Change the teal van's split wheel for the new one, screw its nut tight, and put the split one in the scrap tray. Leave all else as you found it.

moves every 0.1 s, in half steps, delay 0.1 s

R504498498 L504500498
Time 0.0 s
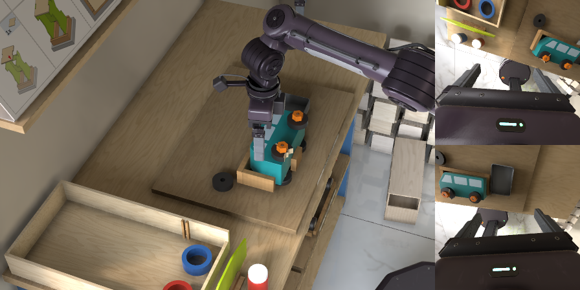C545 R540774633500600500517500599110e615701643 L509776521500600500517500599110e573702479

B502496494
B506486480
B511474463
B515464449
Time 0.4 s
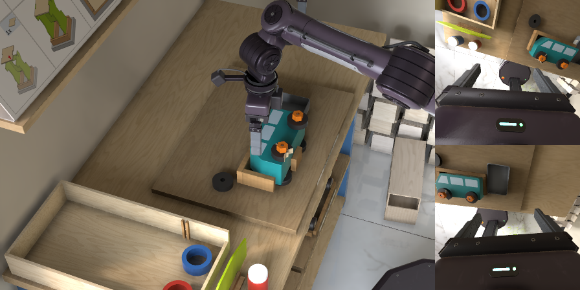C545 R545773643500600501522499597110e620701651 L507776534500600501522499597110e568702490

B517459442
B516460443
B513467452
R506490481 L506494481 B509478468
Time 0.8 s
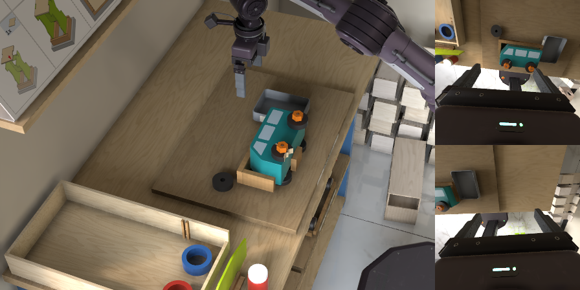C545 R561775684500600499539501592110e636701674 L505777582500600499539501592110e558702523

B503491487
hold
hold
hold
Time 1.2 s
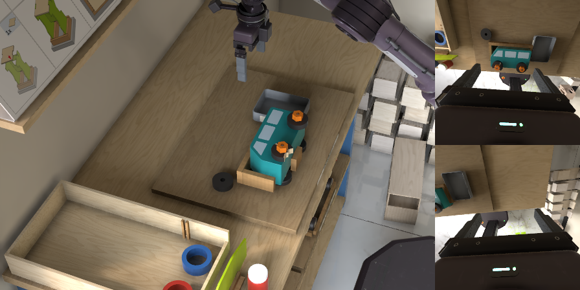C545 R564773683500600500541500591110e639701676 L506776583500600500540500591110e557702527

hold
hold
hold
hold
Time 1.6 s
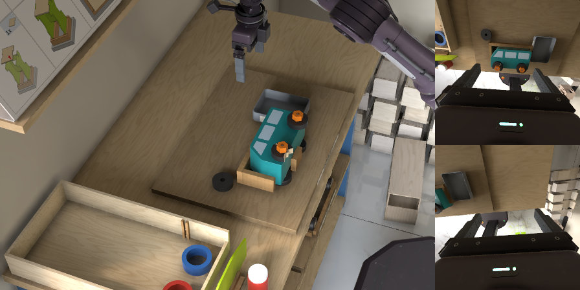C545 R564775686500600500541500591110e639702676 L506776586500600499541500591110e557702528

hold
hold
L503506495500516500460e504496505
L508512494500538500460
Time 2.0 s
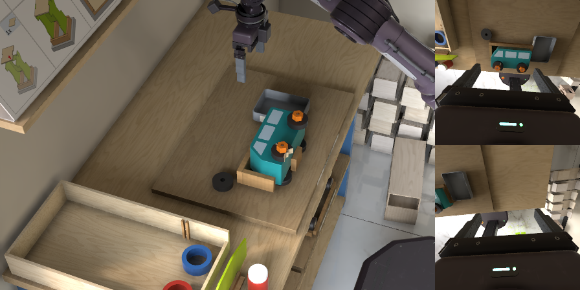C545 R563774685500600500541500591110e639701676 L506777584500600500545500589110e558702528

L514518489500562500460
L517524483500584500460
L515526480500596500460
L515524480500598500460e496506483
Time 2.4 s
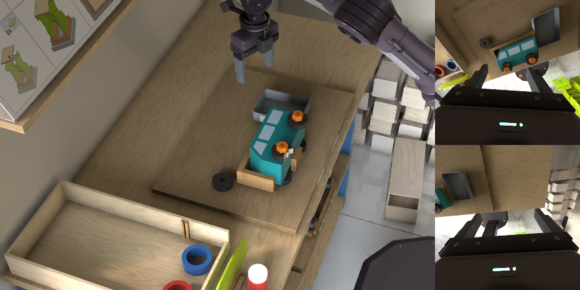C545 R564774685500600500541500591110e639701676 L509782582500600500587500549065e559700523

L515524483500600500472e487516480
L513526484500602500500e489512483
L513524484500602500500e493510485
L514522486500600500500e489516483
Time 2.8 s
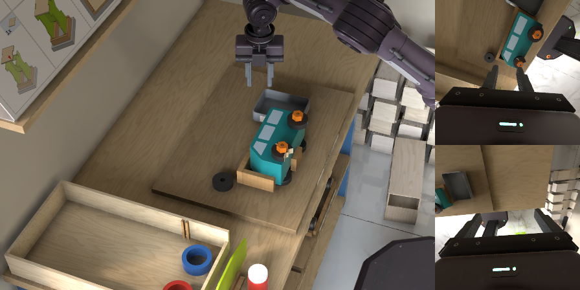C545 R563774685500600500541500591110e639702676 L511787579500600500596500473037e557702518

L514520486500600500500e489514486
L513522484500602500500e490512488
L514522486500602500500e487516484
L514520486500600500500e490516488
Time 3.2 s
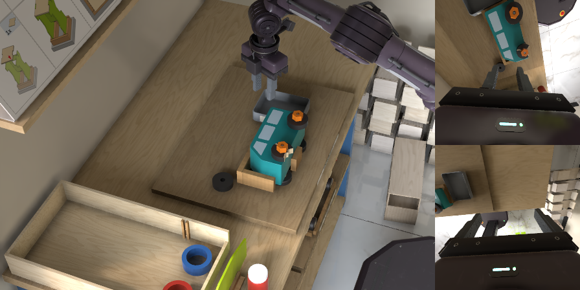C545 R564774685500600500541500591110e639701676 L514792576500600500550500413037e555705513

L513520484500600500500e491514489
L513522484500602500500e494510489
L513522487500602500500e492512491
L513520487500602500500e490518488
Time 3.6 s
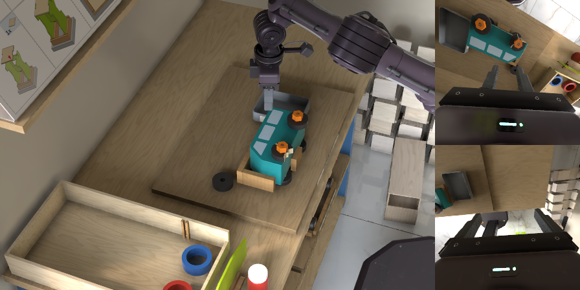C545 R564774685500600500541500591110e639702676 L517797573500600500475500403037e554707509

L514520486500600500500e491516489
L514522486500600500500e490518488
L513522484500602500500e492514491
L513522484500602500500e491516489
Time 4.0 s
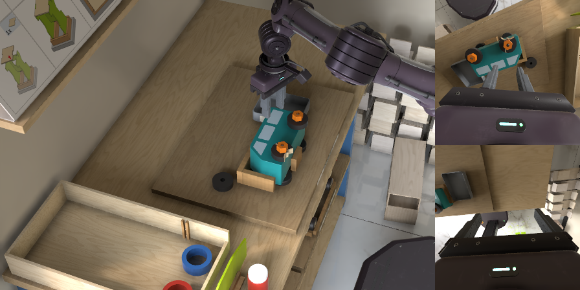C545 R564774685500600500541500591110e639702676 L519803570500600500414500449037e552711506

L514522486500602500500e492514491
L514526486502600499500e491518489
L514526486500600500500e492516491
L513528484500600500500e490522490
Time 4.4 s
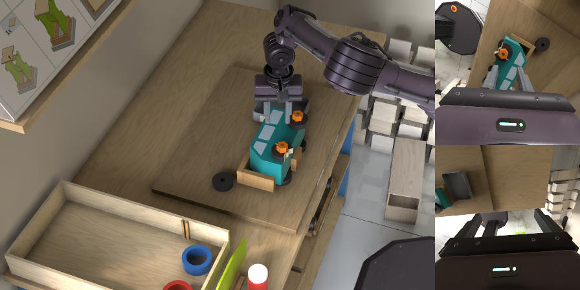C545 R564774685500600500541500591110e639701676 L522808567500600500403500524037e551714502

L512530486500598500500e491520492
L513530487500590500500e488526492
L511528491500562500500e489524493
L508526494500532500500
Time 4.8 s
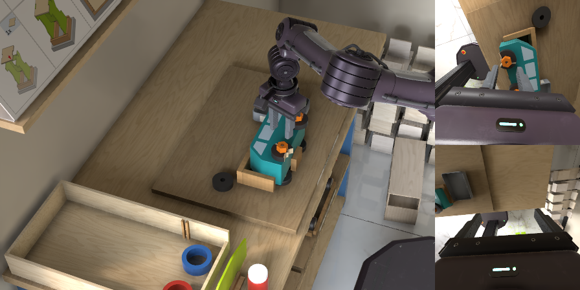C545 R563774685500600500541500591110e639702676 L524815565500600500436500577037e549719499

L505516496500514500500
hold
hold
hold
hold
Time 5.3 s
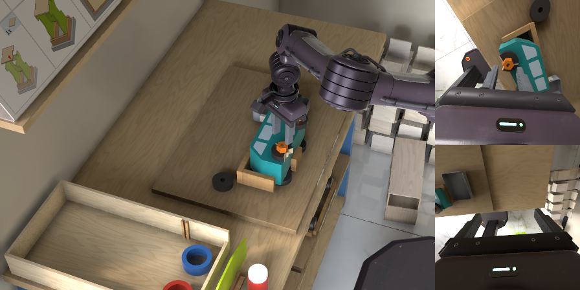C545 R563774685500600500541500591110e639702676 L524817564500600500441500580037e549720499

hold
L503498497
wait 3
L503514500
L501528502
L501536502e485526510
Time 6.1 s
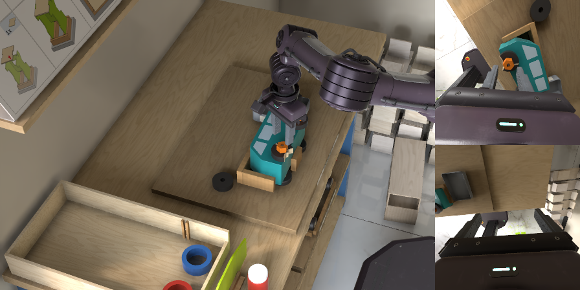C545 R564774685500600500541500591110e639702676 L525819565500600500441500580037e548721500

L501538502e483536504
L502532499e487528503
L502522499
L502512499
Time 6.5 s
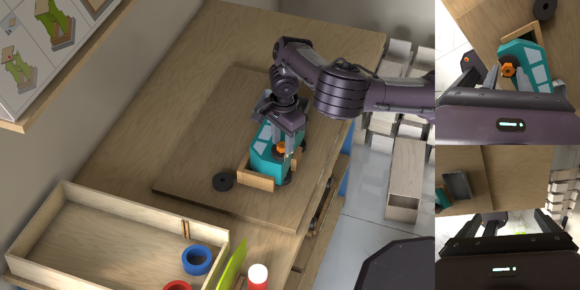C545 R563774685500600500541500591110e639702676 L524827565500600500441500580037e545727500

hold
hold
L502498499500500500463
hold
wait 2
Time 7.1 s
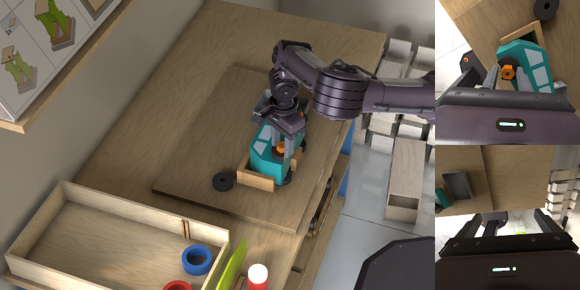C545 R563774685500600500541500591110e639702676 L524828565500600500441500580037e545727501

hold
hold
hold
hold
L504498499500454500500
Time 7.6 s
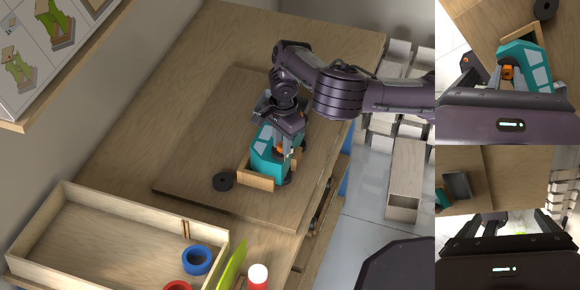C545 R563774685500600500541500591110e639702676 L524828565500600500441500580024e545727501

L504498499500406500500
L502498499500390500500
L500498500500390500500
L500498500500390500500e496514501
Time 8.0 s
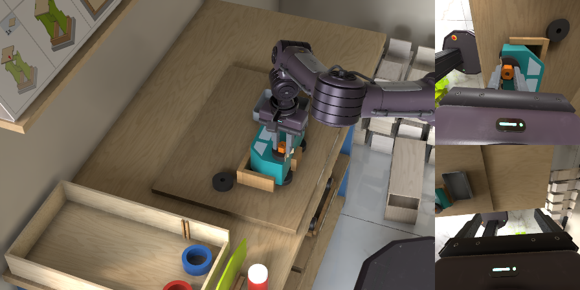C545 R564774685500600500541500591110e639702676 L525828565501600500404500527024e544731499

L500498500500390500500
L500498500500392500500
L500498500500392500500
L500498500500392500500e497510503
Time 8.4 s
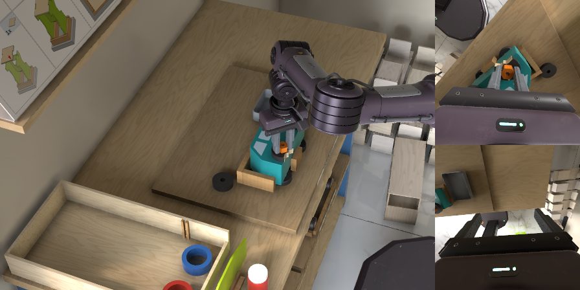C545 R563774685500600500541500591110e639702676 L525828565500600500415500447024e544735497

L502498499500390500500e499494508
L502498499500390500500
L502498499500392500500e497506505
L502498499500392500500e499492508
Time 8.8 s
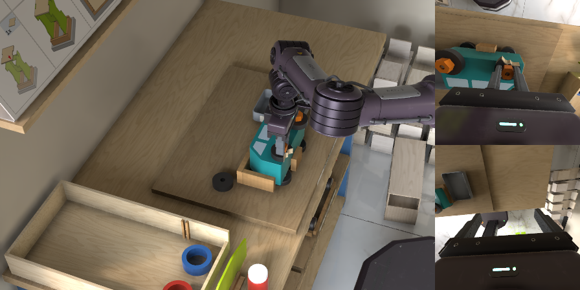C545 R564774685500600500541500591110e639701676 L524828565500600500483500402024e544735497

L500498497500390500500
L500498497500390500500e498504504
L502498496500392500500e499496506
L502498496500392500500e499494506
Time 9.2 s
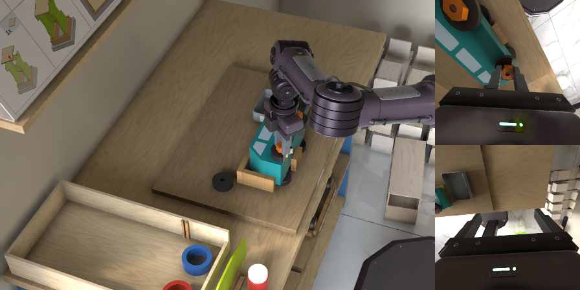C545 R564774685500600500541500591110e639702676 L524828565500600500562500421024e544734498

L502498496500390500500
L502498496500390500500e498502504
R503498497 L503498495502392499500e499496506
L503498495500392500500
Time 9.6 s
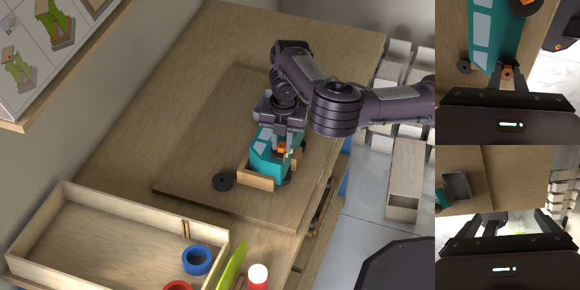C545 R563774685500600500541500591110e639701676 L524828565500600500600500493024e544734498

L503498495500390500500e497508503
L505498496502390499500e499496506
L505498496502394499514
L505498496502404499500e498504504
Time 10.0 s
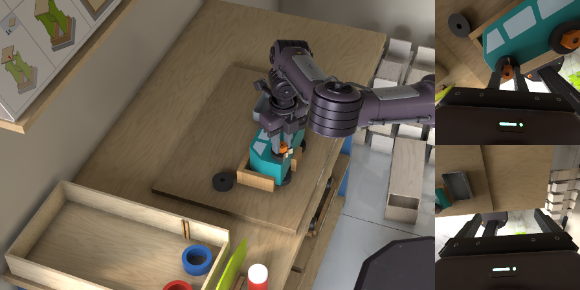C545 R563774685500600500541500591110e639701676 L524828565500600500572500569024e544735497

L505498496502418499500
L506498498500452500500
hold
hold
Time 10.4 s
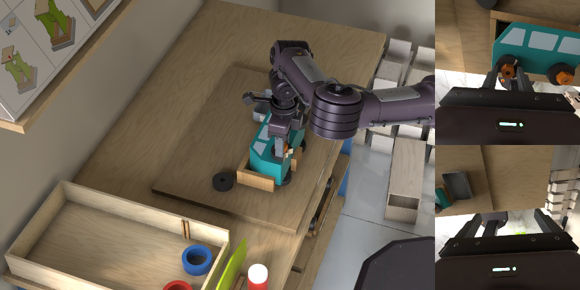C545 R564774685500600500541500591110e639701676 L524828565500600500532500595038e544736497

hold
hold
hold
L503498497500546500500
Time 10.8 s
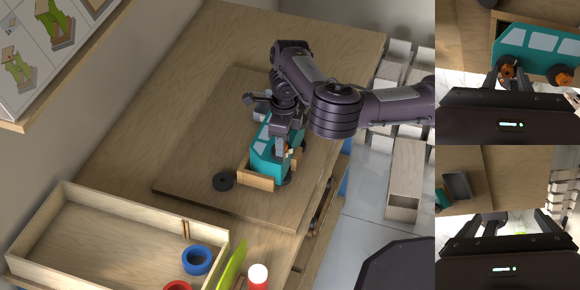C545 R563774685500600500541500591110e639701676 L524828565500600500532500595038e544736497

L502498499500590500500
L502498499500606500500e502482509
L502498499500606500500
L502498499500606500500
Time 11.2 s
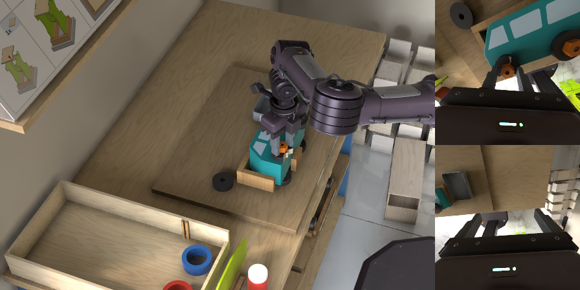C545 R564774685500600500541500591110e639702676 L524828565500600500588500548038e544733498

L502500499500608500500e500484510
L502498499500608500500
L502498499500606500500
L502498499501606502500e503482513
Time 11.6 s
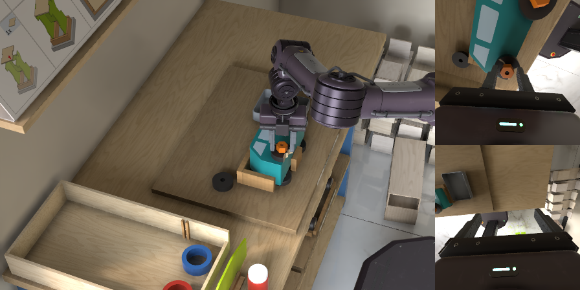C545 R564774685500600500541500591110e639701676 L524828565500600500595500468038e545730499

L502498499501606502500
L502498499500606500500e498502504
L504500499500608500500
L502500499500608500500e498500504
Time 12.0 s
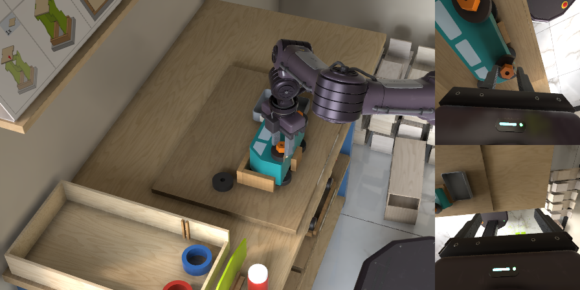C545 R564774685500600500541500591110e639702676 L524828565500600500541500409038e545728500

L502498499501606502500e498502507
L502498499500606500500
L502498499500608500500e497506505
L503498500501608502500
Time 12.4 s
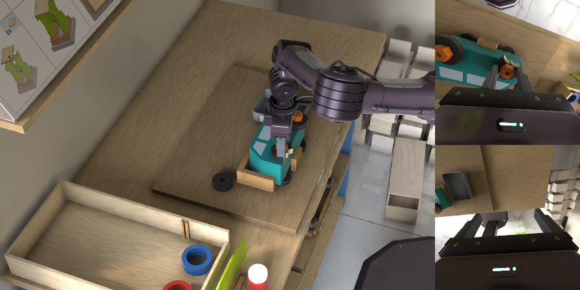C545 R564774685500600500541500591110e639702676 L524828565500600500462500408038e545728500

L503500497501606502500
L502498499500606500500e497504505
L502498499500606500500
L502500499500606500500e497504505
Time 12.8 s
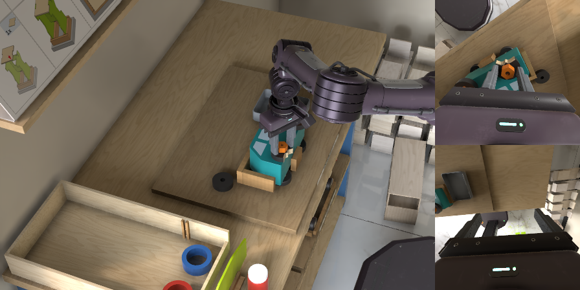C545 R564774685500600500541500591110e639702676 L524828565500600500406500465038e545728500

L502500499500608500500
L502500499500608500500
L502498499501606502500e498502504
L503498497501606502500e497510500
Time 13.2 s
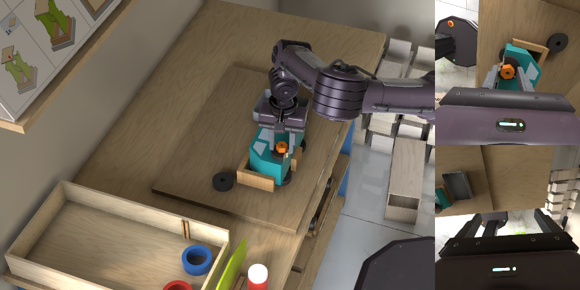C545 R564774685500600500541500591110e639701676 L524828565500600500410500545038e545727500

L503498497500602500462
L502498499500578500500
L502498499500548500500
L503500500500524500500
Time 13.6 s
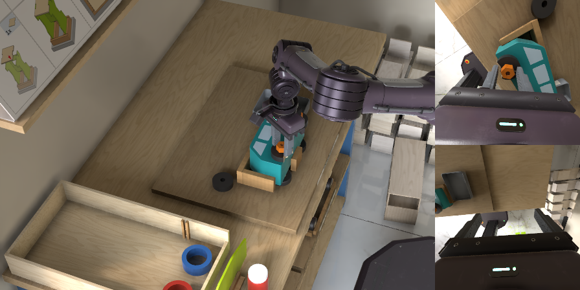C545 R564774685500600500541500591110e639702676 L524828565500600501451500587025e546727500

hold
hold
hold
hold
L503498497500454500500
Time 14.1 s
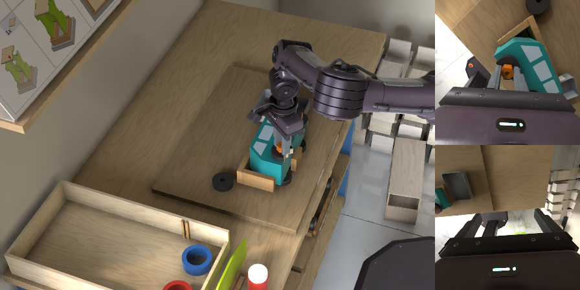C545 R563774685500600500541500591110e639701676 L524828565500600500454500589024e546726500

L503498497500408500500
L503498497500394500500
L502498499500394500500e494518499
L502498499500392500500
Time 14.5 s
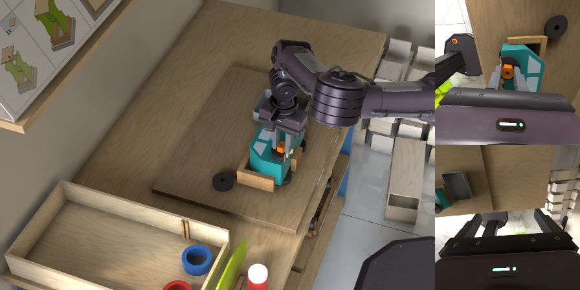C545 R563774685500600500541500591110e639702676 L524828565500600500406500533024e545730499

L502498499500392500500
L502498499500394500500e495512504
L502498499500392500500
L502498499500392500500
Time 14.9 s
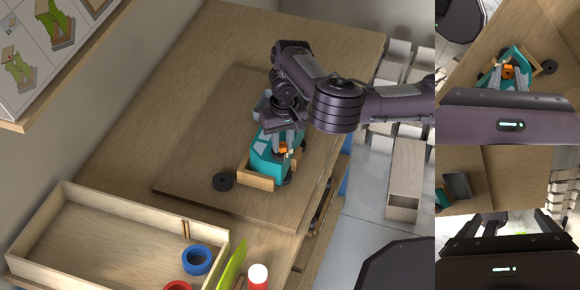C545 R564774685500600500541500591110e639701676 L524828565500600500412500453024e544734498

L502498499500394500500e498502504
L502498499500394500500e499492508
L502498499500394500500
L502498499500392500500e497506503
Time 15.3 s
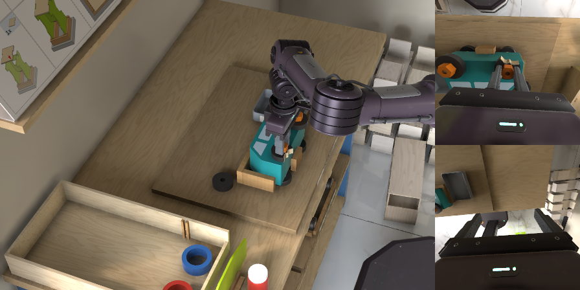C545 R564774685500600500541500591110e639701676 L524828565500600500473500404024e544735498

L502498499500392500500e499494506
L502498499500394500500
L502498499500394500500e497510500
L500498497500392500500e499494506
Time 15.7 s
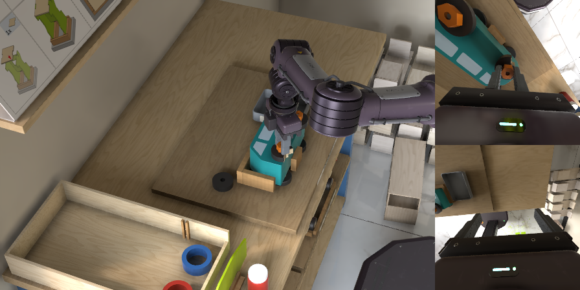C545 R564774685500600500541500591110e639702676 L524828565500600500552500415024e544735498

L500498497500392500500
L500498497500394500500e498504501
L500498497500394500500e499492506
L500498497500392500500e499492506
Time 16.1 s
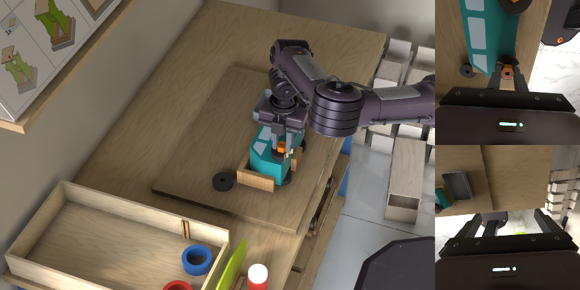C545 R564774685500600500541500591110e639701676 L524828565500600500598500480024e544734498

L502498496500392500500
L503498497500394500500e498504504
L503498497500394500500e499494506
L503498497500392500500
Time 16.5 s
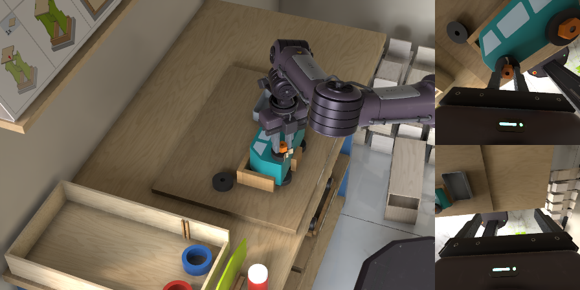C545 R563774685500600500541500591110e639701676 L524828565500600500581500558024e544734498

L503498497500398500514e497510503
L503498497500424500500
L503498497500452500500
L503498497500476500500
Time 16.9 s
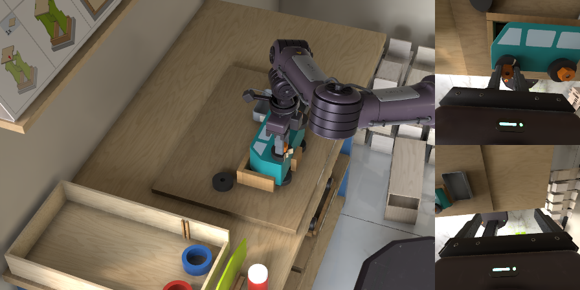C545 R563774685500600500541500591110e639702676 L524828565500600500535500594024e544736497

hold
hold
hold
hold
hold
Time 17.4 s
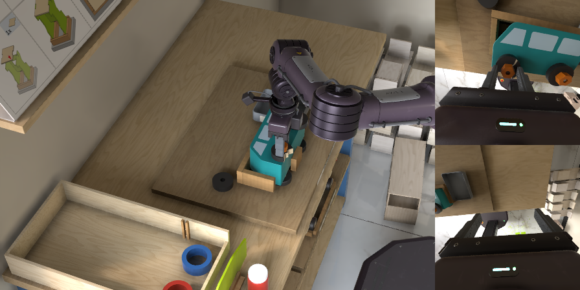C545 R563774685500600500541500591110e639702676 L524827565500600500532500595038e544736497

L502500499500546500500
L502500499500592500500e501486507
L502498499500608500500
L503498500501608502500e502480512
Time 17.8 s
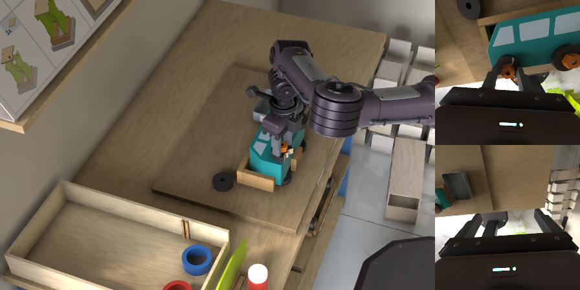C545 R564774685500600500541500591110e639702676 L524828565500600500577500564038e544734498

L503498500500608500500
L502498499500608500500
L502498499500608500500
L502498499500610500500e502482512
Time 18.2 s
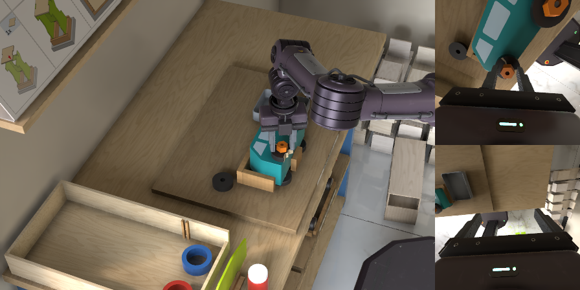C545 R564774685500600500541500591110e639702676 L524828565500600500599500486038e545731499

L502498499501610502500
L502498499501608502500
L503500497500608500500e498502504
L503500497500608500500
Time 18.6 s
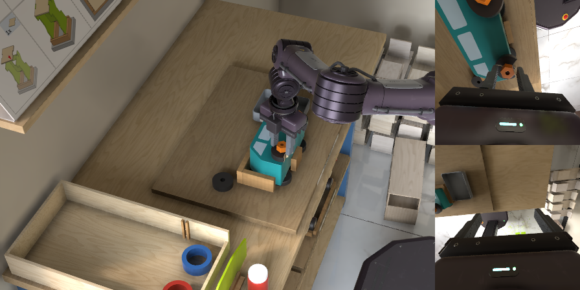C545 R564774685500600500541500591110e639702676 L524827565500600500556500417038e545728500

L502500499500608500500
L502498499501610502500e498502507
L502498499501610502500
L502498499500608500500e497506503
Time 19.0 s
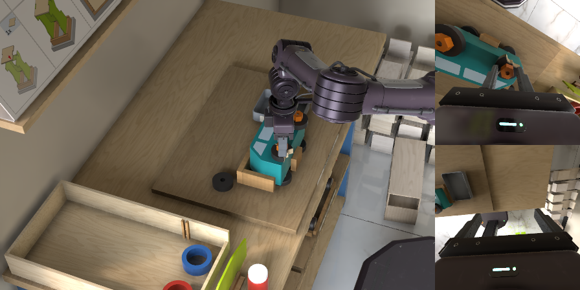C545 R563774685500600500541500591110e639702676 L524828565500600500476500403038e545728500

L503498500500608500500
L502500499500608500500
L502498499501608502500e498502504
L503498500501608502500
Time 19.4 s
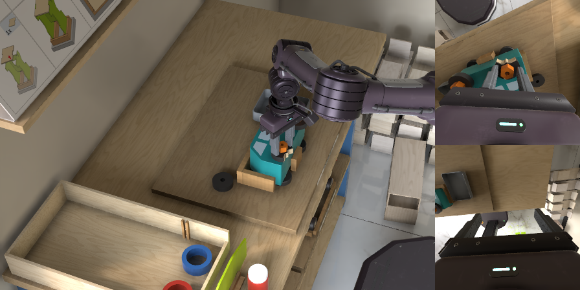C545 R563774685500600500541500591110e639702676 L524827565500600500412500452038e545728500

L503500497500610500500
L502498499500610500500e497504505
L502498499500608500500
L502500499500606500462e498500507
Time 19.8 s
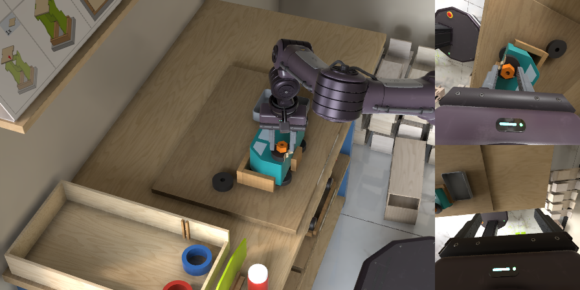C545 R564774685500600500541500591110e639701676 L524828565500600500406500533038e545727500

L502498499500590500500
L503498497500566500500
L503498497500536500500
L502498499500512500500
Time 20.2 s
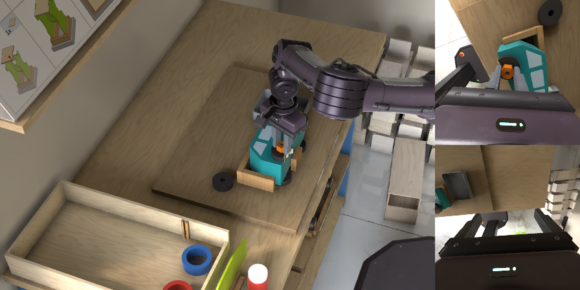C545 R564774685500600500541500591110e639701676 L524828565500600500434500575024e546726501

hold
hold
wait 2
L503498497500454500500
L503498497500408500500
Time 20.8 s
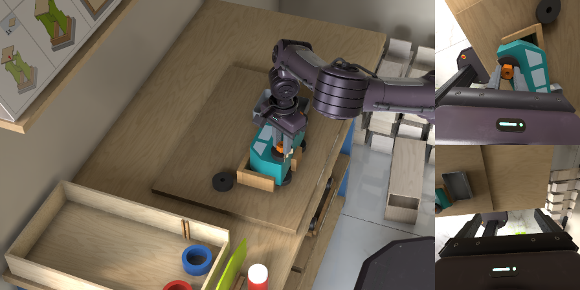C545 R564774685500600500541500591110e639701676 L524828565500600500431500573024e545727500

L502498499500392500500
L502498499500390500500
L502498499500390500500e496514501
L502498499500392500500
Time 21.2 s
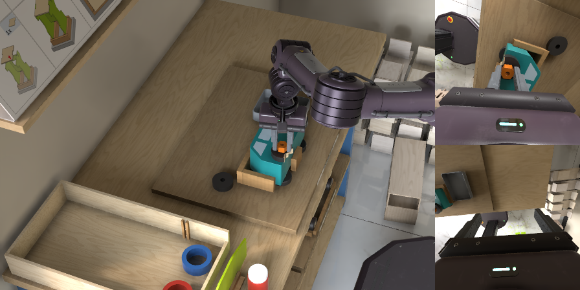C545 R564774685500600500541500591110e639702676 L524828565500600500400500499024e545731498

L502498499500392500500
L502498499500392500500
L502498499500392500500e495514504
L502498499500390500500e499494508
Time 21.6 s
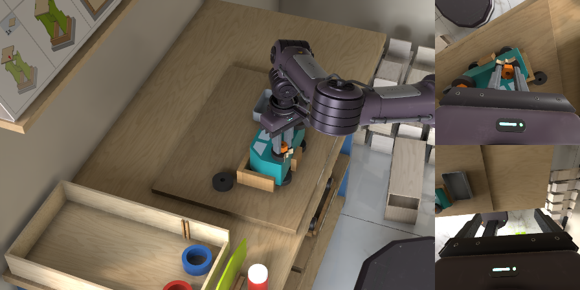C545 R564774685500600500541500591110e639702676 L524827565500600500433500426024e544735497

L502498499500390500500
L502498499500392500500e497506503
L502498499500392500500e498498507
L502498499500390500500e499494508
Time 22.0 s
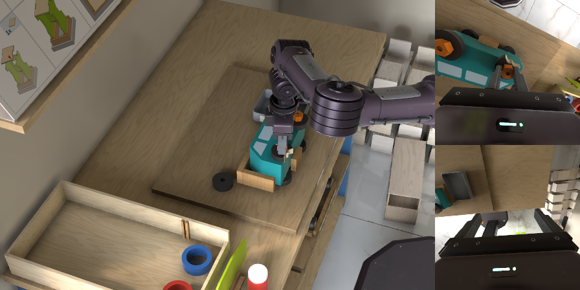C545 R564774685500600500541500591110e639701676 L524827565500600500510500401024e544734498

L500498497500390500500
L500498497500392500500e498500504
L500498497500392500500e499492506
L500498497500392500500
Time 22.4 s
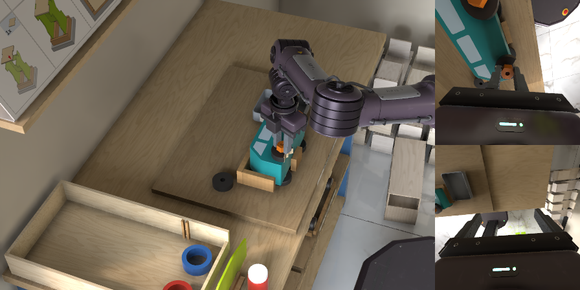C545 R564774685500600500541500591110e639701676 L524827565500600500581500441024e544734498

L500498497500390500500e497508503
L502498499500390500500e499494506
L503498497500392500500
L503498497500392500500e498502501
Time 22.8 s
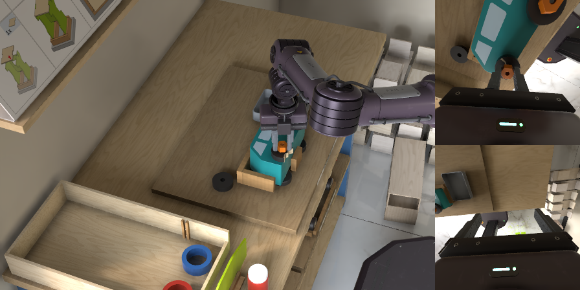C545 R564774685500600500541500591110e639702676 L524827565500600500598500520024e544734498

L503498497502390499500e501490504
L503498497500394500514
L503498497500412500500
L503498497502434499500
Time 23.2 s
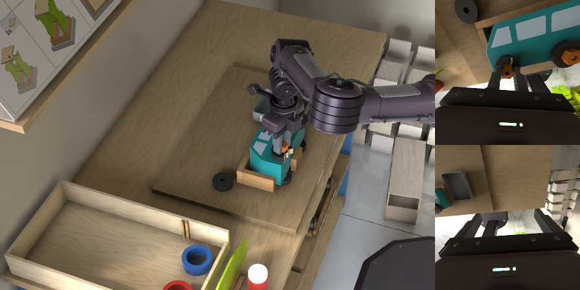C545 R564774685500600500541500591110e639702676 L524827565500600500553500585024e544735498

L503498497500464500500
L503498497500488500500
hold
hold
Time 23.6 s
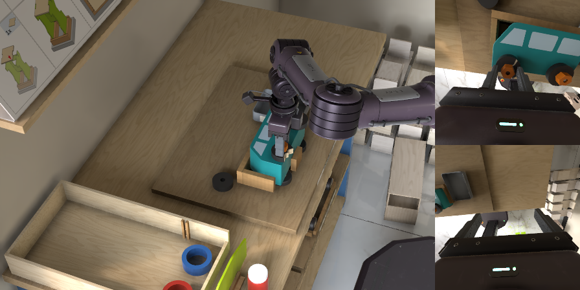C545 R564774685500600500541500591110e639702676 L524827565500600500532500595038e544736497

hold
hold
L502500499500546500500e501486507
L502498499500592500500
L503498500501608502500
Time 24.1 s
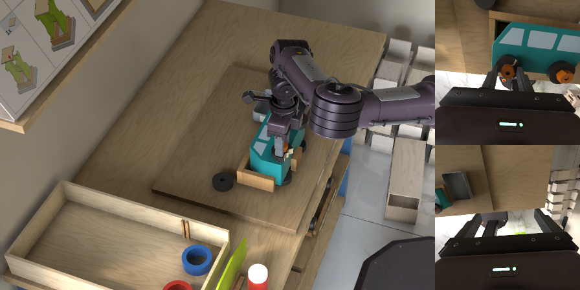C545 R563774685500600500541500591110e639702676 L524827565500600500554500584038e544734498

L503498500500610500500e501486507
L502498499500610500500
L502498499500608500500e502482512
L502500499500608500500
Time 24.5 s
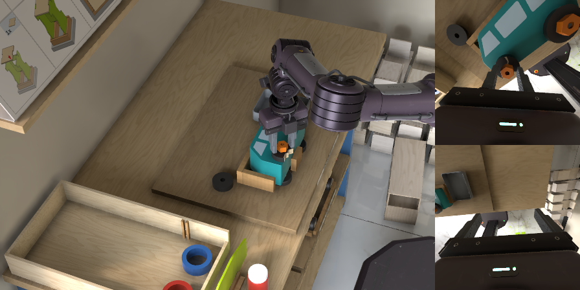C545 R564774685500600500541500591110e639702676 L524827565500600500599500516038e545730499

L502498499501608502500e503480510
L503498497501608502500
L502498499500610500500e498500507
L502500499500610500500
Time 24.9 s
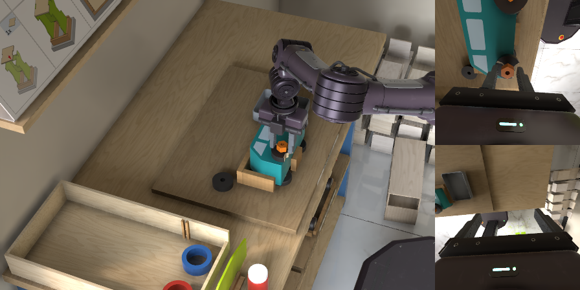C545 R564774685500600500541500591110e639702676 L524827565500600500579500438038e545728500

L502500499500608500500e497504505
L502498499501608502500
L502498499501608502500
L503498500500610500500e497504505
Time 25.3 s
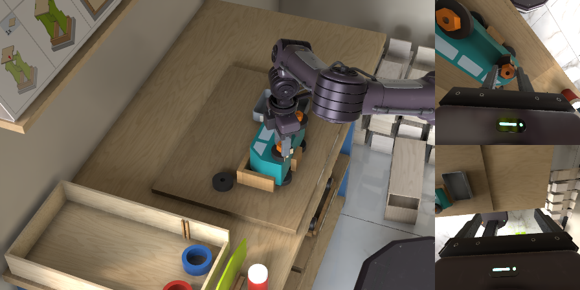C545 R563774685500600500541500591110e639702676 L524827565500600500507500400038e546727500

L504498499498610501500
L502500499501608502500
L502498499500608500500e497504503
L503498497500608500500
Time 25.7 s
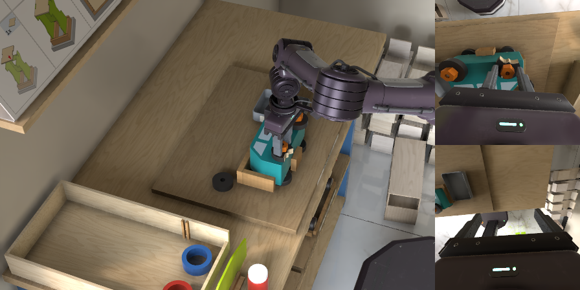C545 R564774685500600500541500591110e639701676 L524827565500600500431500428038e545727500

L502500499500608500500
L502500499500610500500e497506505
L502498499500610500500
L502498499500608500500e498502501
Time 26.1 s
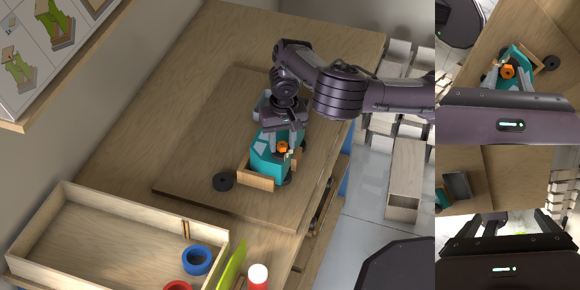C545 R564774685500600500541500591110e639702676 L524827565500600500400500503038e545727500

L502498499501606502462
L503500497500596500500
L502498499500580500500
L502498499500546500500
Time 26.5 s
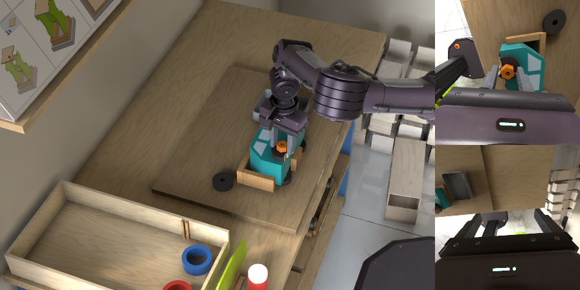C545 R564774685500600500541500591110e639702676 L524827565500600500430500571038e546726501

hold
L502500499500502500500
hold
hold
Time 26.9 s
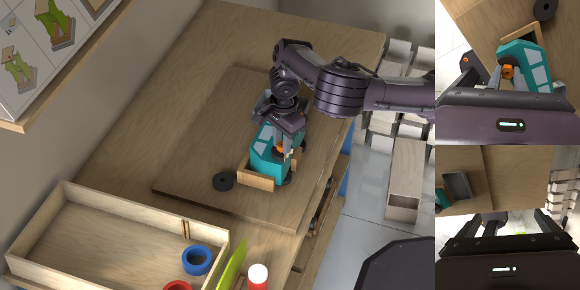C545 R564774685500600500541500591110e639702676 L524827565500600500440500580024e546726501

hold
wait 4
L502500499500454500500
L502500499500406500500
L502500499500392500500
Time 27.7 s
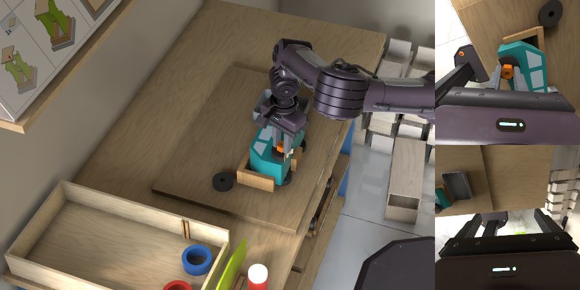C545 R564774685500600500541500591110e639702676 L524827565500600500416500555024e545728500

L502500499500392500500
L502500499500390500500
L502500499500392500500
L502500499500392500500e496514501
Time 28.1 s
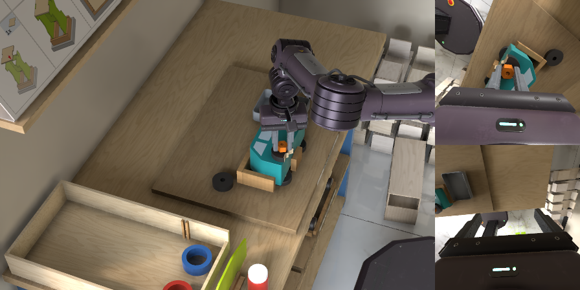C545 R564774685500600500541500591110e639702676 L524827565500600500403500475024e544732498

L502500499500390500500
L502500499500390500500
L502500499500390500500e498500504
L500500497500392500500e499494508
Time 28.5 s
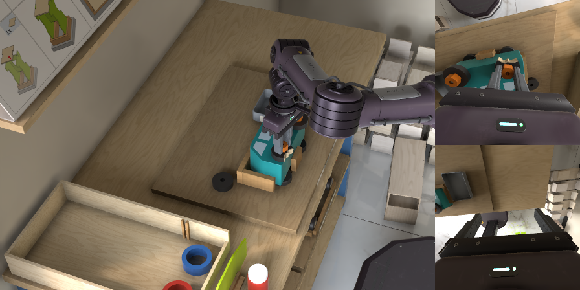C545 R564774685500600500541500591110e639701676 L524827565500600500454500411024e544734498

L500500497500392500500
L500500497500390500500e498502504
L500500497500390500500e499492508
L500500497500392500500
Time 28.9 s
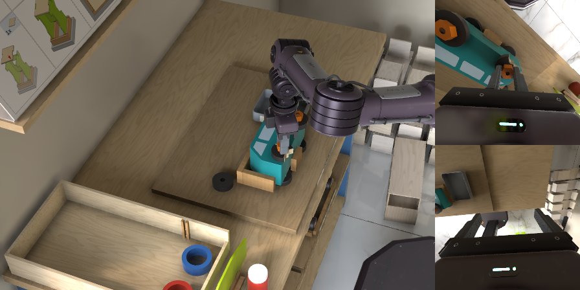C545 R564774685500600500541500591110e639701676 L524827565500600500535500406024e544734498

L500500497500392500500e498500504
L500500497500390500500e499494506
L500500497500390500500
L500500497500392500500e498504501
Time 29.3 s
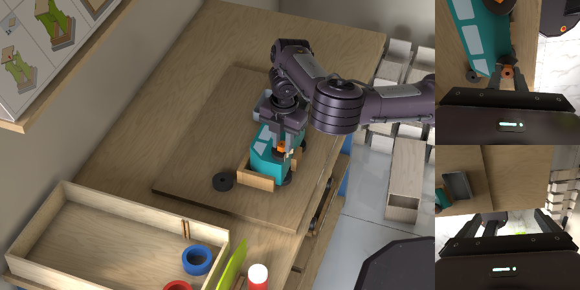C545 R564774685500600500541500591110e639702676 L524827565500600500593500463024e544734498

L500500497500392500500e499494506
L500500497500392500500
L502500496500390500500e498502504
L502500496500390500500e499494506
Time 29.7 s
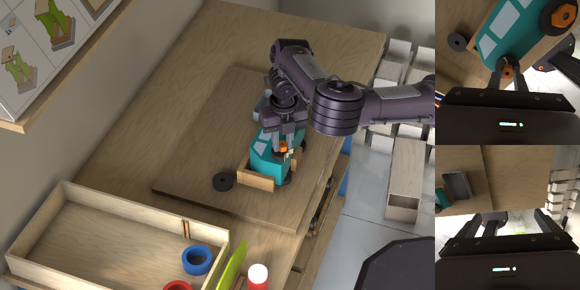C545 R564774685500600500541500591110e639702676 L524827565500600500590500544024e544734498

L502500496500394500514
L502500496500406500500e498504501
L502500496500422500500
L502500496500454500500
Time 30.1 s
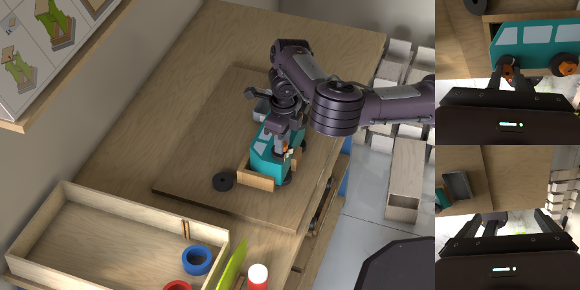C545 R564774685500600500541500591110e639702676 L524827565500600500539500592037e544735497

hold
L503498500500498500500
hold
hold
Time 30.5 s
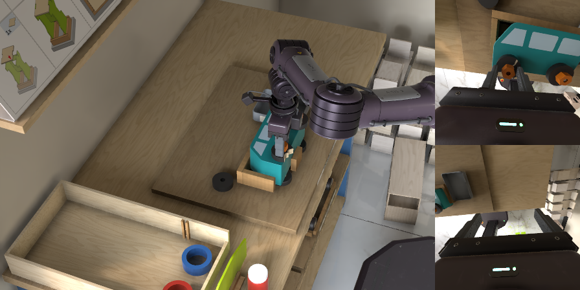C545 R563774685500600500541500591110e639702676 L524827565500600500532500595038e544735497

hold
L502500499
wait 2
L502498499500546500500
L502498499500590500500
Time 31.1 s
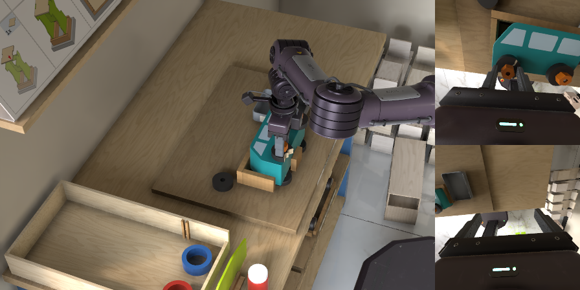C545 R563774685500600500541500591110e639702676 L524827565500600500546500589038e544735497

L503498500500604500500e500484510
L503498500500606500500
L502498499501606502500e502482509
L502500499501606502500
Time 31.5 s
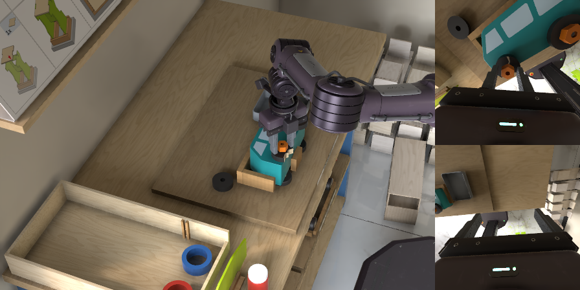C545 R564774685500600500541500591110e639701676 L524827565500600500596500529038e545731498

L503498497500606500500
L503498497500606500500e503482513
L502498499500606500500
L502498499500606500500e499494508
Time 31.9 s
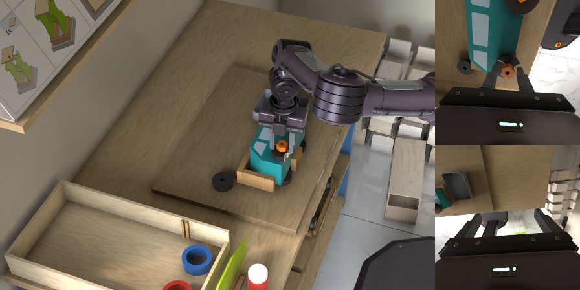C545 R564774685500600500541500591110e639702676 L524827565500600500587500450038e545727500

L502498499501606502500
L502500499501606502500
L502500499500606500500e495510504
L502498499500606500500
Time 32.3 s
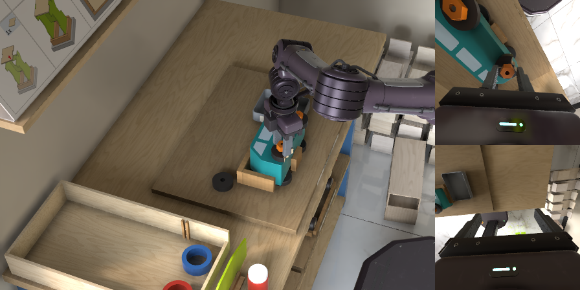C545 R564774685500600500541500591110e639701676 L524827565500600500523500403038e545728500

L502498499500606500500
L503498500501606502500e498504504
L504500499501606502500
L503500497500606500500
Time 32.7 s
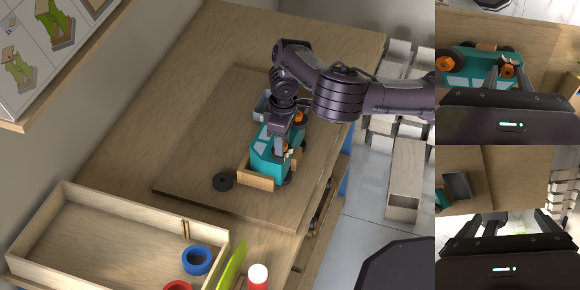C545 R564774685500600500541500591110e639702676 L524827565500600500445500416038e545728500

L502498499500606500500e497502505
L502498499500606500500
L502500499501606502500e498504504
L502498499501606502500
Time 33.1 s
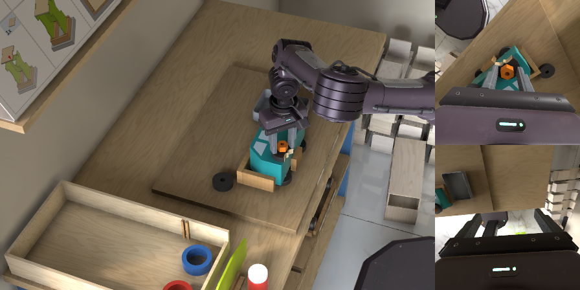C545 R563774685500600500541500591110e639702676 L524827565500600500402500482038e545727500

L503498497500606500500e499496508
L502498499500606500500e495508504
L502500499500606500500
L502500499500602500462
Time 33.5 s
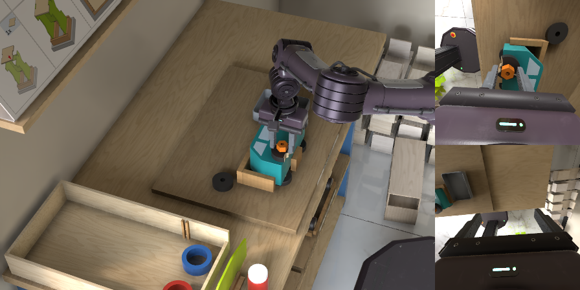C545 R564774685500600500541500591110e639701676 L524827565500600500420500560038e545727500

L503498500500578500500
L503498500500548500500
L502498499500522500500
hold
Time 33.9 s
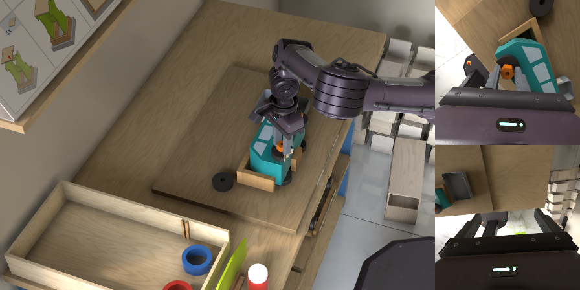C545 R564774685500600500541500591110e639701676 L524827565500600500450500587025e546726501

hold
L503498497500500500500
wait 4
L503498497500456500500
L503498497500410500500
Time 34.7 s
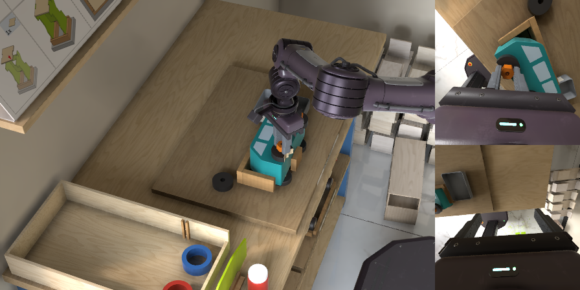C545 R563774685500600500541500591110e639701676 L524827565500600500447500585024e546727500

L502498499500394500500
L502498499500394500500
L502498499500394500500e496514501
L502498499500394500500
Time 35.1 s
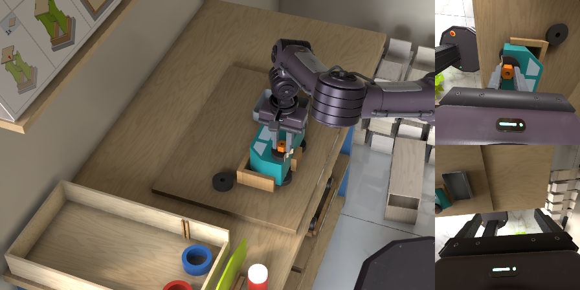C545 R564774685500600500541500591110e639702676 L524827565500600500402500521024e545731499

L502498499500394500500
L502498499500394500500
L502498499500394500500e496512501
L502498499500394500500e497506505
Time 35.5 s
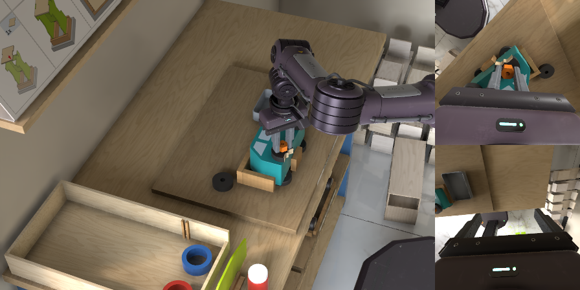C545 R564774685500600500541500591110e639701676 L524827565500600500418500443024e544734497

L500498497500394500500e499494506
L500498497500394500500
L500498497500394500500e497508503
L500498497500394500500e499496506
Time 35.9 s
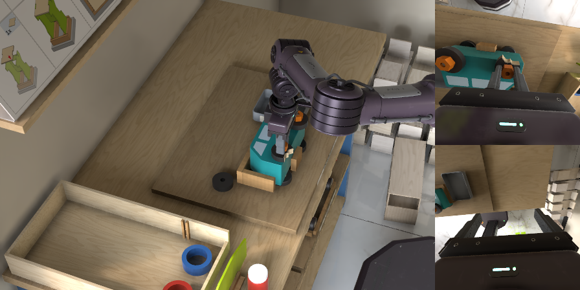C545 R564774685500600500541500591110e639701676 L524827565500600500484500401024e544735497

L500498497500394500500e499494508
L500498497500394500500
L500498497500394500500e499494506
L500498497500394500500
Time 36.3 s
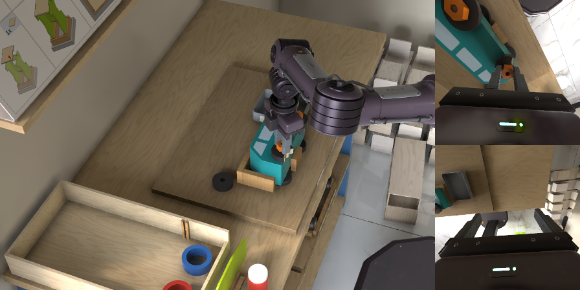C545 R564774685500600500541500591110e639702676 L524827565500600500561500421024e544734498

L500498497500394500500e498502501
L500498497500394500500e498500504
L502498496500394500500e499494506
L502498496500398500500
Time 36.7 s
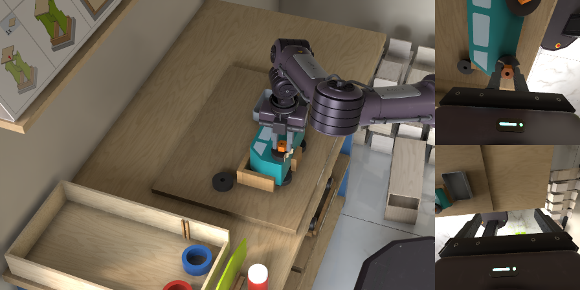C545 R564774685500600500541500591110e639701676 L524827565500600500599500490024e544734498

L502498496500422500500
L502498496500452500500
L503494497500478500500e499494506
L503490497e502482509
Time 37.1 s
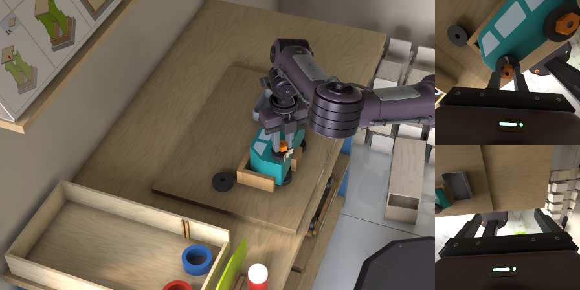C545 R564774685500600500541500591110e639701676 L524827565500600500592500540024e544734497

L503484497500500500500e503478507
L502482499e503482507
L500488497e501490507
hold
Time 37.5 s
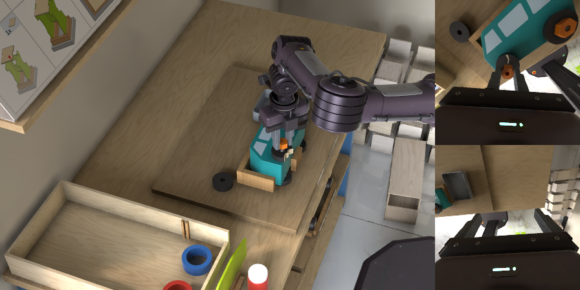C545 R564774685500600500541500591110e639702676 L524824565500600500591500541025e545731497

hold
hold
hold
hold
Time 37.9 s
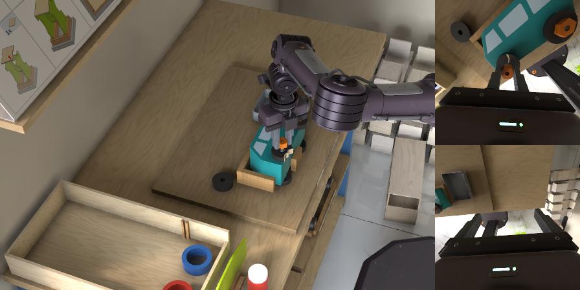C545 R563774685500600500541500591110e639702676 L524824565500600500591500540024e545731497

L504498499
hold
L503496500
hold
hold
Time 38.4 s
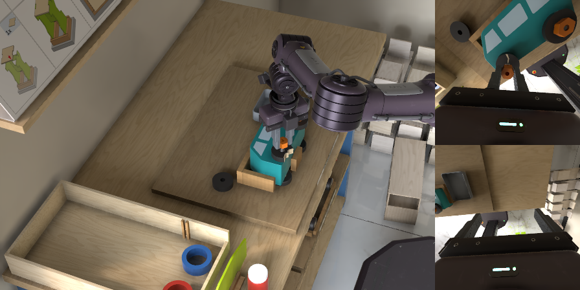C545 R564774685500600500541500591110e639702676 L524823565500600500592500540024e545730497

hold
L498484501
L489472509
L464480529
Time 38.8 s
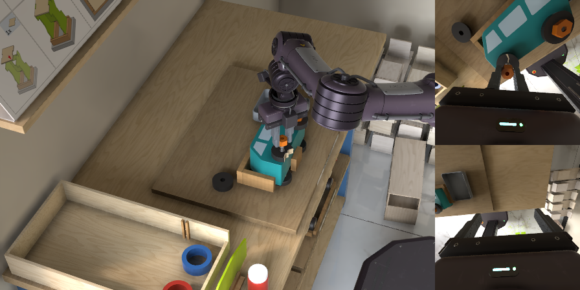C545 R564774685500600500541500591110e639701676 L523820566500600500592500540024e545729498

L440498546
L426516557
L421528561e481516595
L422536560e486522601
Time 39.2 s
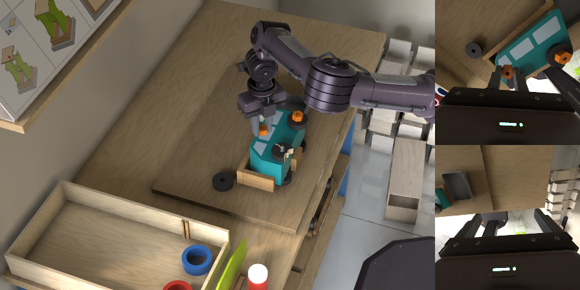C545 R563774685500600500541500591110e639702676 L507823578501600500591499540024e541731515

L426538557e491534607
L430548554500502503500e498548609
L435560547e505562609
L446576538e513576605
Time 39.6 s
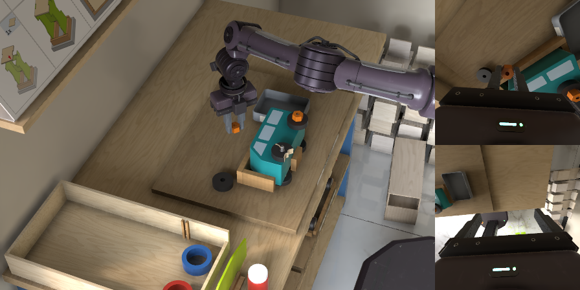C545 R564774685500600500541500591110e639701676 L492834590501600499592499540024e541740538

L461586529501500502500
L480578516
L494562505
L500542497
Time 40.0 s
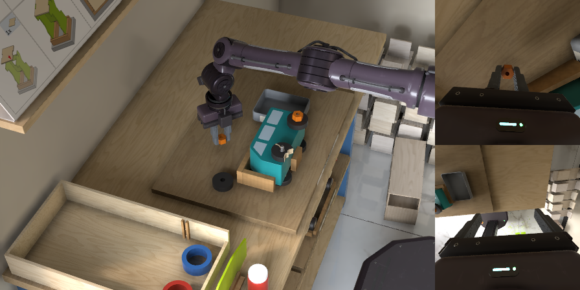C545 R563774686500600500541500591110e639701676 L485851595501600500592499540024e545756553

L503528495501500502514
L505514493
hold
hold
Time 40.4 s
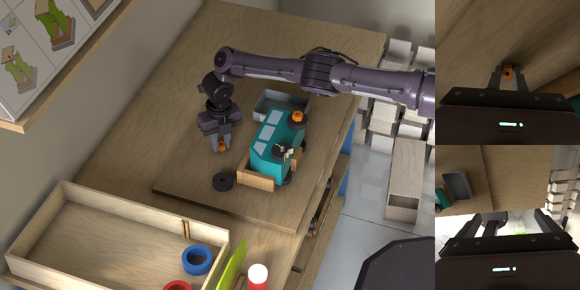C545 R564774685500600500541500591110e639701676 L485855595500600500592500539033e546760554

hold
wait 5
L507498492
L508498491
hold
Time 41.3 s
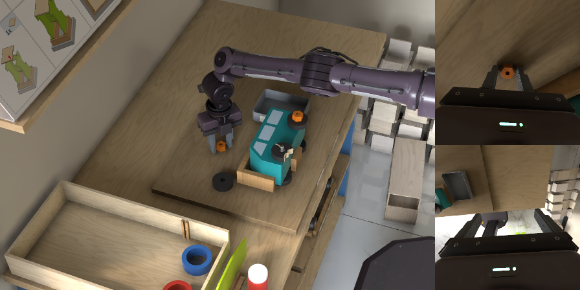C545 R564774685500600500541500591110e639701676 L485855595500600500592500539038e545759553

hold
hold
L506482495
L506464495
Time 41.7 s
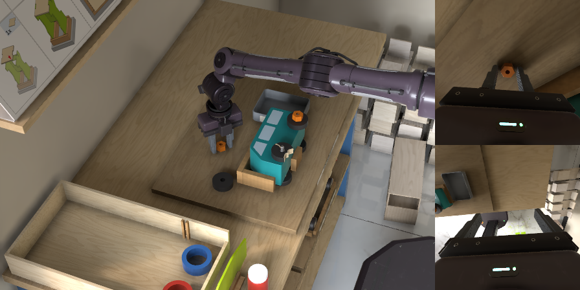C545 R564774685500600500541500591110e639702676 L486855595500600500592500539038e545758552

L508440491500498500500
L514422486500496500540
L527412476500494500500
L541414467499492498500
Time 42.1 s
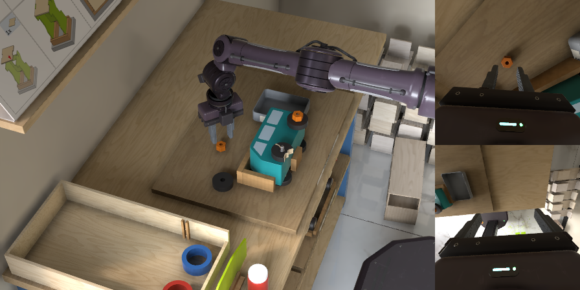C545 R564774685500600500541500591110e639701676 L487841593499600500591500541038e541745542

L553424457499492498500
L564436451500492500500
L571452445502492499500e503458411
L576462441500492497500e509462418
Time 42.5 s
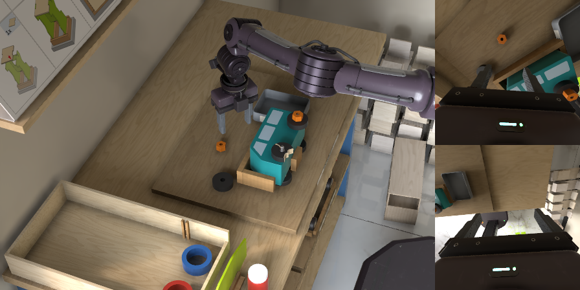C545 R564774685500600500541500591110e639702676 L499825584499600500588501547078e540734521

L578470440499492498500e515466423
L578474440499492498500e519470428
L576482441500492497500e520482432
L570490446500494497500
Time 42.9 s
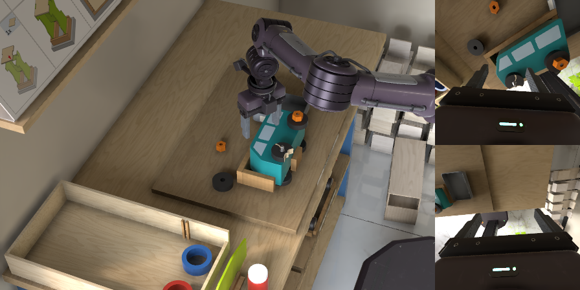C545 R564774685500600500541500591110e639702676 L516818571499600500586501552078e544727503

L551506461499496498500
L529516479
L514514492
hold
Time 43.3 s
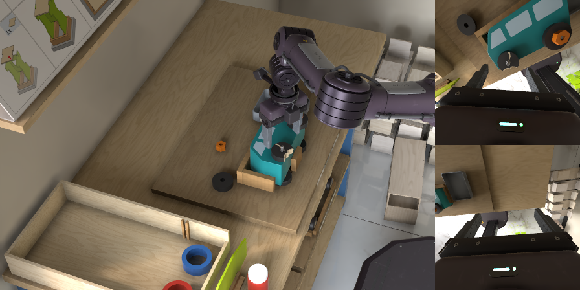C545 R564774685500600500541500591110e638702676 L525820564499600500584500554078e546729497

hold
hold
hold
hold
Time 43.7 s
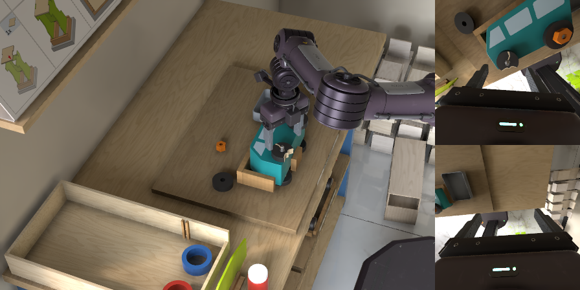C545 R564774685500600500541500591110e639702676 L525820564500600500584500554078e546729497

L500500500
L498500501
hold
hold
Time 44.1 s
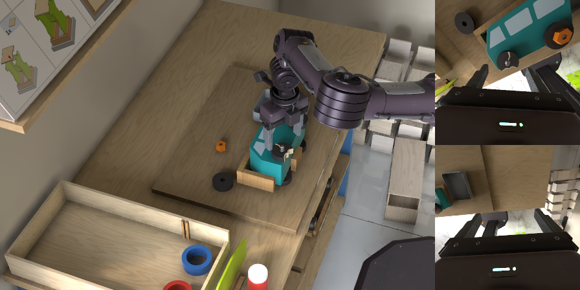C545 R563774685500600500541500591110e639702676 L524820565500600500584500554078e546729497

L503498500
hold
L502504499
L502518499
L503532500
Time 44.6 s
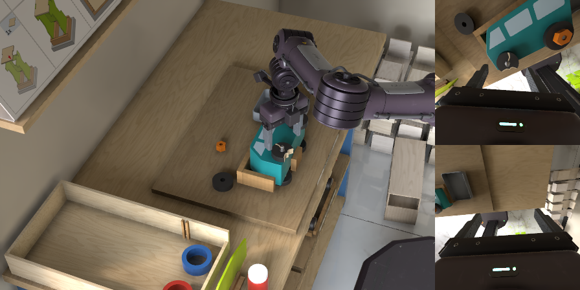C545 R564774685500600500541500591110e639702676 L524822565500600500584500554078e545730497

L503540500
L503540497
L503532497
L502522499
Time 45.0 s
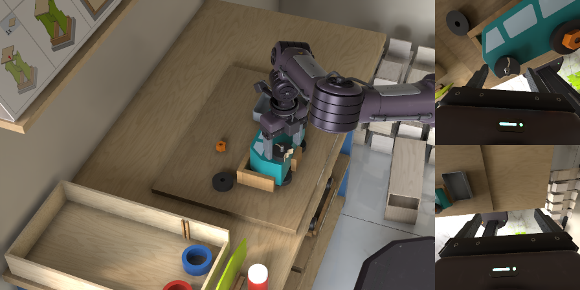C545 R563774685500600500541500591110e639702676 L525830565500600500584500554078e544734499

L502510499
hold
hold
L503498500500500500460
L502498499500500500460
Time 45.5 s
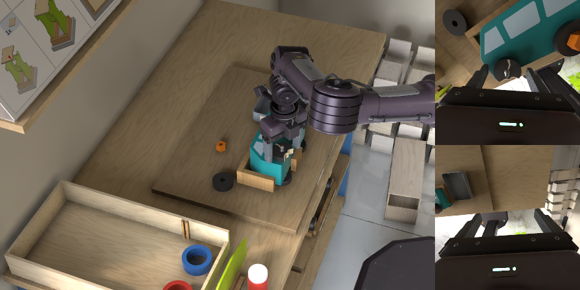C545 R564774685500600500541500591110e639702676 L525832565500600500584500554078e544734499

L502498499500500500460
hold
L502498499500500500460
L502500499500500500490
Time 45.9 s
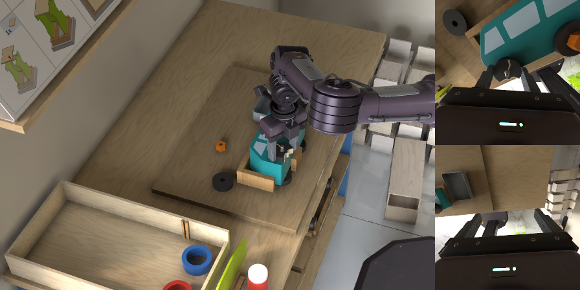C545 R564774685500600500541500591110e639702676 L524832565500600500584500554055e544734499

L503500500500500500490
L503498500500500500490
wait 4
L503484497e503486500
L503468497
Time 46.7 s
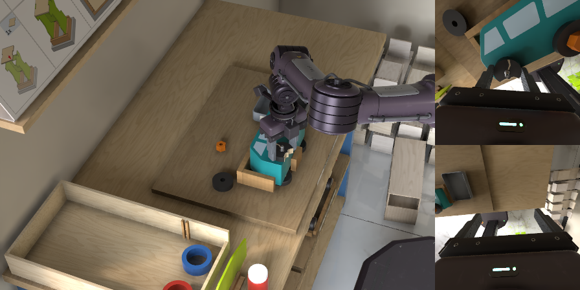C545 R563774685500600500541500591110e639702676 L525832565500600500584500554055e544733499

L502458499
L502452506
L504452530500504500500
L508460558500508500500
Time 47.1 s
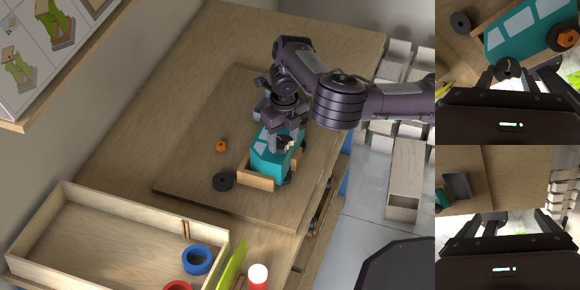C545 R564774685500600500541500591110e639702676 L525822566500600500584500554055e545729500

L508476581500512500500
L510492595500514500500e487490592
L512500598500516500500e492492599
L513500600501516502500e497500598
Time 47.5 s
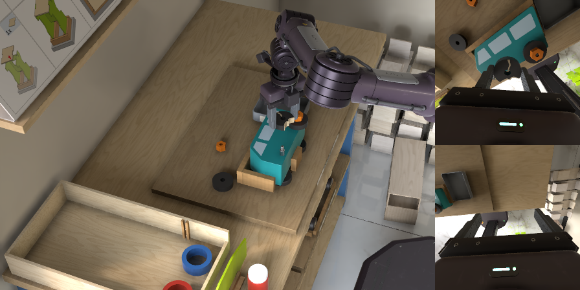C545 R563774685500600500541500591110e639702676 L526818585500600500589500545055e543726519

L512500598501516502500e502504598
L511504596500518500500e509508601
L510512595502518499500e515514598
L510522592503516500500
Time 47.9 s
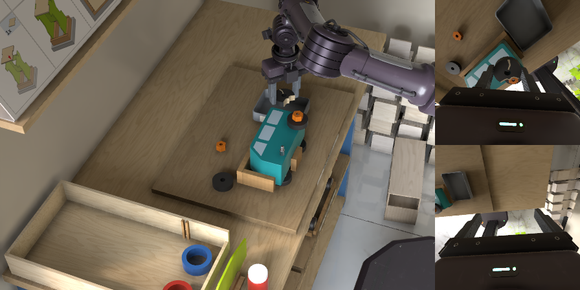C545 R564774685500600500541500591110e639701676 L529819607501600499594500533055e545728540

L508538583501514502500
L508556571501514502500
L506572552501514502500
L503576529501512502500
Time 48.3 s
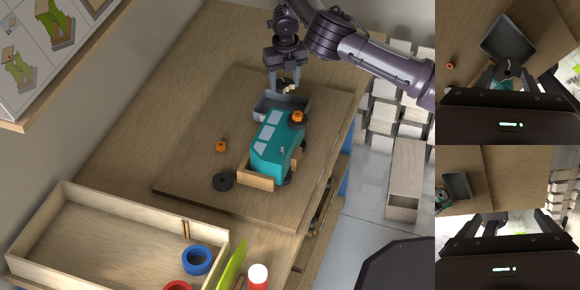C545 R564774686500600500541500591110e639701676 L530829625501600500598499522055e549737558

L502560512
L502540499501502502500
L502520496
hold
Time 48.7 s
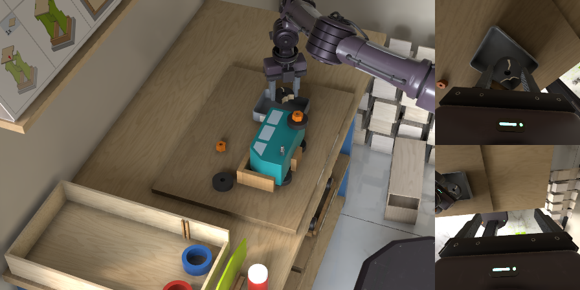C545 R564774685500600500541500591110e639701676 L531842628500600500598500518055e550743561

hold
hold
hold
hold
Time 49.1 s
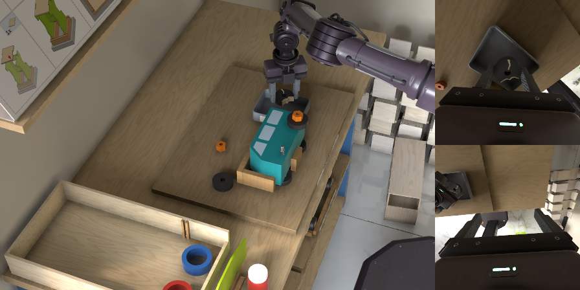C545 R564774685500600500541500591110e639701676 L531842629500600500598500518055e550743561

L501498494
L499498493
hold
hold
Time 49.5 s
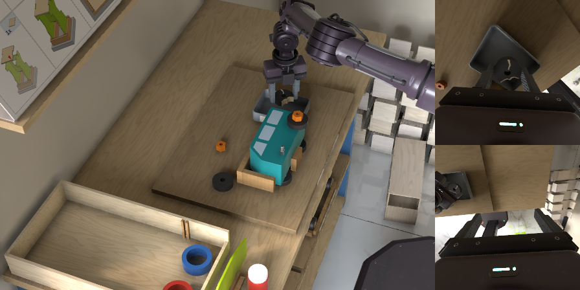C545 R564774685500600500541500591110e639701676 L530842628500600500598500518055e550743561

hold
L503514500
L501530502e509520518
L501540502e511526520
L500540500e508530517
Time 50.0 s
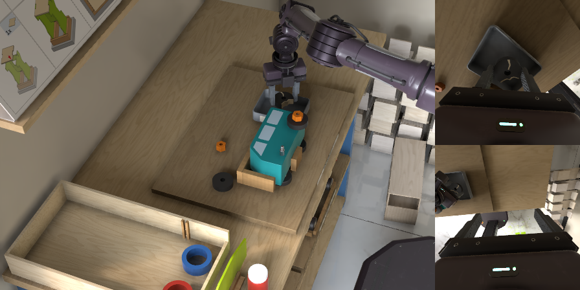C545 R564774685500600500541500591110e639702676 L530846629500600500598500518055e551746563

L502532499
L502522496502502499510
L502512496
L502502496500500500500
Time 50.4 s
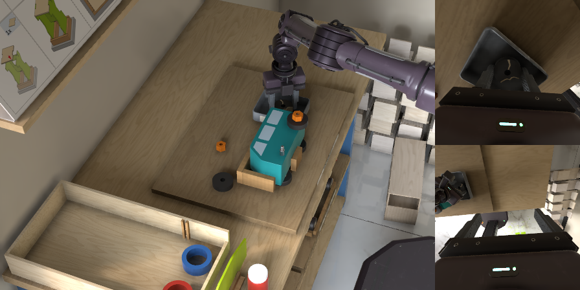C545 R564774685500600500541500591110e639701676 L530853629501600500599499517055e551750564

hold
hold
hold
hold
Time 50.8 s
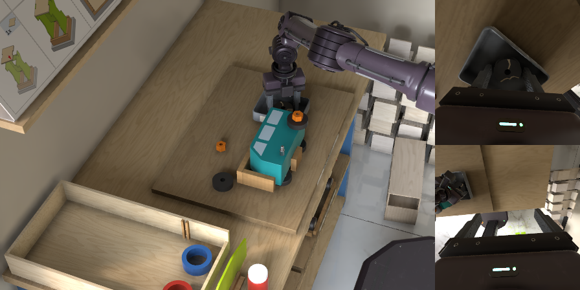C545 R564774685500600500541500591110e639701676 L530853629500600500599500517065e551750564

hold
L502482496
L502462496
L501440494500496500500
L497426490500490500500
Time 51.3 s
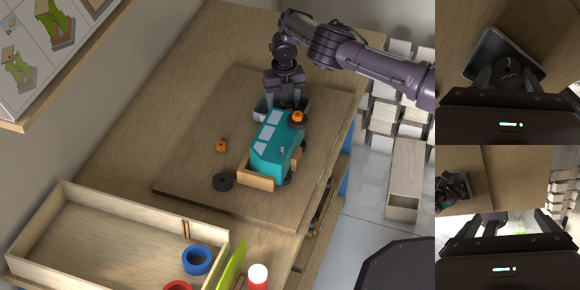C545 R564774685500600500541500591110e639701676 L530848629500600500598500518065e550745563

L485418471500484500500
L471420451500478500513e484452454
L458438431500472500500e480460444
L449460418500470500500
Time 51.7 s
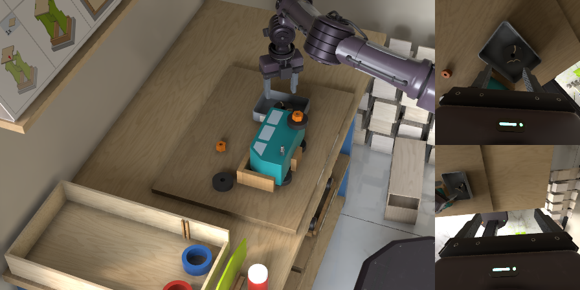C545 R564774685500600500541500591110e639702676 L525831622500600500595500531065e546735552

L445480413500468500500
L443492410499466498500
L443498410499466498500
L444498409500466500500e488502443
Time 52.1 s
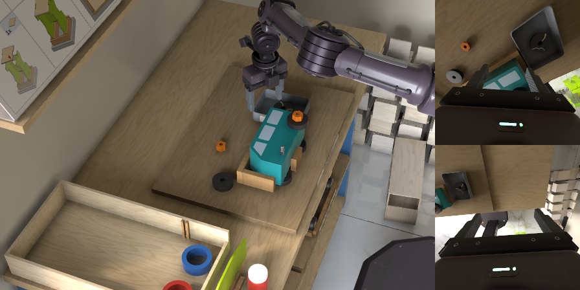C545 R564774685500600500541500591110e639702676 L512827603500600500584500554078e541734536

L444498409500466500500e492500445
L443498410500466500500e494506451
L443504410500466500500e495512458
L443512410500466500500e496516463
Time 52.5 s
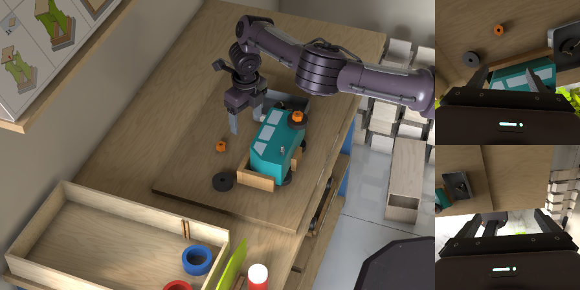C545 R564774685500600500541500591110e639702676 L499827583500600501567499574078e540735523

L447528415500468500500e494526474
L453544422498470501500e495532484
L465564441498474501500
L477574462500478500500
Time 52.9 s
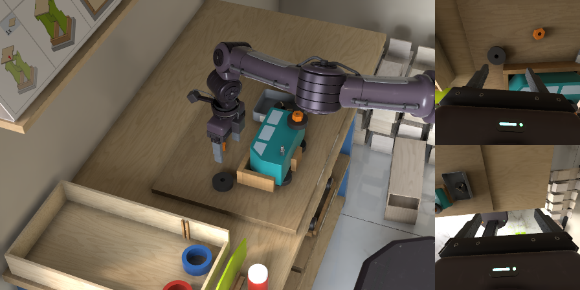C545 R563774685500600500541500591110e639702676 L488835566500600500547500588078e539741517

L489564480500486500500
L497544493500492503500
L502520499
L504504499
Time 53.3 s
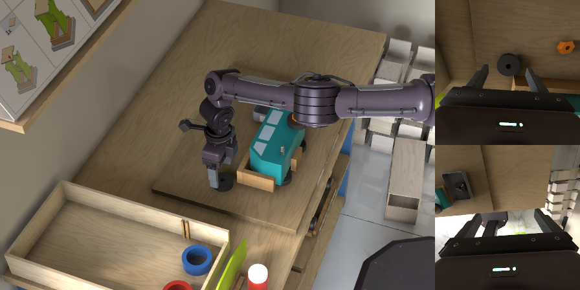C545 R563774685500600500541500591110e639702676 L485848562500600500538500592078e538748518

L504498499
hold
hold
hold
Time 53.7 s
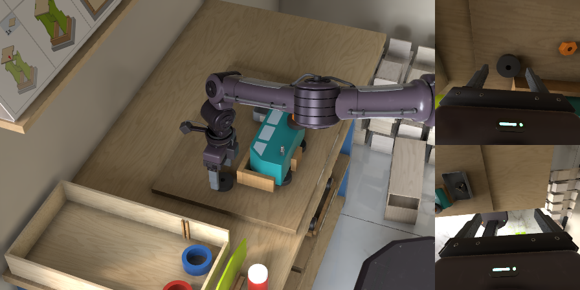C545 R564774685500600500541500591110e639702676 L485848562500600500538500592078e538748517

L503498500
L504498502
hold
hold
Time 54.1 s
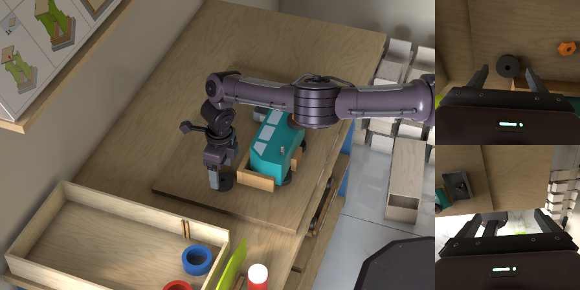C545 R564774685500600500541500591110e639702676 L485848562500600500538500592078e538748518

hold
L504508499
L506518498
L506524498
L504524499
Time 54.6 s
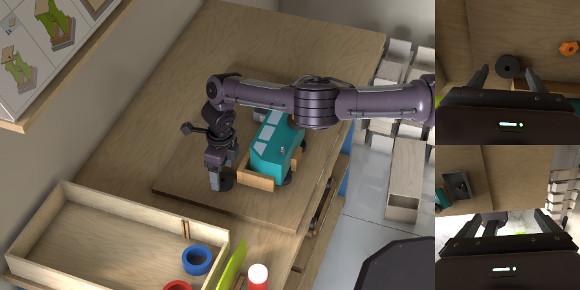C545 R564774685500600500541500591110e639702676 L486851562500600500538500592078e538750518

L503520500
L504514499
L504506499
hold
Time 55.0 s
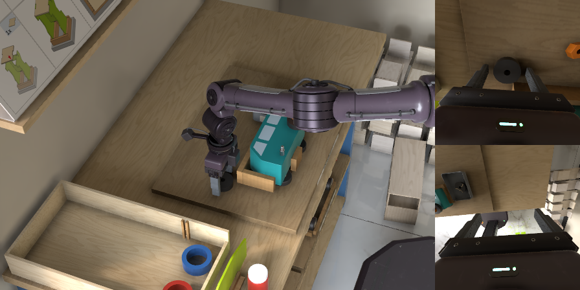C545 R563774685500600500541500591110e639702676 L486855562500600500538500592078e538752519

L502498499
L502498499500500500460
L502498499500500500460
L503500497500500500460
hold
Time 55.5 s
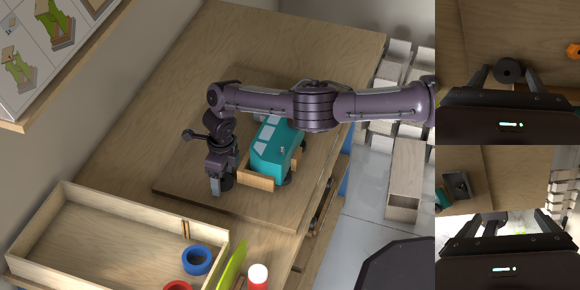C545 R563774685500600500541500591110e639702676 L486855562500600500538500592072e538752519

L504498499500500500460
L503498500500500500460
L502498499500500500490
L502498499500500500490
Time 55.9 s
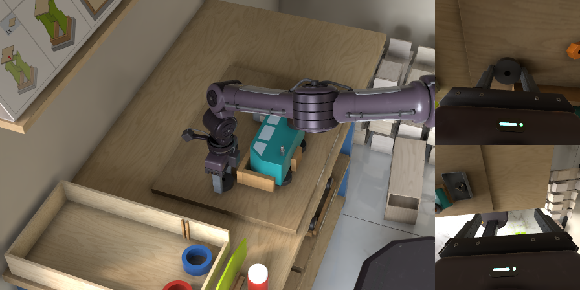C545 R564774685500600500541500591110e639702676 L486855563500600500538500592053e538752519

L503498497500500500490
hold
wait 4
L503482500
L503464500e498476504
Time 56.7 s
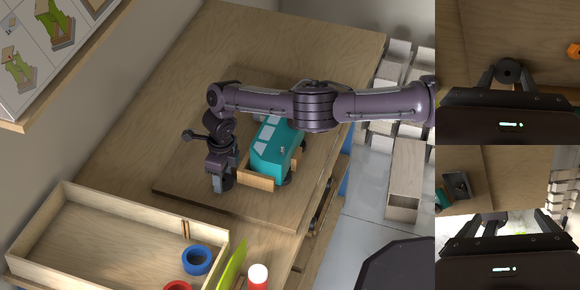C545 R563774685500600500541500591110e639702676 L486854563500600500538500592053e538752519

L506442498
L509422498
L513410497
L520406499502502499500
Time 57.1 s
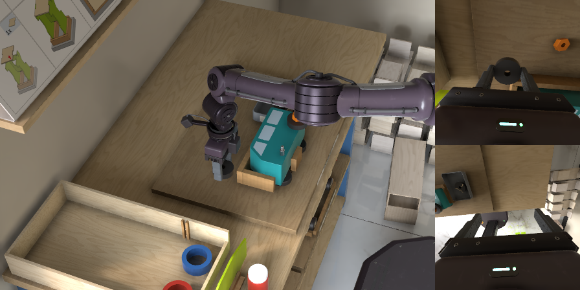C545 R564774685500600500541500591110e639701676 L487838563500600500538500592053e539742514

L531408501
L545414502e512456477
L564430503e515452477
L581448504499502498500e519456472
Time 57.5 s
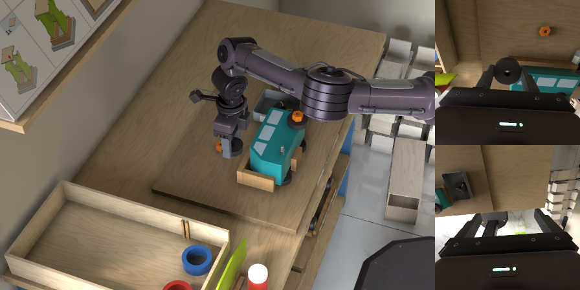C545 R563774685500600500541500591110e639701676 L496820563500600501539499592053e542732506

L591470504e516474469
L595486506
L592500506
L583510505
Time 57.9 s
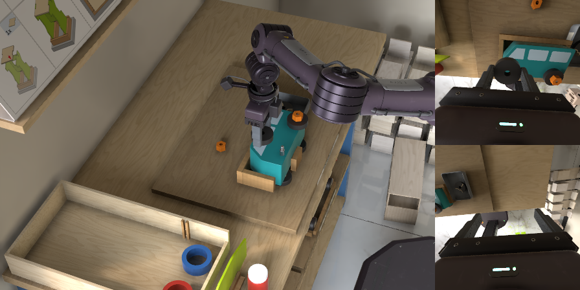C545 R564774685500600500541500591110e639702676 L516816564500600500540500592053e546728498

L557522503
L531530503
L514526502500502500500
L504516499
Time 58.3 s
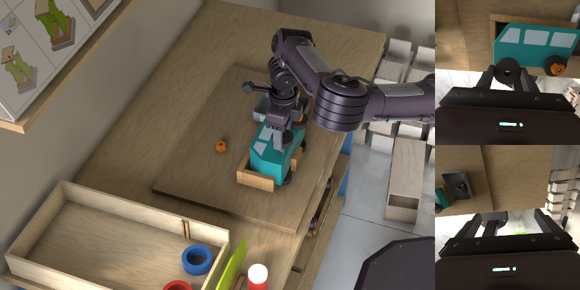C545 R563774685500600500541500591110e638702676 L525822565500600500540500591053e545731497

L503508497
L503502497
hold
hold
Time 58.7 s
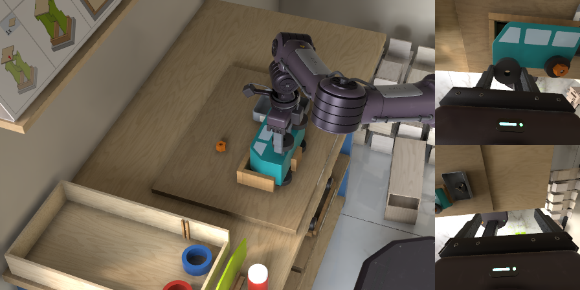C545 R564774685500600500541500591110e639702676 L525823565500600500541500591053e545732497

hold
L502502499
L502508499
L503510500
L503508500
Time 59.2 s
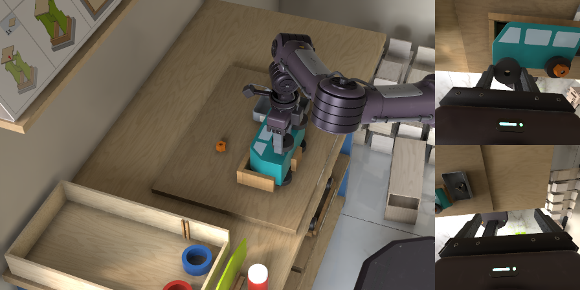C545 R564774685500600500541500591110e639702676 L525824565500600500541500591053e545732497

L502508499e498498510
L502508499
L502508499
L502508499
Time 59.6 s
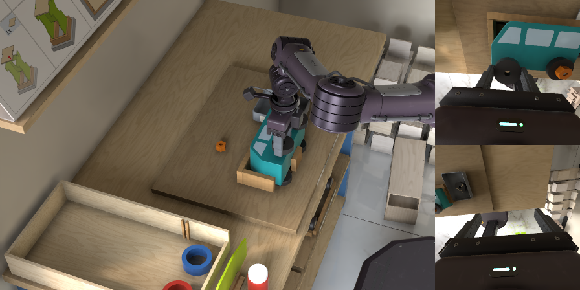C545 R564774685500600500541500591110e639702676 L525826565500600500541500591053e544732498

L502508499
L502510499
L502510499
L503508497
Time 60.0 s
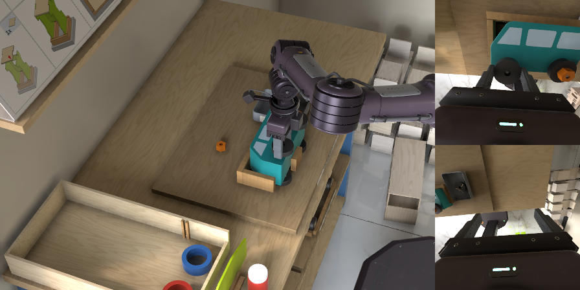C545 R564774685500600500541500591110e639702676 L524829565500600500541500591053e544734498

L503508497
L503510500
L503510500
L503508497500498500512
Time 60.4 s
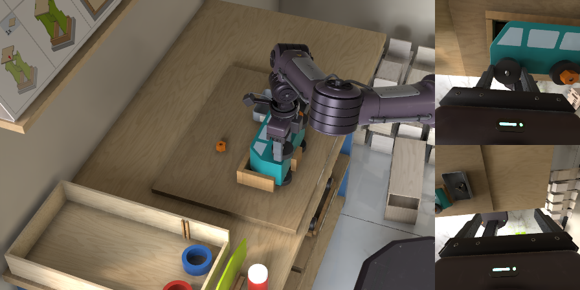C545 R563774685500600500541500591110e639702676 L524831565500600500541500591053e544735499

L503504497
L503500500500500500500
hold
hold
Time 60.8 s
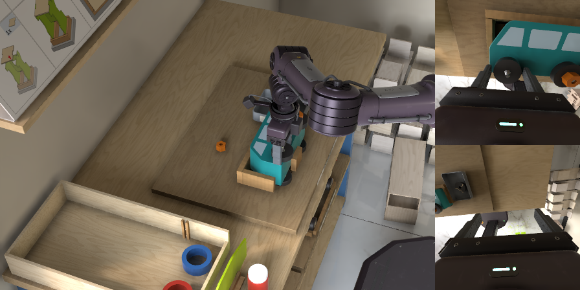C545 R564774685500600500541500591110e639702676 L525832565500600500540500592065e543735499

hold
L503482497
L502464499
L494444505500498500500
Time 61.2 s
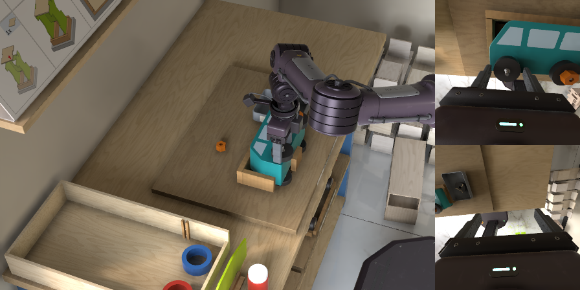C545 R563774685500600500541500591110e639702676 L525828565500600500540500592065e544734498

L481430515500494500481e504468517
L458436531500492500500e498464542
L438452547500490500500e495462571
L427470556500488500500e492472589
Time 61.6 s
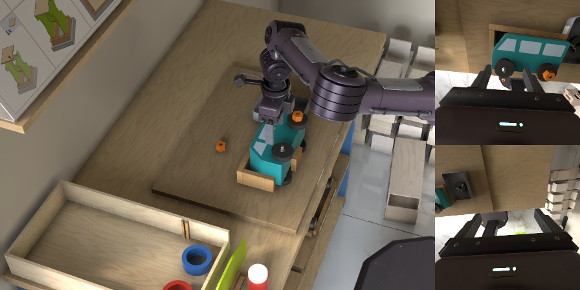C545 R564774685500600500541500591110e639702676 L516815572501600500535499594065e544726506

L422484560498488501500
L422502560501488502500
L423516557501488502500
L431538551501488502500
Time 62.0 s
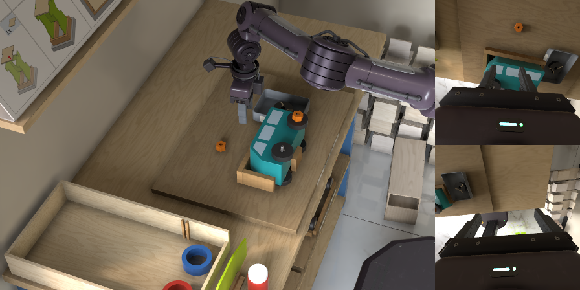C545 R563774685500600500541500591110e639702676 L498815585501600500526500597046e542728527

L441558545500488503500
L455578534500488503500
L469590522501488502500
L480594511501490502500
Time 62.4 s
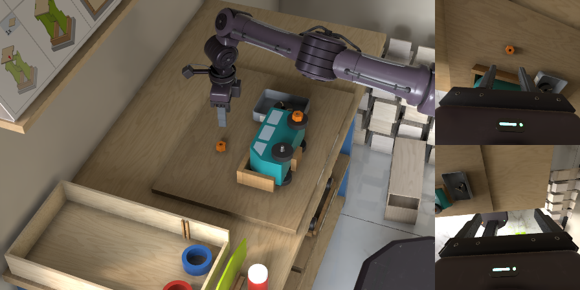C545 R564774686500600500541500591110e639701676 L487831594501600500516500599046e543742546

L490588503501492502500
L499568498501494502500
L502546496
L503522495
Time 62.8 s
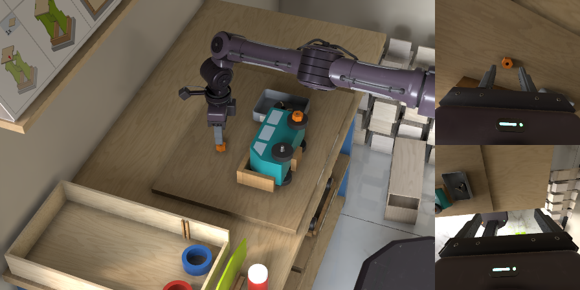C545 R564774685500600500541500591110e639701676 L485846595500600501512499599046e545754552

L506506495498500501500
hold
hold
hold
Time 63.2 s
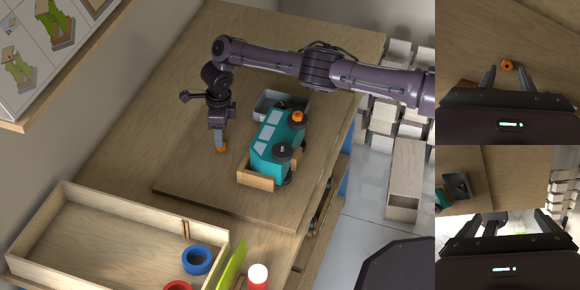C545 R564774685500600500541500591110e639701676 L485847595500600500512500599046e545755553

hold
L507498492
L508498491
hold
hold
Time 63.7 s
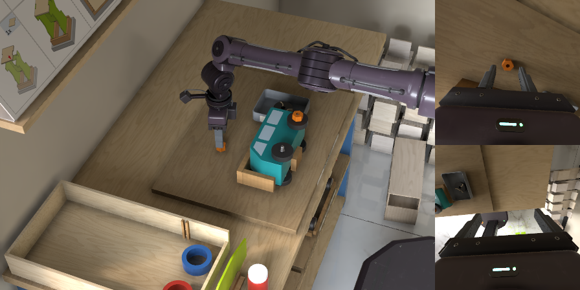C545 R564774685500600500541500591110e639702676 L485847595500600500512500599046e544754552

L505498493
hold
L506500495
L506510498
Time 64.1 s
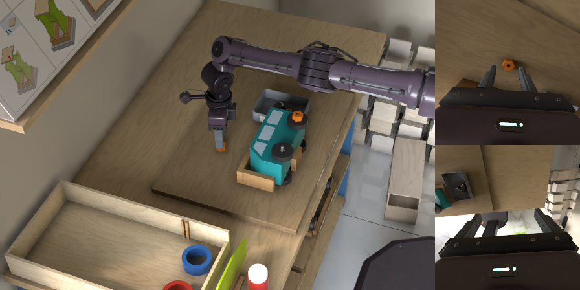C545 R564774685500600500541500591110e639701676 L485847595500600500512500599046e544754551

L505522496500502500500
L505528496
L503528497502502499500
L505524496
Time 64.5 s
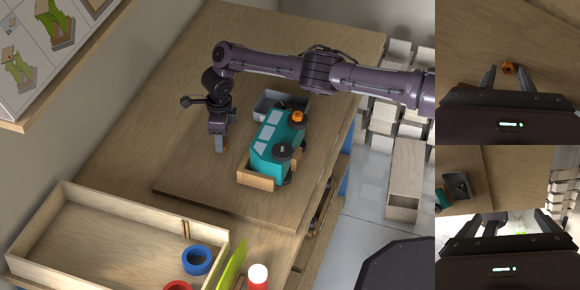C545 R564774685500600500541500591110e639701676 L485853595501600500513500599046e546760555

L505516496
L506508495
L508500494500500503500
L508498494
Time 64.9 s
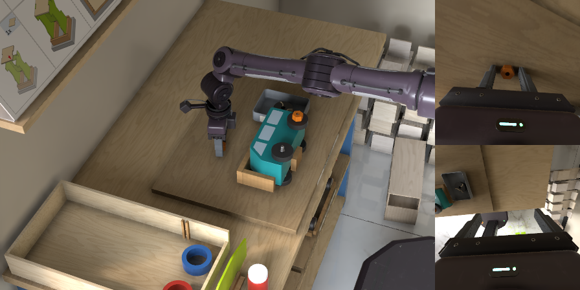C545 R564774685500600500541500591110e639701676 L485856595500600500514500599046e547762556

L505498493500500500460
L506498495500500500460
L506498495500500500460
hold
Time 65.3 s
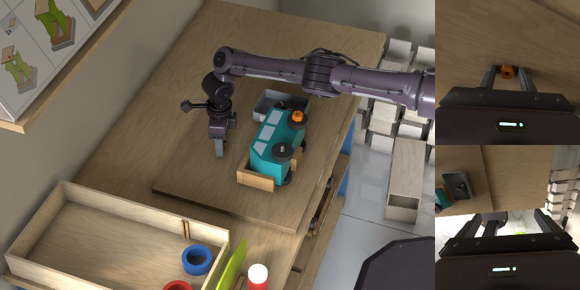C545 R564774685500600500541500591110e639701676 L485856595500600500514500599045e547762556

L506498495500500500460
L506496495500500500470
hold
hold
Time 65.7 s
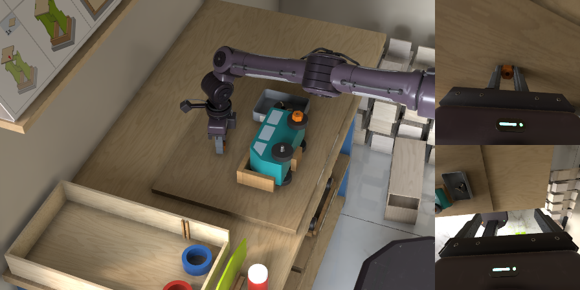C545 R564774685500600500541500591110e639701676 L485855595500600500514500599024e547762557

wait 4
L508498494
hold
hold
L508482494
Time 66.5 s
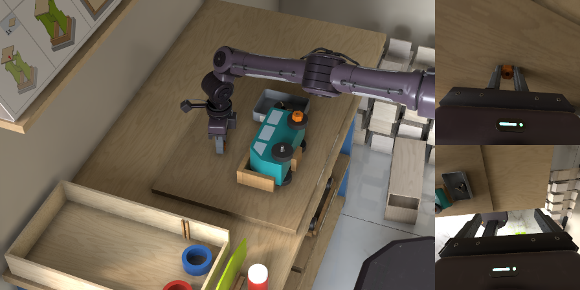C545 R564774685500600500541500591110e639701676 L485855595500600500514500599024e547762556

L508464491
L516444485500502500500
L530430476502506499500
L541422465502508499500e472428415
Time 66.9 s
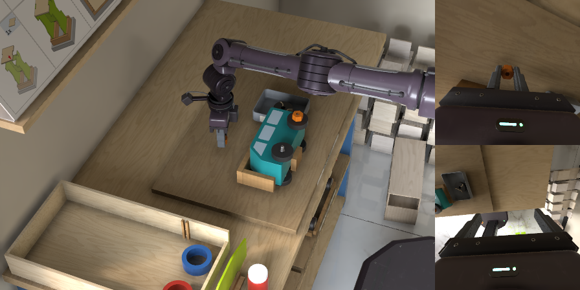C545 R564774686500600500541500591110e639701676 L488844593500600500516500599024e542751545

L553426457500510500500e483432416
L562432453500510500500e492446417
L565440450500510497500e499460419
L567444449500510497500e505464424
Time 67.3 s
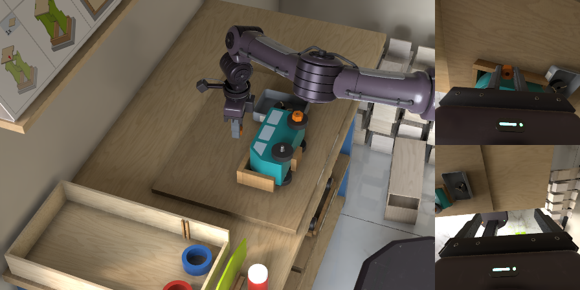C545 R564774685500600500541500591110e639701676 L500829584499600501523499597024e539738523

L568448448499512498500e511466427
L570450446499512498500e517460435
L570450446499510498500e522458438
L568458448499508498500e526462443
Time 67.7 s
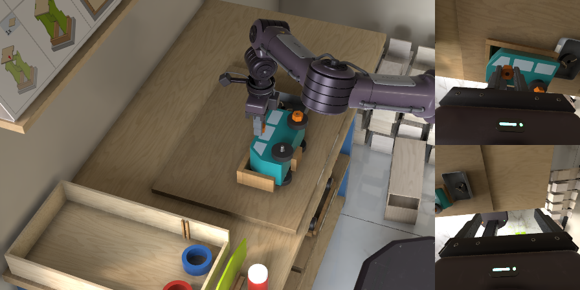C545 R564774685500600500541500591110e639701676 L514818572499600501532500595024e543729506

L564468451499506498500e525468452
L545488464497504497500e516484469
L526506479
L512510490
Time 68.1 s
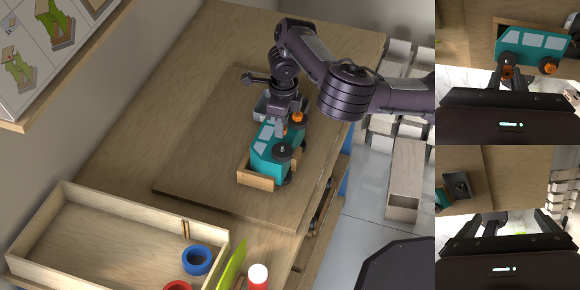C545 R564774685500600500541500591110e639702676 L524814565500600500535500594024e547725497

L505504496
hold
hold
L504498499
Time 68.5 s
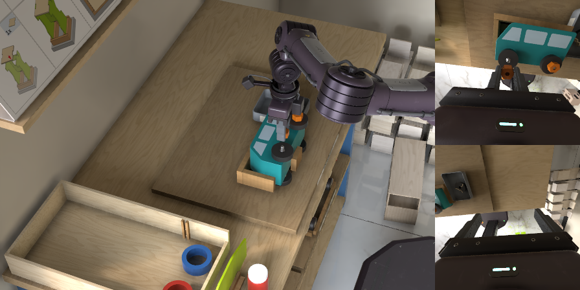C545 R563774685500600500541500591110e639702676 L525815564500600500535500594024e547725497

hold
L502508499
L500524500
L500534500501500502500
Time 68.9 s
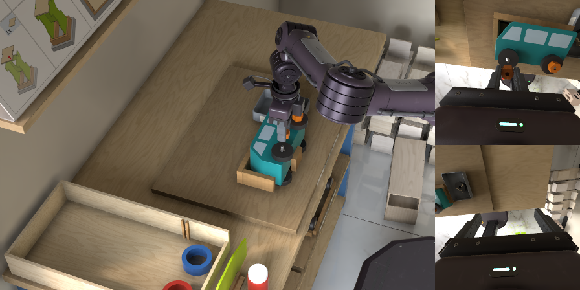C545 R564774685500600500541500591110e639702676 L525818564500600500535500594024e547726497

L501538502
L503534500
L503524500
L502516499
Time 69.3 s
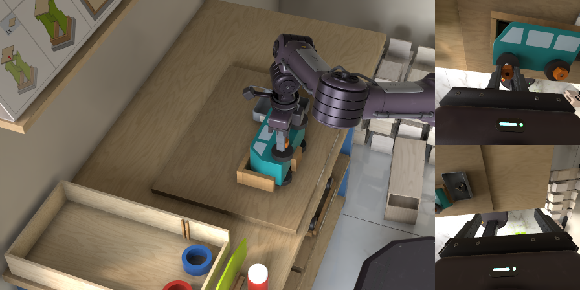C545 R563774685500600500541500591110e639702676 L525825565500600500535500594024e545730498

L503512497
L503514497
hold
hold
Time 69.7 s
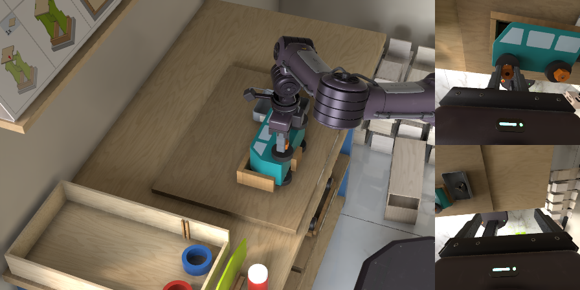C545 R564774685500600500541500591110e638702676 L525825565499600501535500594024e545730498

hold
L503510497
L503508497
L503506497
L503504497
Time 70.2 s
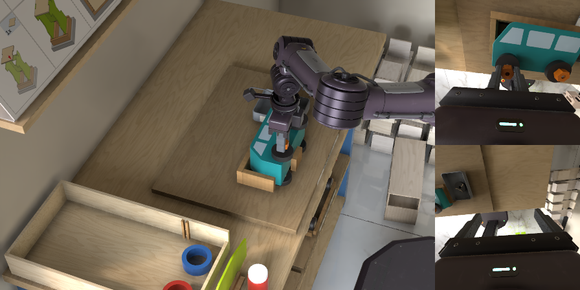C545 R564774685500600500541500591110e638702676 L525825565499600500535500594024e545730498

L504504499
L506502498
L506502495
hold
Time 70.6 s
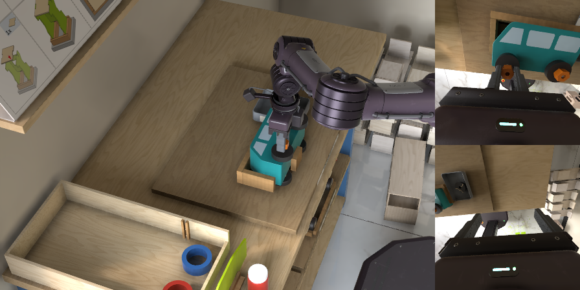C545 R563774685500600500541500591110e638702676 L525825565499600501535500594024e545730498

L503504495
L501504494
hold
L500504497
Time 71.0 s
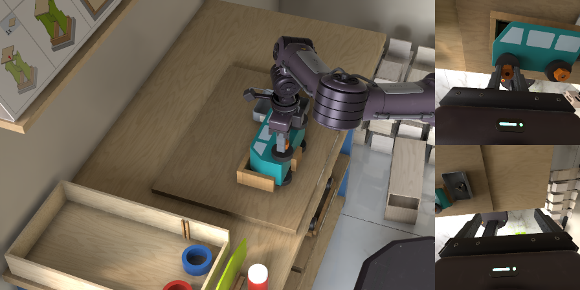C545 R564774685500600500541500591110e639702676 L525825565499600501535500594024e545730498

L499504498
hold
L500504500
L501504502
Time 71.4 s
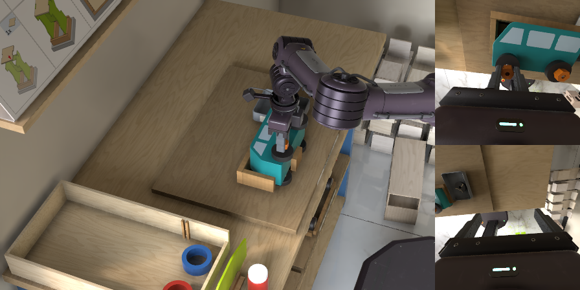C545 R564774685500600500541500591110e638702676 L525825565500600500535500594024e545730498

hold
L504502502
hold
L504500499
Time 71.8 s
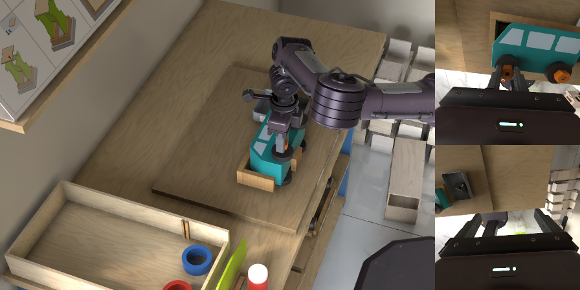C545 R563774685500600500541500591110e638702676 L524826565500600500535500594024e545730499

hold
L504502499
L504504499
L504506499
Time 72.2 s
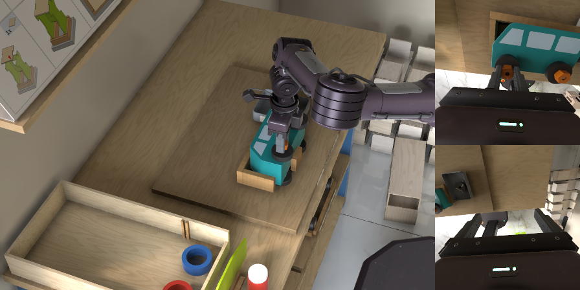C545 R563774685500600500541500591110e639702676 L524827565499600500535500594024e545731498

L503504497
L502502499
L502502499
L502504499502500499500
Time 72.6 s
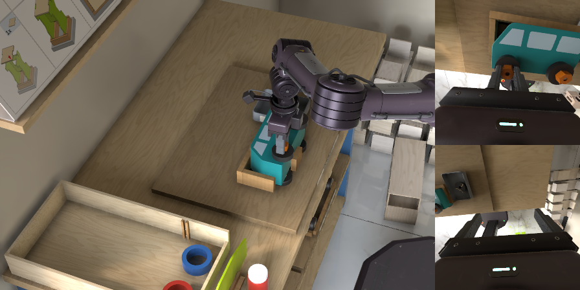C545 R564774685500600500541500591110e639702676 L524827565500600500535500594024e545731499

hold
L502506499
hold
L502504499
L502504499499500498500
hold
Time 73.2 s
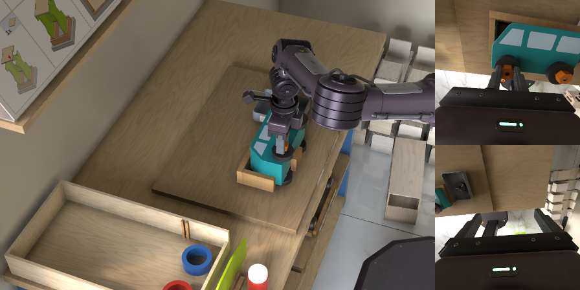C545 R564774685500600500541500591110e638702676 L524827565500600500535500594024e545731499

L502500499500500500500
hold
hold
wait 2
L502500499500546500500
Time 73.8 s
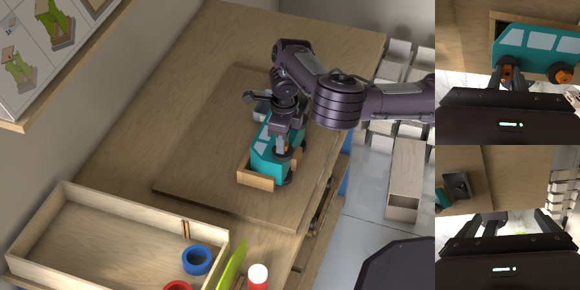C545 R564774685500600500541500591110e639702676 L524827565500600500535500594024e545731499

L502500499500590500500
L502500499500606500500e501482514
L502500499500606500500
L502500499500606500500
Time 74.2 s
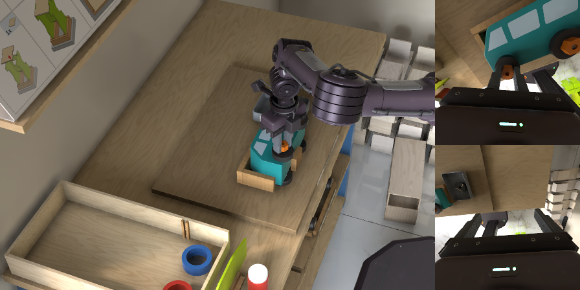C545 R564774685500600500541500591110e639702676 L525827565500600500589500545024e545728500

L500500497500606500500e498502507
L500500497500608500500
L500500497500608500500e498500507
L500500497500606500500
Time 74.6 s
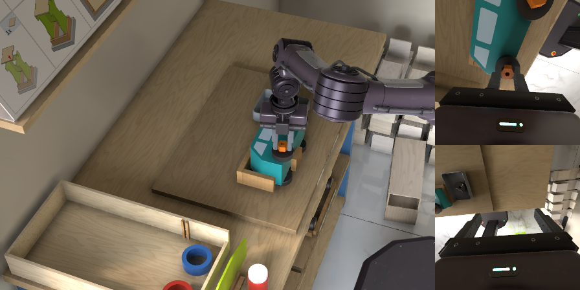C545 R564774685500600500541500591110e638702676 L525827565500600500594500465024e545727500

L499500498500606500500
L499500498500606500500e497508503
L499500498501606502500
L499500498501608502500
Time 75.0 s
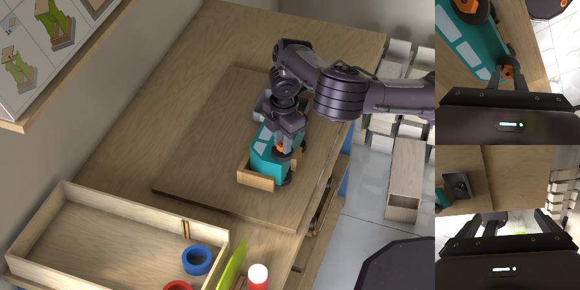C545 R564774685500600500541500591110e638702676 L525827565500600500539500408024e545728500

L499500498500608503500e497504505
L500500500501606502500
L500500500500606500500e497504503
L500500500501608502500
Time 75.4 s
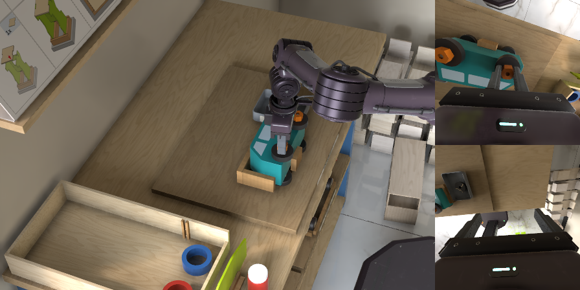C545 R564774685500600500541500591110e638702676 L525827565500600500459500409024e545728500

L500500500501606502500
L500500500500606500500e497504505
L501500502500608500500
L501500502501608502500
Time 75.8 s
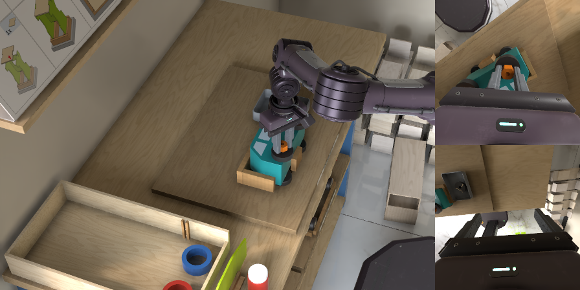C545 R564774685500600500541500591110e638702676 L524827565500600500405500467024e545727500

L501500502500606500500e497506503
L501500502500606500500
L501500502500608500500
L501500502500608500500e497506503
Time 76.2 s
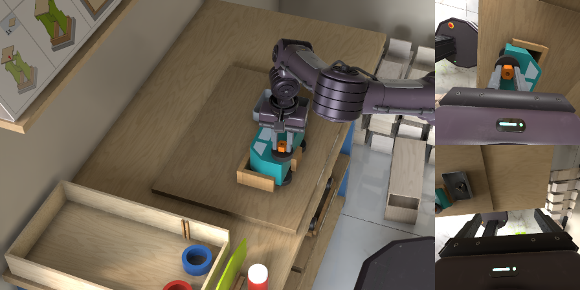C545 R564774685500600500541500591110e638702676 L524827565500600500412500547024e546726501

L503500500500602500514
L503500500500578500500
L503498500500548500500
L503498500500522500500
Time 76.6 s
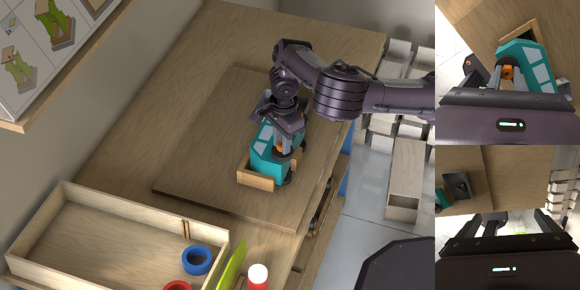C545 R563774685500600500541500591110e639702676 L524827565500600500453500588034e546727501

L503500500500506500500
hold
L503498497500500500500
hold
hold
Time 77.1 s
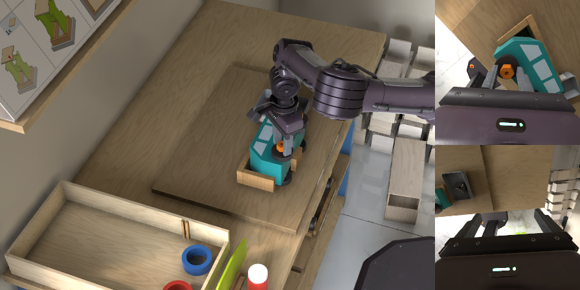C545 R564774685500600500541500591110e639702676 L524827565500600500456500590038e546727501

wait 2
L500500500
L498500501
L498500501
hold
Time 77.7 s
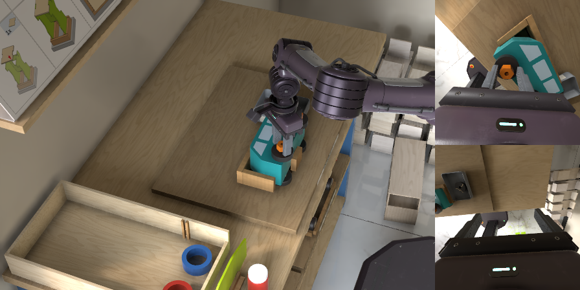C545 R564774685500600500541500591110e639702676 L524828565500600500456500590038e545727501

hold
hold
L502498499500454500500
L502498499500408500500
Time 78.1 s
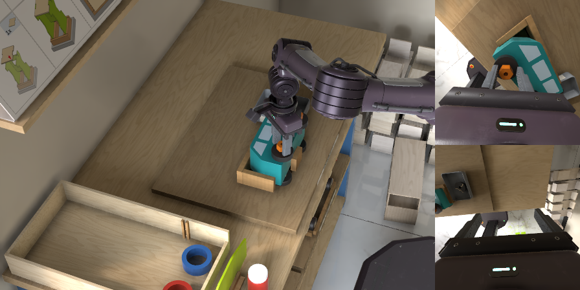C545 R564774685500600500541500591110e639702676 L524827566500600500443500582038e545727501

L502500499500392500500
L502500499500392500500e495516497
L502498499501392502500
L502498499501390502500
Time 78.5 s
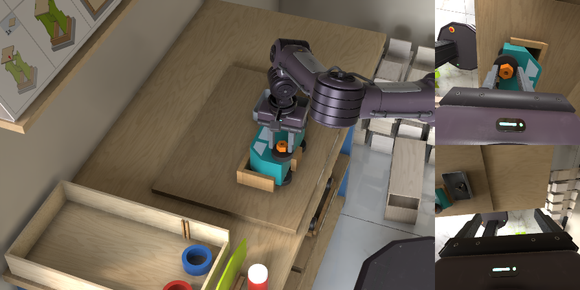C545 R563774685500600500541500591110e639702676 L524827566500600500401500514038e544731499

L503500497500390500500
L502498499500392500500e495512504
L502498499500392500500e497506505
L502498499500392500500e499494508
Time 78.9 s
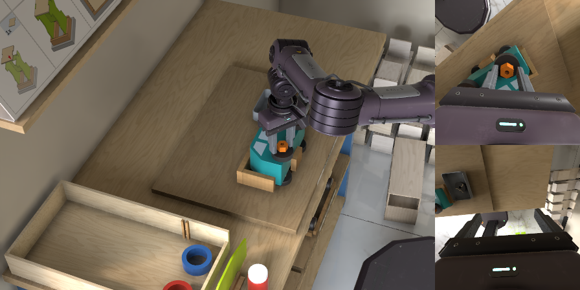C545 R563774685500600500541500591110e639702676 L524827565500600500423500436038e544734498

L502500499500392500500
L503498500500392500500
L503498497500390500500e499496506
L502500499500390500500
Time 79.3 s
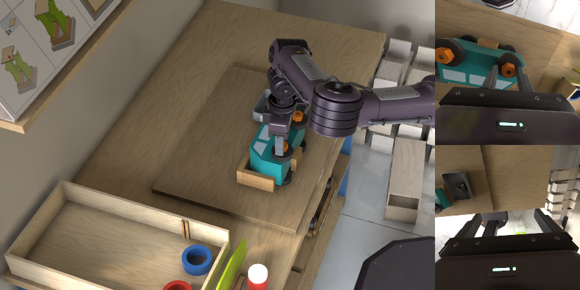C545 R563774685500600500541500591110e639702676 L524828565500600500496500400038e544734498

L503498500500392500500e498502504
L503498497500392500500e499494506
L502498499500392500500
L502498499500392500500e497506505
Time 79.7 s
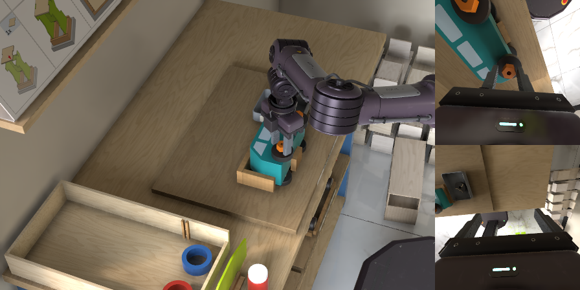C545 R564774685500600500541500591110e639701676 L524827566500600500571500430038e544734498

L502500499500390500500e499494508
L502500499500390500500
L502498499500392500500e497510503
L503498497500392500500e499496506
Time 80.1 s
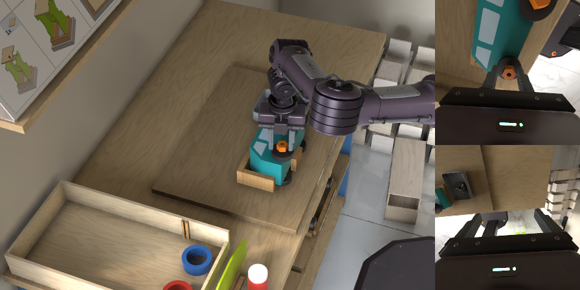C545 R564774685500600500541500591110e639702676 L524827565500600500600500506038e544735498

L502498499500392500500e499492508
L503498500500394500462
L503498500500404500500
L502500499500420500500e497508503
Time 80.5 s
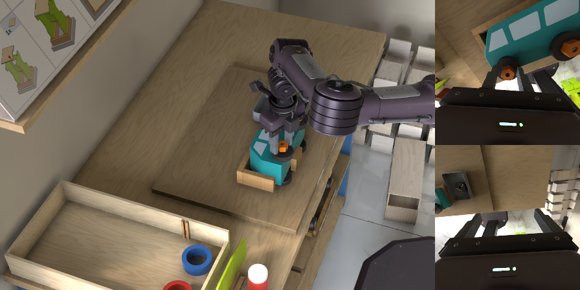C545 R564774685500600500541500591110e639702676 L524827566500600500566500575038e544736498

L500500497500454500500
L502498499500484500500
hold
hold
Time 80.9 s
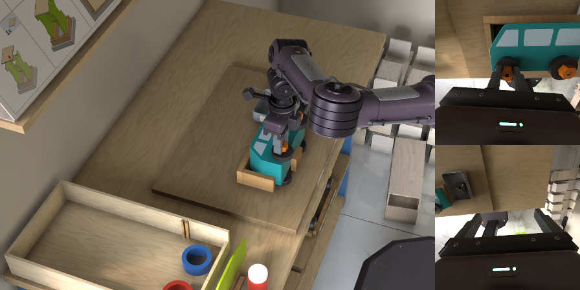C545 R563774685500600500541500591110e639702676 L524827565500600500549500587024e544736498

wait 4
L504496499
hold
hold
hold
L503496500500546500500e501478514
L503496500500594500500e504466515
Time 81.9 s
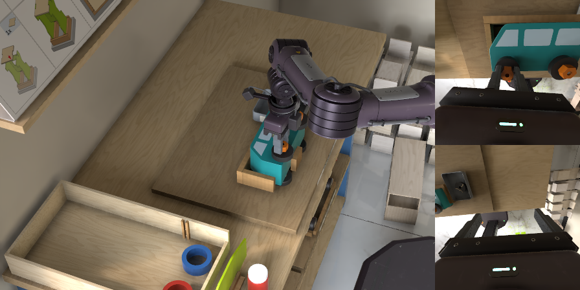C545 R563774685500600500541500591110e639702676 L524827566500600500561500579024e544734499

L502496499500608500500
L500496497500608500500
L500496497500608500500
L499496496500608500500
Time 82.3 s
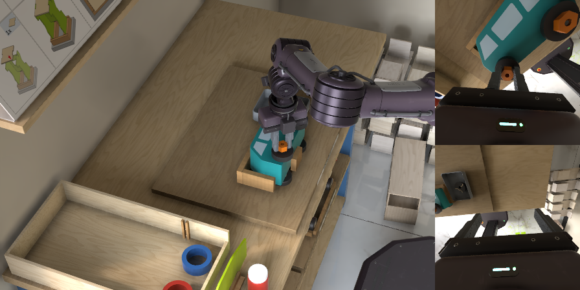C545 R564774685500600500541500591110e639702676 L524827566500600500600500508024e545730500

L497496497500608500500
L496498495501608502500
L496498495501608502500
L495498497501608502500e499498506
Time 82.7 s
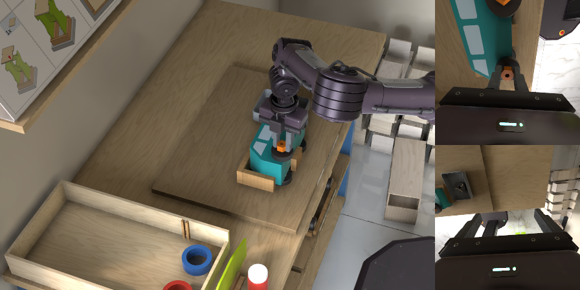C545 R564774685500600500541500591110e639702676 L525827566501600500573499432024e545728501

L493498498501608502500
L493498498501608502500e500498503
L494498499503610503500e497508500
L494498499503608503500
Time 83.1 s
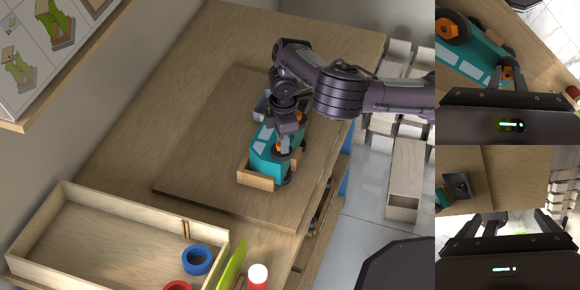C545 R564774685500600500541500591110e638702676 L525827565501600500499500400024e545728501

L493498501503608503500e500500503
L494498502503610503500e498504504
L495498504503610503500
L495498507503608503500e498502504
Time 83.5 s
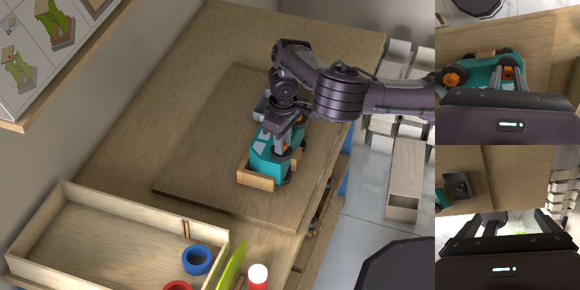C545 R564774685500600500541500591110e638702676 L524827565501600500425501434024e545727501

L495498507503608503500e498504504
L498498507503608503500e499498506
L498498507503610503500e498504504
L498498507501610502500
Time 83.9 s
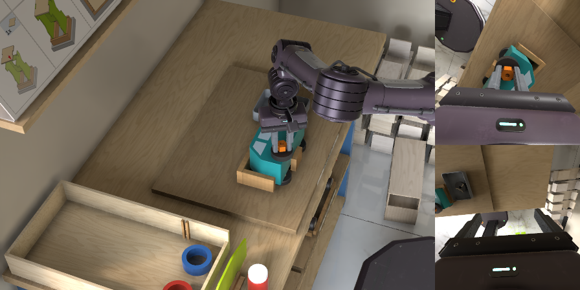C545 R563774685500600500541500591110e638702676 L524828564501600500401501511024e545728500

L501496507501608502500e496504508
L501496507501606502514
L501496504500594500500
L504496505500574500500
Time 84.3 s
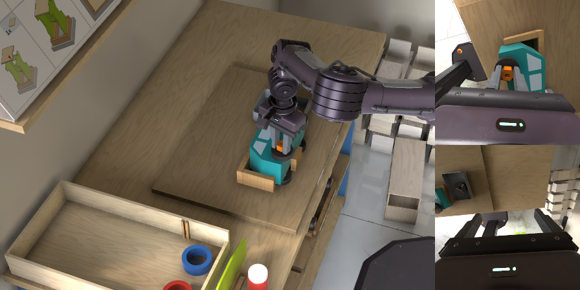C545 R563774685500600500541500591110e638702676 L523828565500600500437500578028e545727501

L504498502500542500500
hold
hold
hold
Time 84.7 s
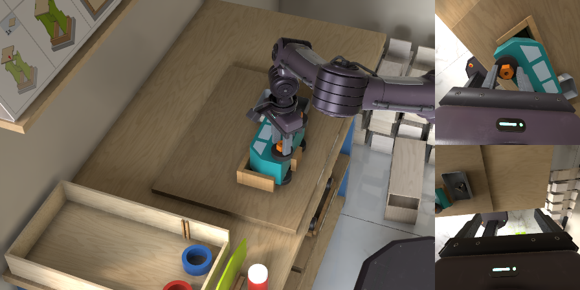C545 R564774685500600500541500591110e639702676 L524827566500600500453500588038e545726502

L502498499
hold
hold
hold
L502500499500456500500
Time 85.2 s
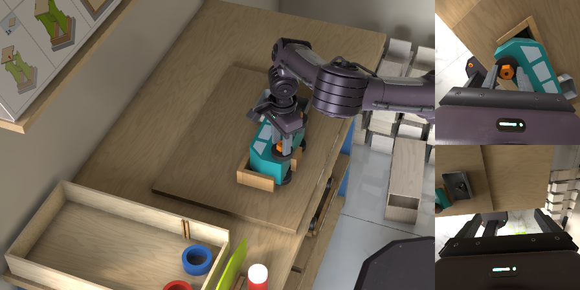C545 R564774685500600500541500591110e639702676 L524827566500600500453500588038e545726502

L502500499500410500500
L502498499501396502500
L502498499501394502500
L502498499500394500500
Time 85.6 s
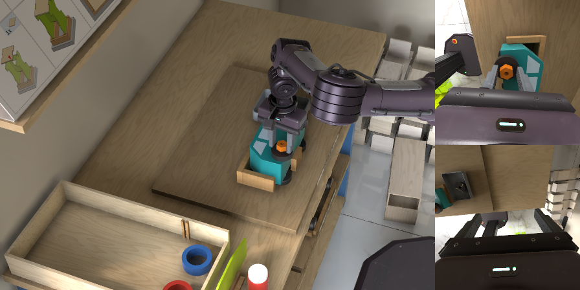C545 R563774685500600500541500591110e639702676 L524827566500600500406500533038e544731500

L502500499500394500500
L502500499500394500500e496512501
L502498499500394500500
L504498499500394500500
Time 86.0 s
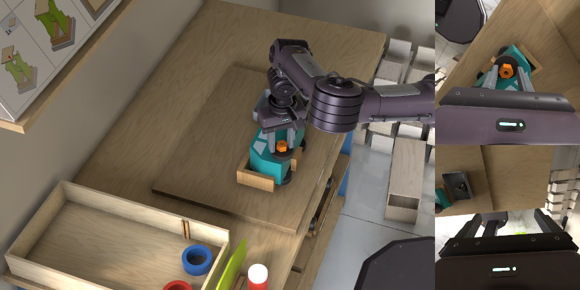C545 R563774685500600500541500591110e639701676 L523827566500600500411500454038e544734499

L504500499500394500500e498502507
L502500499500394500500e499494508
L500498500500394500500
L502498499500392500500e499496506
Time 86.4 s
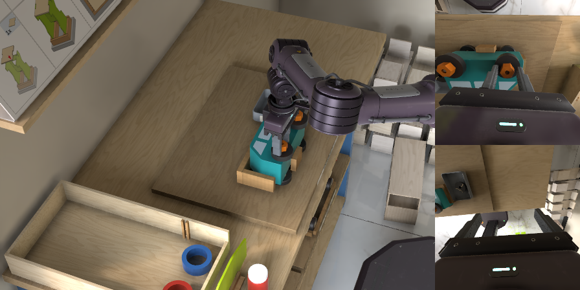C545 R564774685500600500541500591110e639702676 L524827566500600500472500404038e544735498

L502498499500394500500
L503498500500394500500e498502504
L503500497500394500500e499496506
L502498499500394500500
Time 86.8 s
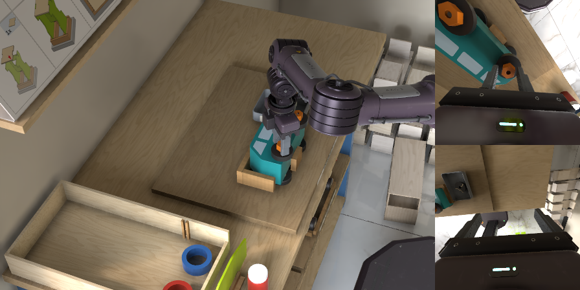C545 R564774685500600500541500591110e639702676 L524828566500600500551500414038e544734499

L502498499500394500500e497506505
L503500497500394500500e499496508
L503498500500394500500e499494508
L503498500500394500500
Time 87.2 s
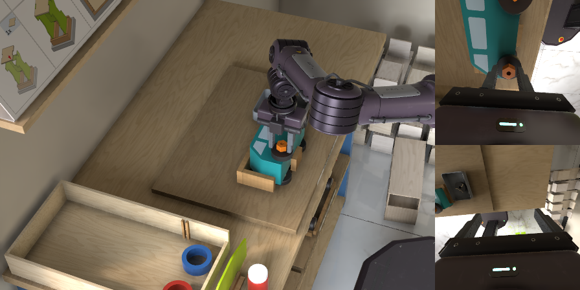C545 R564774685500600500541500591110e639702676 L524827566500600500598500478038e544734499

L502498499500394500500e497508505
L502500499500394500500e499494508
L502498499500394500500
L502498499500394500500e497508503
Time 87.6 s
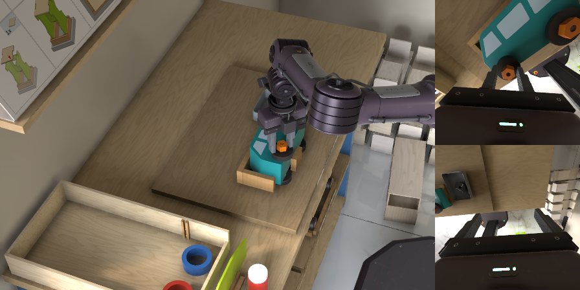C545 R564774685500600500541500591110e639702676 L524827566500600500583500556038e544734499

L502500499500398500462
L502500499500422500500
L503498497500452500500
L502498499500478500500
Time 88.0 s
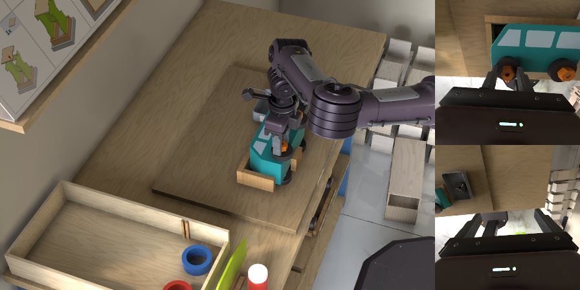C545 R563774685500600500541500591110e639702676 L524827566500600500538500593028e543737498

hold
hold
L502498499500500500500
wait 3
L503498500500544500500e501474514
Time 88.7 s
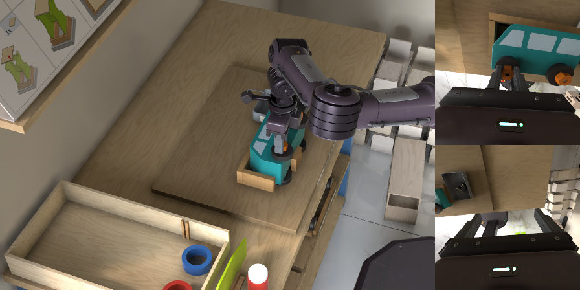C545 R564774685500600500541500591110e639702676 L524827566500600500535500594024e543737498

L502500499500590500500e504462515
L502500499500606500500
L502500499500606500500
L500500497500606500500
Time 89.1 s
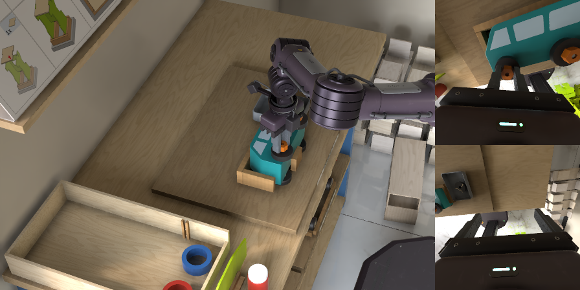C545 R564774685500600500541500591110e639702676 L524827566500600500584500554024e544731500

L500498497500606500500
L499498496500606500500
L497500497500606500500e503482513
L499500498500606500500
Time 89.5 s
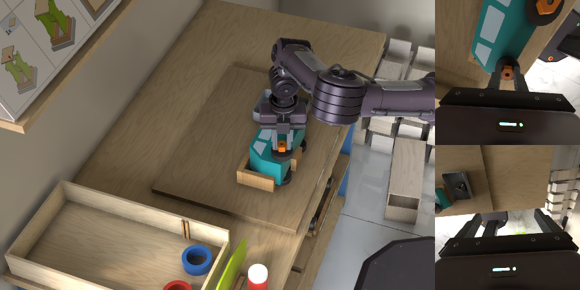C545 R564774685500600500541500591110e638702676 L524827566500600500597500476024e545728501

L497500500500606500500
L496500498500606500500e496510501
L494500499500604500500
L494500499501604502500
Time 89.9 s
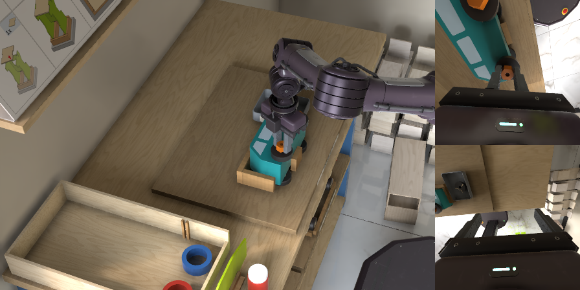C545 R564774685500600500541500591110e638702676 L525827566501600500549500413024e545728501

L496500501501606502500e497506503
L494500502501606502500
L494500502501606502500e498502507
L494500505501606502500
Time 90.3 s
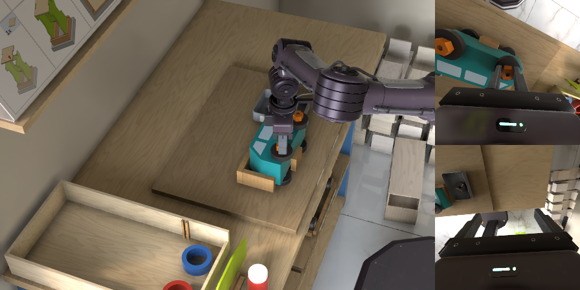C545 R564774685500600500541500591110e638702676 L525827565501600500471500404024e545728501

L494500505503606503500
L495500507503606503500e497508503
L495500507501606502500e495510504
L496500508501606502500e498500507
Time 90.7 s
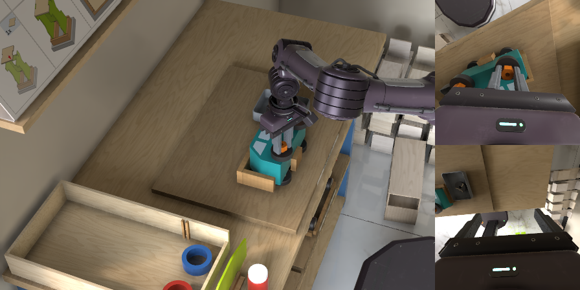C545 R564774685500600500541500591110e638702676 L524827565501600499411501455024e545728501

L496500508501606502500e497504505
L498500507501608502500
L499500508501608502500e497504503
L499500508503606500500
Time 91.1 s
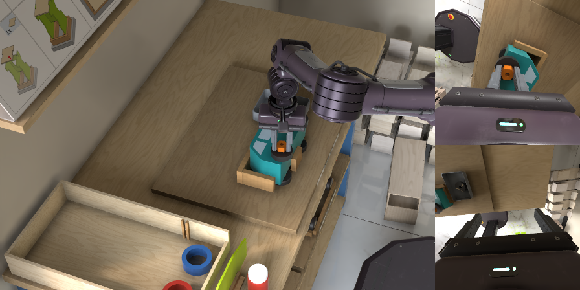C545 R563774685500600500541500591110e638702676 L524828565500600499406501535024e545728501

L501500507503600500514
L501500507500578500500
L502498506500548500500
L502498506502522499500
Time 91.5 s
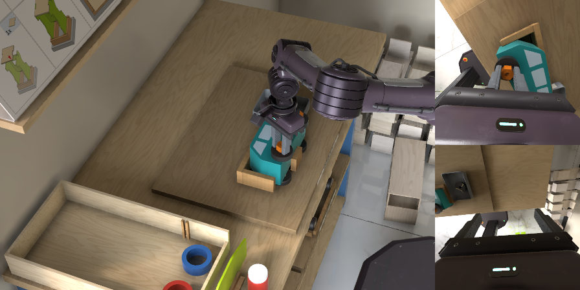C545 R564774685500600500541500591110e638702676 L523828565500600499447501585024e545726502

L502498506502508499500
L504500502
hold
hold
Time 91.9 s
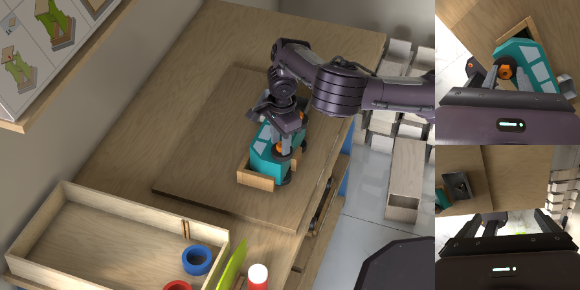C545 R564774686500600500541500591110e639702676 L524828566500600500453500588038e545726502

hold
hold
hold
hold
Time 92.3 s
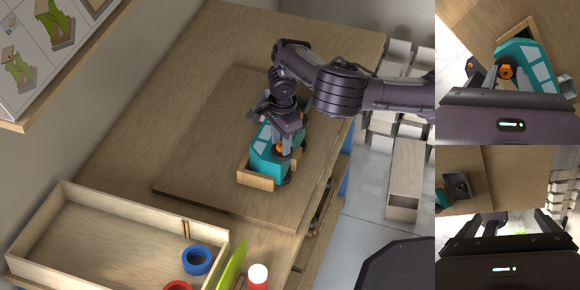C545 R564774685500600500541500591110e639702676 L524828566500600500452500588038e545726502

L502498499500452500500
L502498499500406500500
L503498497500392500500
L503500497500392500500
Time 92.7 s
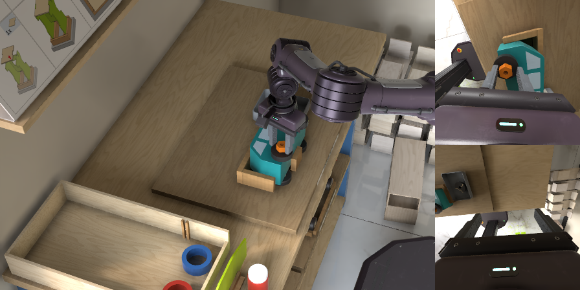C545 R564774685500600500541500591110e639702676 L524828566500600500413500549038e545730500

L502500499500392500500
L502498499500392500500e496512501
L502498499498392501500
L502498499498390501500
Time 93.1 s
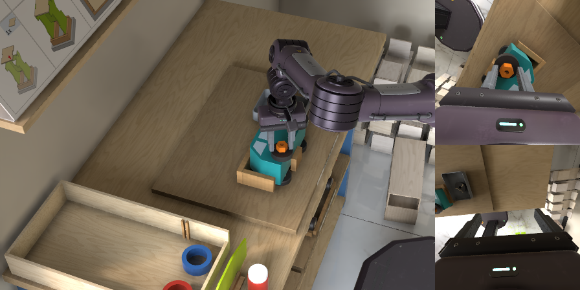C545 R563774685500600500541500591110e639701676 L523828566500600500405500469038e544733499

L503500500500390500500
L502500499501392502500e499498506
L502500499501392502500
L502496499500392500500e498504504
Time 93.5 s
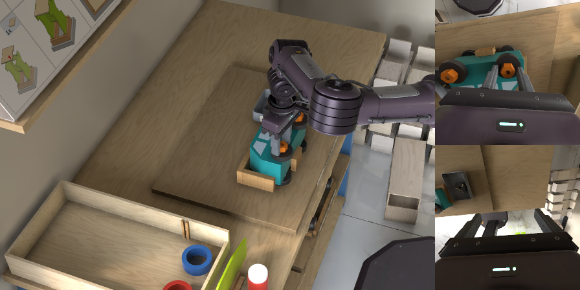C545 R563774685500600500541500591110e639702676 L523828566500600500459500409038e544734498

L503498497500392500500e499494508
L502500499500390500500
L503498500500390500500e497506505
L502500499500392500500e499494508
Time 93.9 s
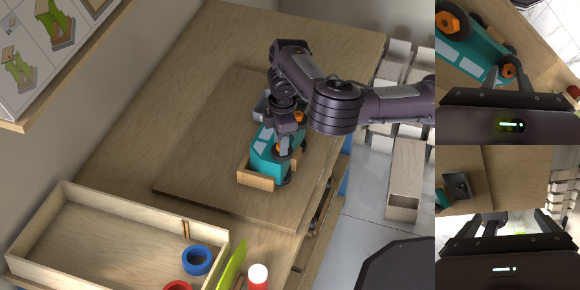C545 R564774685500600500541500591110e639702676 L524828566500600500541500409038e544735499

L502500499500392500500
L503498497500390500500e497508503
L502498499500390500500e498500507
L502498499500392500500e499494508
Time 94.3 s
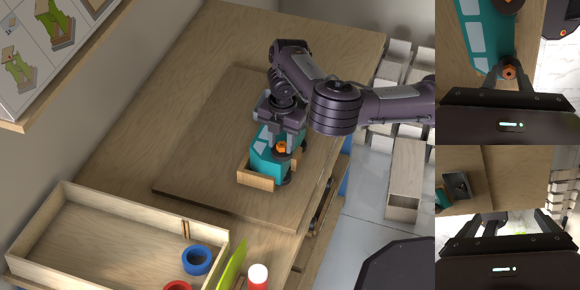C545 R563774685500600500541500591110e639702676 L523828566500600500595500469038e544734499

L502498499500392500500
L503498500500392500500e498500504
L502500499500390500500e499494506
L502498499500394500462
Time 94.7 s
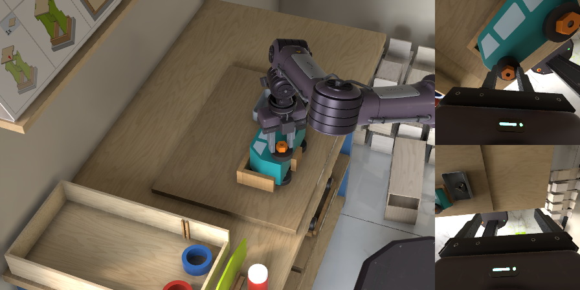C545 R563774685500600500541500591110e639702676 L523828566500600500587500549038e544734499

L502498499500410500500
L502500499500430500500e497508503
L502500499500460500500
hold
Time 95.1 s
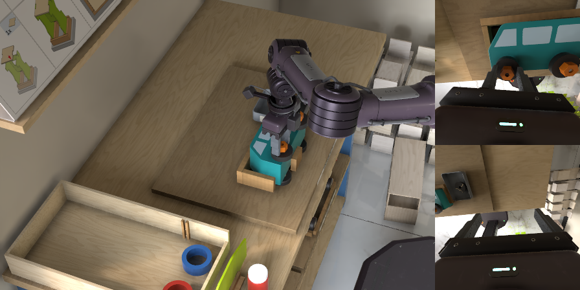C545 R563774685500600500541500591110e639702676 L523828566500600500550500586025e543736499

hold
hold
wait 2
L503498500500546500500
L503498500500592500500e501486507
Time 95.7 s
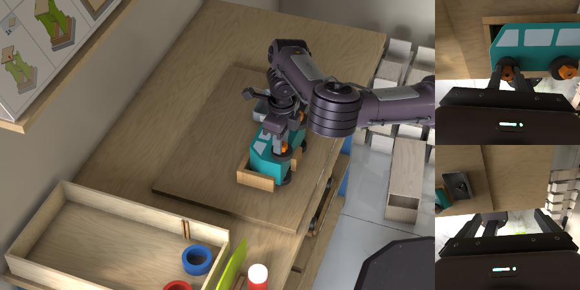C545 R563774685500600500541500591110e639702676 L523828566500600500562500579024e543735499

L502498499500606500500
L502498499500608500500
L500498497501608502500e502482509
L499498496500610500500
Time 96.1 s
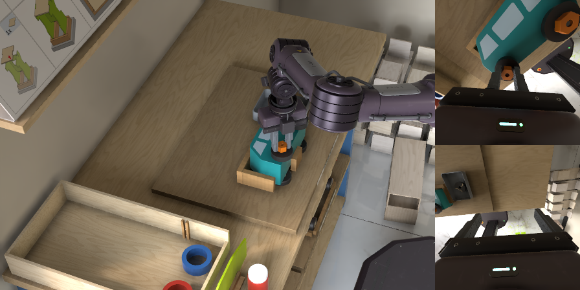C545 R564774685500600500541500591110e639702676 L524828566500600500600500508024e544732500

L497498497500610500500
L497498497500608500500e503482510
L496498498500608500500
L493498498500610500500e499496506
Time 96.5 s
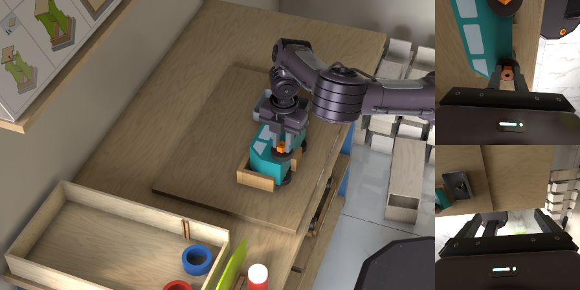C545 R564774685500600500541500591110e638702676 L525828566500600500573500431024e545728501

L493498498500608500500
L492498499501608502500
L493498501501608502500e498504504
L491498502501608502500
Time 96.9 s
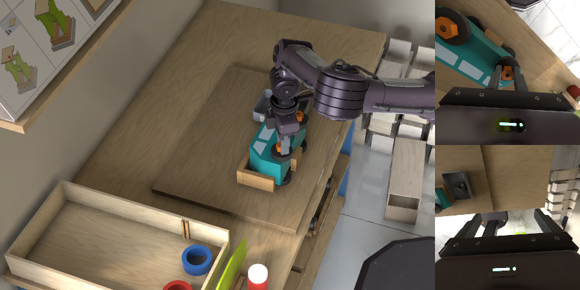C545 R564774685500600500541500591110e638702676 L525828565501600499498499400024e545728501

L491498502501608502500e498502504
L491500505501608502500e498502504
L492500506501608502500
L492500506503610503500e498502504
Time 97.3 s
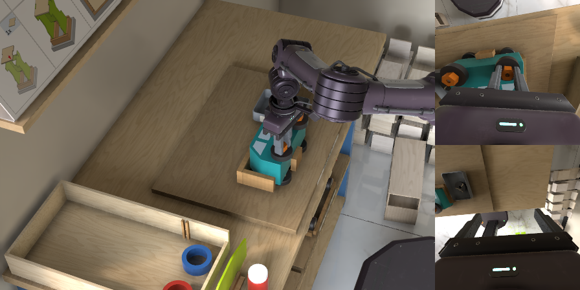C545 R564774685500600500541500591110e638702676 L524828565501600499425500434024e545728501

L493500508501610502500e497504503
L496500508501608502500e498500504
L496500508503610503500e498502504
L498500510501610502500e498500504
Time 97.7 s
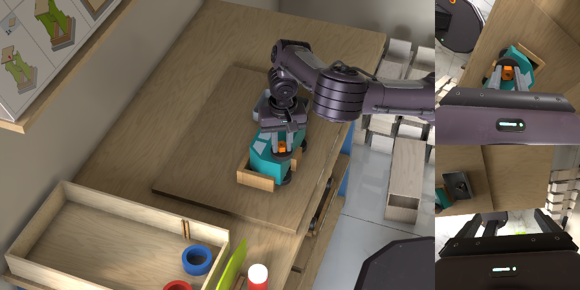C545 R563774685500600500541500591110e638702676 L524828564500600499401501512024e545728501

L499500508501610502500e497506505
L500500510503606500514
L502498509501590502500
L502498509500572500500
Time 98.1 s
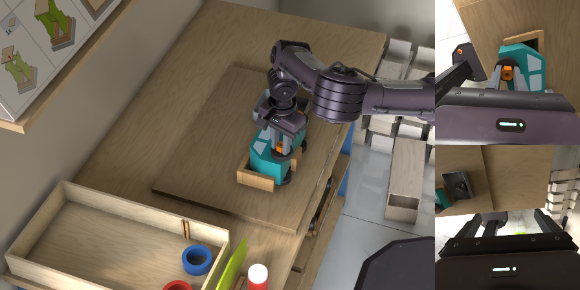C545 R563774685500600500541500591110e638702676 L523828565500600500437500578024e545727501

L503498507502540499500
L502498506500512500500
hold
L503498497500500500500
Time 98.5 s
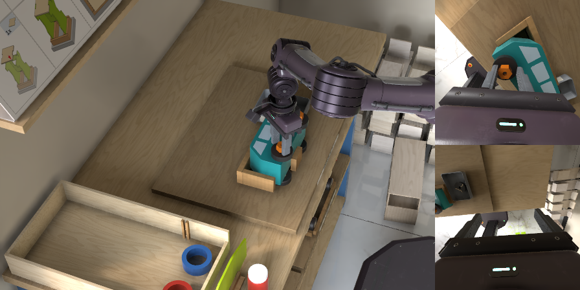C545 R564774686500600500541500591110e639702676 L523828566500600500452500588038e545726502

hold
hold
hold
hold
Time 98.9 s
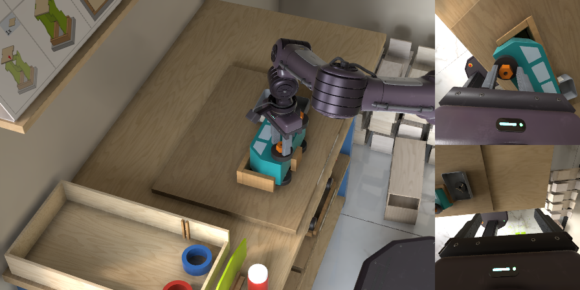C545 R564774685500600500541500591110e639702676 L524828566500600500452500588038e545726502

hold
hold
L502500499500454500500
L502500499500408500500
L503500497500392500500
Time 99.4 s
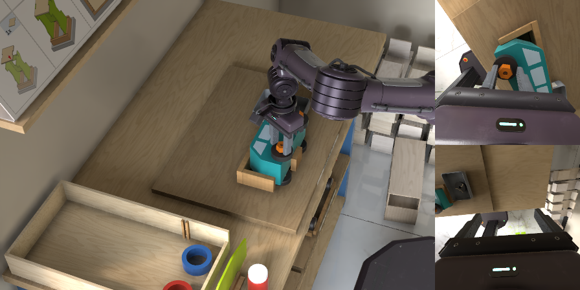C545 R564774685500600500541500591110e639702676 L523828566500600500425500566038e545729501

L503498497500392500500
L502498499500392500500e496516498
L502498499500390500500
L502498499500390500500
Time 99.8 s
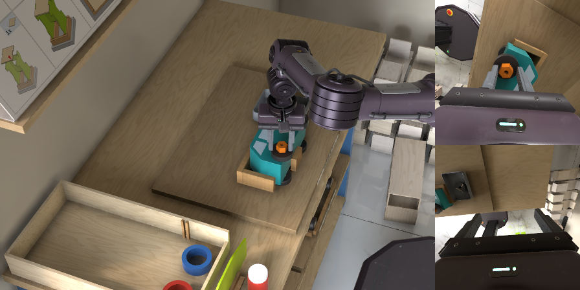C545 R564774685500600500541500591110e639702676 L524828566501600500401501489038e544733499

L502500499498392501500
L502500499498392501500e497504505
L502498499501392502500e501490504
L503498500501392502500
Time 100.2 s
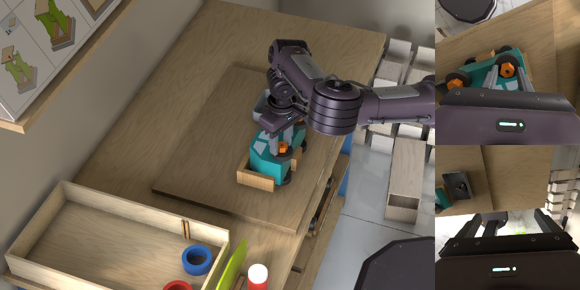C545 R563774685500600500541500591110e639702676 L523828566500600500441500419038e544734499

L504498499500392500500
L502500499500390500500e498498507
L500500497500390500500
L502498499500392500500e498504504
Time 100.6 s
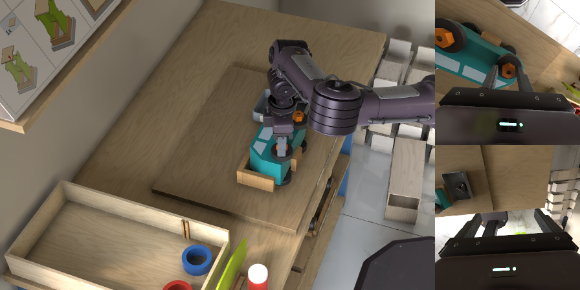C545 R563774685500600500541500591110e639702676 L523828566500600500521500402038e544735499

L502500499500392500500e499494508
L503498500500392500500
L503498500500392500500e497506505
L502500499500390500500e499494506
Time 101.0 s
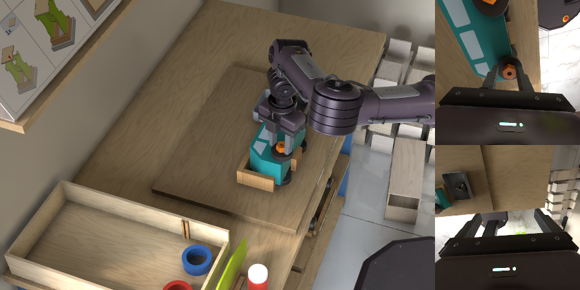C545 R564774685500600500541500591110e639702676 L524828566500600500586500449038e544735499

L502498499500390500500
L503498497500392500500e498504501
L503498497500392500500e499494506
L502498499500392500500e498498507
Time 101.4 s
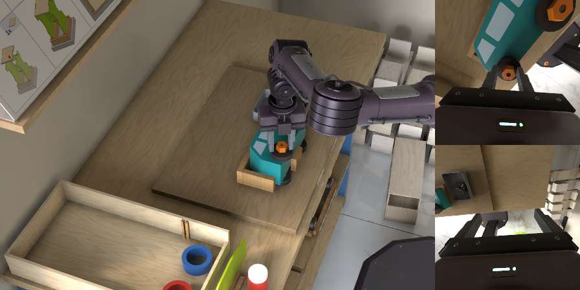C545 R563774685500600500541500591110e639702676 L523828566500600500595500530038e544734499

L502498499500394500462
L502500499500406500500e497512503
L502500499500424500500
L502498499500456500500
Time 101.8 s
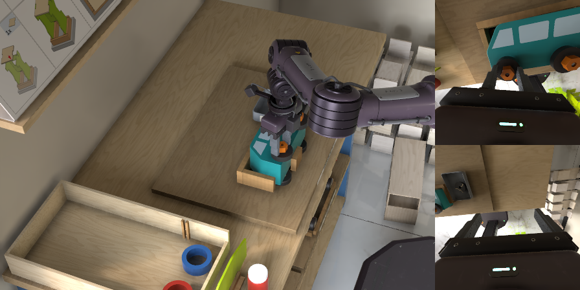C545 R564774685500600500541500591110e639702676 L523828566500600500553500585026e543736498

hold
hold
hold
hold
L503498500500546500500
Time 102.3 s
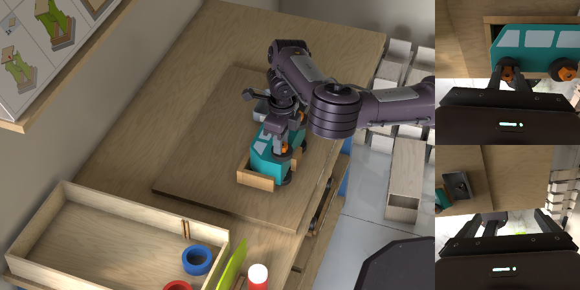C545 R563774685500600500541500591110e639702676 L523828566500600500548500588024e543736498

L503498500500592500500e499488508
L502498499500606500500
L500498497500606500500e502482509
L500498497500608500500
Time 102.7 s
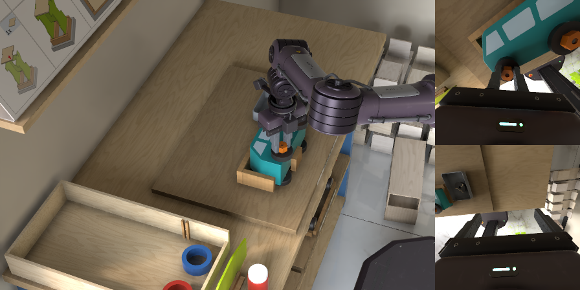C545 R564774685500600500541500591110e639702676 L524828566500600500595500532024e544733499

L499498496500608500500e502482512
L497498497500608500500
L496498495500608500500
L495498497501606502500e505478509
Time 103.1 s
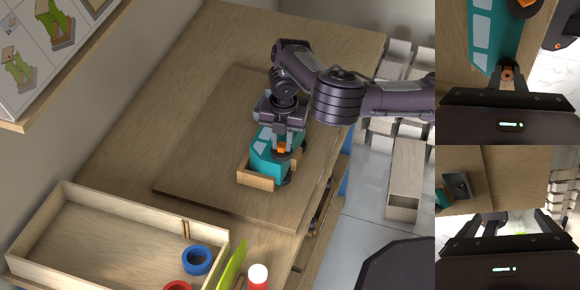C545 R564774685500600500541500591110e638702676 L524828566501600500587499451024e544730501

L495498497501606502500
L493498498501608502500e499498506
L492500499501608502500
L492500499501608502500e498502501
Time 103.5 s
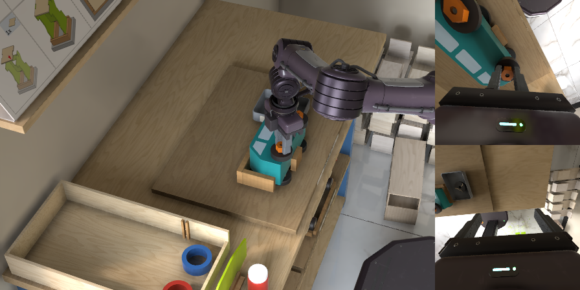C545 R564774685500600500541500591110e638702676 L525828565501600500524499403024e545728501

L490500500501608502500e497506503
L491500502503606503500e498504501
L491500505503606503500e497508503
L491500505503608503500e499500506
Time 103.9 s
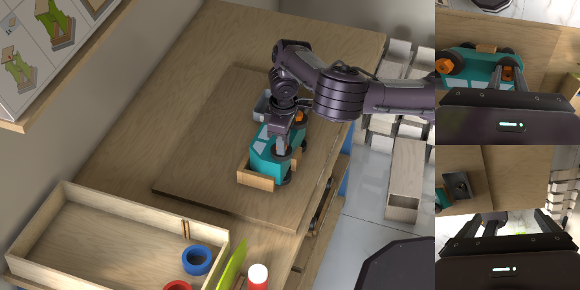C545 R564774685500600500541500591110e638702676 L525828565502600499445500416024e545729501

L492500506503604503500e499498506
L493500508503578503500e497506503
L495500509503550503500e497506503
L495500509503540503500e498502507
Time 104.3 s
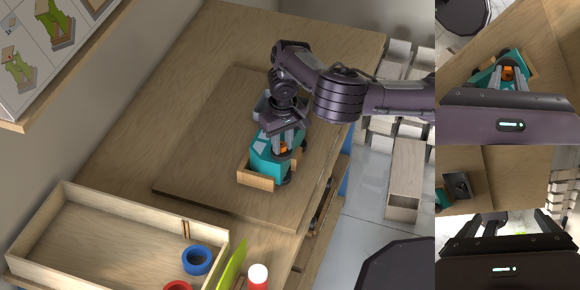C545 R564774685500600500541500591110e638702676 L524828564501600499408501462024e545729501

L495500509503538503500
L496500511503534503500
L496500511503528503500
L496500511503518503500
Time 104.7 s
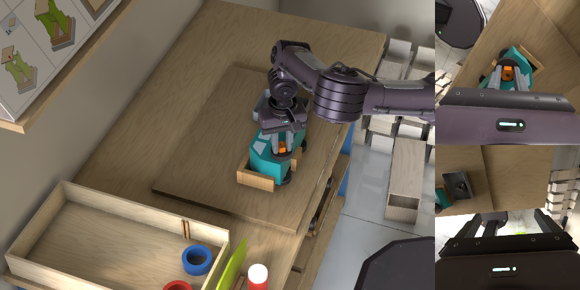C545 R564774685500600500541500591110e638702676 L524828564501600499401501485024e545728501

L496500511501510502500
L499500511501508502500
L499500511503508503500
L499500511503508503500
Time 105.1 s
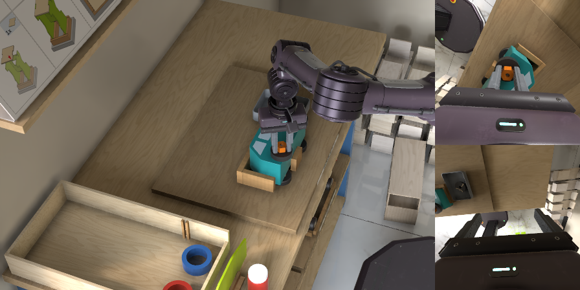C545 R564774685500600500541500591110e638702676 L524828564501600499400501490024e545728501

L496500511501508502500
L501498502500500500500
hold
hold
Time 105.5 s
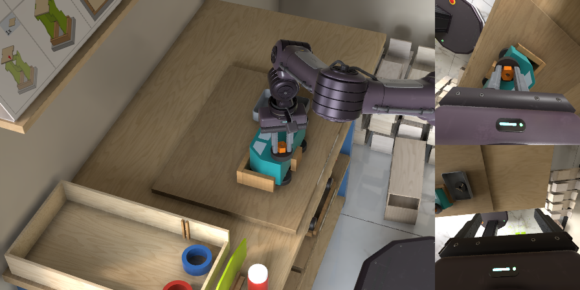C545 R563774685500600500541500591110e638702676 L524828564501600499400500491024e545728501

hold
hold
L502498499
hold
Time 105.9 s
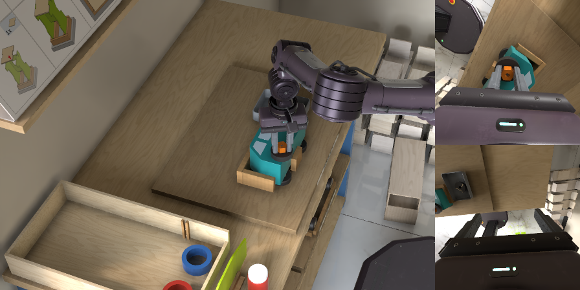C545 R564774685500600500541500591110e639702676 L524828564500600499400500491024e545728500

hold
hold
L502498499500500500500
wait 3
L502498499500500500520
hold
hold
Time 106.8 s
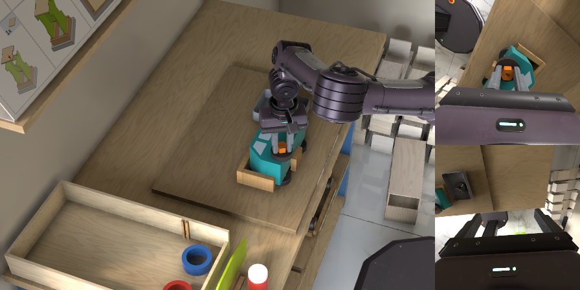C545 R564774685500600500541500591110e639702676 L524828564500600499400500491024e545728500

hold
hold
L503488497
L503470500
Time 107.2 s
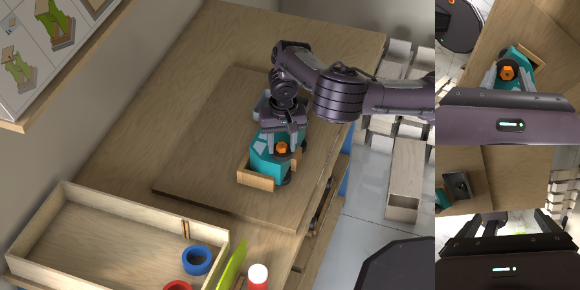C545 R563774685500600500541500591110e639702676 L524828564500600499400500491044e545727500

L498450491
L491432476
L482426453
L474428433
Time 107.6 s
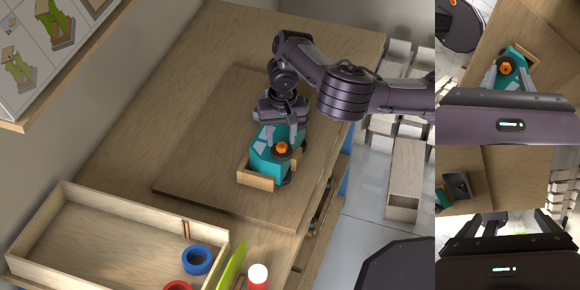C545 R564774685500600500541500591110e639702676 L522816561500600499400500491044e550723493

L469434423
L467440421e530488458
L473462434500498500500e522494470
L482488455e510502484
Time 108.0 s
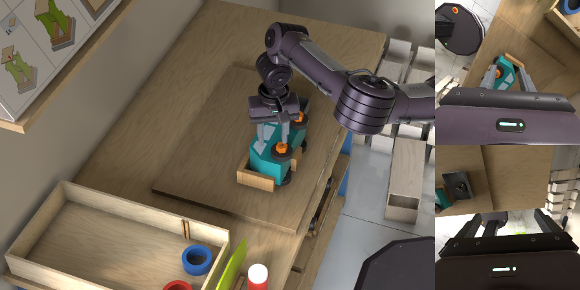C545 R563774685500600500541500591110e639702676 L515802544500600500400500491044e557721483

L491502476
hold
L502500499
hold
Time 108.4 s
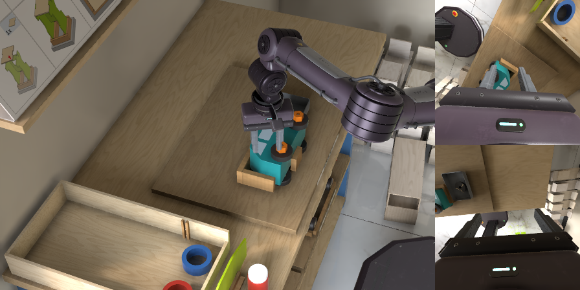C545 R563774685500600500541500591110e638702676 L513802540500600500400500490044e557722481

hold
hold
hold
hold
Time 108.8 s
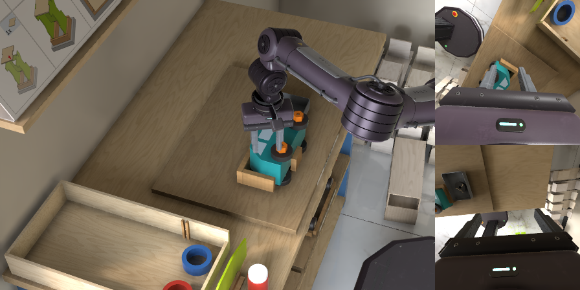C545 R564774685500600500541500591110e639702676 L513802540500600500400500490044e557722482

hold
hold
hold
hold
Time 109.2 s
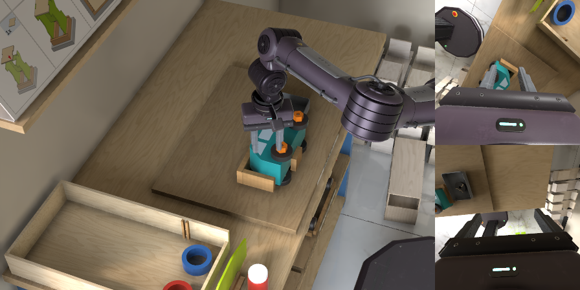C545 R563774685500600500541500591110e639702676 L513802540500600500400500490044e557722482

done
